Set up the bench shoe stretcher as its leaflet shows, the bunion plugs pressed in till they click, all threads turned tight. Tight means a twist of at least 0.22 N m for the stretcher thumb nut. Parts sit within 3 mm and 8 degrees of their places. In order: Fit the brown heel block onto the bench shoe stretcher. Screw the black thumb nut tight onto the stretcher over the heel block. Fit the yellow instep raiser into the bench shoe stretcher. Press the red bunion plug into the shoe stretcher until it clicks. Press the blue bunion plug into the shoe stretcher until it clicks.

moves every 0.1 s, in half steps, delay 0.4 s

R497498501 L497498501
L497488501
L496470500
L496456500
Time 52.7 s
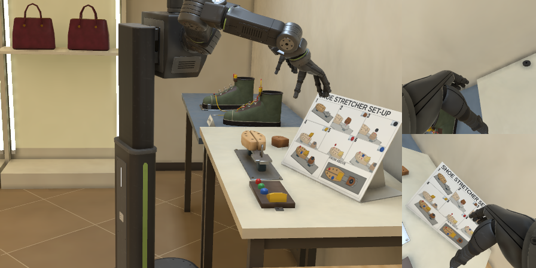C514 R585582694500600500589500545081t513490603i518589604m503590605r489590602l476588586e496522702 L593590872500600500411500455080t513510603i518411604m503410605r489410602l476412586e516527911

L496448500
L497456501
L497470501
hold
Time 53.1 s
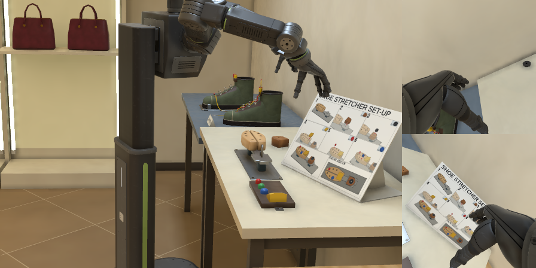C514 R585582694500600500589500545081t513490603i518589604m503590605r489590602l476588586e496522702 L593586872500600500411500455080t513510603i518411604m503410605r489410602l476412586e516526911

hold
hold
hold
hold
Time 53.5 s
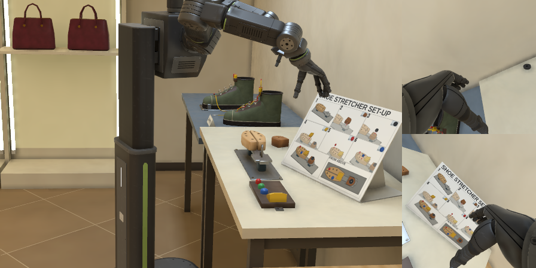C514 R585582694500600500589500545081t513490603i518589604m503590605r489590602l476588586e496522702 L593581872500600500411500455080t513510603i518411604m503410605r489410602l476412586e515523911

hold
L493498501
hold
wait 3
B500500499
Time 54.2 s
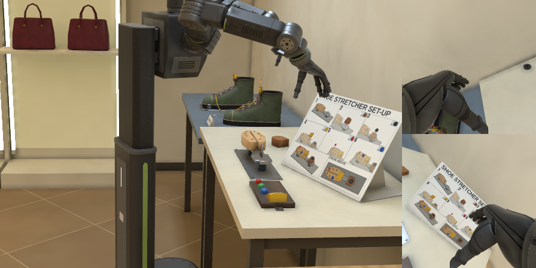C514 R585582694500600500589500545081t513490603i518589604m503590605r489590602l476588586e496522702 L593581872500600500411500455080t513510603i518411604m503410605r489410602l476412586e515523911

B499498494
B499495484
B498491472
B496488460
B495485450
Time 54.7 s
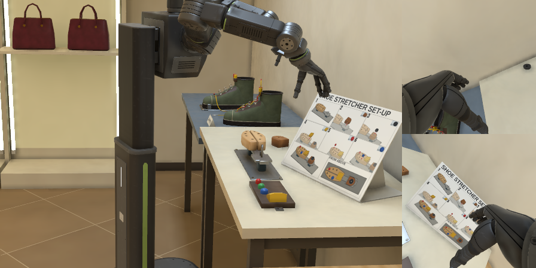C514 R585581693500600500589500545081t513490603i518589604m503590605r489590602l476588586e495522701 L593581872500600500411500455080t513510603i518411604m503410605r489410602l476412586e515523911

B494482442
B493480434
L497498503 B492479428
B492477423
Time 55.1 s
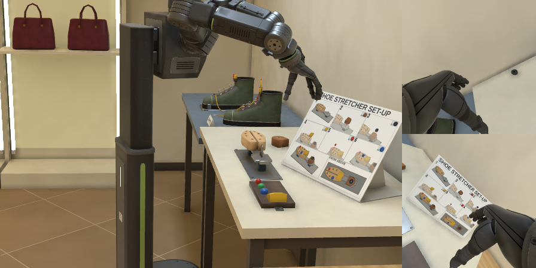C514 R572582676500600500594500535081t513490603i518589604m503590605r489590602l476588586e484522694 L600581852500600500406500465080t513510603i518411604m503410605r489410602l476412586e526523900

B492476420
B492476419
B491476419
B491476421
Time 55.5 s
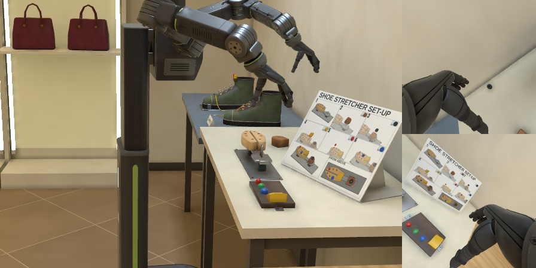C514 R542582647500600500599500515081t513490603i518589604m503590605r489590602l476588586e460522683 L606581814500600500401500485080t513510603i518411604m503410605r489410602l476412586e544523876

B492478425
B493480431
B494481438
B495484446
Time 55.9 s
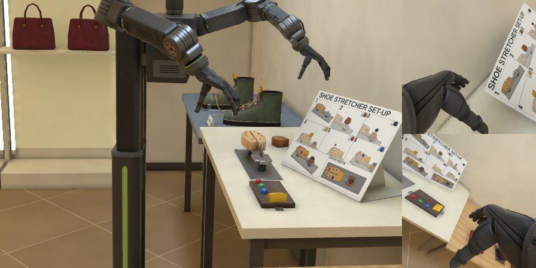C514 R501582622500600500600500491081t513490603i518589604m503590605r489590602l476588586e430522677 L603581770500600500400500509080t513510603i518411604m503410605r489410602l476412586e557523845

B496487455
B497490466
B498493477
B499496489
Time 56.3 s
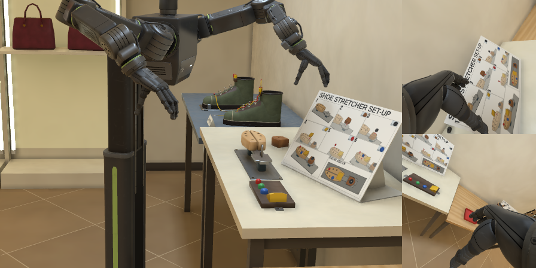C514 R466582611500600500596500473081t513490603i518589604m503590605r489590602l476588586e406522677 L593581737500600500404500527080t513510603i518411604m503410605r489410602l476412586e562523819

hold
hold
hold
hold
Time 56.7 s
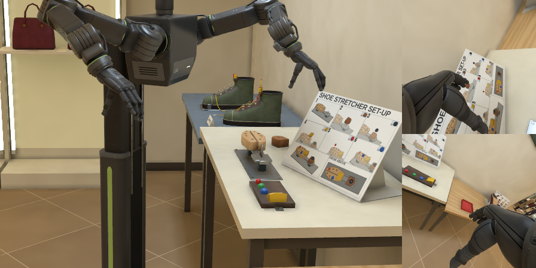C514 R451582608500600500594500466081t513490603i518589604m503590605r489590602l476588586e397522679 L587581724500600500406500534080t513510603i518411604m503410605r489410602l476412586e563523808

hold
hold
Lr500503501
Li501500500m501500500r500520500l501510505
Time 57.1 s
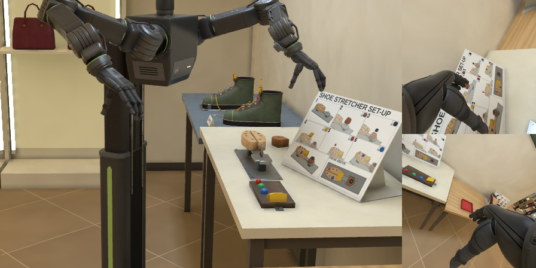C514 R452581608500600500594500466081t513490603i518589604m503590605r489590602l476588586e397522678 L588581724500600500406500534080t513510603i518411604m503410605r489410602l476412586e563523808

Li502500500r501549484l504536503
Lm502500500r502551462l506553484
Lr502532458l505542462
Ll502518465
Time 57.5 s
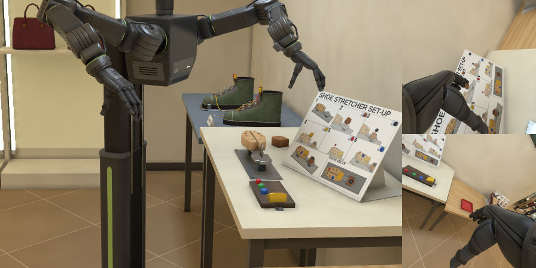C514 R452582608500600500594500466081t513490603i518589604m503590605r489590602l476588586e397522678 L588581724500600500406500534080t513510603i518411604m504410605r489416603l477414587e563523808

Ll500501481
Ll500499493
L499498513500498500500t500497501i500506501m500504500r500500496l500500496
L497498538500490500500t500495501m500505500e494474519
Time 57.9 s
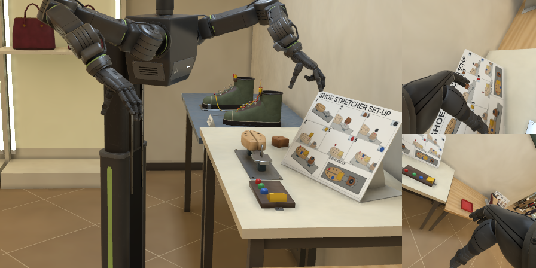C514 R452582608500600500594500466081t513490603i518589604m503590605r489590602l476588586e397522678 L588581724500600500406500534080t513510603i520411604m505410605r491467561l482468558e563523808

L496498568500484500500m500505500e491464542
L493504601500478500500t500496500m500504500e487450564
L491512626500476500500t500494501i500503500e486456581
L492520640500474500500t500499500i500501500m500501500e488468597
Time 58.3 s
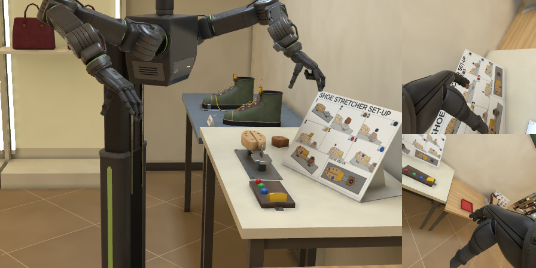C514 R452582608500600500594500466081t513490603i518589604m503590605r489590602l476588586e397522678 L588581725500600500406500533080t513508604i520416605m505414605r492467557l482467550e563523809

L492526646500474500500e490486602
L492532646502472501500i500498500e490500602
L490538645502474501500e489510606
L491542643502474501500e485518604
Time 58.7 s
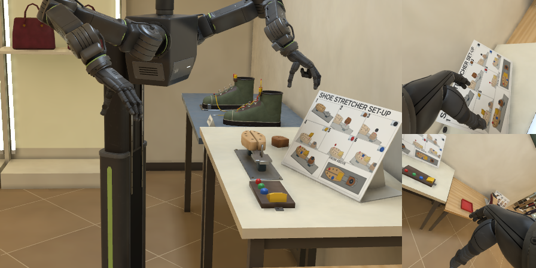C514 R452581608500600500594500466081t513490603i518589604m503590605r489590602l476588586e397522678 L587582742500600500402501522072t513502605i520419605m505417605r492467556l482467550e561516820

L490546641501474503500e482526605
L490552641501472503500e479534604
L490556639502472501500e475540602
L491564637500474500500e470546598
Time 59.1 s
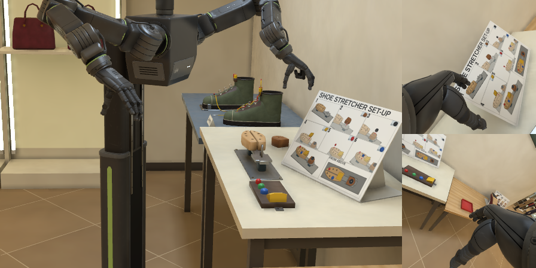C514 R452582608500600500594500466081t513490603i518589604m503590605r489590602l476588586e397522678 L586588764501600500400501508074t513504604i520417605m505417605r492467556l482467550e560516837

L491570632500474500500e468560599
L490576628500474500500
L490582624502474501500
L492590618502474501500
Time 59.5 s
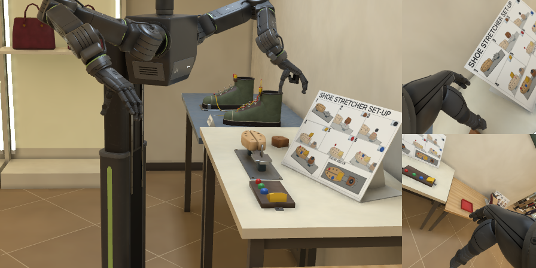C514 R452581608500600500594500466081t513490603i518589604m503590605r489590602l476588586e397522678 L586596785500600500400500494074t513504604i520417605m505417605r492467556l482467550e556522853

L492600609502474501500e465572563
L492608598500474500500e465588553
L492616588501474498500e472592542
Re499502502 L494624573501472498500e485590522
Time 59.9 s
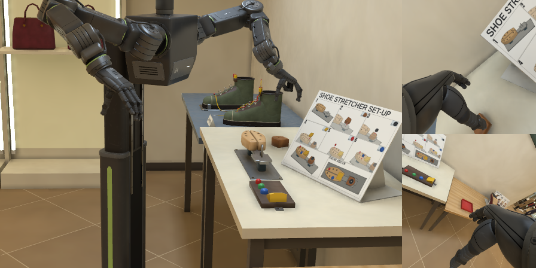C514 R452581608500600500594500466081t513490603i518589604m503590605r489590602l476588586e397522678 L585608804500600500402500480074t513504604i520417605m505417605r492467556l482467550e551532867

L496624557501474498500
L495616539500474500500
L497594523500476500500
L497560512
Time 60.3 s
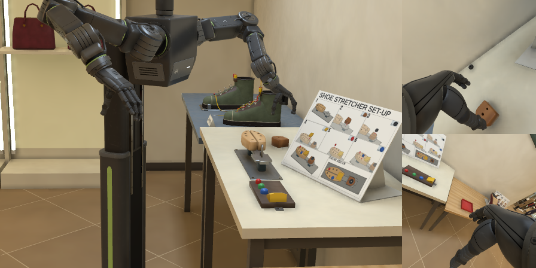C514 R452581608500600500594500466081t513490603i518589604m503590605r489590602l476588586e397523678 L584626817500600500406500467074t513504604i520417605m505417605r492467556l482467550e546546875

hold
L497512501
hold
hold
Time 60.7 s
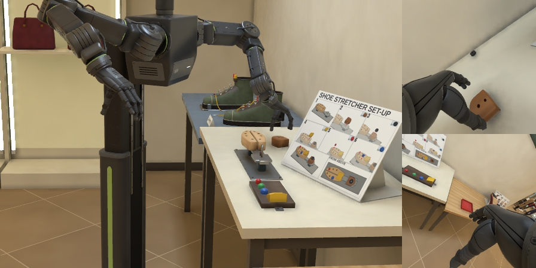C514 R452581608500600500594500466081t513490603i518589604m503590605r489590602l476588586e397523678 L584642822500600500411500455074t513504604i520417605m505417605r492467556l482467550e549554871

L499500502
hold
hold
hold
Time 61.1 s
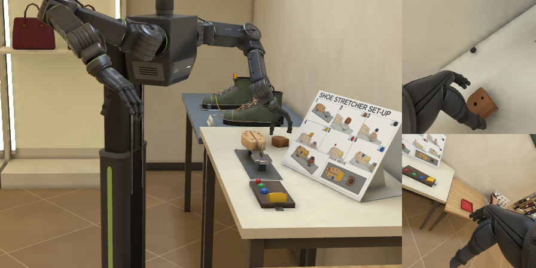C514 R452581608500600500594500466081t513490603i518589604m503590605r489590602l476588586e397523678 L584643822500600500411500454074t513504604i520417605m505417605r492467556l482467550e550554871

L500500500
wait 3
L498510504500498500500
L500522506500496500500
L500534506
L498542504500496500500
L499540502
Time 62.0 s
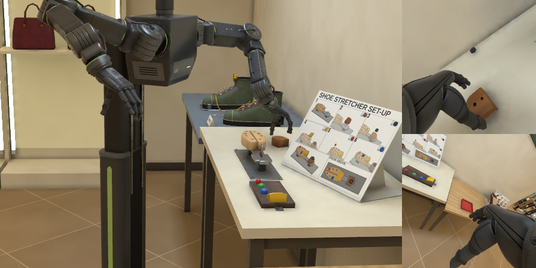C514 R452581608500600500594500466081t513490603i518589604m503590605r489590602l476588586e397523678 L584644822500600500412500453074t513504604i520417605m505417605r492467556l482467550e550555870

L497534501
L499522502
hold
hold
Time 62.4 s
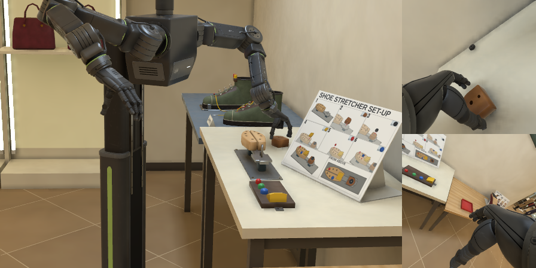C514 R452581608500600500594500466081t513490603i518589604m503590605r489590602l476588586e397523678 L584649822500600500413500451074t513504604i520417605m505417605r492467556l482467550e551557868

hold
hold
Lt500497500i500503500m500503500
Lt500491500i500508500m500509500
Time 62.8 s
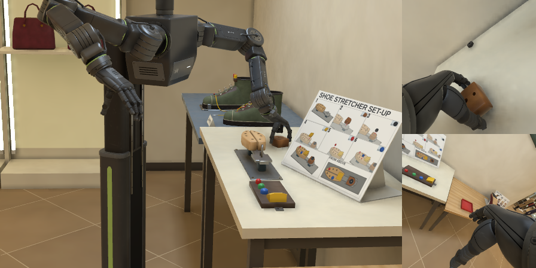C514 R452581608500600500594500466081t513490603i518589604m503590605r489590602l476588586e397523678 L584652822500600500413500451074t513504604i520417605m505417605r492467556l482467550e552559867

Lt500488500i500512500m500512500
Lt500488500i500511500m500512500
Lt500495500i500502500m500502500
Lt501481498i500506500m500507499r500499498l501500498
Lt502463491i499515498m499516496r500500497
Lt504455485i498523497m499523494l501500498
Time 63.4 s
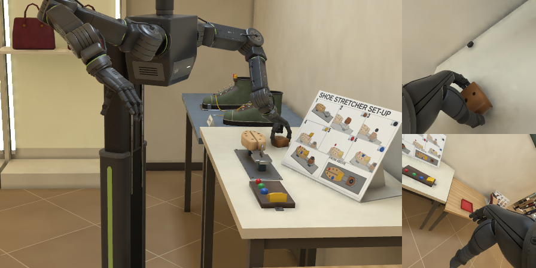C514 R452581608500600500594500466081t513490603i518589604m503590605r489590602l476588586e397523678 L584652822500600500413500451055t513495604i520427605m505427605r492467556l482467550e552559867

L497498501500504500500i498523496m499523493r500500498l501500498
L497490501500516500500t504455483i499527495m500527492r500500498e483502521
L497478501500532500500t503457484i499525495m500525492r500500498l500500498e470496537
L496468500500544500500t502462489i499521497m500521495r500500498l500500498e454496553
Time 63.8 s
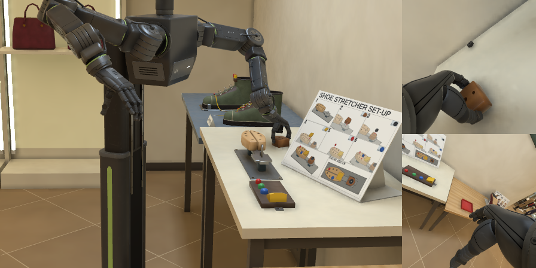C514 R452581608500600500594500466081t513490603i518589604m503590605r489590602l476588586e397523678 L584652822500600500413500451050t513490604i520428605m505428605r492466554l482467548e552559867

L496458500500550500500t501468492i499517498m499517496r500500498e452488554
L493452497500552500500t501476496i499513499m500514498r500500498l500500498e447488554
L490446494498552499500t501482497i499509499m500511498r500500498e446484551
L485444489498552499500t501487499i499507500m500508499r500499498l500499499e444482551
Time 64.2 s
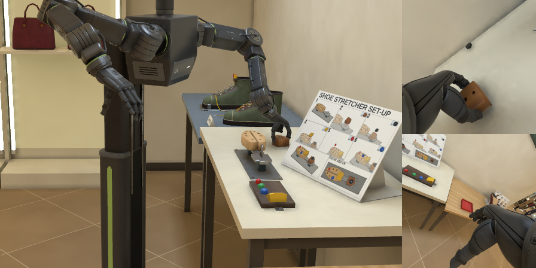C514 R452581608500600500594500466081t513490603i518589604m503590605r489590602l476588586e397522678 L584650822500600500408500460049t513491605i520429605m506429605r492467551l483467546e549559871

L482442486498554499500t501487499l500499499
L477444482498554499500t501480497i499510499m499511498
L474446479500554500500t502468493i499515498m499516496r500499500l500499500
L472448473500552500500t504455484i499523495m499523493
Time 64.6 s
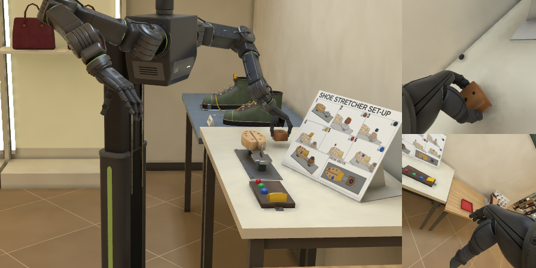C514 R452581608500600500594500466081t513490603i518589604m503590605r489590602l476588586e397523678 L583643821499600500401499486050t513492605i520429605m506429605r492467549l482467544e541557879

L469452470500552500500t504452482i499524495m500525493r499499499l500499500
L468456467498552499500t504454483m500524493l500499499
L465460464498552499500t504457486i498522496m499522494r500499499
L465462464498552499500t503463489i498518497m499519495r500499499
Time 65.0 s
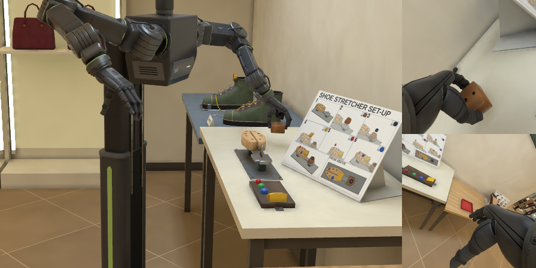C514 R452581608500600500594500466081t513490603i518589604m503590605r489590602l476588586e397522678 L580635819500600501401500515050t513492605i519430605m505429605r492466548l482466544e534554885

L464466461500554500500t502471494i498514499m499515497
L463468459499554502500t501479496i499510499m500511498
L464472455499554502500t501484498i499508500m500509499
L465474453497552501500t501487499i500506500m500507499
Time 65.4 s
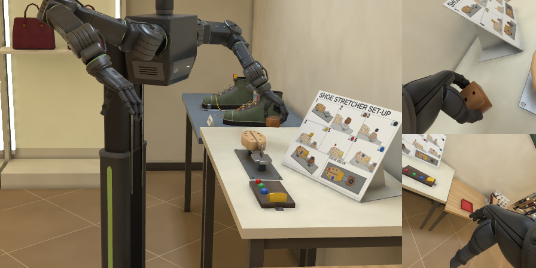C514 R452581608500600500594500466081t513490603i518589604m503590605r489590602l476588586e397522678 L575628813500600501409500541049t513491605i520430605m505429605r492465547l482465543e529552888

L466478451498552499500t501484499i500507500m500509499
L467480449498552499500t502476496i499511499m500512498
L467482449500554500500t503464491i498518498m499518496r500500501l500500501
L468484448500554500500t504453483i498524495m499524493e537492478
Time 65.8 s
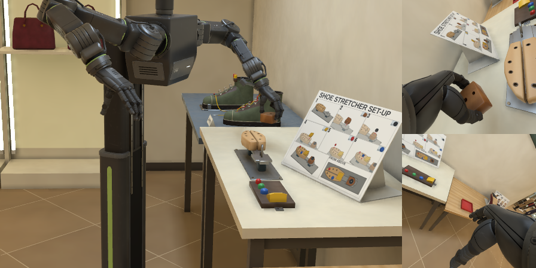C514 R452581608500600500594500466081t513490603i518589604m503590605r489590602l476588586e397522678 L569623807500600501425499566051t513492604i520429606m505429605r491464547l482465543e529552888

L470486447499554502500e544488473
L473488445499552502500t504455484r500500499e551484465
L474488444499552502500t503460487i499521496m500522494l500500499
L476490443498552499500t502466491i499517498m500518496r500499499
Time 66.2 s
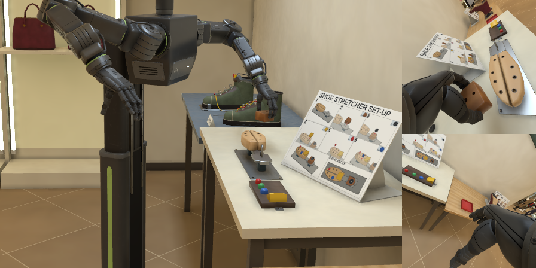C514 R452581608500600500594500466081t513490603i518589604m503590605r489590602l476588586e397522678 L564620799500600501446500584049t513492605i519430606m505429605r492464547l481465543e533551886

L476492443498552499500t501474495i499513499m500514497
L479494441498552499500t501480497i499510499m499511498
L481496440500552500500t500484498i499508499m499509498
L482498439500554500500t500486499i499507500m499508499
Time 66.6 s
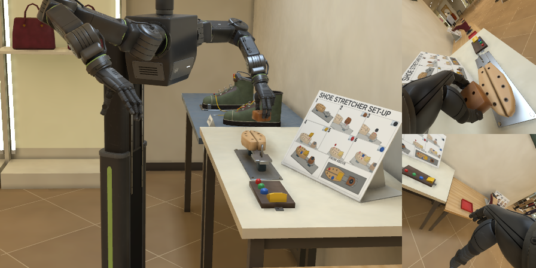C514 R452581608500600500594500466081t513490603i518589604m503590605r489590602l476588586e397522678 L559619790500600501472499596049t513491605i520430605m506429605r492464547l481465543e541549880

L484498439500554500500t501481497i499509499m500510498
L487500438497554501500t502471495i499513499m500514497
L488502439497552501500t503459488i499520497m500520495r500501501l501500501
L490502440497552501500t504453483i499523495m499524493
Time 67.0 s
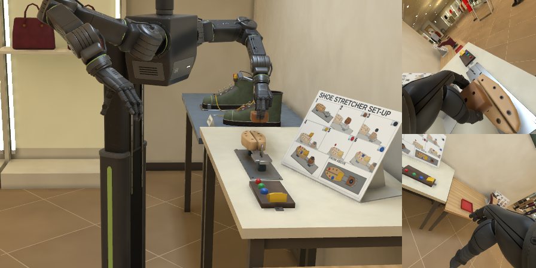C514 R452581608500600500594500466081t513490603i518589604m503590605r489590602l476588586e397522678 L556618781500600501499499600050t513493605i520430605m505429605r492463547l481465543e550547871

L491502438500552500500l501500500
L493504439498552499500t503457485i498522496m499523493r500499499e541514417
L495506438498552499500t503462489i498519497m500520495e537516416
L497506438498554499500t502468492i499516498m500516496
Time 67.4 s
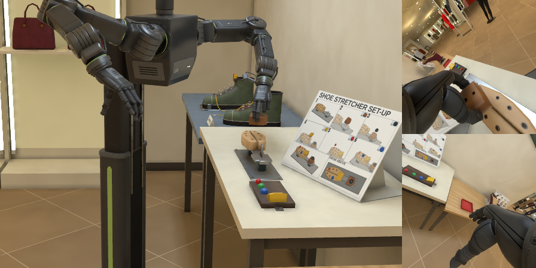C514 R452582608500600500594500466081t513490603i518589604m503590605r489590602l476588586e397522678 L554618771500600501528500596049t513492605i520430605m506429605r492464547l482465543e558547860

L499508439498554499500t501476496i500512499m500512498
L501508440498554499500t500482497i500509499m500510498
L501510440500552500500t500486499i499507500m500508499
L503512441500552500500t500487499i499506500m500507499
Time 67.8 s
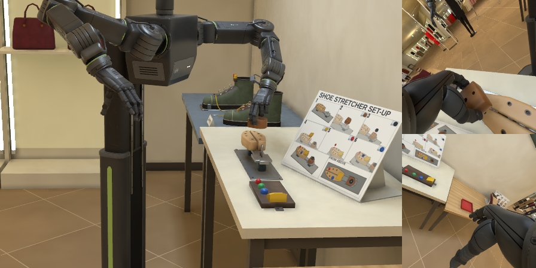C514 R452582608500600500594500466081t513490603i518589604m503590605r489590602l476588586e397522678 L554619761500600501553500585049t513491605i519430605m505429605r492463547l482465543e564549847

L504514443500552500500t501481497i499508499m500510498
L506514448498552499500t502470494i499513498m499514497r500501501e506520407
L506514455498552499500t503457486i499521496m499521494l500501501e502512406
L505514461498552499500t504454484i498523496m499523493e499506409
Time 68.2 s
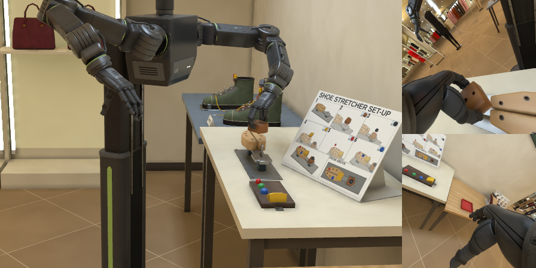C514 R452581608500600500594500466081t513490603i518589604m503590605r489590602l476588586e397522678 L554621752500600501575500566051t513493605i520430605m506429605r492463547l482465543e567554832

L504514469498552499500t503456485r499500500
L503514477500552500500t503460487i499521497m500521494l500499499
L502512486500550500500t502465491i499518498m500518496r500499499e492498425
L501508492500536500500t501472494i500514499m500515497e493492443
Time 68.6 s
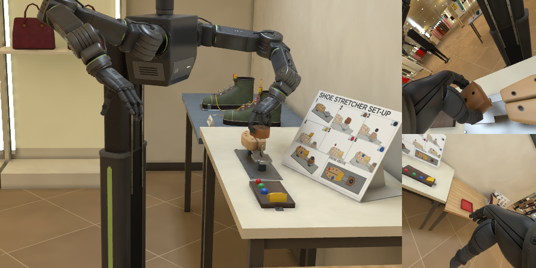C514 R452582608500600500594500466081t513490603i518589604m503590605r489590602l476588586e397522678 L555623743500600500591500542049t513491604i520430605m505429605r492464548l482465543e567557818

Lt501477496i499511499m499512498
Lt500482497i499509499m499510498
Lt500484498i499508499m500509498
Lt500482498i500509499m500510498
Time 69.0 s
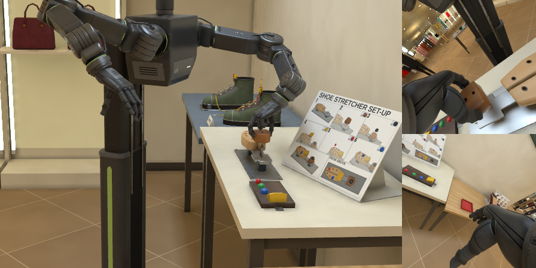C514 R452582608500600500594500466081t513490603i518589604m503590605r489590602l476588586e397522678 L556626739499600500599501516049t513491605i520430605m506429605r491464547l482465543e566557807

Lt501475496i500512499m500513497
L499500502500502500500t502465492i499516498m499517496
L501502503498506499500t503462490i498518498m499519495
L503506503499510497500
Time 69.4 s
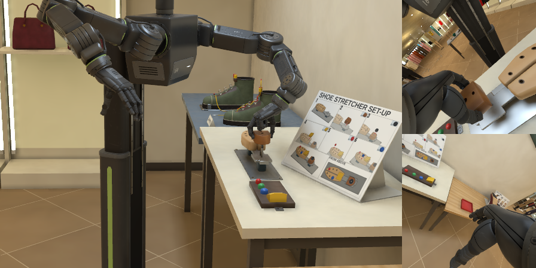C514 R452581608500600500594500466081t513490603i518589604m503590605r489590602l476588586e397522678 L556626739500600500599500510050t513492604i519430605m505429605r492464547l482464542e566557806

L503508503
L500510504t502464490
L498512504t502466492i500517498m500518496
L498512504500502500500t502469493i500515498m500516496
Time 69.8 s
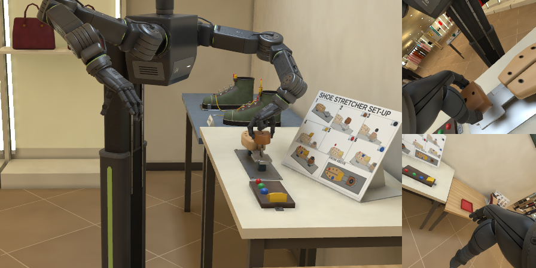C514 R452582608500600500594500466081t513490603i518589604m503590605r489590602l476588586e397522678 L556626739500600500600500509049t513492604i519430605m505429605r492464547l482464542e566557805

Lt501472494i500514498m500515497
L499504502t501474495i499513498m500513497
Lt501476496i499512499
Lt501477496i499511499m500512497
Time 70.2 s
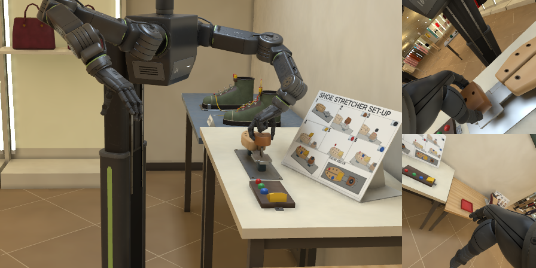C514 R452582608500600500594500466081t513490603i518589604m503590605r489590602l476588586e397522678 L556628739501600500600499506049t513492605i520430605m505429605r492464547l482464542e566558805

Lt501478497m500512498
Lt502476496
L498500504t502471494i499514499m499515497
L498510504500496500500t502469493i499515498m499516496
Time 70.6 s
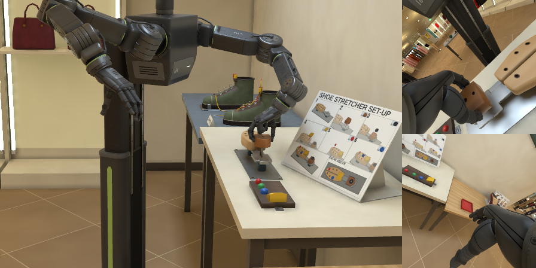C514 R452582608500600500594500466081t513490603i518589604m503590605r489590602l476588586e397522678 L556629739500600500600500505050t513492605i520430605m505429605r492464547l482464542e565559804

L500522504499492502500t503467492i499516498m499517496
L500532504t503466492i499517498m500518496
L498538504
L498538504t503468492i499516498m500517496
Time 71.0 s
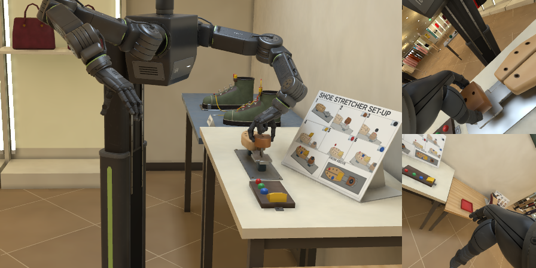C514 R452582608500600500594500466081t513490603i518589604m503590605r489590602l476588586e397522678 L556629739500600500600500505050t513492604i520430605m505429605r492464547l482464542e565559804

L498536504t503469493i499515498
L498530504t503470494m499516497e496512490
L500524504t503472495i499514499m499515497
L500514504
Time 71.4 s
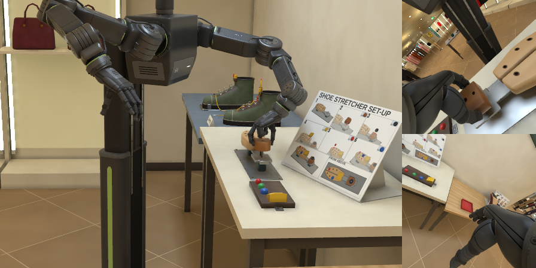C514 R452582608500600500594500466081t513490603i518589604m503590605r489590602l476588586e397522678 L556634739499600500600501508049t513492604i520430605m506429605r492464547l482464542e565563804

Lt502474495i499513499m500514497
hold
Lt502472494i499514498m500515497
L498500504t502470493i499516498m500516496
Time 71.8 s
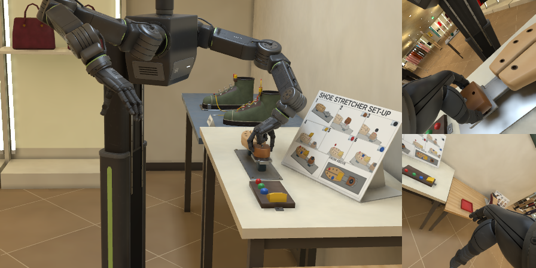C514 R452582608500600500594500466081t513490603i518589604m503590605r489590602l476588586e397522678 L556639739499600500600501509050t513492605i520429605m505429605r492464547l482464542e564564803

hold
Lt501477496i500512499m500512498
Lt500492500i500504500m500504500
Lt500501500i500499500m500499500
Lt500501500i500498500m500499500
Lt500501500i500498500m500498500
Lt501502500i500498500m500498500
L499500502t501506500i500495500m500495500r500501501l500501501
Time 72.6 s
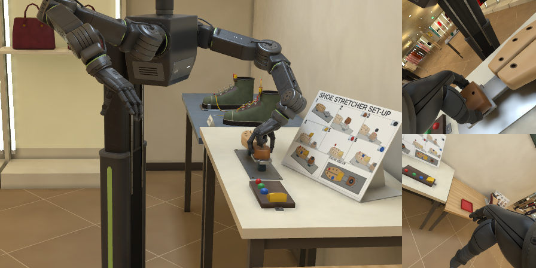C514 R452582608500600500594500466081t513490603i518589604m503590605r489590602l476588586e397522678 L556640739499600500600501509051t513493605i519429605m505429605r492464547l482464542e564565803

Lt500509500i500491500m500491500r500500503l501502502
Lt499507500i500494500m500494500r500501504l500502504
Lt499503500i500498500m500498500r500503504l500501503
L499496502r500502504l500501505
L499482502t500499500r500501504
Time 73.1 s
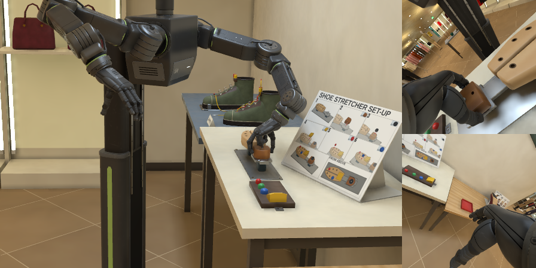C514 R452581608500600500594500466081t513490603i518589604m503590605r489590602l476588586e397522678 L556640739500600500600500509061t513497605i519424605m505424605r492464547l482465543e564565803

L499466502
L498452504
L498446504r500500501
L498456504
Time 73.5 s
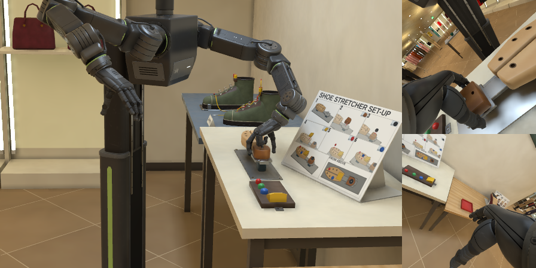C514 R452582608500600500594500466081t513490603i518589604m503590605r489590602l476588586e397522678 L556640739500600500600500509070t512502605i519420605m505420605r492466553l482467548e564564803

hold
hold
hold
hold
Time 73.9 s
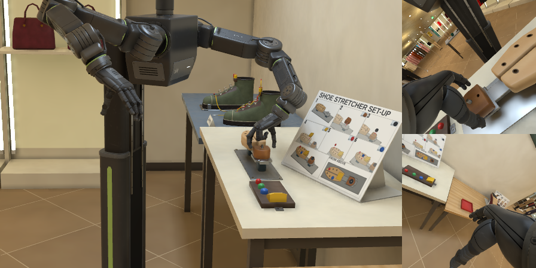C514 R452582608500600500594500466081t513490603i518589604m503590605r489590602l476588586e397522678 L556633739500600500600500509069t513502605i519420605m505420606r492466555l482467550e565561805

hold
L499484508500484500500t500495500i501505500m500505500
L499470517501468498500t500489500i501511500m500511500e510472543
L502454531501456498500t500489500i500511500m500512500e514460571
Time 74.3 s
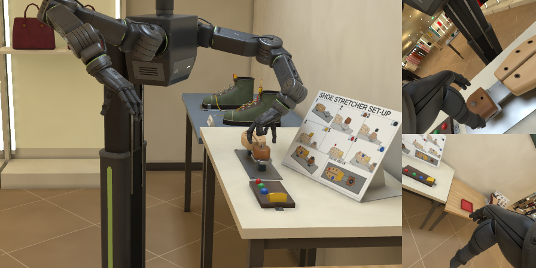C514 R452582608500600500594500466081t513490603i518589604m503590605r489590602l476588586e397522678 L556631739500600500600500509069t513502605i519420605m505420606r492466555l482467550e565560805

L505448545500450500500t500495500i500502500m500502499e513454583
L508446560499448502500t501480497i499509499m500509498r500500498l501500499
L513448573499448502500t500498500i500502500m500502500r500500501l501500500
L519456579499448502500t501489498i500508499m500508499r500500499
L521464585499448502500t499507501i500498500m500498501r500500501l500500501
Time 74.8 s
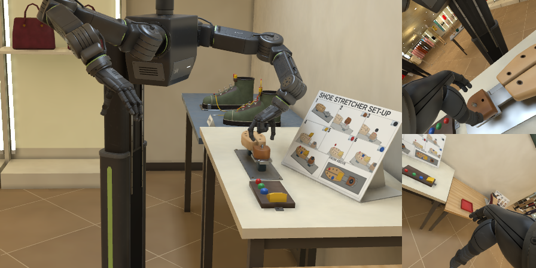C514 R452582608500600500594500466081t513490603i518589604m503590605r489590602l476588586e397523678 L557626742501600500597499524049t513492605i520430606m505430606r492466555l482467550e567555814

Re501502498 L528470585499448502500i500498500e479470613
L531476587500448500500
L534480585500448500500t500503500
L536486586500448500500
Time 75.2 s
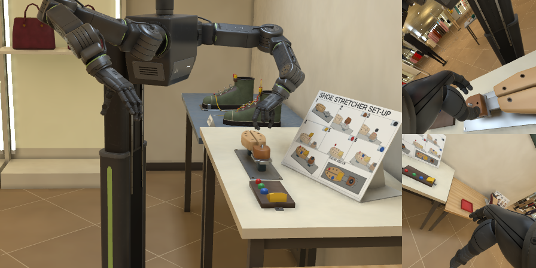C514 R452581608500600500594500466081t513490603i518589604m503590605r489590602l476588586e397522678 L559619752501600500587500550033t513482604i520436605m505436604r492466555l483467549e567549832

L538490585499448502500
L543492585500448500500e457490588
L545496584500448500500e457492578
L548498583502448501500e454490574
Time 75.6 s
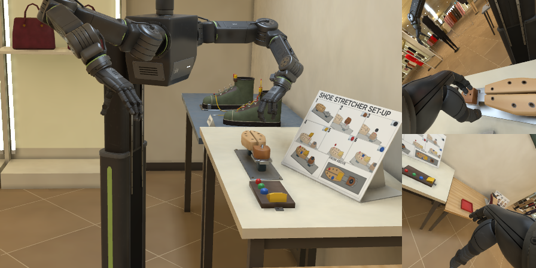C514 R452582608500600500594500466081t513490603i518589604m503590605r489590602l476588586e397523678 L564615765501600500569500572043t512488605i520432605m505432605r492466555l482467550e563546848

L551502582502448501500e455496566
L554502579500448500500e455502562
L555504577500448500500e459502552
L557506576500448500500
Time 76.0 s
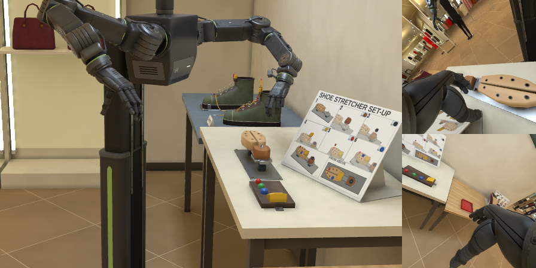C514 R452581608500600500594500466081t513490603i518589604m503590605r489590602l476588586e397522678 L571614777500600500547500588044t512489604i520432605m505432605r492466555l482467550e556544862

L558510574500448500500
L562512571500446500500
L562514569501446498500
L565516568501446498500
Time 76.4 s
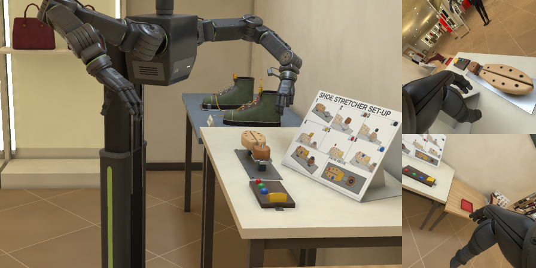C514 R452581608500600500594500466081t513490603i518589604m503590605r489590602l476588586e397523678 L580615789500600500520500598044t512489604i520432605m505432605r492466555l482467550e550545871

L567516564501448498500
L567518562501448498500
L568520561500448500500
L571522558501448498500
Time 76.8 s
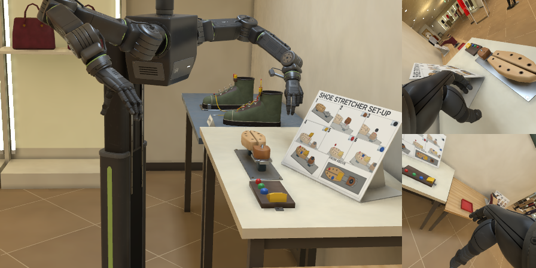C514 R452581608500600500594500466081t513490603i518589604m503590605r489590602l476588586e397523678 L590617800500600500492500600044t512489604i520432605m505432605r492466555l482467550e545546876

L572524556500448500500
L573524554501448498500
L574526550501448498500
Re499500502 L575528548501446498500e518512482
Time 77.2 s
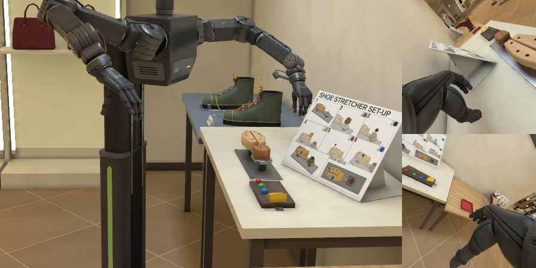C514 R452581608500600500594500466081t513490603i518589604m503590605r489590602l476588586e397523678 L600620809500600500464500593044t512489604i520432605m505432605r492466555l482467550e544547877

L575530544501446498500
L576532542501446498500
L577534538501448498500e530518465
L578536537501448498500e535520458
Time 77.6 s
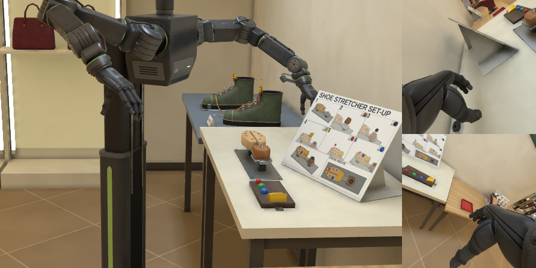C514 R452581608500600500594500466081t513490603i518589604m503590605r489590602l476588586e397523678 L612624817499600500440500580044t512489604i520432605m505432605r492466555l482467550e546548875

L577540534501448498500
L577542529501448498500
L576546525501448498500
L573548522501448498500
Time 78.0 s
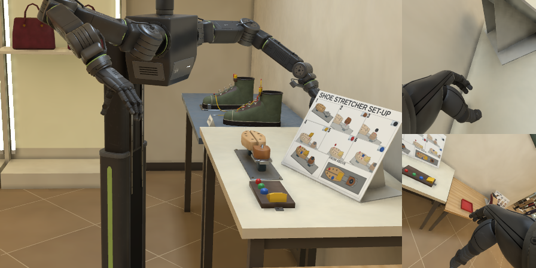C514 R452581608500600500594500466081t513490603i518589604m503590605r489590602l476588586e397523678 L624629823499600500420499560044t512489604i520432605m505432605r492466555l482467550e550550870

L566550519501446498500e536546428
L559552514502446496500
L546550510502446496500
L534544506501450498500
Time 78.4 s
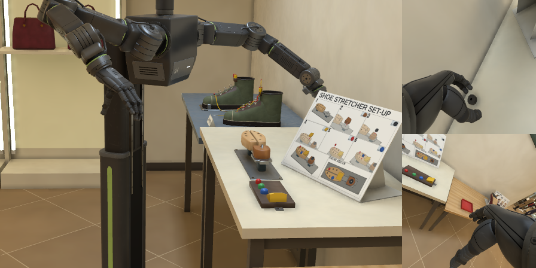C514 R452581608500600500594500466081t513490603i518589604m503590605r489590602l476588586e397523678 L636636828499600500407499536044t512489604i520432605m505432605r492466555l482467550e557554861

L521530502501462498500
L511516500
hold
hold
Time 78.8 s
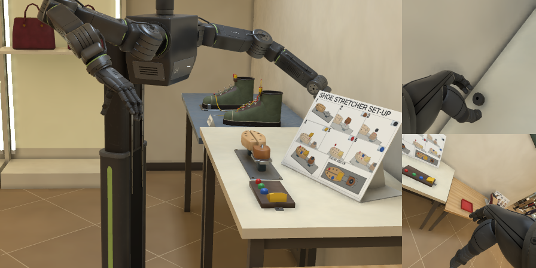C514 R452581608500600500594500466081t513490603i518589604m503590605r489590602l476588586e397523678 L645643830499600499400499508044t512489604i520432605m505432605r492466555l482467550e561561850

hold
hold
hold
hold
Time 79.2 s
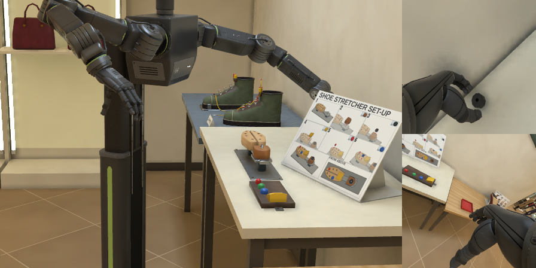C514 R452581608500600500594500466081t513490603i518589604m503590605r489590602l476588586e397523678 L647646830500600500400500495044t512489604i520432605m505432605r492466555l482467550e562563847

hold
hold
L496498500
hold
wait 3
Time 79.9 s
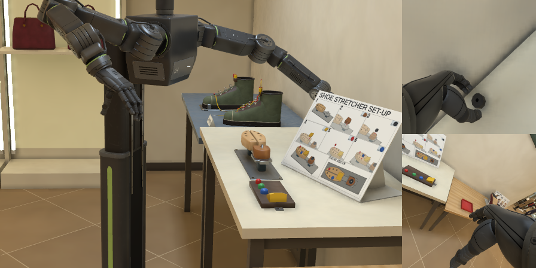C514 R452581608500600500594500466081t513490603i518589604m503590605r489590602l476588586e397523678 L647646830500600500400500495044t512489604i520432605m505432605r492466555l482467550e562563847

L506510500
L513522501
L513534501
L507540503502500501500
L502536501
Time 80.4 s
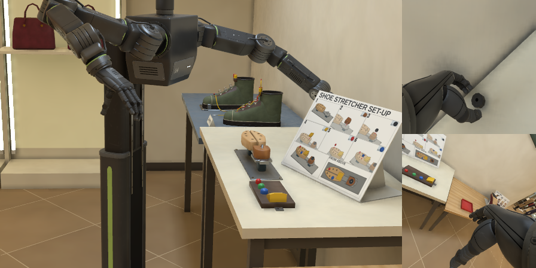C514 R452581608500600500594500466081t513490603i518589604m503590605r489590602l476588586e397523678 L647646830500600500400500495044t512489604i520432605m505432605r492466555l482467550e562563847

L499530502
L499520502
hold
hold
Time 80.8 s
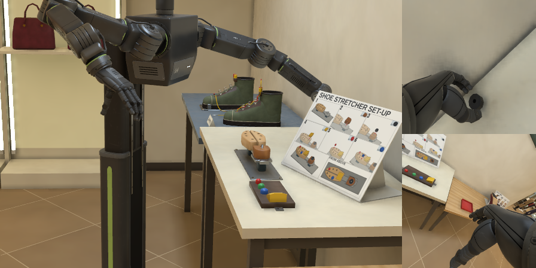C514 R452581608500600500594500466081t513490603i518589604m503590605r489590602l476588586e397523678 L648651830499600500400499495044t512489604i520432605m505432605r492466555l482467550e562570841

hold
hold
hold
Lt500495500i500505500m500505500
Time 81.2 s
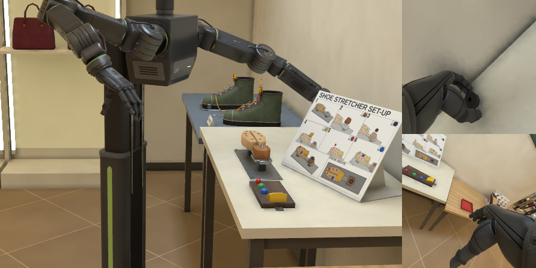C514 R452581608500600500594500466081t513490603i518589604m503590605r489590602l476588586e397523678 L649654829499600500400500495044t512489604i520432605m505432605r492466555l482467550e562573839

hold
Lt500495500i500505500m500505500
Lt500496500i500505500m500505500
Lt500496500i500505500m500505500
Lt500496500
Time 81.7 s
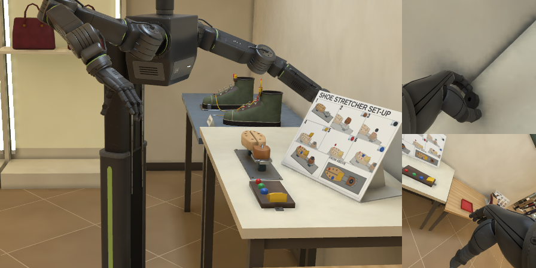C514 R452581608500600500594500466081t513490603i518589604m503590605r489590602l476588586e397523678 L649655830500600501400500495037t513486604i520436605m505436605r492466555l482467550e562573838

Lt501492498i500503499m500504498
Lt502476492i499510497m500511495r500500498l500500498
L491484501500502500500t504465486i498516495m500516493
L474460500500504500500t503470488i498514496m500515494r500500497l501500498
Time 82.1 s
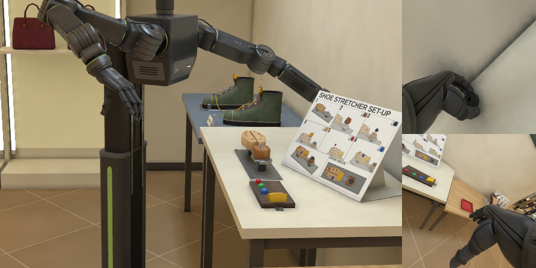C514 R452581608500600500594500466081t513490603i518589604m503590605r489590602l476588586e397523678 L649655829500600501400500495030t513483605i520441605m505440606r492466555l482467550e562573838

L448436494500508500500t502477493i499512497m500513496l501499498
L418418488498510499500t501482495i499510498m499511497r500500498e474398621
L393414477497510501500i499509498m499510497r500500498l500500498
L377412467497510501500t501485496i499507498m499509497r500500498l500500498
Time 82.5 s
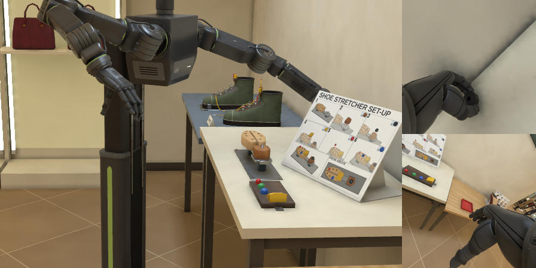C514 R452582608500600500594500466081t513490603i518589604m503590605r489590602l476588586e397523678 L648653829500600501400500496025t513479604i520442605m505441605r492466553l482467548e562570841

L371418455498510499500t501488497i499505499m500507498r500500498
L370424448498510499500t500491498i499504499m500505498r500500498l500500498
L368432441497512501500m500506498r500500498
L368438437497512501500t501489498i499505499m500507498r500499498l500499499
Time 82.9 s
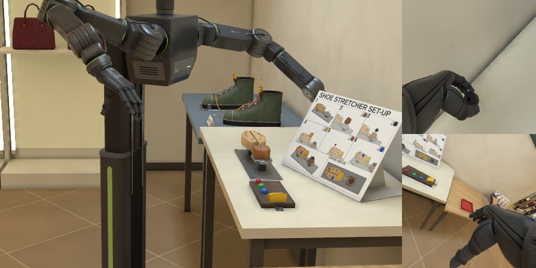C514 R452581608500600500594500466081t513490603i518589604m503590605r489590602l476588586e397523678 L635641827500600501400500501026t513480604i520442605m505441605r492466551l482467546e557556860

L369442429499512502500t501485497i499507499m500508498l500499499e467482538
L372448423499510502500t501483495i499507498m500509497e480486522
L374452418499510502500i499508498m500510497r499499499l500499499e495486507
L376458412499510502500t501485496i499507498m500509497e508490492
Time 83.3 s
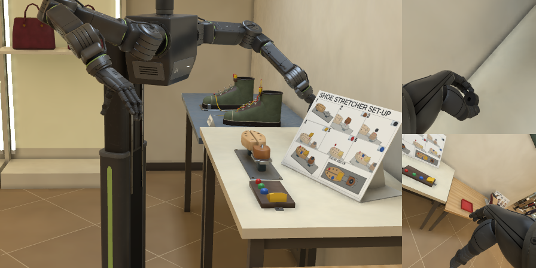C514 R452581608500600500594500466081t513490603i518589604m503590605r489590602l476588586e397523678 L615630818501600500400501506027t513481604i520442605m505441605r492466548l482467544e549551872

L381462405499512502500e523492475
L386468399499512502500r500499499e540492456
L391472392499510502500e555486434
L395476387499510502500e567490406
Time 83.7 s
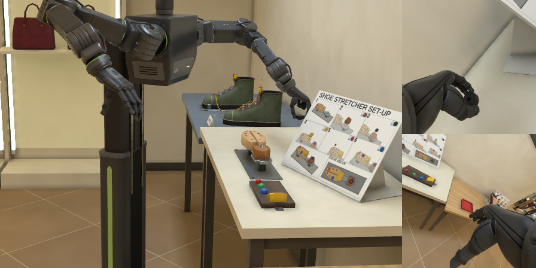C514 R452581608500600500594500466081t513490603i518589604m503590605r489590602l476588586e397523678 L596622806501600500401501511026t512480604i520442605m505441605r491465547l482465543e547549874

L402482382499510502500e575482382
L409488376499512502500e576468352
L417494371499512502500e571452324
L425502367500512500500e558440303
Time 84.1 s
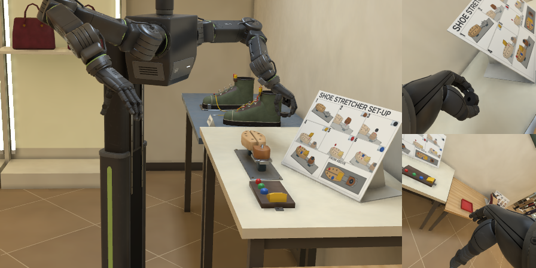C514 R452581608500600500594500466081t513490603i518589604m503590605r489590602l476588586e397523678 L578618790501600500401501517026t512480604i520442605m505441605r492464547l482465543e554547866

L435510363500510500500e537440290
L444518362500510500500e517454297
L455528362500510500500e500488316
L466538367500510500500e492518345
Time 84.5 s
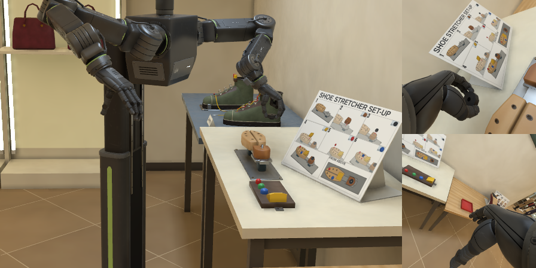C514 R452581608500600500594500466081t513490603i518589604m503590605r489590602l476588586e397523678 L565617770500600500403500523026t512480604i520442605m505441605r492464547l482465543e565541841

L477548387498510499500e488540378
L488554415497512501500e489544416
L494548448
L497532475
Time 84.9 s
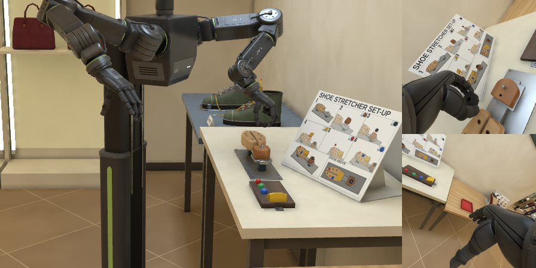C514 R452582607500600500594500466081t513490603i518589604m503590605r489590602l476588586e397523678 L558621749500600501404500528026t512480604i520442605m505441605r492464547l482465543e567537812

L499516491498504499500
Lt502487497i499506499m500508498
Lt501489498i499505499m500507498
hold
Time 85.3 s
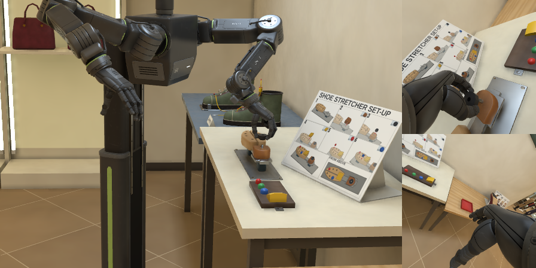C514 R452582608500600500594500466081t513490603i518589604m503590605r489590602l476588586e397522678 L556628737500600500405500532026t512480604i520442605m505441605r492464547l482465543e565543801

Lt501489498
Lt501489498i500505499
L498498504
L498498506
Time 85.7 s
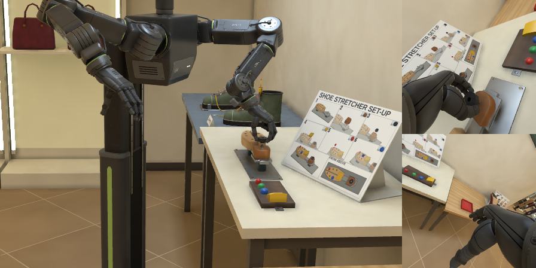C514 R452582608500600500594500466081t513490603i518589604m503590605r489590602l476588586e397522678 L556629737500600500406500533027t513481604i519442605m505441605r492464547l482465543e565544800

Lt501490498i499504499m500506498
L500498504
hold
hold
hold
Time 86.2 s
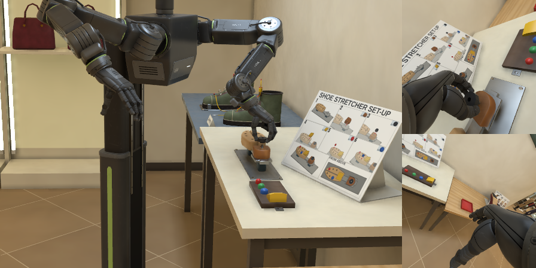C514 R452582608500600500594500466081t513490603i518589604m503590605r489590602l476588586e397522678 L556629737500600500406500533027t513481604i520442605m505441605r492464547l482465543e565544801

L498502499
L499502497
L497502497
hold
hold
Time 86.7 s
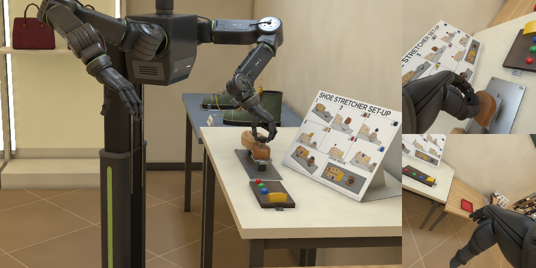C514 R452582608500600500594500466081t513490603i518589604m503590605r489590602l476588586e397522678 L556629737500600500406500533027t513481604i520442605m505441605r492464547l482465543e565544801

L499500502
hold
hold
L498500504502500501500
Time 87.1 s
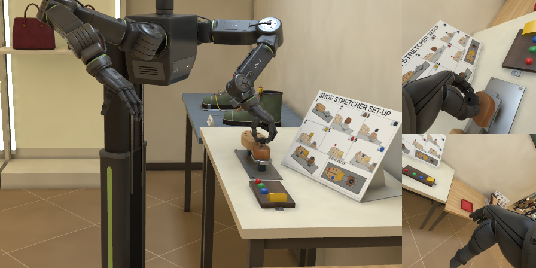C514 R452582608500600500594500466081t513490603i518589604m503590605r489590602l476588586e397522678 L556629736500600500406500533027t513481604i520442605m505441605r492464547l482465543e565544800

hold
L498504504
L499508502
L499510502
L499512502
L498512504
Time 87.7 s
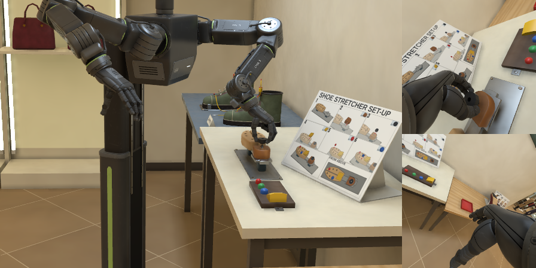C514 R452582608500600500594500466081t513490603i518589604m503590605r489590602l476588586e397522678 L556630737500600501406500533027t513481604i520442605m505441605r492464547l482465543e565544800

L498512504
hold
hold
Lt499489498
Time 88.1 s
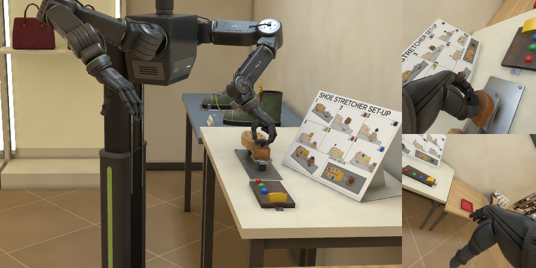C514 R452582608500600500594500466081t513490603i518589604m503590605r489590602l476588586e397522678 L556632736500600501406500533027t513481604i520442605m505441605r492464547l482465543e565546800

hold
Li500505499
Lt500487497i500506499m500507498
L500502504500506500500t500486497i499507499m500508498
L498502504499542502500e509504536
L498502504499582502500t500487497i499506499
L498502506499616502500t500488497m500507498e516494587
L497500507499634502500t500489498i500504499m500506499e513492594
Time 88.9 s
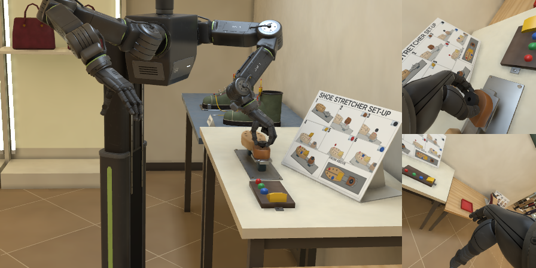C514 R452582608500600500594500466081t513490603i518589604m503590605r489590602l476588586e397522678 L556632736500600501406500533027t513481604i520442605m505441605r492464547l482465543e565547800

L497500507498640499500t499490498m500505499
L497500507496638500500
L498500506496618500500t499491498i499504499
L500500506497596501500
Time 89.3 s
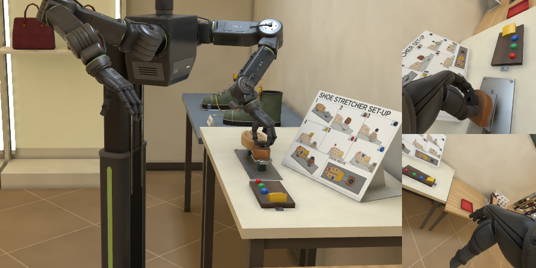C514 R452581608500600500594500466081t513490603i518589604m503590605r489590602l476588586e397522678 L556633736499600501426498567027t513481604i520443605m505441605r492464547l482465543e567545810

L500500506497576501500
L502498505497566501500t501489498i499505499m500507498
L501498503497568501500t501486497i499506499m500508498e485466448
L500498504498590499500e490490457
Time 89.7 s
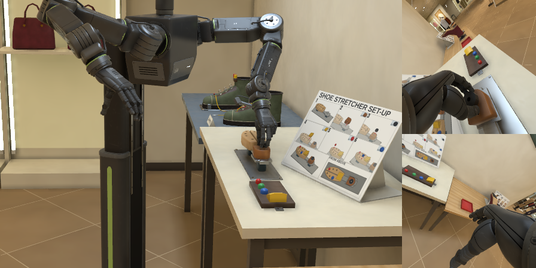C514 R452582608500600500594500466081t513490603i518589604m503590605r489590602l476588586e397523678 L556633737500600501486499599027t512481604i520442605m505441606r492464547l482465543e567537813

L500500506500614500500t499486497m500506498e498522469
L501500509503632499500t498487497i500503499m501504498e505554478
L502502510505626498500t498489498i500501499m501502499e507570483
L504502510505590498500t498490498e506560492
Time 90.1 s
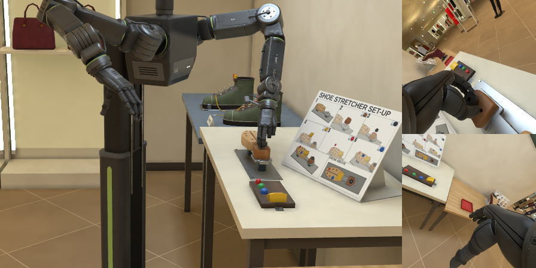C514 R452581608500600500594500466081t513490603i518589604m503590605r489590602l476588586e397522678 L556633737500600499523501597027t514482605i520443605m505442605r492464547l482465543e565531805

Lr500500501l500500501
Lt498487497i499503499m500505498
Lt499486497i499505499m500507498
Lt500487497
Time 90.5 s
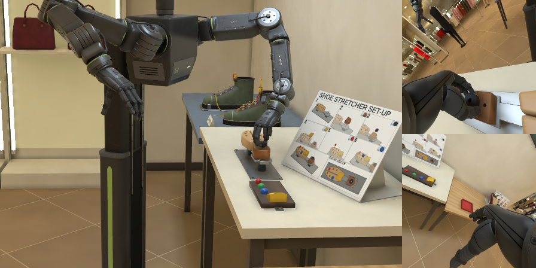C514 R452581608500600500594500466081t513490603i518589604m503590605r489590602l476588586e397523678 L556633737499600499577502564027t513483605i520443605m506442605r492464547l482465543e565539803

L501500503t501487497i500506499r500499499l500500499
Lt501485497i499507499m499509497
L496500498500498500500t501490498i499505499m500506498
L488498488500492500500t500498500i499501500m500502500r500501501l500500501e499502497
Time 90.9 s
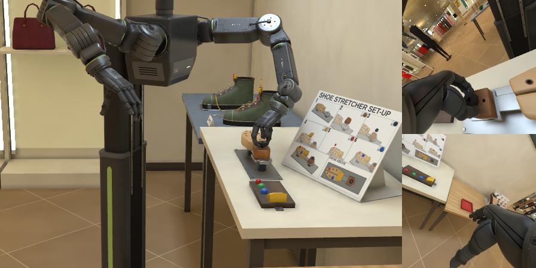C514 R452582608500600500594500466081t513490603i518589604m503590605r489590602l476588586e397523678 L556633738499600500585500552027t512481604i520442605m506441605r492464548l482465543e565542802

L482496475500482500500t500501500i500499500m500499500r500501501e500506496
L486496462500476500500t500501500i500498500m500498500e499510493
L489496454500474500500t499498499i500496500m500496500e499518491
L486498451500472500500t498495499i500496500m500496500e498518488
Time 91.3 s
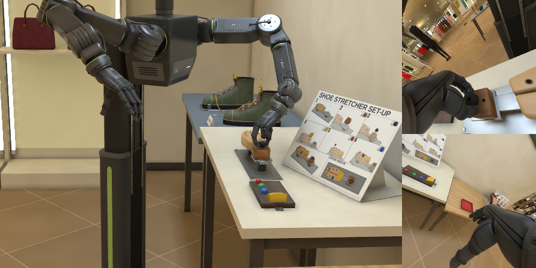C514 R452581608500600500594500466081t513490603i518589604m503590605r489590602l476588586e397523678 L556633737499600500585500553027t512482605i520443605m506441605r492464547l481465543e565542802

L478498454498472499500t499496499i500493500m500493500r500500501l500500501e499518491
L468498467498472499500t501498500i500490500m500490500l501502503e500508496
L461498484498472499500t504499500r500501505l501501503e501500507
L462498504498472499500t505499500i500495500m500496500r500501504e503490514
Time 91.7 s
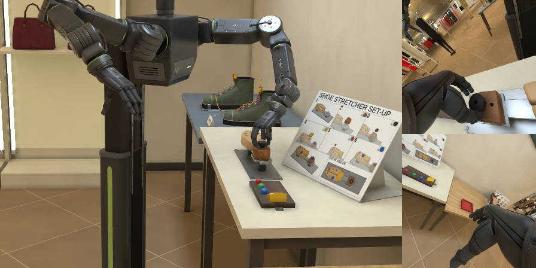C514 R452581608500600500594500466081t513490603i518589604m503590605r489590602l476588586e397523678 L555632732499600501577500563043t511494605i519439605m506438605r492464548l481465544e565543801

L466498519500470500500t508498501r500500503l501501503e504486521
L478500532500470500500t511500501i500499500r500500502e506486528
L492500540499470502500t512505501l500501502e506486533
L511502541499470502500t510509501r500500502e505484535
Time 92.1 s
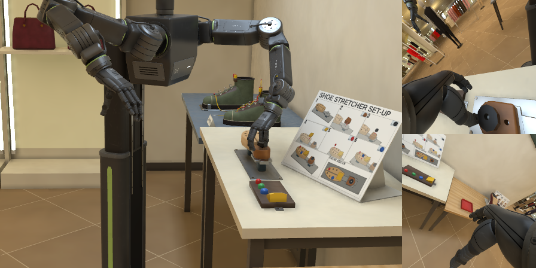C514 R452582607500600500594500466081t513490603i518589604m503590605r489590602l476588586e397523679 L550632727500600501567500574050t505492603i520430605m506428605r492465552l482466547e565544801

L529502536499470502500t506512500l500500501e504486532
L543500522500472500500t501512500r500500501e503494523
L547500506500472500500t498509500r500501501e501492509
L544500488500472500500t496505500e499496493
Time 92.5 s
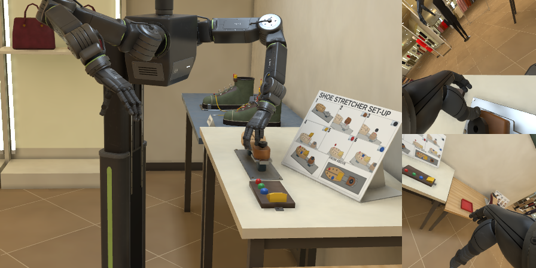C514 R451582608500600500594500466081t513490603i518589604m503590605r489590602l476588586e397522679 L548632731500600501555499583044t518486604i520429605m506428605r492465554l482467549e566541806

L536500476500472500500t494499500
L525498465498472499500t494496500
L512498462499472497500t495493500
L496498462499472497500t495490500
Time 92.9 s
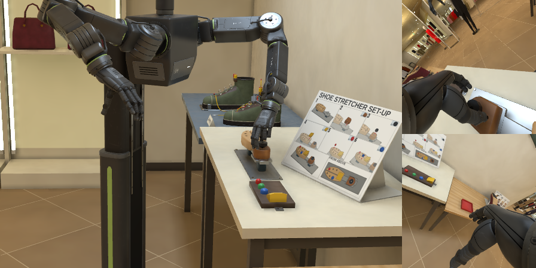C514 R452581608500600500594500466081t513490603i518589604m503590605r489590602l476588586e397523678 L555633733499600501542500591057t518499605i520429605m506428605r492466555l482467550e567540809

L481498466501472498500t498489500
L468498478500472500500t502489500
L463498496500470500500t506491501
L465498516500470500500t508494501e477456462
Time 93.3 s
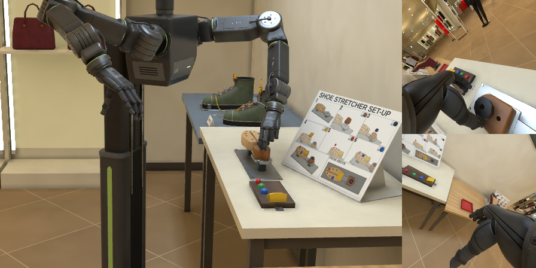C514 R452581608500600500594500466081t513490603i518589604m503590605r489590602l476588586e397523678 L558633728499600500528500596058t509500604i520429605m506428605r492466556l482467550e565538803

L475500533500470500500t509499501e488466488
L492502546501470498500t508503501e500482511
L510502550501472498500t504506500e507494525
L525504545501472498500t501509500e510498532
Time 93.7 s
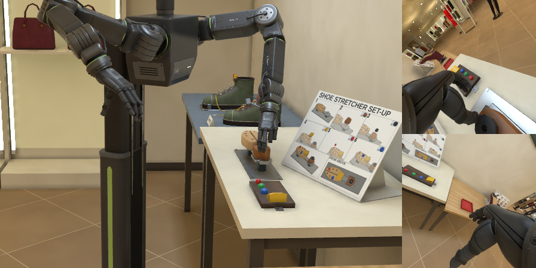C514 R452582607500600500594500466081t513490603i518589604m503590605r489590602l476588586e397523678 L554632724499600500513500599044t508486604i520429605m506428605r492466556l482467550e561530794

L538502533500472500500t497511500e511504531
L546502519500472500500t494510500e509508521
L551500502500472500500t492508500e504506506
L547500485500472500500t491503500e497506486
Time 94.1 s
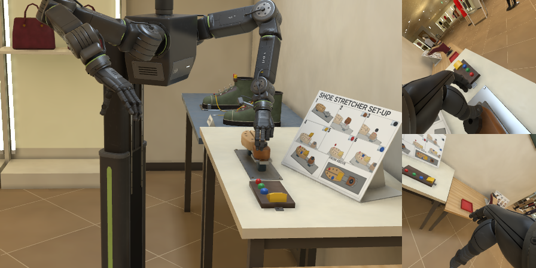C514 R452582608500600500594500466081t513490603i518589604m503590605r489590602l476588586e397522678 L553632731500600500497500600044t520486604i520429605m506428605r492466556l482467550e561528797

L536498471501472498500t490498500e492502473
L520500463501472498500t492495500
L501498461501472498500t495493500
L484498470498472499500t499493500e491506470
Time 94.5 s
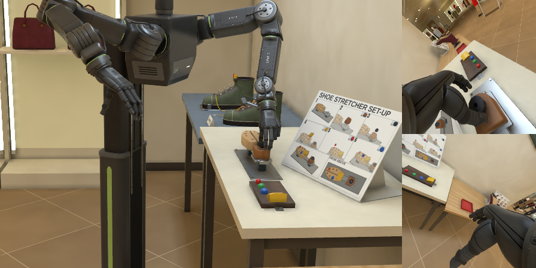C514 R452581608500600500594500466081t513490603i518589604m503590605r489590602l476588586e397522678 L560633732499600500482499598059t517500604i520429605m506428605r492466556l482467550e562529799

L472498480498472499500t503494501e499516487
L465498496498472499500t507494501e507520505
L462500513500472500500t510497501e514530519
L466500529500472500500t512503501e520534536
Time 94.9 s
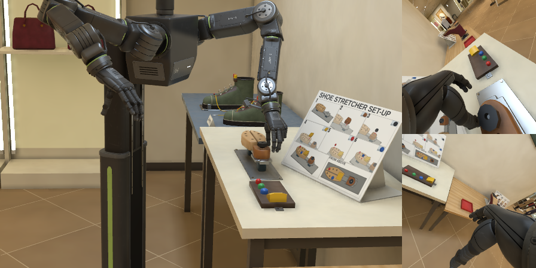C514 R452582607500600500594500466081t513490603i518589604m503590605r489590602l476588586e397523678 L563633727500600501468499595055t504496603i520429605m506428605r492466556l482467550e560529794

L476502542500472500500t511509501e523538549
L494502552500472500500t508515502e524540557
L514502551500470500500t502517501e522540561
L532502543500472500500t497516500e518540555
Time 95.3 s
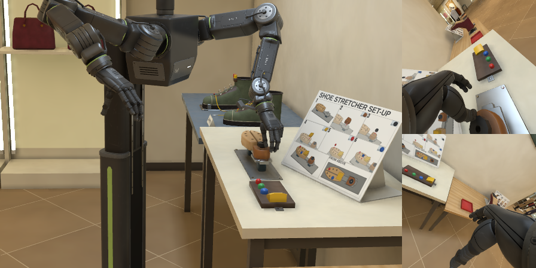C514 R452582607500600500594500466081t513490603i518589604m503590605r489590602l476588586e397522678 L558632726500600500454500589039t510480603i520429605m506428605r492466556l482467550e562532795

L544502529500472500500t495511499e515540552
L547502511500472500500t493505499e511540537
L544500494498472499500t492500500e506542518
L535498482498472499500t492495500e502542501
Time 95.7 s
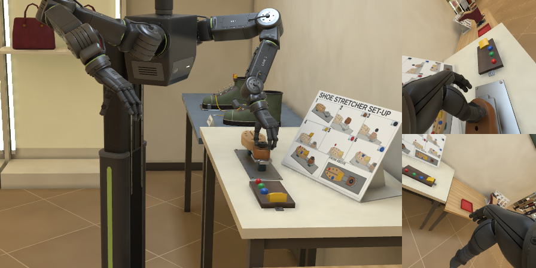C514 R452581608500600500594500466081t513490603i518589604m503590605r489590602l476588586e397522678 L559633733500600501441499581054t522496605i520429605m506428605r492466556l482467550e566538804

L523498471498472499500t495492500e499536482
L507498466500472500500t499490501e496532472
L490498468500472500500t504491501e494534467
L473498476498470499500t507493501e494546474
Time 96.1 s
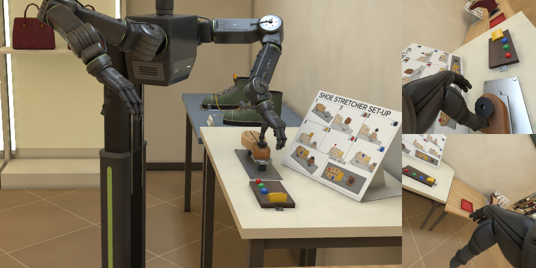C514 R452581608500600500594500466081t513490603i518589604m503590605r489590602l476588586e397523678 L565633734499600501430499571062t511504604i520429605m506428605r492466556l482467550e567544809

L462498488498470499500t511496501e495548485
L454498507498470499500t512501501e497544497
L457500526498472499500t511507501e498530499
L469500543499472497500t506512501e500518506
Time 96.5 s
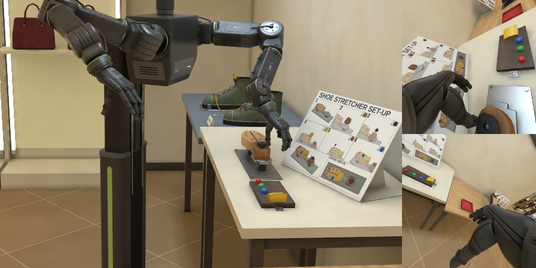C514 R453582608500600500594500466081t513490603i518589604m503590605r489590602l476588586e397523678 L567633729499600501420499560048t504489604i520429605m506428605r492466556l482467550e566549805

L477502551500472500500t501513500e500500504
L478502547500472500500t496512500e499490493
L477502536500474500500t494509500e498488484
L478500521t493503500e497498486
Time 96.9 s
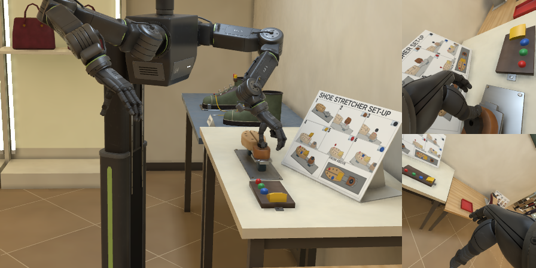C514 R452582607500600500594500466081t513490603i518589604m503590605r489590602l476588586e397523679 L561633731499600500412499547044t520485604i520429605m506428605r492466556l482467550e566554805

Lt496498500e498502490
Lt497496500
hold
hold
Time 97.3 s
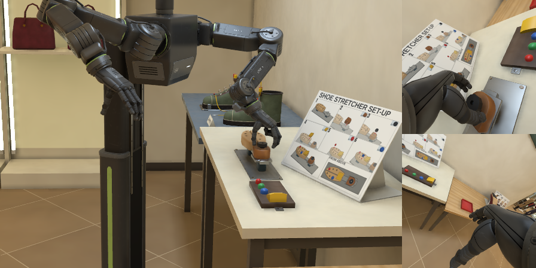C514 R452581608500600500594500466081t513490603i518589604m503590605r489590602l476588586e397523678 L557633737499600500406499534056t516497604i520429605m506428605r492466556l482467550e566553805

hold
L512498498t500499500
L526496495
L533496505
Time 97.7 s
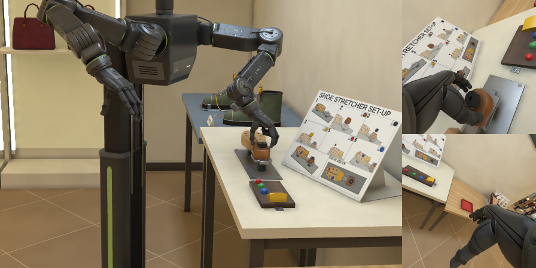C514 R452582608500600500594500466081t513490603i518589604m503590605r489590602l476588586e397522678 L557633737499600500406499533053t513494604i520429605m506428605r492466556l482467550e566553804

L536498517
L539498520
L544498514499498497500e504490517
L545498497t499494500e501488498
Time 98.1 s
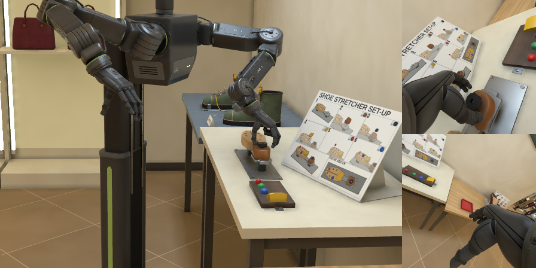C514 R452582608500600500594500466081t513490603i518589604m503590605r489590602l476588586e397522678 L559633737499600500406499533052t513494604i520429605m506428605r492466556l482467550e566553805

L541498480t500492500e498492484
L526498463500500500500t502491500
L509498456t504491501
L490498457t506493501
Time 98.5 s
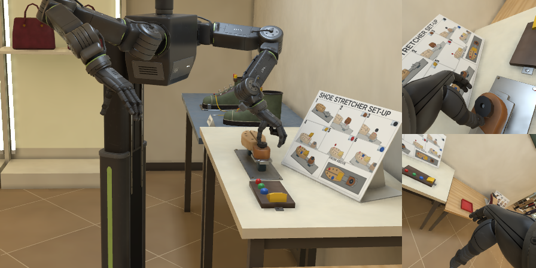C514 R452581608500600500594500466081t513490603i518589604m503590605r489590602l476588586e397523678 L565633739500600500405500533057t511499604i520429605m506428605r492466556l482467550e567552808

L471498464t507498501
L458500481t505502500
L452500495t504505500
L456498517t501506500
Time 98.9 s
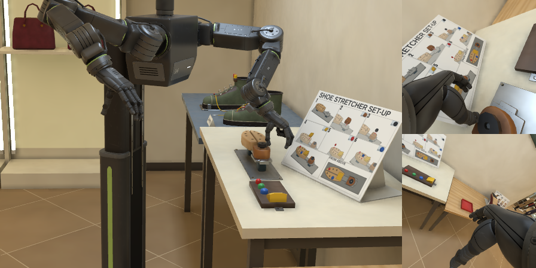C514 R452582608500600500594500466081t513490603i518589604m503590605r489590602l476588586e397523678 L569633733500600501406499533046t510487604i520429605m506428605r492466556l482467550e566552804

L465500533t499509500
L480500544t497511500e506492522
L497500549t494511500
L517500544t493508500
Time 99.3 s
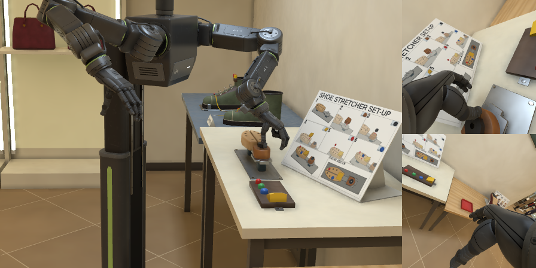C514 R452582607500600500594500466081t513490603i518589604m503590605r489590602l476588586e397523679 L563633730500600500405500533043t518485604i520429605m506428605r492466556l482467550e565553801

L533500535t491503500
L543500518t492498500
L544498499t495495500
L536498480t498494500
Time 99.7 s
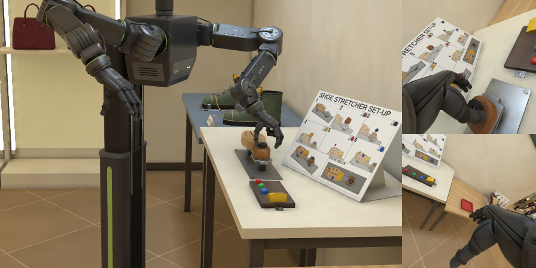C514 R452582608500600500594500466081t513490603i518589604m503590605r489590602l476588586e397523679 L561633736500600500405500532058t518499604i520429605m506428605r492466556l482467550e566552805

L525498467t501494500
L506498459t503494501
L489500459t505496501e491504459
L471500466t508498501e490504457
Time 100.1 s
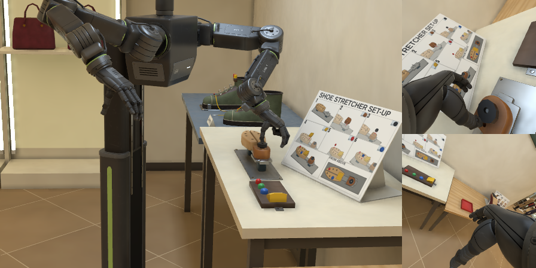C514 R452581608500600500594500466081t513490603i518589604m503590605r489590602l476588586e397523678 L567633738500600500405499533056t507498604i520429605m506428605r492466556l482467550e567552808

L458500476t510501501
L450500495t510505501
L451500514t508510500
L462500534t503511500
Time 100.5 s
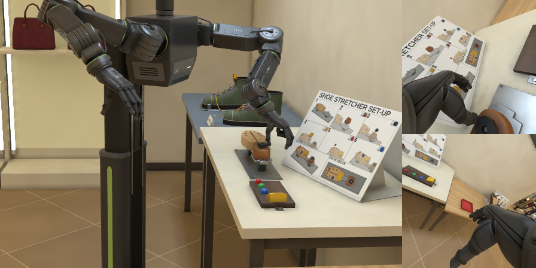C514 R452581608500600500594500466081t513490603i518589604m503590605r489590602l476588586e397523678 L568633732500600501406499533045t506487604i520429605m506428605r492466556l482467550e566552803

L475500546t500509500
L476500542t498506500
L474502532t496503500
L475502518t496499500
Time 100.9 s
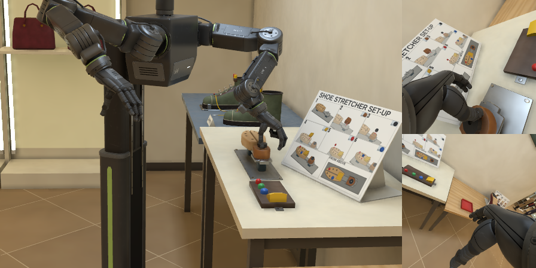C514 R452582607500600500594500466081t513490603i518589604m503590605r489590602l476588586e397523679 L561633731500600500406500533050t518491604i520429605m506428605r492466556l482467550e565553801

Lt496497500
hold
Lt499497500
hold
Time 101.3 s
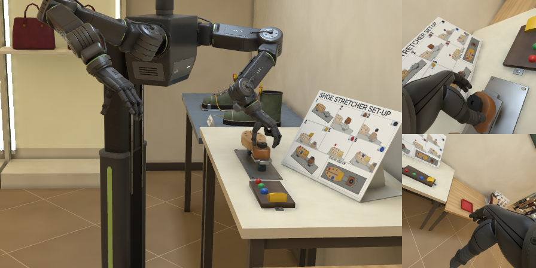C514 R452581608500600500594500466081t513490603i518589604m503590605r489590602l476588586e397523678 L558633737500600500405500533055t515497605i520429605m506428605r492466556l482467550e566553804

Lt500499500
Lt500498500i500503500m500503500
Lt500492500i500509500m500509500
Lt500488500i500512500m500512500
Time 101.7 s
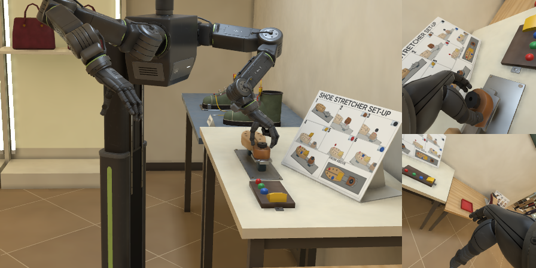C514 R452582608500600500594500466081t513490603i518589604m503590605r489590602l476588586e397523678 L557633737500600500405500533052t513493605i520429605m506428605r492466556l482467550e566554804

Lt500489500i500512500m500512500
Lt500490500i500505500m500506500
Lt500501500i500502500m500505500
Lt501485496i499508498m499508497r500500499l500500499
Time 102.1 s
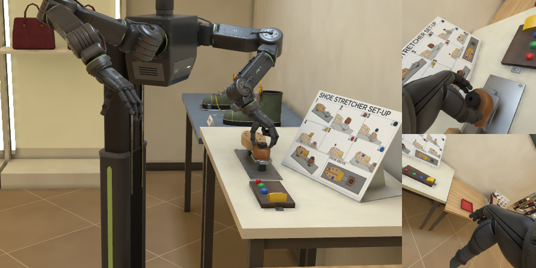C514 R452582608500600500594500466081t513490603i518589604m503590605r489590602l476588586e397523678 L557633737500600500405500533038t513487605i520437605m506436606r492466556l482467550e566554804

Lt503468488i498516495m499516493r500500497l500500498
L497498503500506500500t505458478i498522491m499520489l501500498e501488498
L498498504500544500500t505460480i498521492m499519490l501499498e504474517
L499498502500588500500t505460480i497523492m499521491r500500498l501499498
L499498502500624500500t505462481i496522492m499519491r500500498l500500498
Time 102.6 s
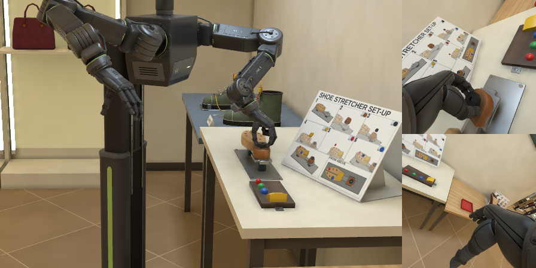C514 R452582608500600500594500466081t513490603i518589604m503590605r489590602l476588586e397523678 L557633737500600500405500533026t513481604i520442605m505443605r492466554l482467549e566554804

L498498504500644500500t503465485i497519494m501516493r500500498l500500498
L497498503497652501500t501469488i498517495m501513495r500500498l500500498
L497498503497648501500t497474491i499515496m501511496r500500498
L495498502497608501500t494477492i500514496m500509497r500500498l500499498
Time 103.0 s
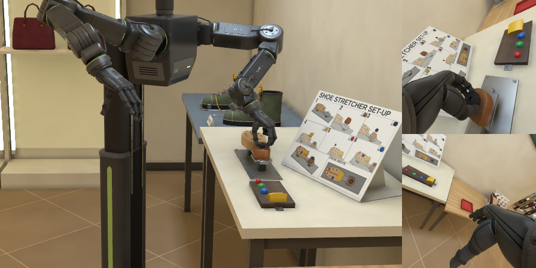C514 R452581608500600500594500466081t513490603i518589604m503590605r489590602l476588586e397523678 L557633737500600501422499562024t515480604i519442605m504444605r492466552l483467546e567549809

L495496502497564501500t491479493i500513496m501508497r500499498
Lt488481494i499514496m502507497
Lt486483495i499513497l500499499
Lt485482494r499499499
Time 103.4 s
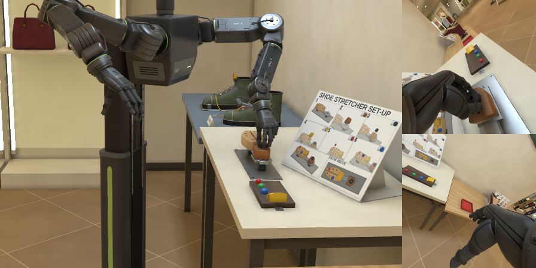C514 R452581608500600500594500466081t513490603i518589604m503590605r489590602l476588586e397523678 L557634737500600501485499599023t521479604i519441606m503445605r492466549l482466544e567538813

Lt485480493i499514496
hold
Lt494484496i499511497m501506498r500499500
Lt497495499i499504499m501502499r501500500
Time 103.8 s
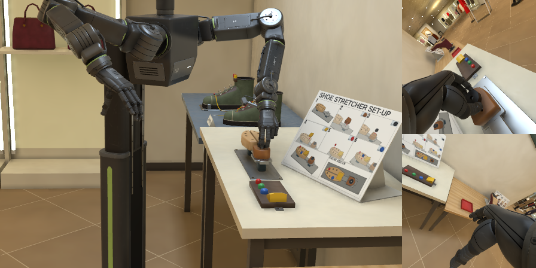C514 R452582608500600500594500466081t513490603i518589604m503590605r489590602l476588586e397523678 L557633737500600500497500600024t520480604i520441606m503445605r492465548l482465543e567536812

Lt501501500i500499500m500499500
Lt500501500i500499500r500501500
L492498503500502500500t499502500i500498500m500498500
Lt500502500i500498500m500499500
Lt499505500i500495500m500494500r500500501l500500501
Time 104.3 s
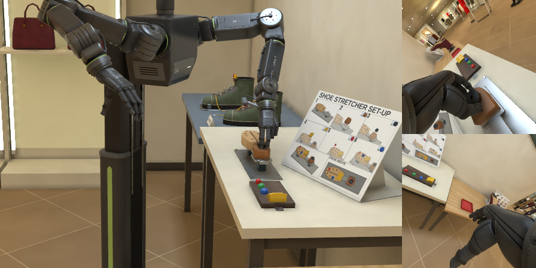C514 R452581608500600500594500466081t513490603i518589604m503590605r489590602l476588586e397523678 L557633737500600500497500600026t520481604i520440606m503444605r492465547l482465543e567536812

Lt496508500i500492499m501489499r500500503l500501501
Lt495506500i500494499m502489499r500501503l500501503
Lt495504500m502495500r500501505l501502505
hold
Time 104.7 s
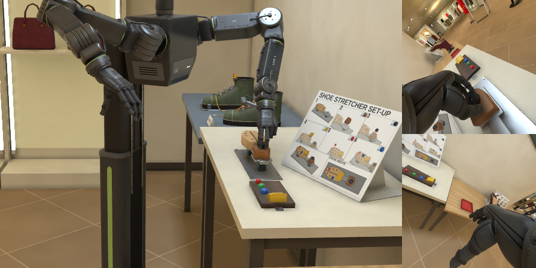C514 R452582608500600500594500466081t513490603i518589604m503590605r489590602l476588586e397523678 L556633737500600500498500600033t519484604i520437606m503440606r492465547l482465543e566536812

Lr500500503l500500503
L499496502t499500500r500500502l500500501
L499478502t499500500l500500502
L499456502r500500502
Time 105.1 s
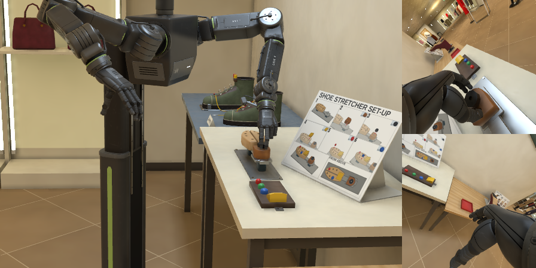C514 R452582608500600500594500466081t513490603i518589604m503590605r489590602l476588586e397523678 L557633737500600500498500600046t514490604i520431605m505431605r492466553l482467548e566536811

L499436502
L499428502
L497444503
L498466504
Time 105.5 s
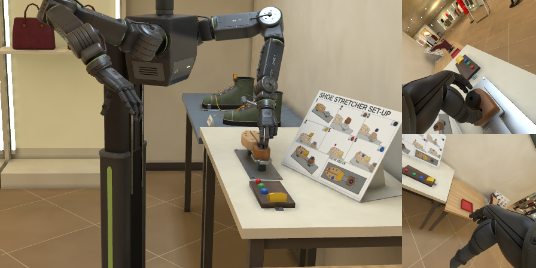C514 R452582608500600500594500466081t513490603i518589604m503590605r489590602l476588586e397523678 L557631737500600500498500600046t513490604i520431605m505431605r492466555l482467550e566533811

hold
hold
hold
hold
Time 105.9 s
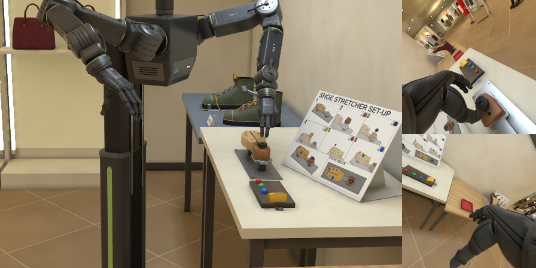C514 R452582608500600500594500466081t513490603i518589604m503590605r489590602l476588586e397523678 L556622737500600500498500600046t513490604i520431605m505431605r492466556l482467550e564524811

hold
B499496501
B498490502
B497482504
B496475506
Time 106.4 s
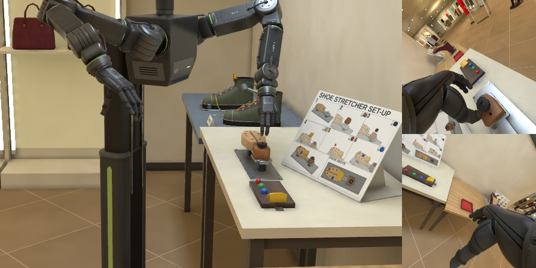C514 R452582608500600500594500466081t513490603i518589604m503590605r489590602l476588586e397523678 L557621737500600500498500600046t513490604i520431605m505431605r492466556l482467550e563523811

B495468507
B493462508
B492457510
B492452512
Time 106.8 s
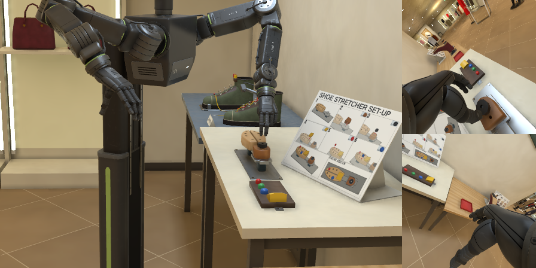C514 R451581604500600500594500467081t513490603i518589604m503590605r489590602l476588586e395523672 L555621734500600500497500600046t513490604i520431605m505431605r492466556l482467550e560523806

B492447512
B491443513
B490441513
B490440514
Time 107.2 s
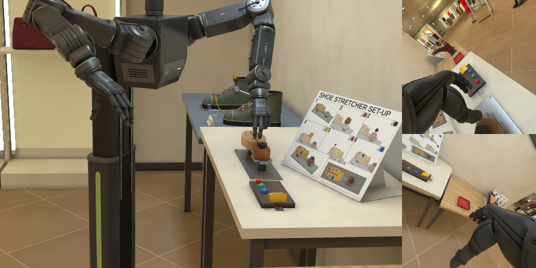C514 R447581588500600500595500469081t513490603i518589604m503590605r489590602l476588586e389523654 L547621721500600500494500600046t513490604i520431605m505431605r492466556l482467550e550523793

B490439514
B490439514
B490440514
B490442514
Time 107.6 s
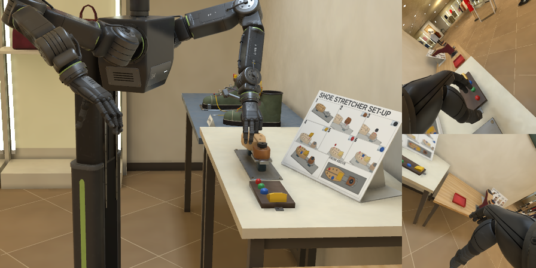C514 R443582566500600500596500473081t513490603i518589604m503590605r489590602l476588586e382523630 L537621703500600500491500600046t513490604i520431605m505431605r492466556l482467550e537523775

B491444513
B492448511
B492453510
B493459510
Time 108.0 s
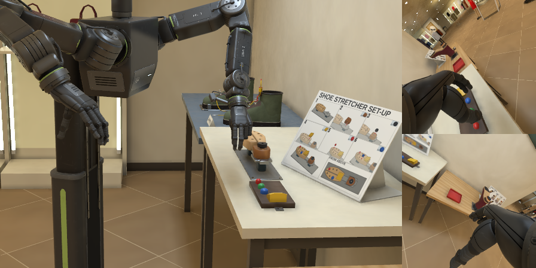C514 R439582544500600500597500477081t513490603i518589604m503590605r489590602l476588586e375523605 L528621684500600500487500599046t513490604i520431605m505431605r492466556l482467550e525523756

B494465509
B495472507
B496478505
B497485503
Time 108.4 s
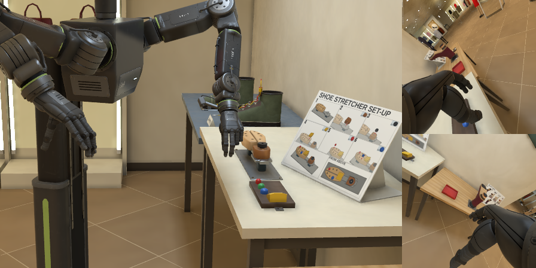C514 R436582524500600500598500480081t513490603i518589604m503590605r489590602l476588586e371522584 L520621667500600500483500599046t513490604i520431605m505431605r492466556l482467550e515523741

B499493501
hold
hold
hold
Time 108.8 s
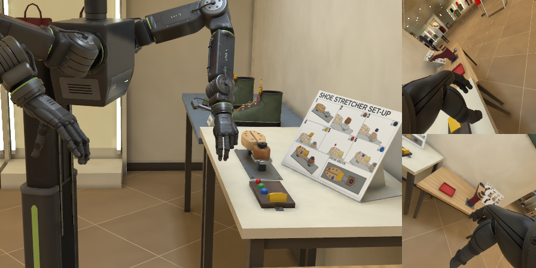C514 R435582514500600500598500482081t513490603i518589604m503590605r489590602l476588586e369522574 L517621659500600500481500598046t513490604i520431605m505431605r492466556l482467550e511523733

hold
hold
L499498497
L513500490499492497500
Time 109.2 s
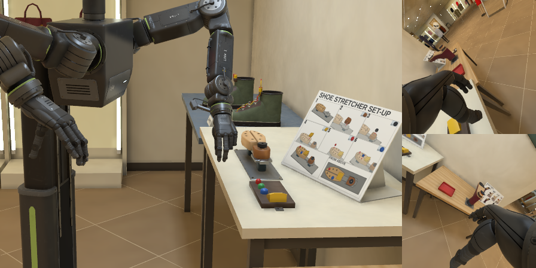C514 R435581514500600500598500482081t513490603i518589604m503590605r489590602l476588586e369522574 L517621659500600500481500598046t513490604i520431605m505431605r492466556l482467550e511523733

L542502472497476492500
L580504442493452486500
L619504421487426484500
L648504418485398485500e522618468
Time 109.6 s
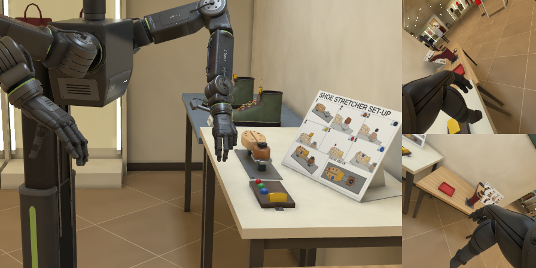C514 R435582513500600500598500482081t513490603i518589604m503590605r489590602l476588586e369523574 L517621658500600500481500598046t513490604i520431605m505431605r492466556l482467550e511523732

L663506440482372491500e519644471
L661518482485354500500e509658469
L639536531490348509500e497654471
L604552569496356516500e488636478
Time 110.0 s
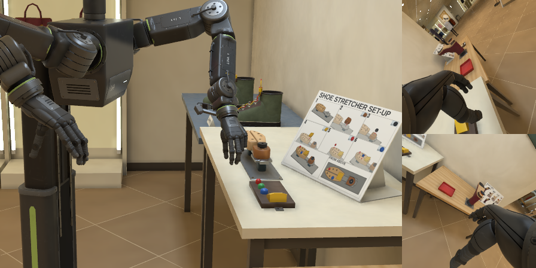C514 R435581513500600500598500482081t513490603i518589604m503590605r489590602l476588586e369523574 L529622649506600498457505590046t513490604i520431605m505431605r492466556l482467550e514534728

L565558583501378518500e483612478
L532552574504412517500e485582485
L512534550504446510500
hold
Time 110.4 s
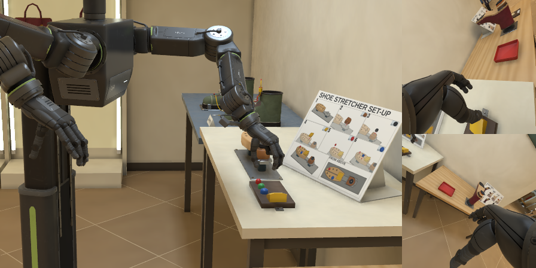C514 R435582513500600500598500482081t513490603i518589604m503590605r489590602l476588586e369522574 L554625644508600497408508538046t513490604i520431605m505431605r492466556l482467550e514556724

hold
L500502506
hold
hold
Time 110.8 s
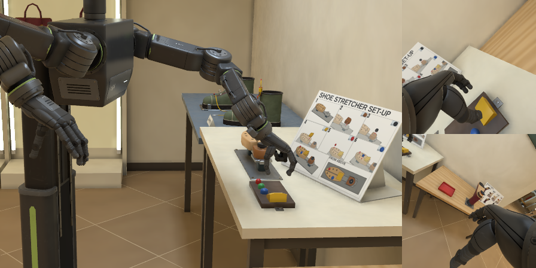C514 R435582513500600500598500482081t513490603i518589604m503590605r489590602l476588586e369523574 L560632654500600500400500493046t513490604i520431605m505431605r492466556l482467550e512566722

L500512500t500502500i499499500m500498500
L500528500t500507500i499493500m500493500
L500548500498500499500t500510500i500490500m500490500
L500560500
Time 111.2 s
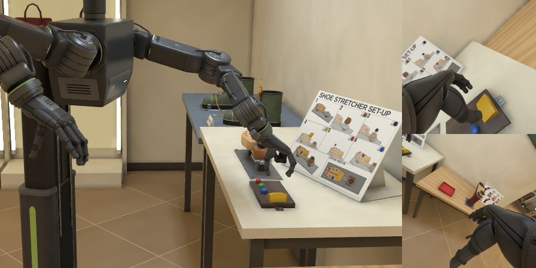C514 R435582513500600500598500482081t513490603i518589604m503590605r489590602l476588586e369522574 L560633655500600500401500490046t513490604i520431605m505431605r492466556l482467550e512566722

L499568502t500504500
L499566502m500499500
L497558501
L497546503
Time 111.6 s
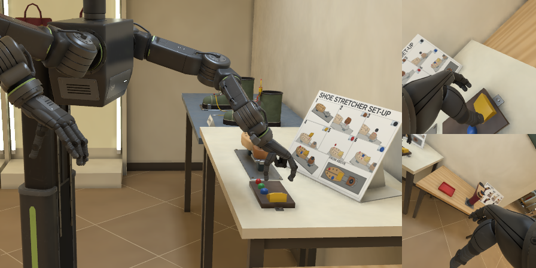C514 R435582513500600500598500482081t513490603i518589604m503590605r489590602l476588586e369522574 L560639655500600500401500490064t513499605i520422605m505422605r492466556l482467550e511570721

hold
L497514503
hold
hold
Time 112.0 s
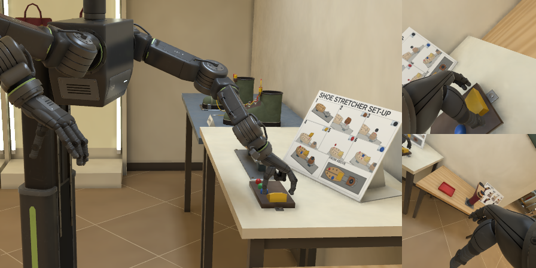C514 R435582513500600500598500482081t513490603i518589604m503590605r489590602l476588586e369522574 L560648655500600500401500490066t513500605i520421605m505421605r492466556l482467550e509575718

hold
hold
Lt500495500i500507500m500506500
Lt500489500i500513500m500511500
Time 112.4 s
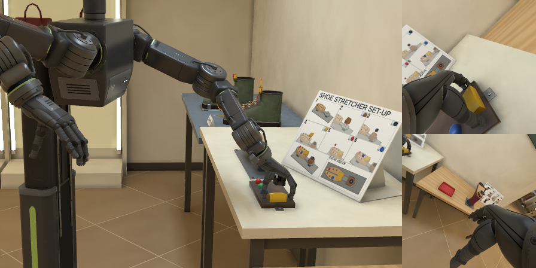C514 R435582513500600500598500482081t513490603i518589604m503590605r489590602l476588586e369522574 L560650655500600500401500490066t513500605i520421605m505421605r492466556l482467550e508576717

Lt500488500i500513500m500512500
Lt500491500i500506500m500505500
Lt500501500i500501500m500502500
Lt501483498i499508499m500507498r500500499l500500499
Lt503466491i498518497m500516495r500500497l500500498
Lt505454482i498524494m499522492
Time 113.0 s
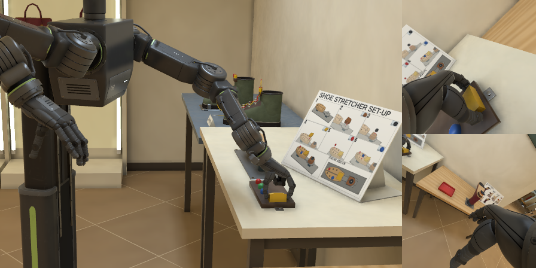C514 R435582513500600500598500482081t513490603i518589604m503590605r489590602l476588586e369522574 L560650655500600500401500490047t513492605i520432605m505432605r492466556l482467550e508576717

L499488502t504456484i498523495m499521493l501500498
L499470502t504459485i498524494m499522493r500500498l501500498e509480504
L498440504t503464489i498521496m500519495r500500498e517460516
L499408508t502472493i498517498m500515497r500500498l500500498
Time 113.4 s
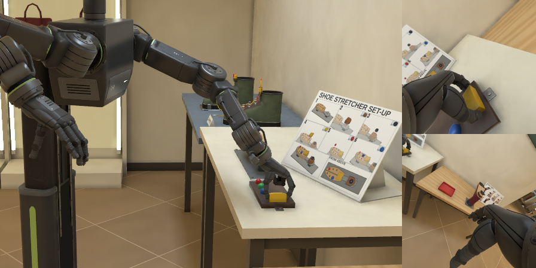C514 R435582513500600500598500482081t513490603i518589604m503590605r489590602l476588586e369522574 L560650655500600500401500490044t513489604i520433605m505433605r492466553l482467548e508577717

L496382520t501480496i498512499m500511498r500500498l500500498
L495364533t501485498i499510499m499508499r500500498e526412556
L494358552t501488499i499508499m499506499r500500498l500500498e525386566
L494360571t501491499i500506499m500505499r500499498l500499498e519364575
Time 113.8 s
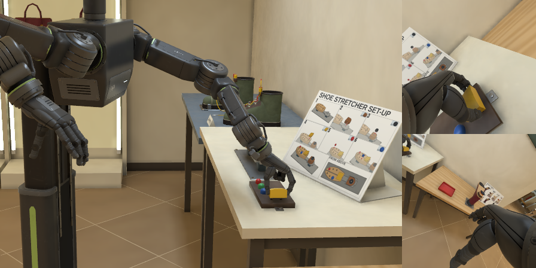C514 R435582513500600500598500482081t513490603i518589604m503590605r489590602l476588586e369523574 L560643655500600499401500490044t513489605i520433605m506433605r492466551l483467546e510572720

L492374594502500501500t501488499i499507499m500505499e506354585
L491392615t501481497i499509498m500508498r499499499e493366596
L488412634t502471494i499514498m499513497r499499500l500499500e479394613
L487434646t503467492i499516497m499515496r499499499
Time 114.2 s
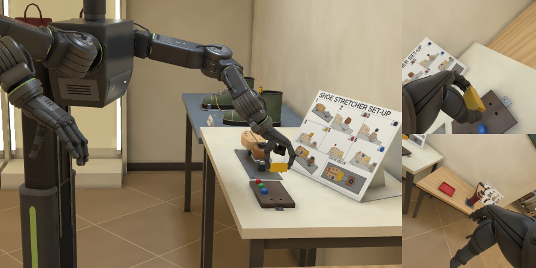C514 R435582513500600500598500482081t513490603i518589604m503590605r489590602l476588586e369523574 L560623661501600499401501490045t513492605i520434605m505433605r492466549l482467544e514557729

L488454655i499517497r500499499
L486472659t502469493i498516497r500499499
L487488661t502471493i498515497m500513496l500500499
L487502661t502474495i499514498m500512497
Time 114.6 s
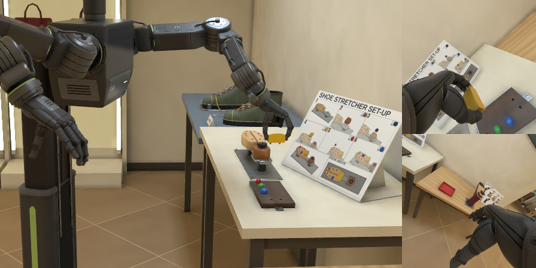C514 R435582513500600500598500482081t513490603i518589604m503590605r489590602l476588586e369523574 L559608679501600500401501490044t513491604i520434605m505434605r491465548l482465543e513539746

L487514661t502477496i499512498m500510498
L486524661t501479497i499511499m500509498
L486532659t501481497e413524605
L487542657t501482498i499510499m500508498e412522593
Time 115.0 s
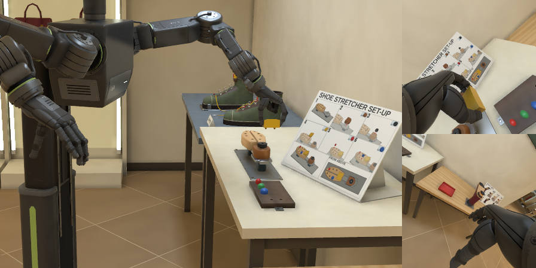C514 R435581513500600500598500482081t513490603i518589604m503590605r489590602l476588586e369523574 L558605703501600500401501490044t513491604i520434605m505434605r491464547l482465543e504538768

L489548653
L488556651t501478497i499511498m500509498
L488562644502500501500t502474495i499513497m500511497
L488568638t502472494i499514497m500512497
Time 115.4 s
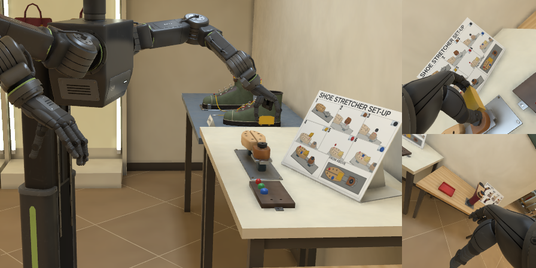C514 R435581513500600500598500482081t513490603i518589604m503590605r489590602l476588586e369523574 L556609727500600500401500490045t513491604i520434606m505433605r491464547l482465542e492542785

L490568619
L492566594t502473495
L494552562t502474495i499513498
L496532535
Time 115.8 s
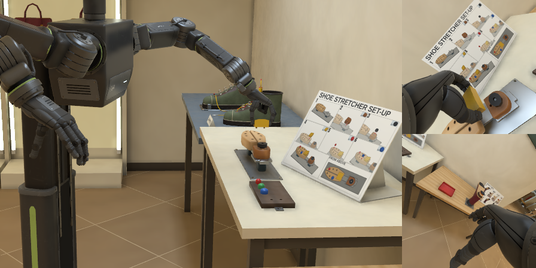C514 R435581513500600500598500482081t513490603i518589604m503590605r489590602l476588586e369523573 L555618750500600500400500490044t512491605i520434605m505434605r491464547l482465542e480546795

Lt502476495i499512498m499511497
Lt502477496m499510498
L497502501
hold
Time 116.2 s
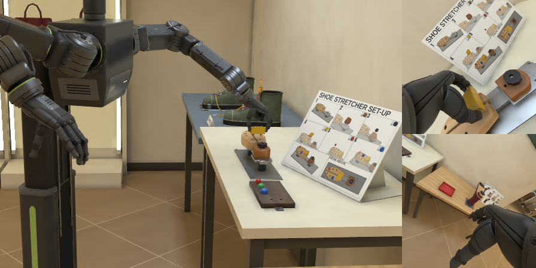C514 R435581514500600500598500482081t513490603i518589604m503590605r489590602l476588586e369523574 L555627762500600500400500490044t512491605i520434605m506434605r491464547l482465542e475549797

hold
L498504499t502478497i499511499
L497508497498498499500
L497510497
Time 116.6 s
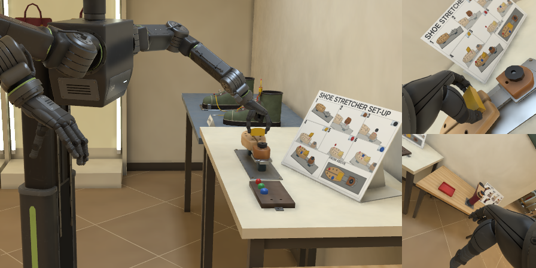C514 R435581513500600500598500482081t513490603i518589604m503590605r489590602l476588586e369523574 L554628762500600500401500490044t512491605i520434605m505433605r491464547l482465542e475550798

L499510497t501477496i499512498
L498510499
L499510502
Lt502475495i499513498m500511497
L497504501
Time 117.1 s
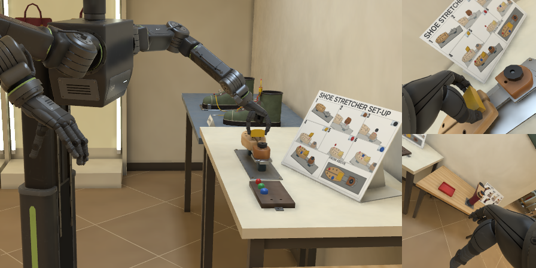C514 R435581513500600500598500482081t513490603i518589604m503590605r489590602l476588586e369523574 L554629762500600500401500489045t513491605i520434606m505433605r491464547l482465542e476550797

Lt502476495
hold
hold
Lt502477496i499512498
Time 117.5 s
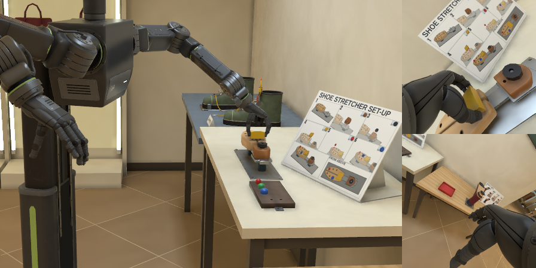C514 R435581513500600500598500482081t513490603i518589604m503590605r489590602l476588586e369523574 L554631762500600500401500489044t512491605i520434606m505433605r491464547l482465542e476550797

hold
Lt502478497i499511498m500510498
Lt502479497m500509498
hold
Lt502478496
Lt502476496i499512498m499510498
Lt502475496
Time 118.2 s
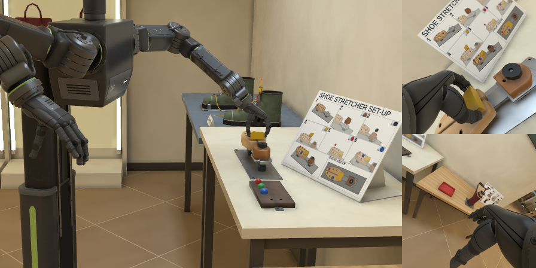C514 R435581513500600500598500482081t513490603i518589604m503590605r489590602l476588586e369523574 L554631762500600500401500489045t512491605i520434605m505433605r491464547l482465542e476550797

Lt502474495i499513498m500511497
L498500499
L498504499t502475495
L498506499
L497510501
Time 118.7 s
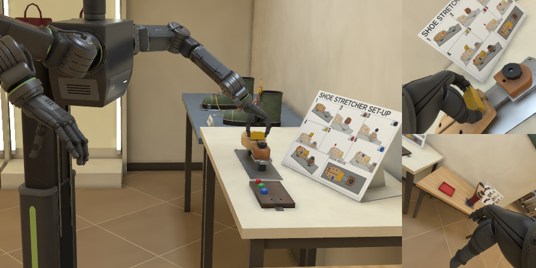C514 R435581513500600500598500482081t513490603i518589604m503590605r489590602l476588586e369523574 L554631762500600500401500489044t512491604i520434605m505433605r491464547l482465542e476550797

L497510501t502476496
hold
hold
Lt502478496i499512498m499510498
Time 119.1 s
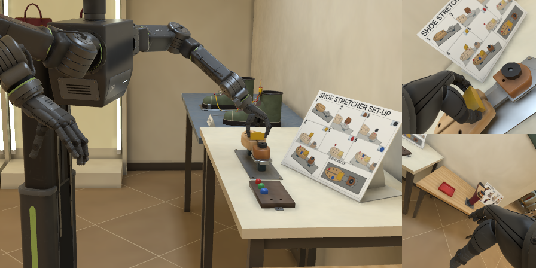C514 R435581513500600500598500482081t513490603i518589604m503590605r489590602l476588586e369523574 L554632761500600500401500489044t512491604i520434605m506433605r491464547l482465542e477551797

hold
Lt503479497
Lt503478497
Lt502483498i499509499m500508499
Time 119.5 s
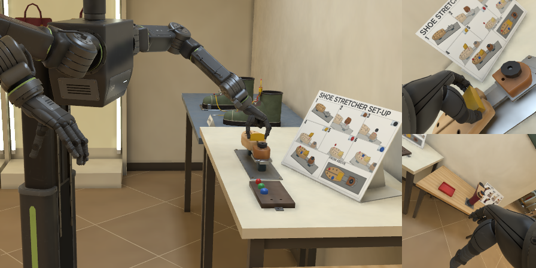C514 R435581513500600500598500482081t513490603i518589604m503590605r489590602l476588586e369523574 L554633762500600500401500489044t512491604i520434605m505433605r491464547l482465542e477551797

Lt500494500i500503500m500503500
Lt500501500i500499500m500499500
Lt500501500i500499500m500499500
Lt500502500i500498500m500498500
Lt500502500i500498500m500498500
Lt500505500i500494500m500494500r500501501l500500501
Lt501506500i500492500m500492500r500502503l501502502
Lr500501505l500501503
Lt500502500r500501504l501502504
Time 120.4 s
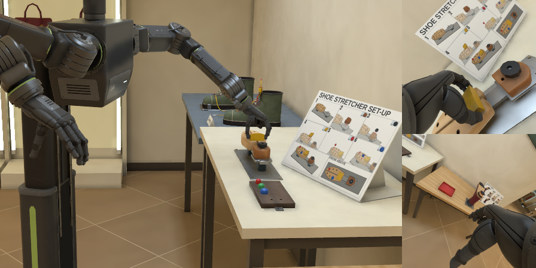C514 R435581513500600500598500482081t513490603i518589604m503590605r489590602l476588586e369523574 L554633761500600500401500489050t512494605i520431606m505430606r491464547l482465542e477551796

L500496500l500501505
L500484500r500500502
L499466502r500500502
L497452501
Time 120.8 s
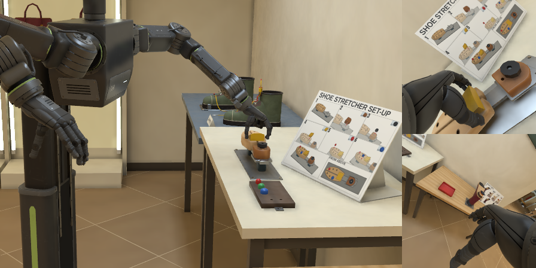C514 R435581513500600500598500482081t513490603i518589604m503590605r489590602l476588586e369523574 L554633761500600500401500489063t513499605i520423606m505423606r492466551l482467546e477551796

L497446501r500500502
L497458501l501500501
hold
hold
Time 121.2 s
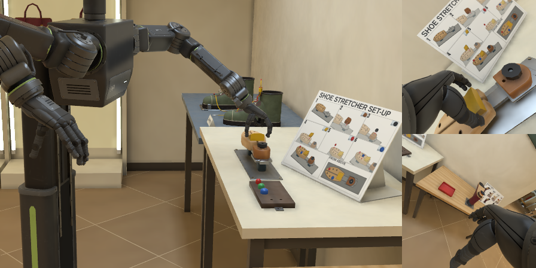C514 R435581513500600500598500482081t513490603i518589604m503590605r489590602l476588586e369523574 L554629761500600500401500489063t512499605i520423606m505423606r492466554l482468549e476550797

hold
hold
hold
L497486477500502500500t500495500i500505500m500505500
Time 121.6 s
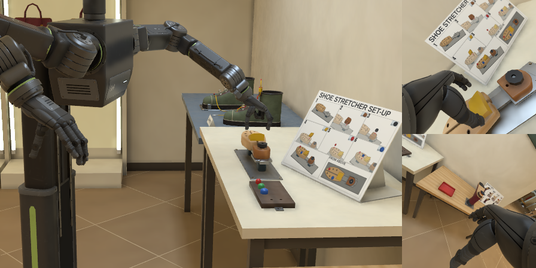C514 R435581513500600500598500482081t513490603i518589604m503590605r489590602l476588586e369523574 L554624761500600500401500489063t512499605i520423606m505423606r492466555l482468550e474549798

L497474449500504500500t500490500i500510500m500511500
L495472413500506500500t500489500i500511500m500512500
L493478387500508500500t500489500i500511500m500512500
L491488369500508500500t500491500i500505500m500506500
L491496360500508500500t500497500i500505500m500504500e579494446
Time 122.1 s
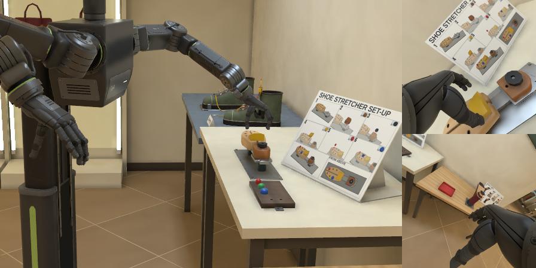C514 R435581514500600500598500482081t513490603i518589604m503590605r489590602l476588586e369523574 L554623759500600500401500490054t512495605i520428606m505427606r492466555l482468550e474549798

L490506355500508500500t500497500e586494434
L490512355500508500500t501495499i499505499m500504499l500499499
L490522357500508500500t500498500i500501500m500500499l500499500
L489528359500508500500i500499500
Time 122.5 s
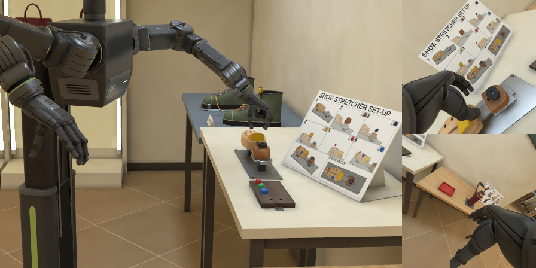C514 R435581513500600500598500482081t513490603i518589604m503590605r489590602l476588586e369523574 L553620740500600500400500494033t512484605i520438606m505438606r492466555l482468550e483548793

L490540362500508500500e577526402
L490550366497508501500e571532397
L490568377497508501500e562538396
L490582394498508499500
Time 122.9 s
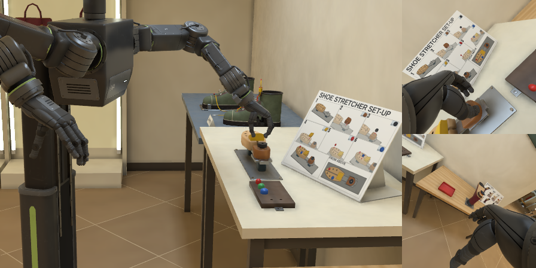C514 R435581513500600500598500482081t513490603i518589604m503590605r489590602l476588586e369523573 L552623718500600501400500498029t513481605i520440605m505440605r492466555l482467550e497549780

L491586423500508500500
L494580452
L495556476498506499500
L497532492
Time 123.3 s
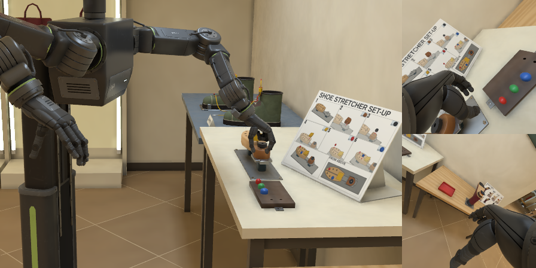C514 R435582513500600500598500482081t513490603i518589604m503590605r489590602l476588586e369523574 L550632698499600500400499502030t512482605i520439605m505439605r492466555l482467550e507555764

hold
hold
hold
hold
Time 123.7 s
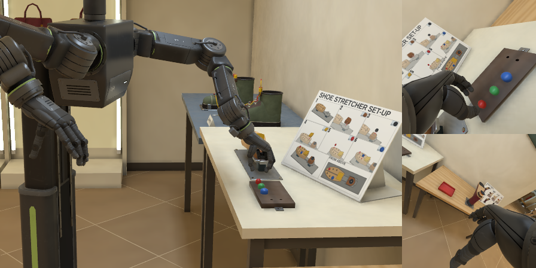C514 R435582513500600500598500482081t513490603i518589604m503590605r489590602l476588586e369523574 L550642692499600500400499505030t512482605i520439605m505439605r492466555l482467550e509561757

L499508502
L498520504
L498530504
L498534504501498498500
L498532504
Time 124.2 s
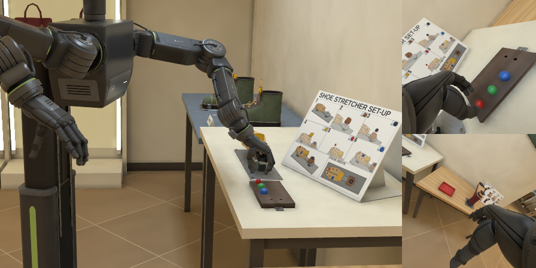C514 R435582513500600500598500482081t513490603i518589604m503590605r489590602l476588586e369523574 L550643692500600500400500506030t512482605i520439605m505439605r492466555l482467550e509562757

L499528502e501512487
L497518501
L497510501
hold
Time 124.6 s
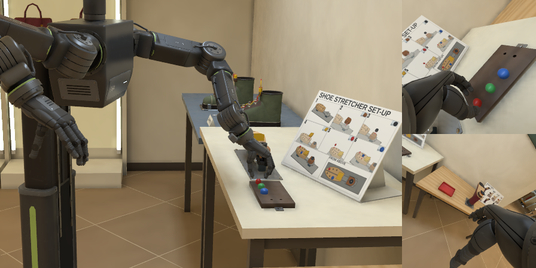C514 R435581513500600500598500482081t513490603i518589604m503590605r489590602l476588586e369523574 L550648692500600500400500505030t512482605i520439605m505439605r492466555l482467550e508565756

hold
hold
Lt500497500i500503500m500502501
Lt500494500i500505500m500504501
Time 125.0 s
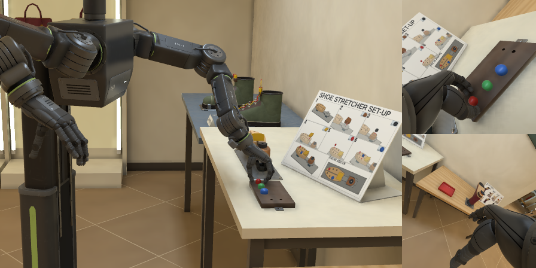C514 R435582513500600500598500482081t513490603i518589604m503590605r489590602l476588586e369523574 L550651692500600500400500505030t512482605i520439605m505439605r492466555l482467550e509566755

Li500505500m500505500
Lt500495500i500506500m500506500
Lt500495500i500506500m500506500
Lt500495500i500506500m500505500
Lt500495500i500506500m500506500
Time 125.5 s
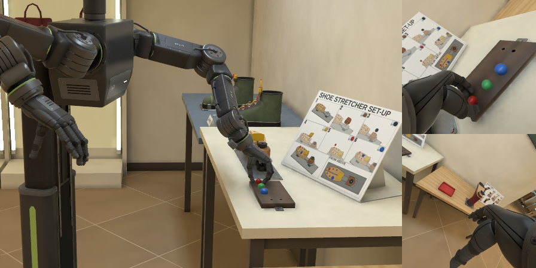C514 R435582513500600500598500482081t513490603i518589604m503590605r489590602l476588586e369523574 L550651692500600500400500505022t513477605i520443605m505442606r492466555l482467550e509566755

Lt500500499i500506500m500501500
Lt500495498i499502499m500503498
Lt501489496i499503498m500504497r500500498l500500498
Lt501486496i499503498m500505497
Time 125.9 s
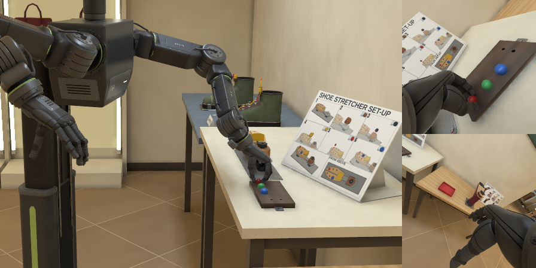C514 R435582513500600500598500482081t513490603i518589604m503590605r489590602l476588586e369523574 L550651692500600500400500505013t513474605i520449606m505448606r492466555l482467550e509566755

Lt501489498m500504499r500500497
L499496502t501491498l501500498
L499482502r500500498
L498462504m500505498r500500498l501500498
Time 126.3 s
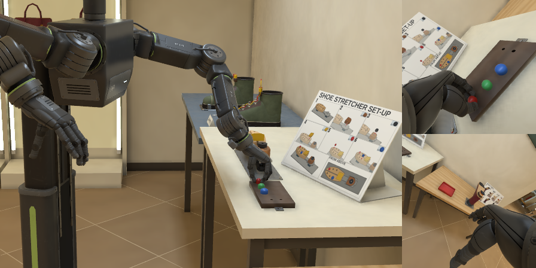C514 R435582513500600500598500482081t513490603i518589604m503590605r489590602l476588586e369523574 L550651692500600500400500505011t513473604i520450605m505448605r492466554l482467549e509566755

L499430513500494500500
L500404526500486500500r500500498l500500498e496444535
L502388548500480500500e488436551
L503384572500478500500t500489496i499505498m500506497r500500498l500500498e476432568
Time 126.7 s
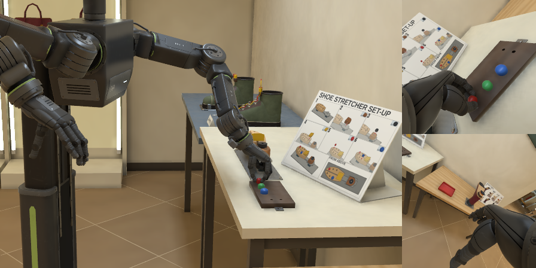C514 R435582513500600500598500482081t513490603i518589604m503590605r489590602l476588586e369523574 L550649692500600500400500505011t513473605i520450605m505448606r492466551l483467547e509565756

L503392598499478502500t500488496r500499498e464434582
Re502500501 L504406616499478502500t500487496i498506498m499507497l500499499
L502422631499476502500l500499499
L503434640500476500500t501488496r500499499
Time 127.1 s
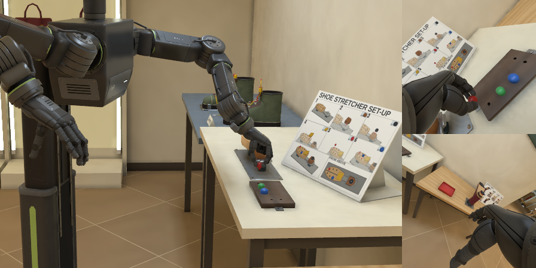C514 R435581513500600500598500482081t513490603i518589604m503590605r489590602l476588586e369522574 L550633698501600500400501496011t513473605i520450605m506448606r492466549l482467545e507556763

L502448646500476500500i499506498l500499499
L505458649500476500500
L504468653502476501500
L504478653502476501500
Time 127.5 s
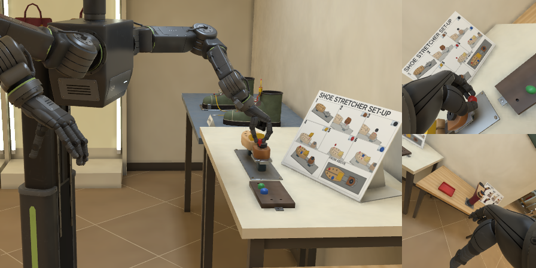C514 R435581513500600500598500482081t513490603i518589604m503590605r489590602l476588586e369522574 L551620716500600500401500484010t513472604i520450605m505448605r492465548l482466543e499548777

L503486655502476501500
L505494656500476500500
L505502656500476500500
L505510656500476500500
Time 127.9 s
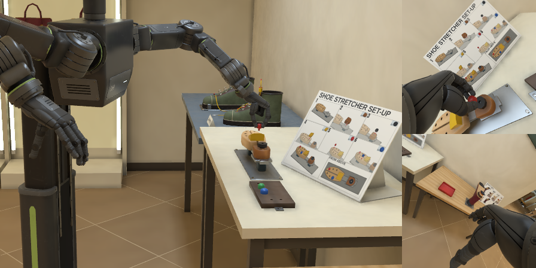C514 R435581513500600500598500482081t513490603i518589604m503590605r489590602l476588586e369522574 L553615739500600500404500472010t513472604i520450605m505448605r492465547l482465543e486547790

L504520653500476500500
L503530650502476501500
L502544642503476499500e475504513
L502556626503476499500
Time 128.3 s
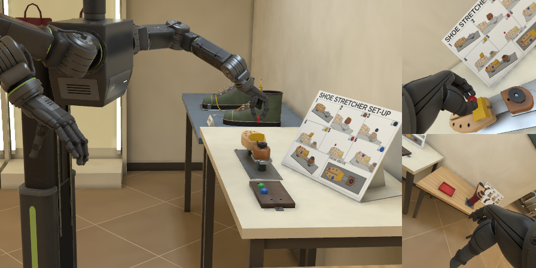C514 R435581513500600500598500482081t513490603i518589604m503590605r489590602l476588586e369522574 L554614762500600499408500460010t513472604i520450605m505448605r492465547l482465543e475548798

L502564596501476498500t499488496r499499500
L500564563500478500500
L499546534500484500500
L498526514
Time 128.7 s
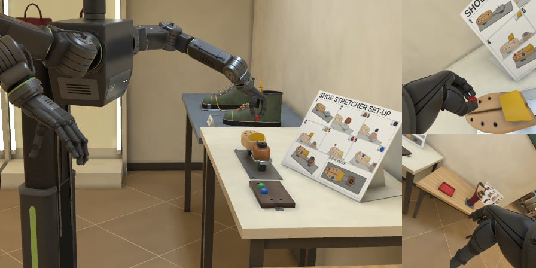C514 R435581513500600500598500482081t513490603i518589604m503590605r489590602l476588586e369522573 L555620785500600500414499449010t513472604i520450605m505448605r492465547l482465543e469549800

hold
hold
hold
L497502497501500498500
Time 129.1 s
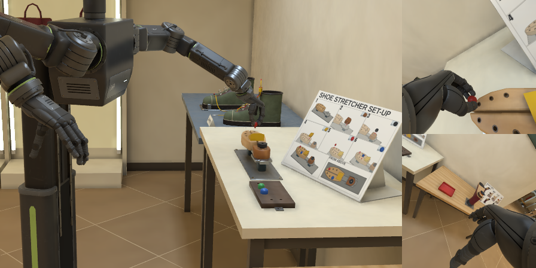C514 R435581514500600500598500482081t513490603i518589604m503590605r489590602l476588586e369522573 L555628793499600499419499441010t512472604i520450605m505448605r491464547l482465543e471551800

L496504494
L496504494503500499500
hold
hold
hold
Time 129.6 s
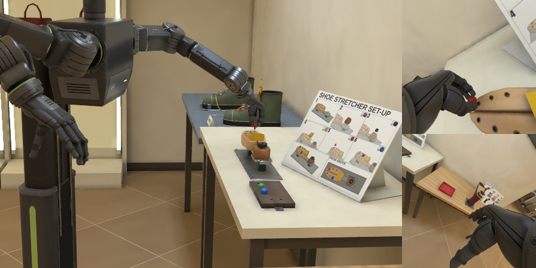C514 R435581513500600500598500482081t513490603i518589604m503590605r489590602l476588586e369522573 L555629792500600500420500440010t512472604i520450605m505448605r491464547l482465543e472551799

L497500501
hold
hold
L497500501498500499500
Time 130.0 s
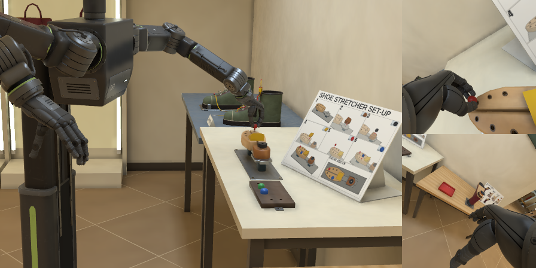C514 R435581513500600500598500482081t513490603i518589604m503590605r489590602l476588586e369522573 L555630792500600501420501440010t512472604i520450605m505448605r491464547l482465543e472551799

L497502501
L497504501
L497508501
L497510501
L497510501
L499508502
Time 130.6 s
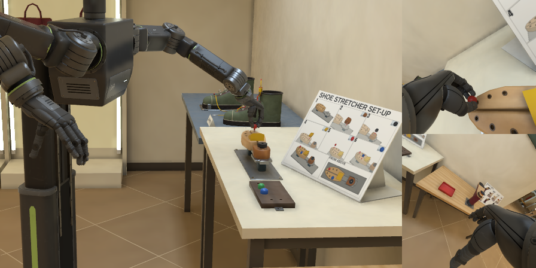C514 R435581513500600500598500482081t513490603i518589604m503590605r489590602l476588586e369522573 L555630792500600500420500440010t512472604i520450605m505448605r491464547l482465543e472551799

hold
hold
hold
L498504499t501486496i499507498m500508497
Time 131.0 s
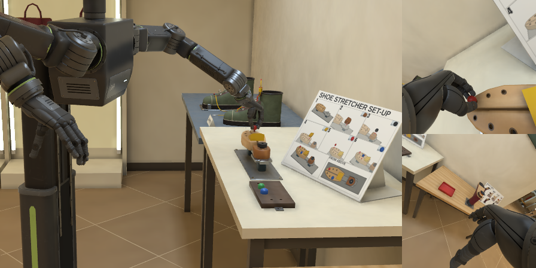C514 R435581513500600500598500482081t513490603i518589604m503590605r489590602l476588586e369522573 L555631792500600500420500440010t512472604i520451605m504448605r491464547l482465543e472551799

L498506499t502478491i498511495m500512494
L498510499t503475489i498512495m500514494
L497512501
L497512501m500514494
L497514501
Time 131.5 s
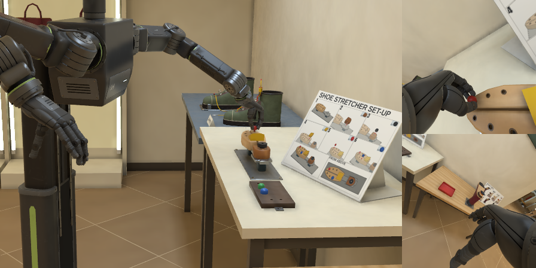C514 R435581513500600500598500482081t513490603i518589604m503590605r489590602l476588586e369522573 L555632792500600500420500440010t512472604i520451605m504448605r491464547l482465543e472552799

L498516499
L500516500
L500518500
L502518501
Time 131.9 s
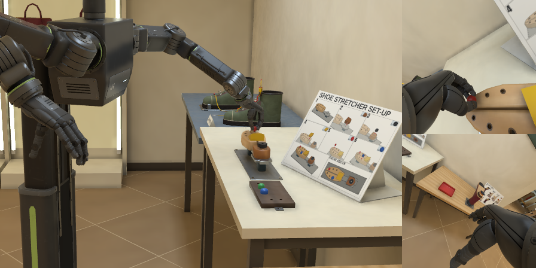C514 R435581513500600500598500482081t513490603i518589604m503590605r489590602l476588586e369522573 L555632792501600500420501440008t512471604i521452605m505448605r491464547l482465543e473552799

L501518503
L501518503
Lt504475489m499514494
L499516502
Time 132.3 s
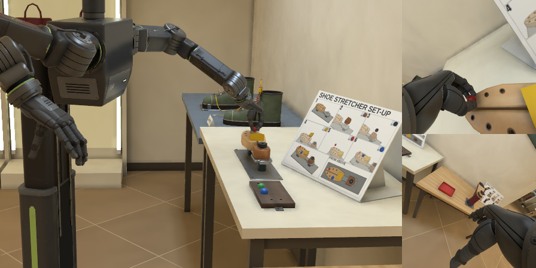C514 R435582513500600500598500482081t513490603i518589604m503590605r489590602l476588586e369522573 L555633792501600500420501440008t512471604i521452605m505448605r491464547l482465543e473552798

hold
hold
hold
L499504502
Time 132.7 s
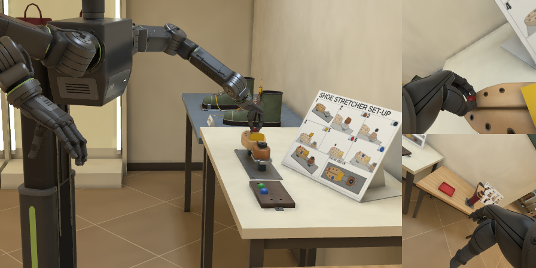C514 R435582513500600500598500482081t513490603i518589604m503590605r489590602l476588586e369522573 L555634792501600500420501440008t512471604i521452605m505448605r491464547l482465543e474552798

L497496501
L497494501
hold
Lt502479491i497508496m501513494
L498496499t502483494i498506498m501511496
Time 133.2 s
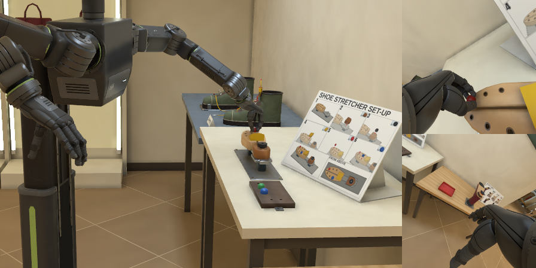C514 R435582513500600500598500482081t513490603i518589604m503590605r489590602l476588586e369522573 L555634792500600500420501440008t512470604i521453604m504447605r491464547l482465543e473552798

Lt502482493i498508497m500512495
Lt502479491i498510496m499513494
Lt502483494i498508497m500511496
Lt501494498i499502499m501504498
Lt500501500i500499500m501500500
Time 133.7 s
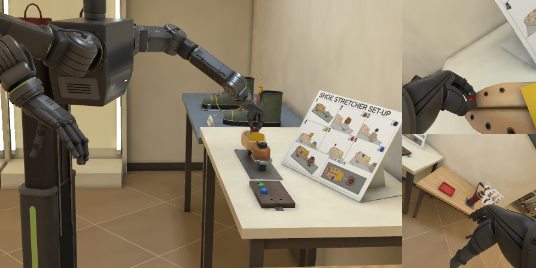C514 R435581514500600500598500482081t513490603i518589604m503590605r489590602l476588586e369522573 L555633792500600500420500440008t512471604i521452605m504447606r491464547l482465543e473552799

Lt500501500i500498500m500499500
Lt500502500i500498500m500498500
Lt500502500i500497500m500498500
Lt500506500i500494500m500495499r500501501l500501501
Lt500506500i499493500m500494499r500501504
Lm500497499r500501503l500502504
Lm500501500r500501505l500501503
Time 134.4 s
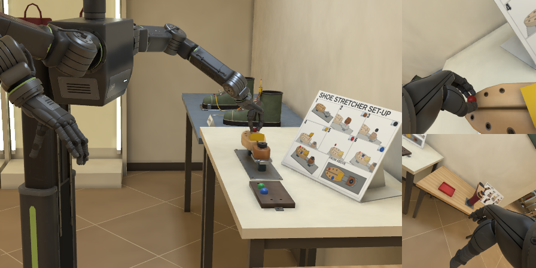C514 R435581513500600500598500482081t513490603i518589604m503590605r489590602l476588586e369522573 L555633792500600500420500440014t512474604i521449605m505444606r491464547l482465543e473552799

Lt501501500r500501504l501501505
Lr500501504
Lr500500502l501500503
Lr500500501
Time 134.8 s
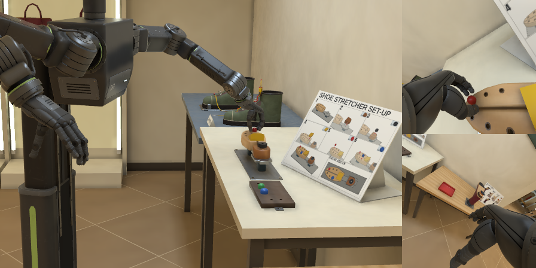C514 R435581513500600500598500482081t513490603i518589604m503590605r489590602l476588586e369522573 L555633791500600500420500440025t512479604i520442605m505440605r491466551l481467546e473552799

Lr500500501
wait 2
L499482502t500506500i500494500m500495500
L499462497
L499438480500506500500i500496500
L497426455500512500500
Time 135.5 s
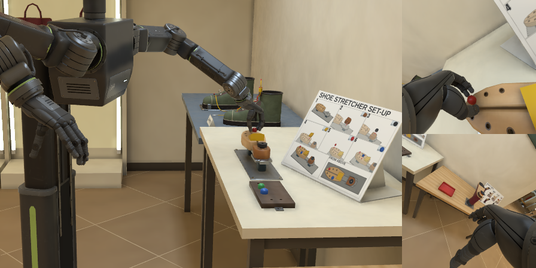C514 R435581513500600500598500482081t513490603i518589604m503590605r489590602l476588586e369522573 L555633792500600500420500440025t513479604i520442605m505442605r491466556l482467550e473552799

L497432419500518500500
L496448388500520500500e515486495
L497468365499522502500e536486487
L499480355499522502500e549488475
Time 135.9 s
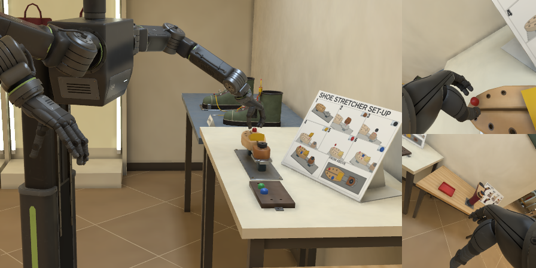C514 R435581514500600500598500482081t513490603i518589604m503590605r489590602l476588586e369522573 L555627790500600500419500441035t513485604i520437605m505437605r491466556l482467550e470551800

L499490350497522501500e559490468
L497496350498522499500e566492460
L495502349498522499500
L495506349500522500500
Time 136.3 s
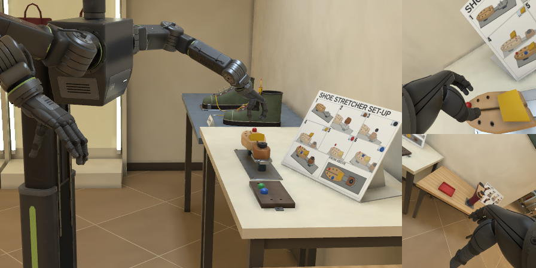C514 R435581513500600500598500482081t513490603i518589604m503590605r489590602l476588586e369522574 L554620773500600500413500450036t513485604i520437605m505437605r491466556l482467550e474549798

L495508349500522500500
L497510350500522500500e582504428
L497514350498522499500e581502419
L496516351497522501500
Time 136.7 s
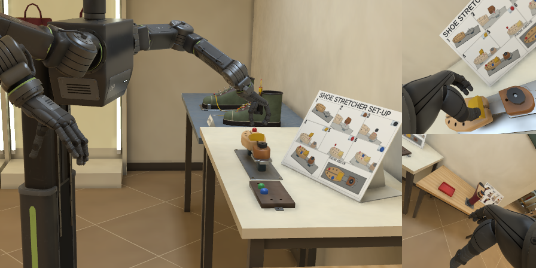C514 R435581513500600500598500482081t513490603i518589604m503590605r489590602l476588586e369522574 L554619750500600500408500461036t513485604i520437605m505437605r491466556l482467550e485548792

L495520351497522501500
L495522351498522499500
L494528352500522500500e563522394
Re498504499 L496532353500522500500e557522387
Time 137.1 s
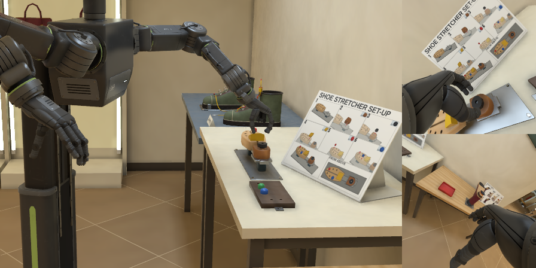C514 R435581513500600500598500482081t513490603i518589604m503590605r489590602l476588586e369522574 L554621727500600500404500471036t513485604i520437605m505437605r491466556l482467550e497549780

L495538355498522499500e551528382
L496544358498522499500e541532385
L496554364498522499500e532544381
L496562373498522499500e522546390
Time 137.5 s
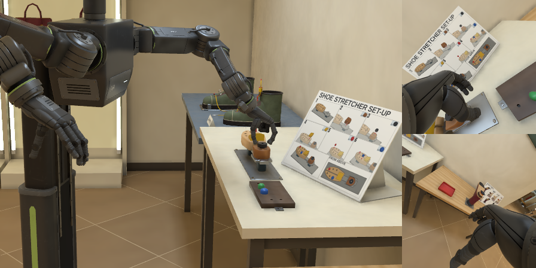C514 R435581513500600500598500482081t513490603i518589604m503590605r489590602l476588586e369522574 L553625704500600500402500483036t513485604i520437605m505437605r491466556l482467550e507551764

L496570399498522499500
L497570429498520499500
L496552462498516499500
L498530484
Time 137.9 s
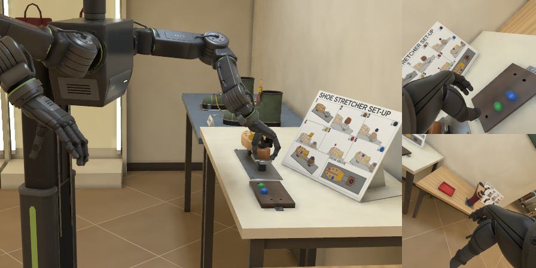C514 R435582513500600500598500482081t513490603i518589604m503590605r489590602l476588586e369523574 L553632681499600500400499494036t513485604i520437605m505437605r491466556l482467550e513557746

hold
hold
hold
hold
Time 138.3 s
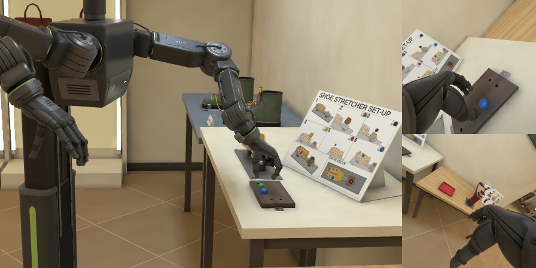C514 R435582513500600500598500482081t513490603i518589604m503590605r489590602l476588586e369523574 L552642670499600500400499504036t513485604i520437605m505437605r491466556l482467550e513563737

hold
hold
L500498504
hold
hold
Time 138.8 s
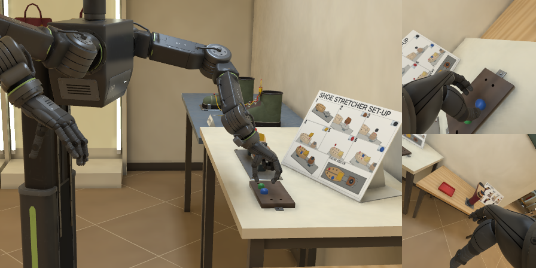C514 R435582513500600500598500482081t513490603i518589604m503590605r489590602l476588586e369523574 L552643669500600500400500506036t513485604i520437605m505437605r491466556l482467550e513564737

hold
L498508504
L496520505501500498500
L496532505
L497538503
L497534501
L497530501
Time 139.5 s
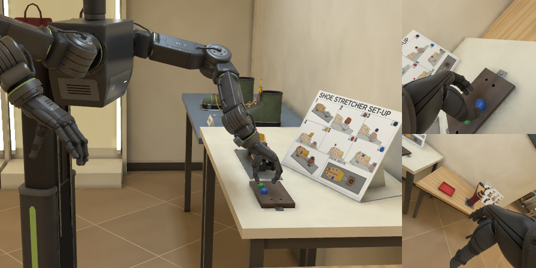C514 R435582513500600500598500482081t513490603i518589604m503590605r489590602l476588586e369523574 L552644670500600500400500506036t513485604i520437605m505437605r491466556l482467550e513564737

hold
hold
hold
hold
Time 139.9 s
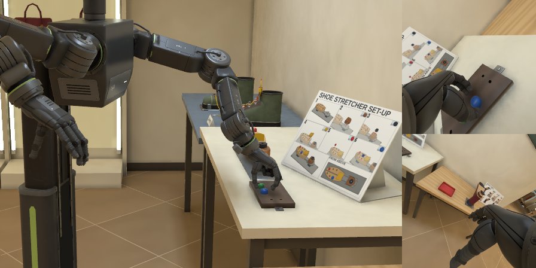C514 R435582513500600500598500482081t513490603i518589604m503590605r489590602l476588586e369523574 L552649670500600500400500506036t513485604i520437605m505437605r491466556l482467550e512568736

hold
L499500502t500495500i500504500m500505500
L497502501
Li500504500m500505500e501496492
Lt500496500i500504500m500505500
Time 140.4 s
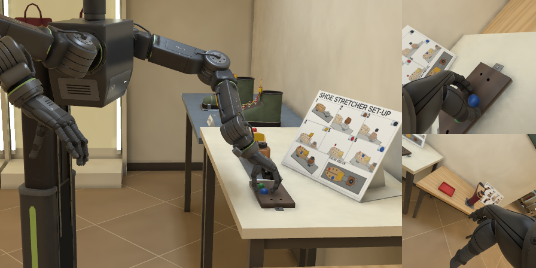C514 R435581513500600500598500482081t513490603i518589604m503590605r489590602l476588586e369523574 L552651670500600500400500506036t513485604i520437605m505437605r491466556l482467550e512569736

Li500504500m500505500
Lt500497500i500504500m500505500
Lt500496500i500504500m500505500
Lt500501500i500504500m500501499
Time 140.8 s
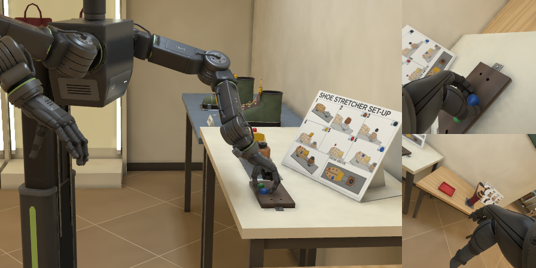C514 R435581513500600500598500482081t513490603i518589604m503590605r489590602l476588586e369523574 L552651670500600500400500505025t513480604i520441605m505443605r491466556l482467550e512569735

Li500504500m500500499
Li500505500
Lt500495500i499501500m500502500
L498496504t500491498i499502499m500505499r500500498l500500499
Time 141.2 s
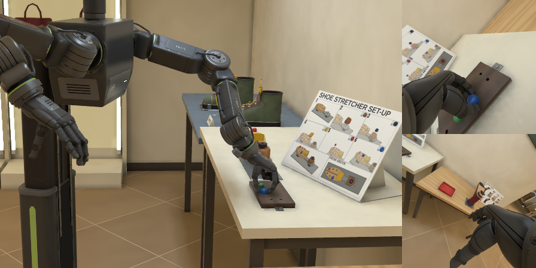C514 R435582513500600500598500482081t513490603i518589604m503590605r489590602l476588586e369523574 L552651670500600500400500505020t513479605i520446605m505446606r491466556l482467550e512568735

L497480503t500493499i499501499m500503499l500500498
L498462506500498500500t500493499i499503499m500504499r500500497
L497434523500492500500t500493498m500504498l501500498
L495416548500486500500t500492498i500504498m500505498r500500498l501500498
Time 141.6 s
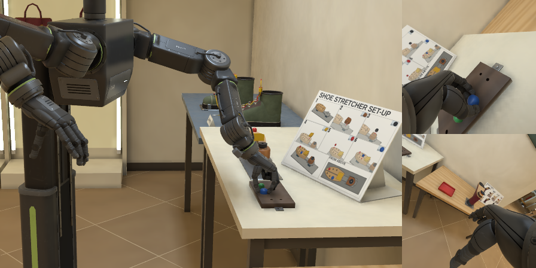C514 R435582513500600500598500482081t513490603i518589604m503590605r489590602l476588586e369523574 L552651670500600500400500506019t513478605i520447606m505447605r491466555l482467550e512568735

L493408579500480500500r500500498e500442574
L491410605500478500500t500490497i500504498m500505498r500500498l500500498e491436596
L489418625500476500500t501489497i499504499m500506498r500500498e481442605
L487428635501476503500t501488497i499505499r500500498l500500498e469450611
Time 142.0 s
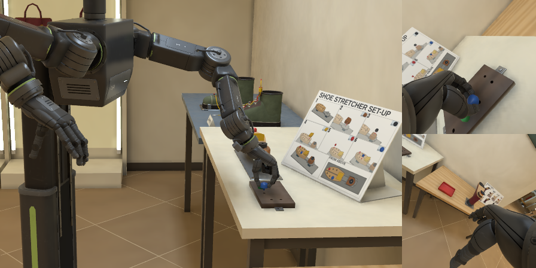C514 R435582513500600500598500482081t513490603i518589604m503590605r489590602l476588586e369523574 L552643672500600500400500502018t513478604i520447605m505447605r491466552l483467547e513564739

L486438644501476503500r500499498e457452619
L487446646501476503500r500499498l500499498e448462615
Re503498499 L488452651500476500500e438468613
L488458651500476500500e431474610
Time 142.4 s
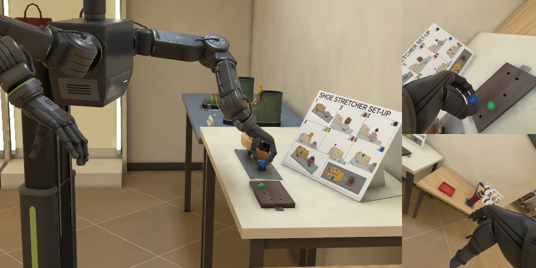C514 R435581513500600500598500482081t513490603i518589604m503590605r489590602l476588586e369523574 L551630689501600500400501490017t513477604i520447605m505447605r492467550l482467545e511555755

L486462654500476500500e423480607
L486468654501476503500t500489497r500499499l500499499e415486601
L485472656501476503500e409490594
L485478656502474501500e406494587
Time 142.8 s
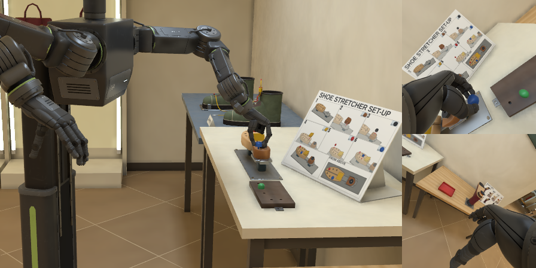C514 R435582513500600500598500482081t513490603i518589604m503590605r489590602l476588586e369523574 L550622711501600500402501478017t513477604i520448605m505447605r492466548l482466543e502549773

L485484656502474501500e405500578
L486490654500476500500e405504567
L486498654500476500500e406508559
L487510653500476500500e413508548
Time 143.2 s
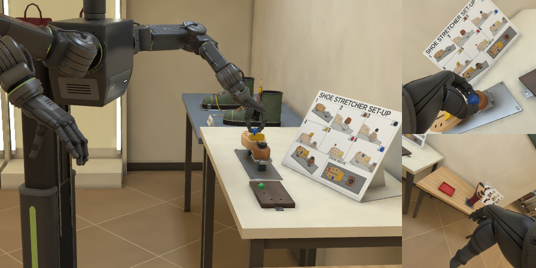C514 R435581513500600500598500482081t513490603i518589604m503590605r489590602l476588586e369522573 L548618735500600500406500466017t513477604i520448605m505447605r492465547l482465542e489547788

L486530644502476501500
L489548627502476501500
L490562591502476501500
L495564554501478498500
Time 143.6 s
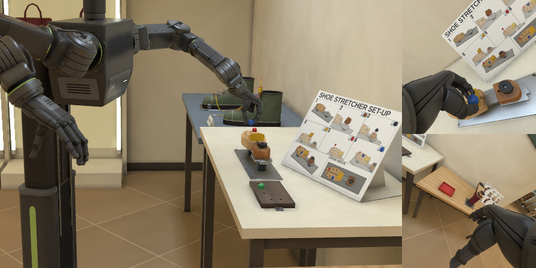C514 R435581513500600500598500482081t513490603i518589604m503590605r489590602l476588586e369523573 L547617758500600500411500454017t513477604i520448605m505447605r492465547l482465542e474548798

L496548524501484498500i499504499m500507497r500499500
hold
Lt500493499i500503500m500505498
L497502501500498500500
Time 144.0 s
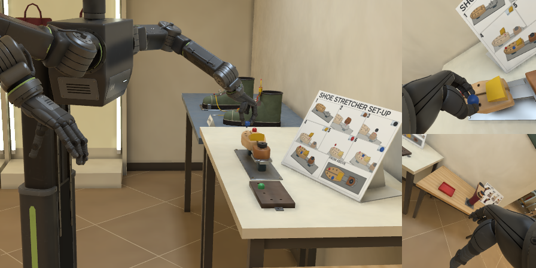C514 R435581514500600500598500482081t513490603i518589604m503590605r489590602l476588586e369522573 L545625775500600500418499443017t513477604i520448605m505447605r492465547l482465542e469550801

Ll500500501
Lt500492498i499502499
L500500500
L502504501
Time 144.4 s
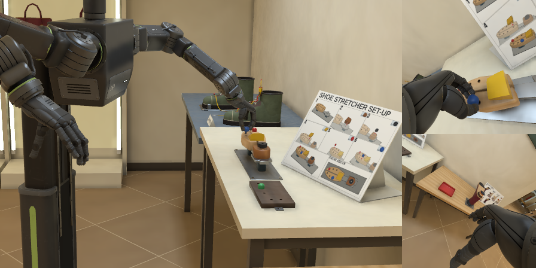C514 R435581513500600500598500482081t513490603i518589604m503590605r489590602l476588586e369522573 L545629776500600500420500440018t513478605i520448605m505447605r492464547l482465542e470551800

L503508499
L502510501
L500510500
L500512500
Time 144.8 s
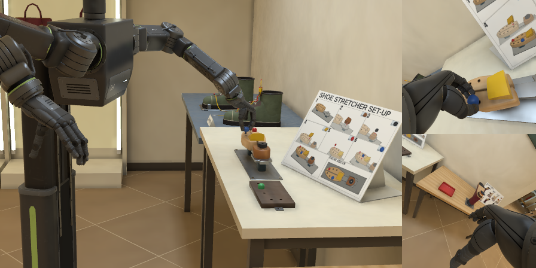C514 R435581513500600500598500482081t513490603i518589604m503590605r489590602l476588586e369522573 L545629776500600500420500440018t513478604i520447605m505447605r492464547l481465543e470551800

L500512500
hold
hold
hold
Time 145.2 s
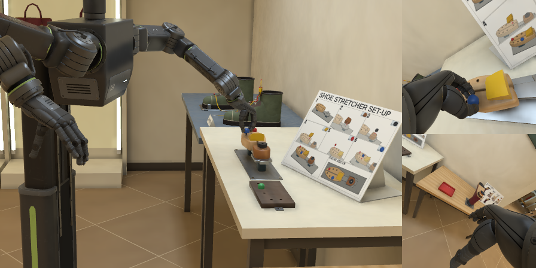C514 R435581513500600500598500482081t513490603i518589604m503590605r489590602l476588586e369522573 L546630775500600500420500440018t513478604i520447605m505447605r492464547l481465543e471551799

hold
L497504501t501485496i499506498m499509496
L497506501t502477492i499510497m499513494
L497508501t502474490i498511496m499514493
L497510501i498511496
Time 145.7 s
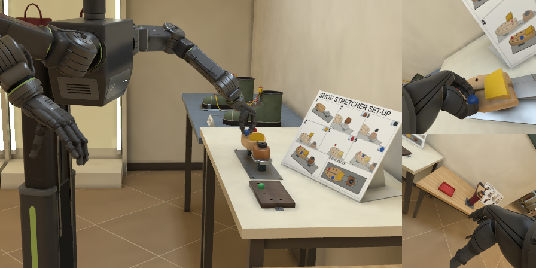C514 R435581513500600500598500482081t513490603i518589604m503590605r489590602l476588586e369522573 L546631775500600500420500440018t513478604i520447605m505447605r492464547l481465543e472551799

L496512500
L496514500
L497516501
L498516499
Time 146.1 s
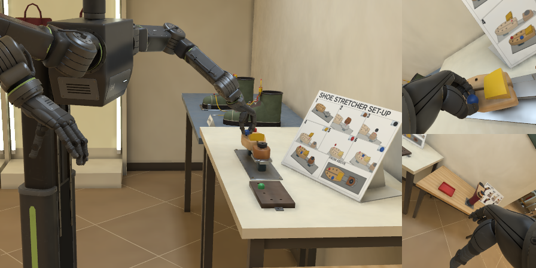C514 R435581513500600500598500482081t513490603i518589604m503590605r489590602l476588586e369522573 L546632775500600500420500440016t513476604i520448605m504447604r492464547l481465543e472552799

L499516502
L499516502
L500518504
L498518506
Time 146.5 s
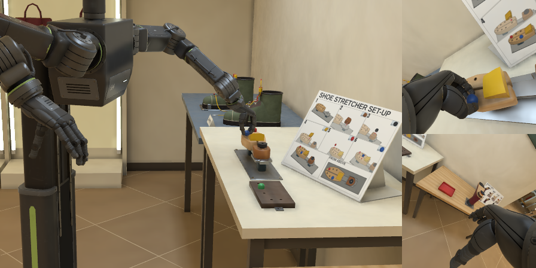C514 R435581513500600500598500482081t513490603i518589604m503590605r489590602l476588586e369522573 L546633775500600500420500440015t513476604i520448605m503447604r492464547l481465543e473552799

hold
L498514504
L499514502t502475490i498512495m501513495l500500499
hold
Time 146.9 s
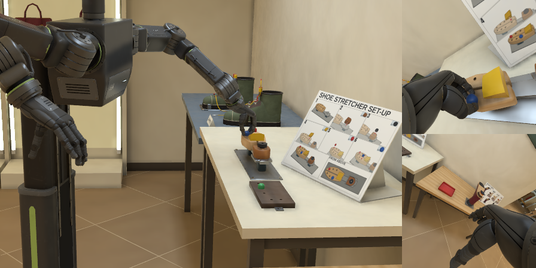C514 R435582513500600500598500482081t513490603i518589604m503590605r489590602l476588586e369522573 L546634775500600500420500440015t513476604i520448605m503448604r492464547l481465543e473552799

hold
L499504502
L499496502
L499494502
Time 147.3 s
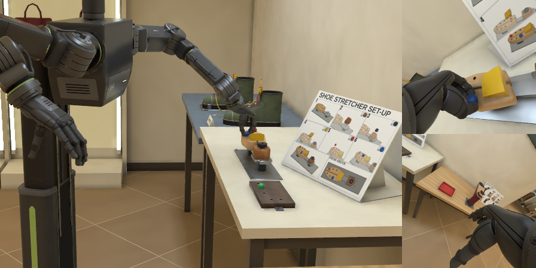C514 R435582513500600500598500482081t513490603i518589604m503590605r489590602l476588586e369522573 L546634775500600500420500440015t513476604i520448605m504447605r492464547l481465543e473552799

hold
hold
Lt501482495i499509498m501511496
Lt502480493i499510497m501512495
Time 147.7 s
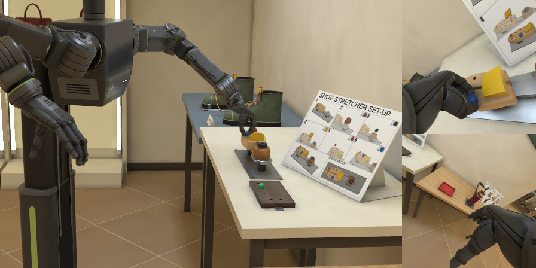C514 R435581513500600500598500482081t513490603i518589604m503590605r489590602l476588586e369523573 L546634775500600500420500440016t513476604i520447605m504447605r492464547l481465542e473552799

Lt502478492i498511497m500513494
Lt501481494i498509497m499511495
L498496499t500494498i499503499m499504498
Lt500501500i500499500m500499500
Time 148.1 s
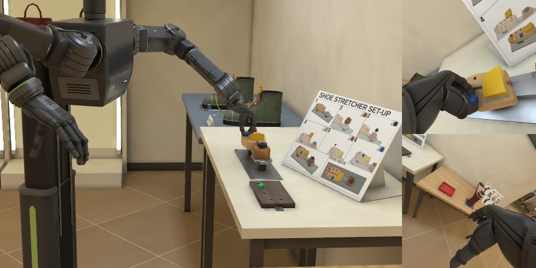C514 R435581514500600500598500482081t513490603i518589604m503590605r489590602l476588586e369522574 L546633775500600500420500440016t513476604i520448605m505447605r492464547l481465542e472552799

Lt500501500i500498500m501498500
Lt500502500i500498500m501498500
Lt500502500i500498500m500498500
Lt500505500i500495500m500495500r500501501l500500501
Li500494500m500494500r500501504l500501503
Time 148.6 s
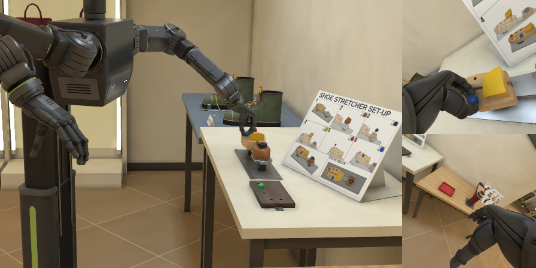C514 R435581514500600500598500482081t513490603i518589604m503590605r489590602l476588586e369522573 L546633775500600500420500440020t513478604i520446605m505445606r492464547l481465542e472552799

Lm500496500r500501503l501503504
Lr500501505l501501503
L497498501r500501504
L497488501r500501504l500500501
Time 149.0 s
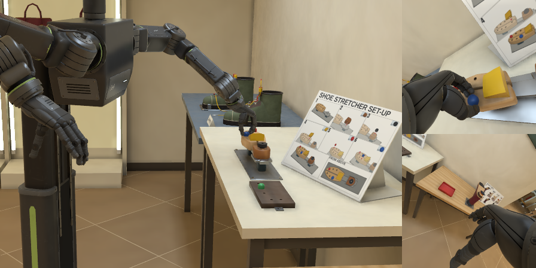C514 R435581513500600500598500482081t513490603i518589604m503590605r489590602l476588586e369522573 L546633775500600500420500440029t513482604i520441605m505440606r492465549l481465543e472552799

L499474502l500500501
L500462500l500500501
L498458499l500500501
L498468499l500500501
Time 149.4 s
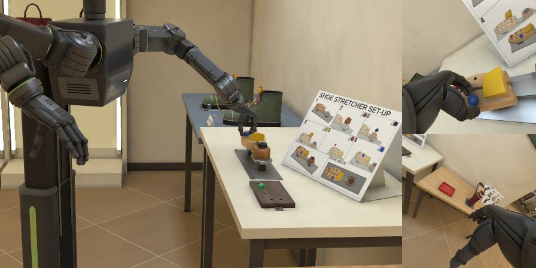C514 R435581513500600500598500482081t513490603i518589604m503590605r489590602l476588586e369522573 L546633775500600500420500440032t513483604i520439605m505438606r492466554l482467547e472552799

Ll500500501
Ll501500502
hold
L499498502
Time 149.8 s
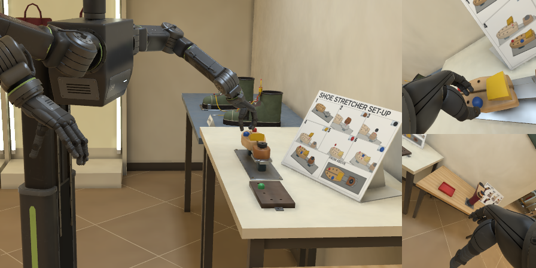C514 R435581513500600500598500482081t513490603i518589604m503590605r489590602l476588586e369522573 L546627775500600500420500440032t513483604i520439605m505438606r492466555l482467548e470551800

hold
L499496502t500502500i500497500m500497500
L499486502t500508500i500491500m500492500
L497472501t500513500i500486500m500487500
L498456499t500517500i500484500m500484500
L500442500t500518500i500483500m500482500
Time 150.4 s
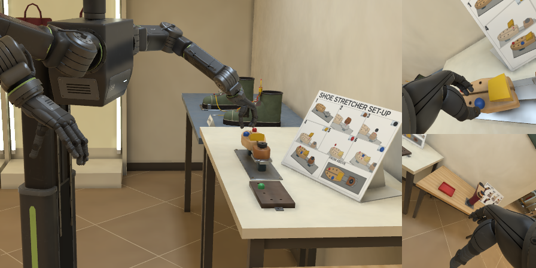C514 R435581513500600500598500482081t513490603i518589604m503590605r489590602l476588586e369522573 L546626775500600500420500440032t513483604i520439605m505438606r492466555l482467550e470551800

L497432501t500515499i500486499m500485500
L497428501m500491499
L499428502m500496499
L499434502
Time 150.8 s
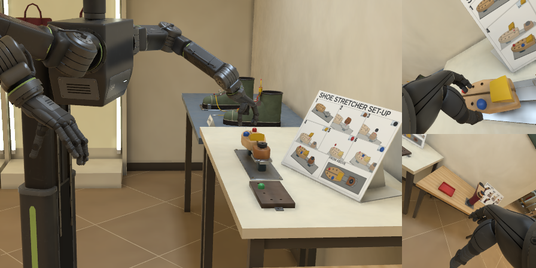C514 R435581513500600500598500482081t513490603i518589604m503590605r489590602l476588586e369522573 L546622775500600500420500440063t513498605i520422606m505423606r492466555l482467550e468550801

L499442502
L498454499
L498468499
hold
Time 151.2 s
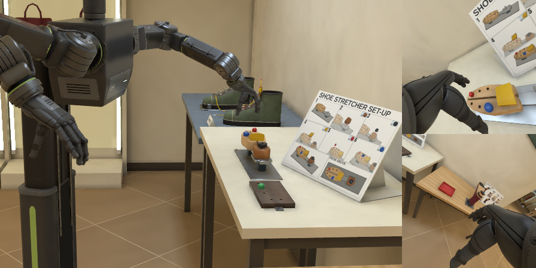C514 R435581513500600500598500482081t513490603i518589604m503590605r489590602l476588586e369522573 L546611775500600500420500440080t513510603i520411604m505411605r492466555l482467550e465549802

hold
hold
hold
hold
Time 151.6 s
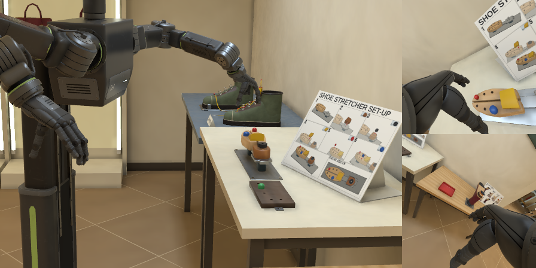C514 R435581513500600500598500482081t513490603i518589604m503590605r489590602l476588586e369522573 L546604775500600500420500440080t513510603i520411604m505411605r492466555l482467550e464548803

hold
hold
hold
hold
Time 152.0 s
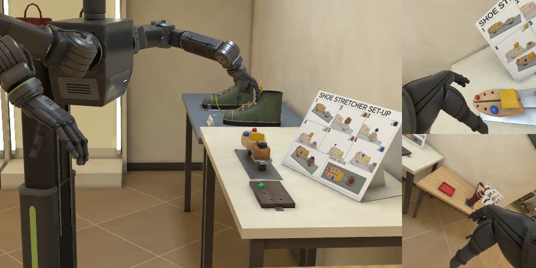C514 R435581513500600500598500482081t513490603i518589604m503590605r489590602l476588586e369522573 L546604775500600500420500440080t513510603i520411604m505411605r492466555l482467550e464548803

hold
hold
hold
hold
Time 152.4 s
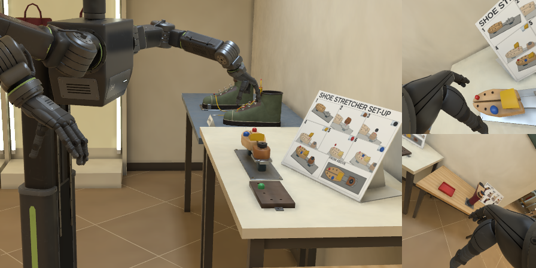C514 R435581513500600500598500482081t513490603i518589604m503590605r489590602l476588586e369522573 L546604775500600500420500440080t513510603i520411604m505411605r492466555l482467550e464548803

hold
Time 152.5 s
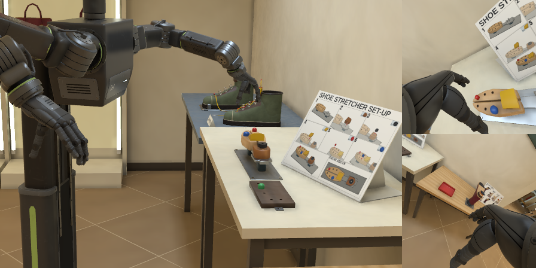C514 R435581513500600500598500482081t513490603i518589604m503590605r489590602l476588586e369522573 L546604775500600500420500440080t513510603i520411604m505411605r492466555l482467550e464548803

hold
hold
hold
hold
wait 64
done
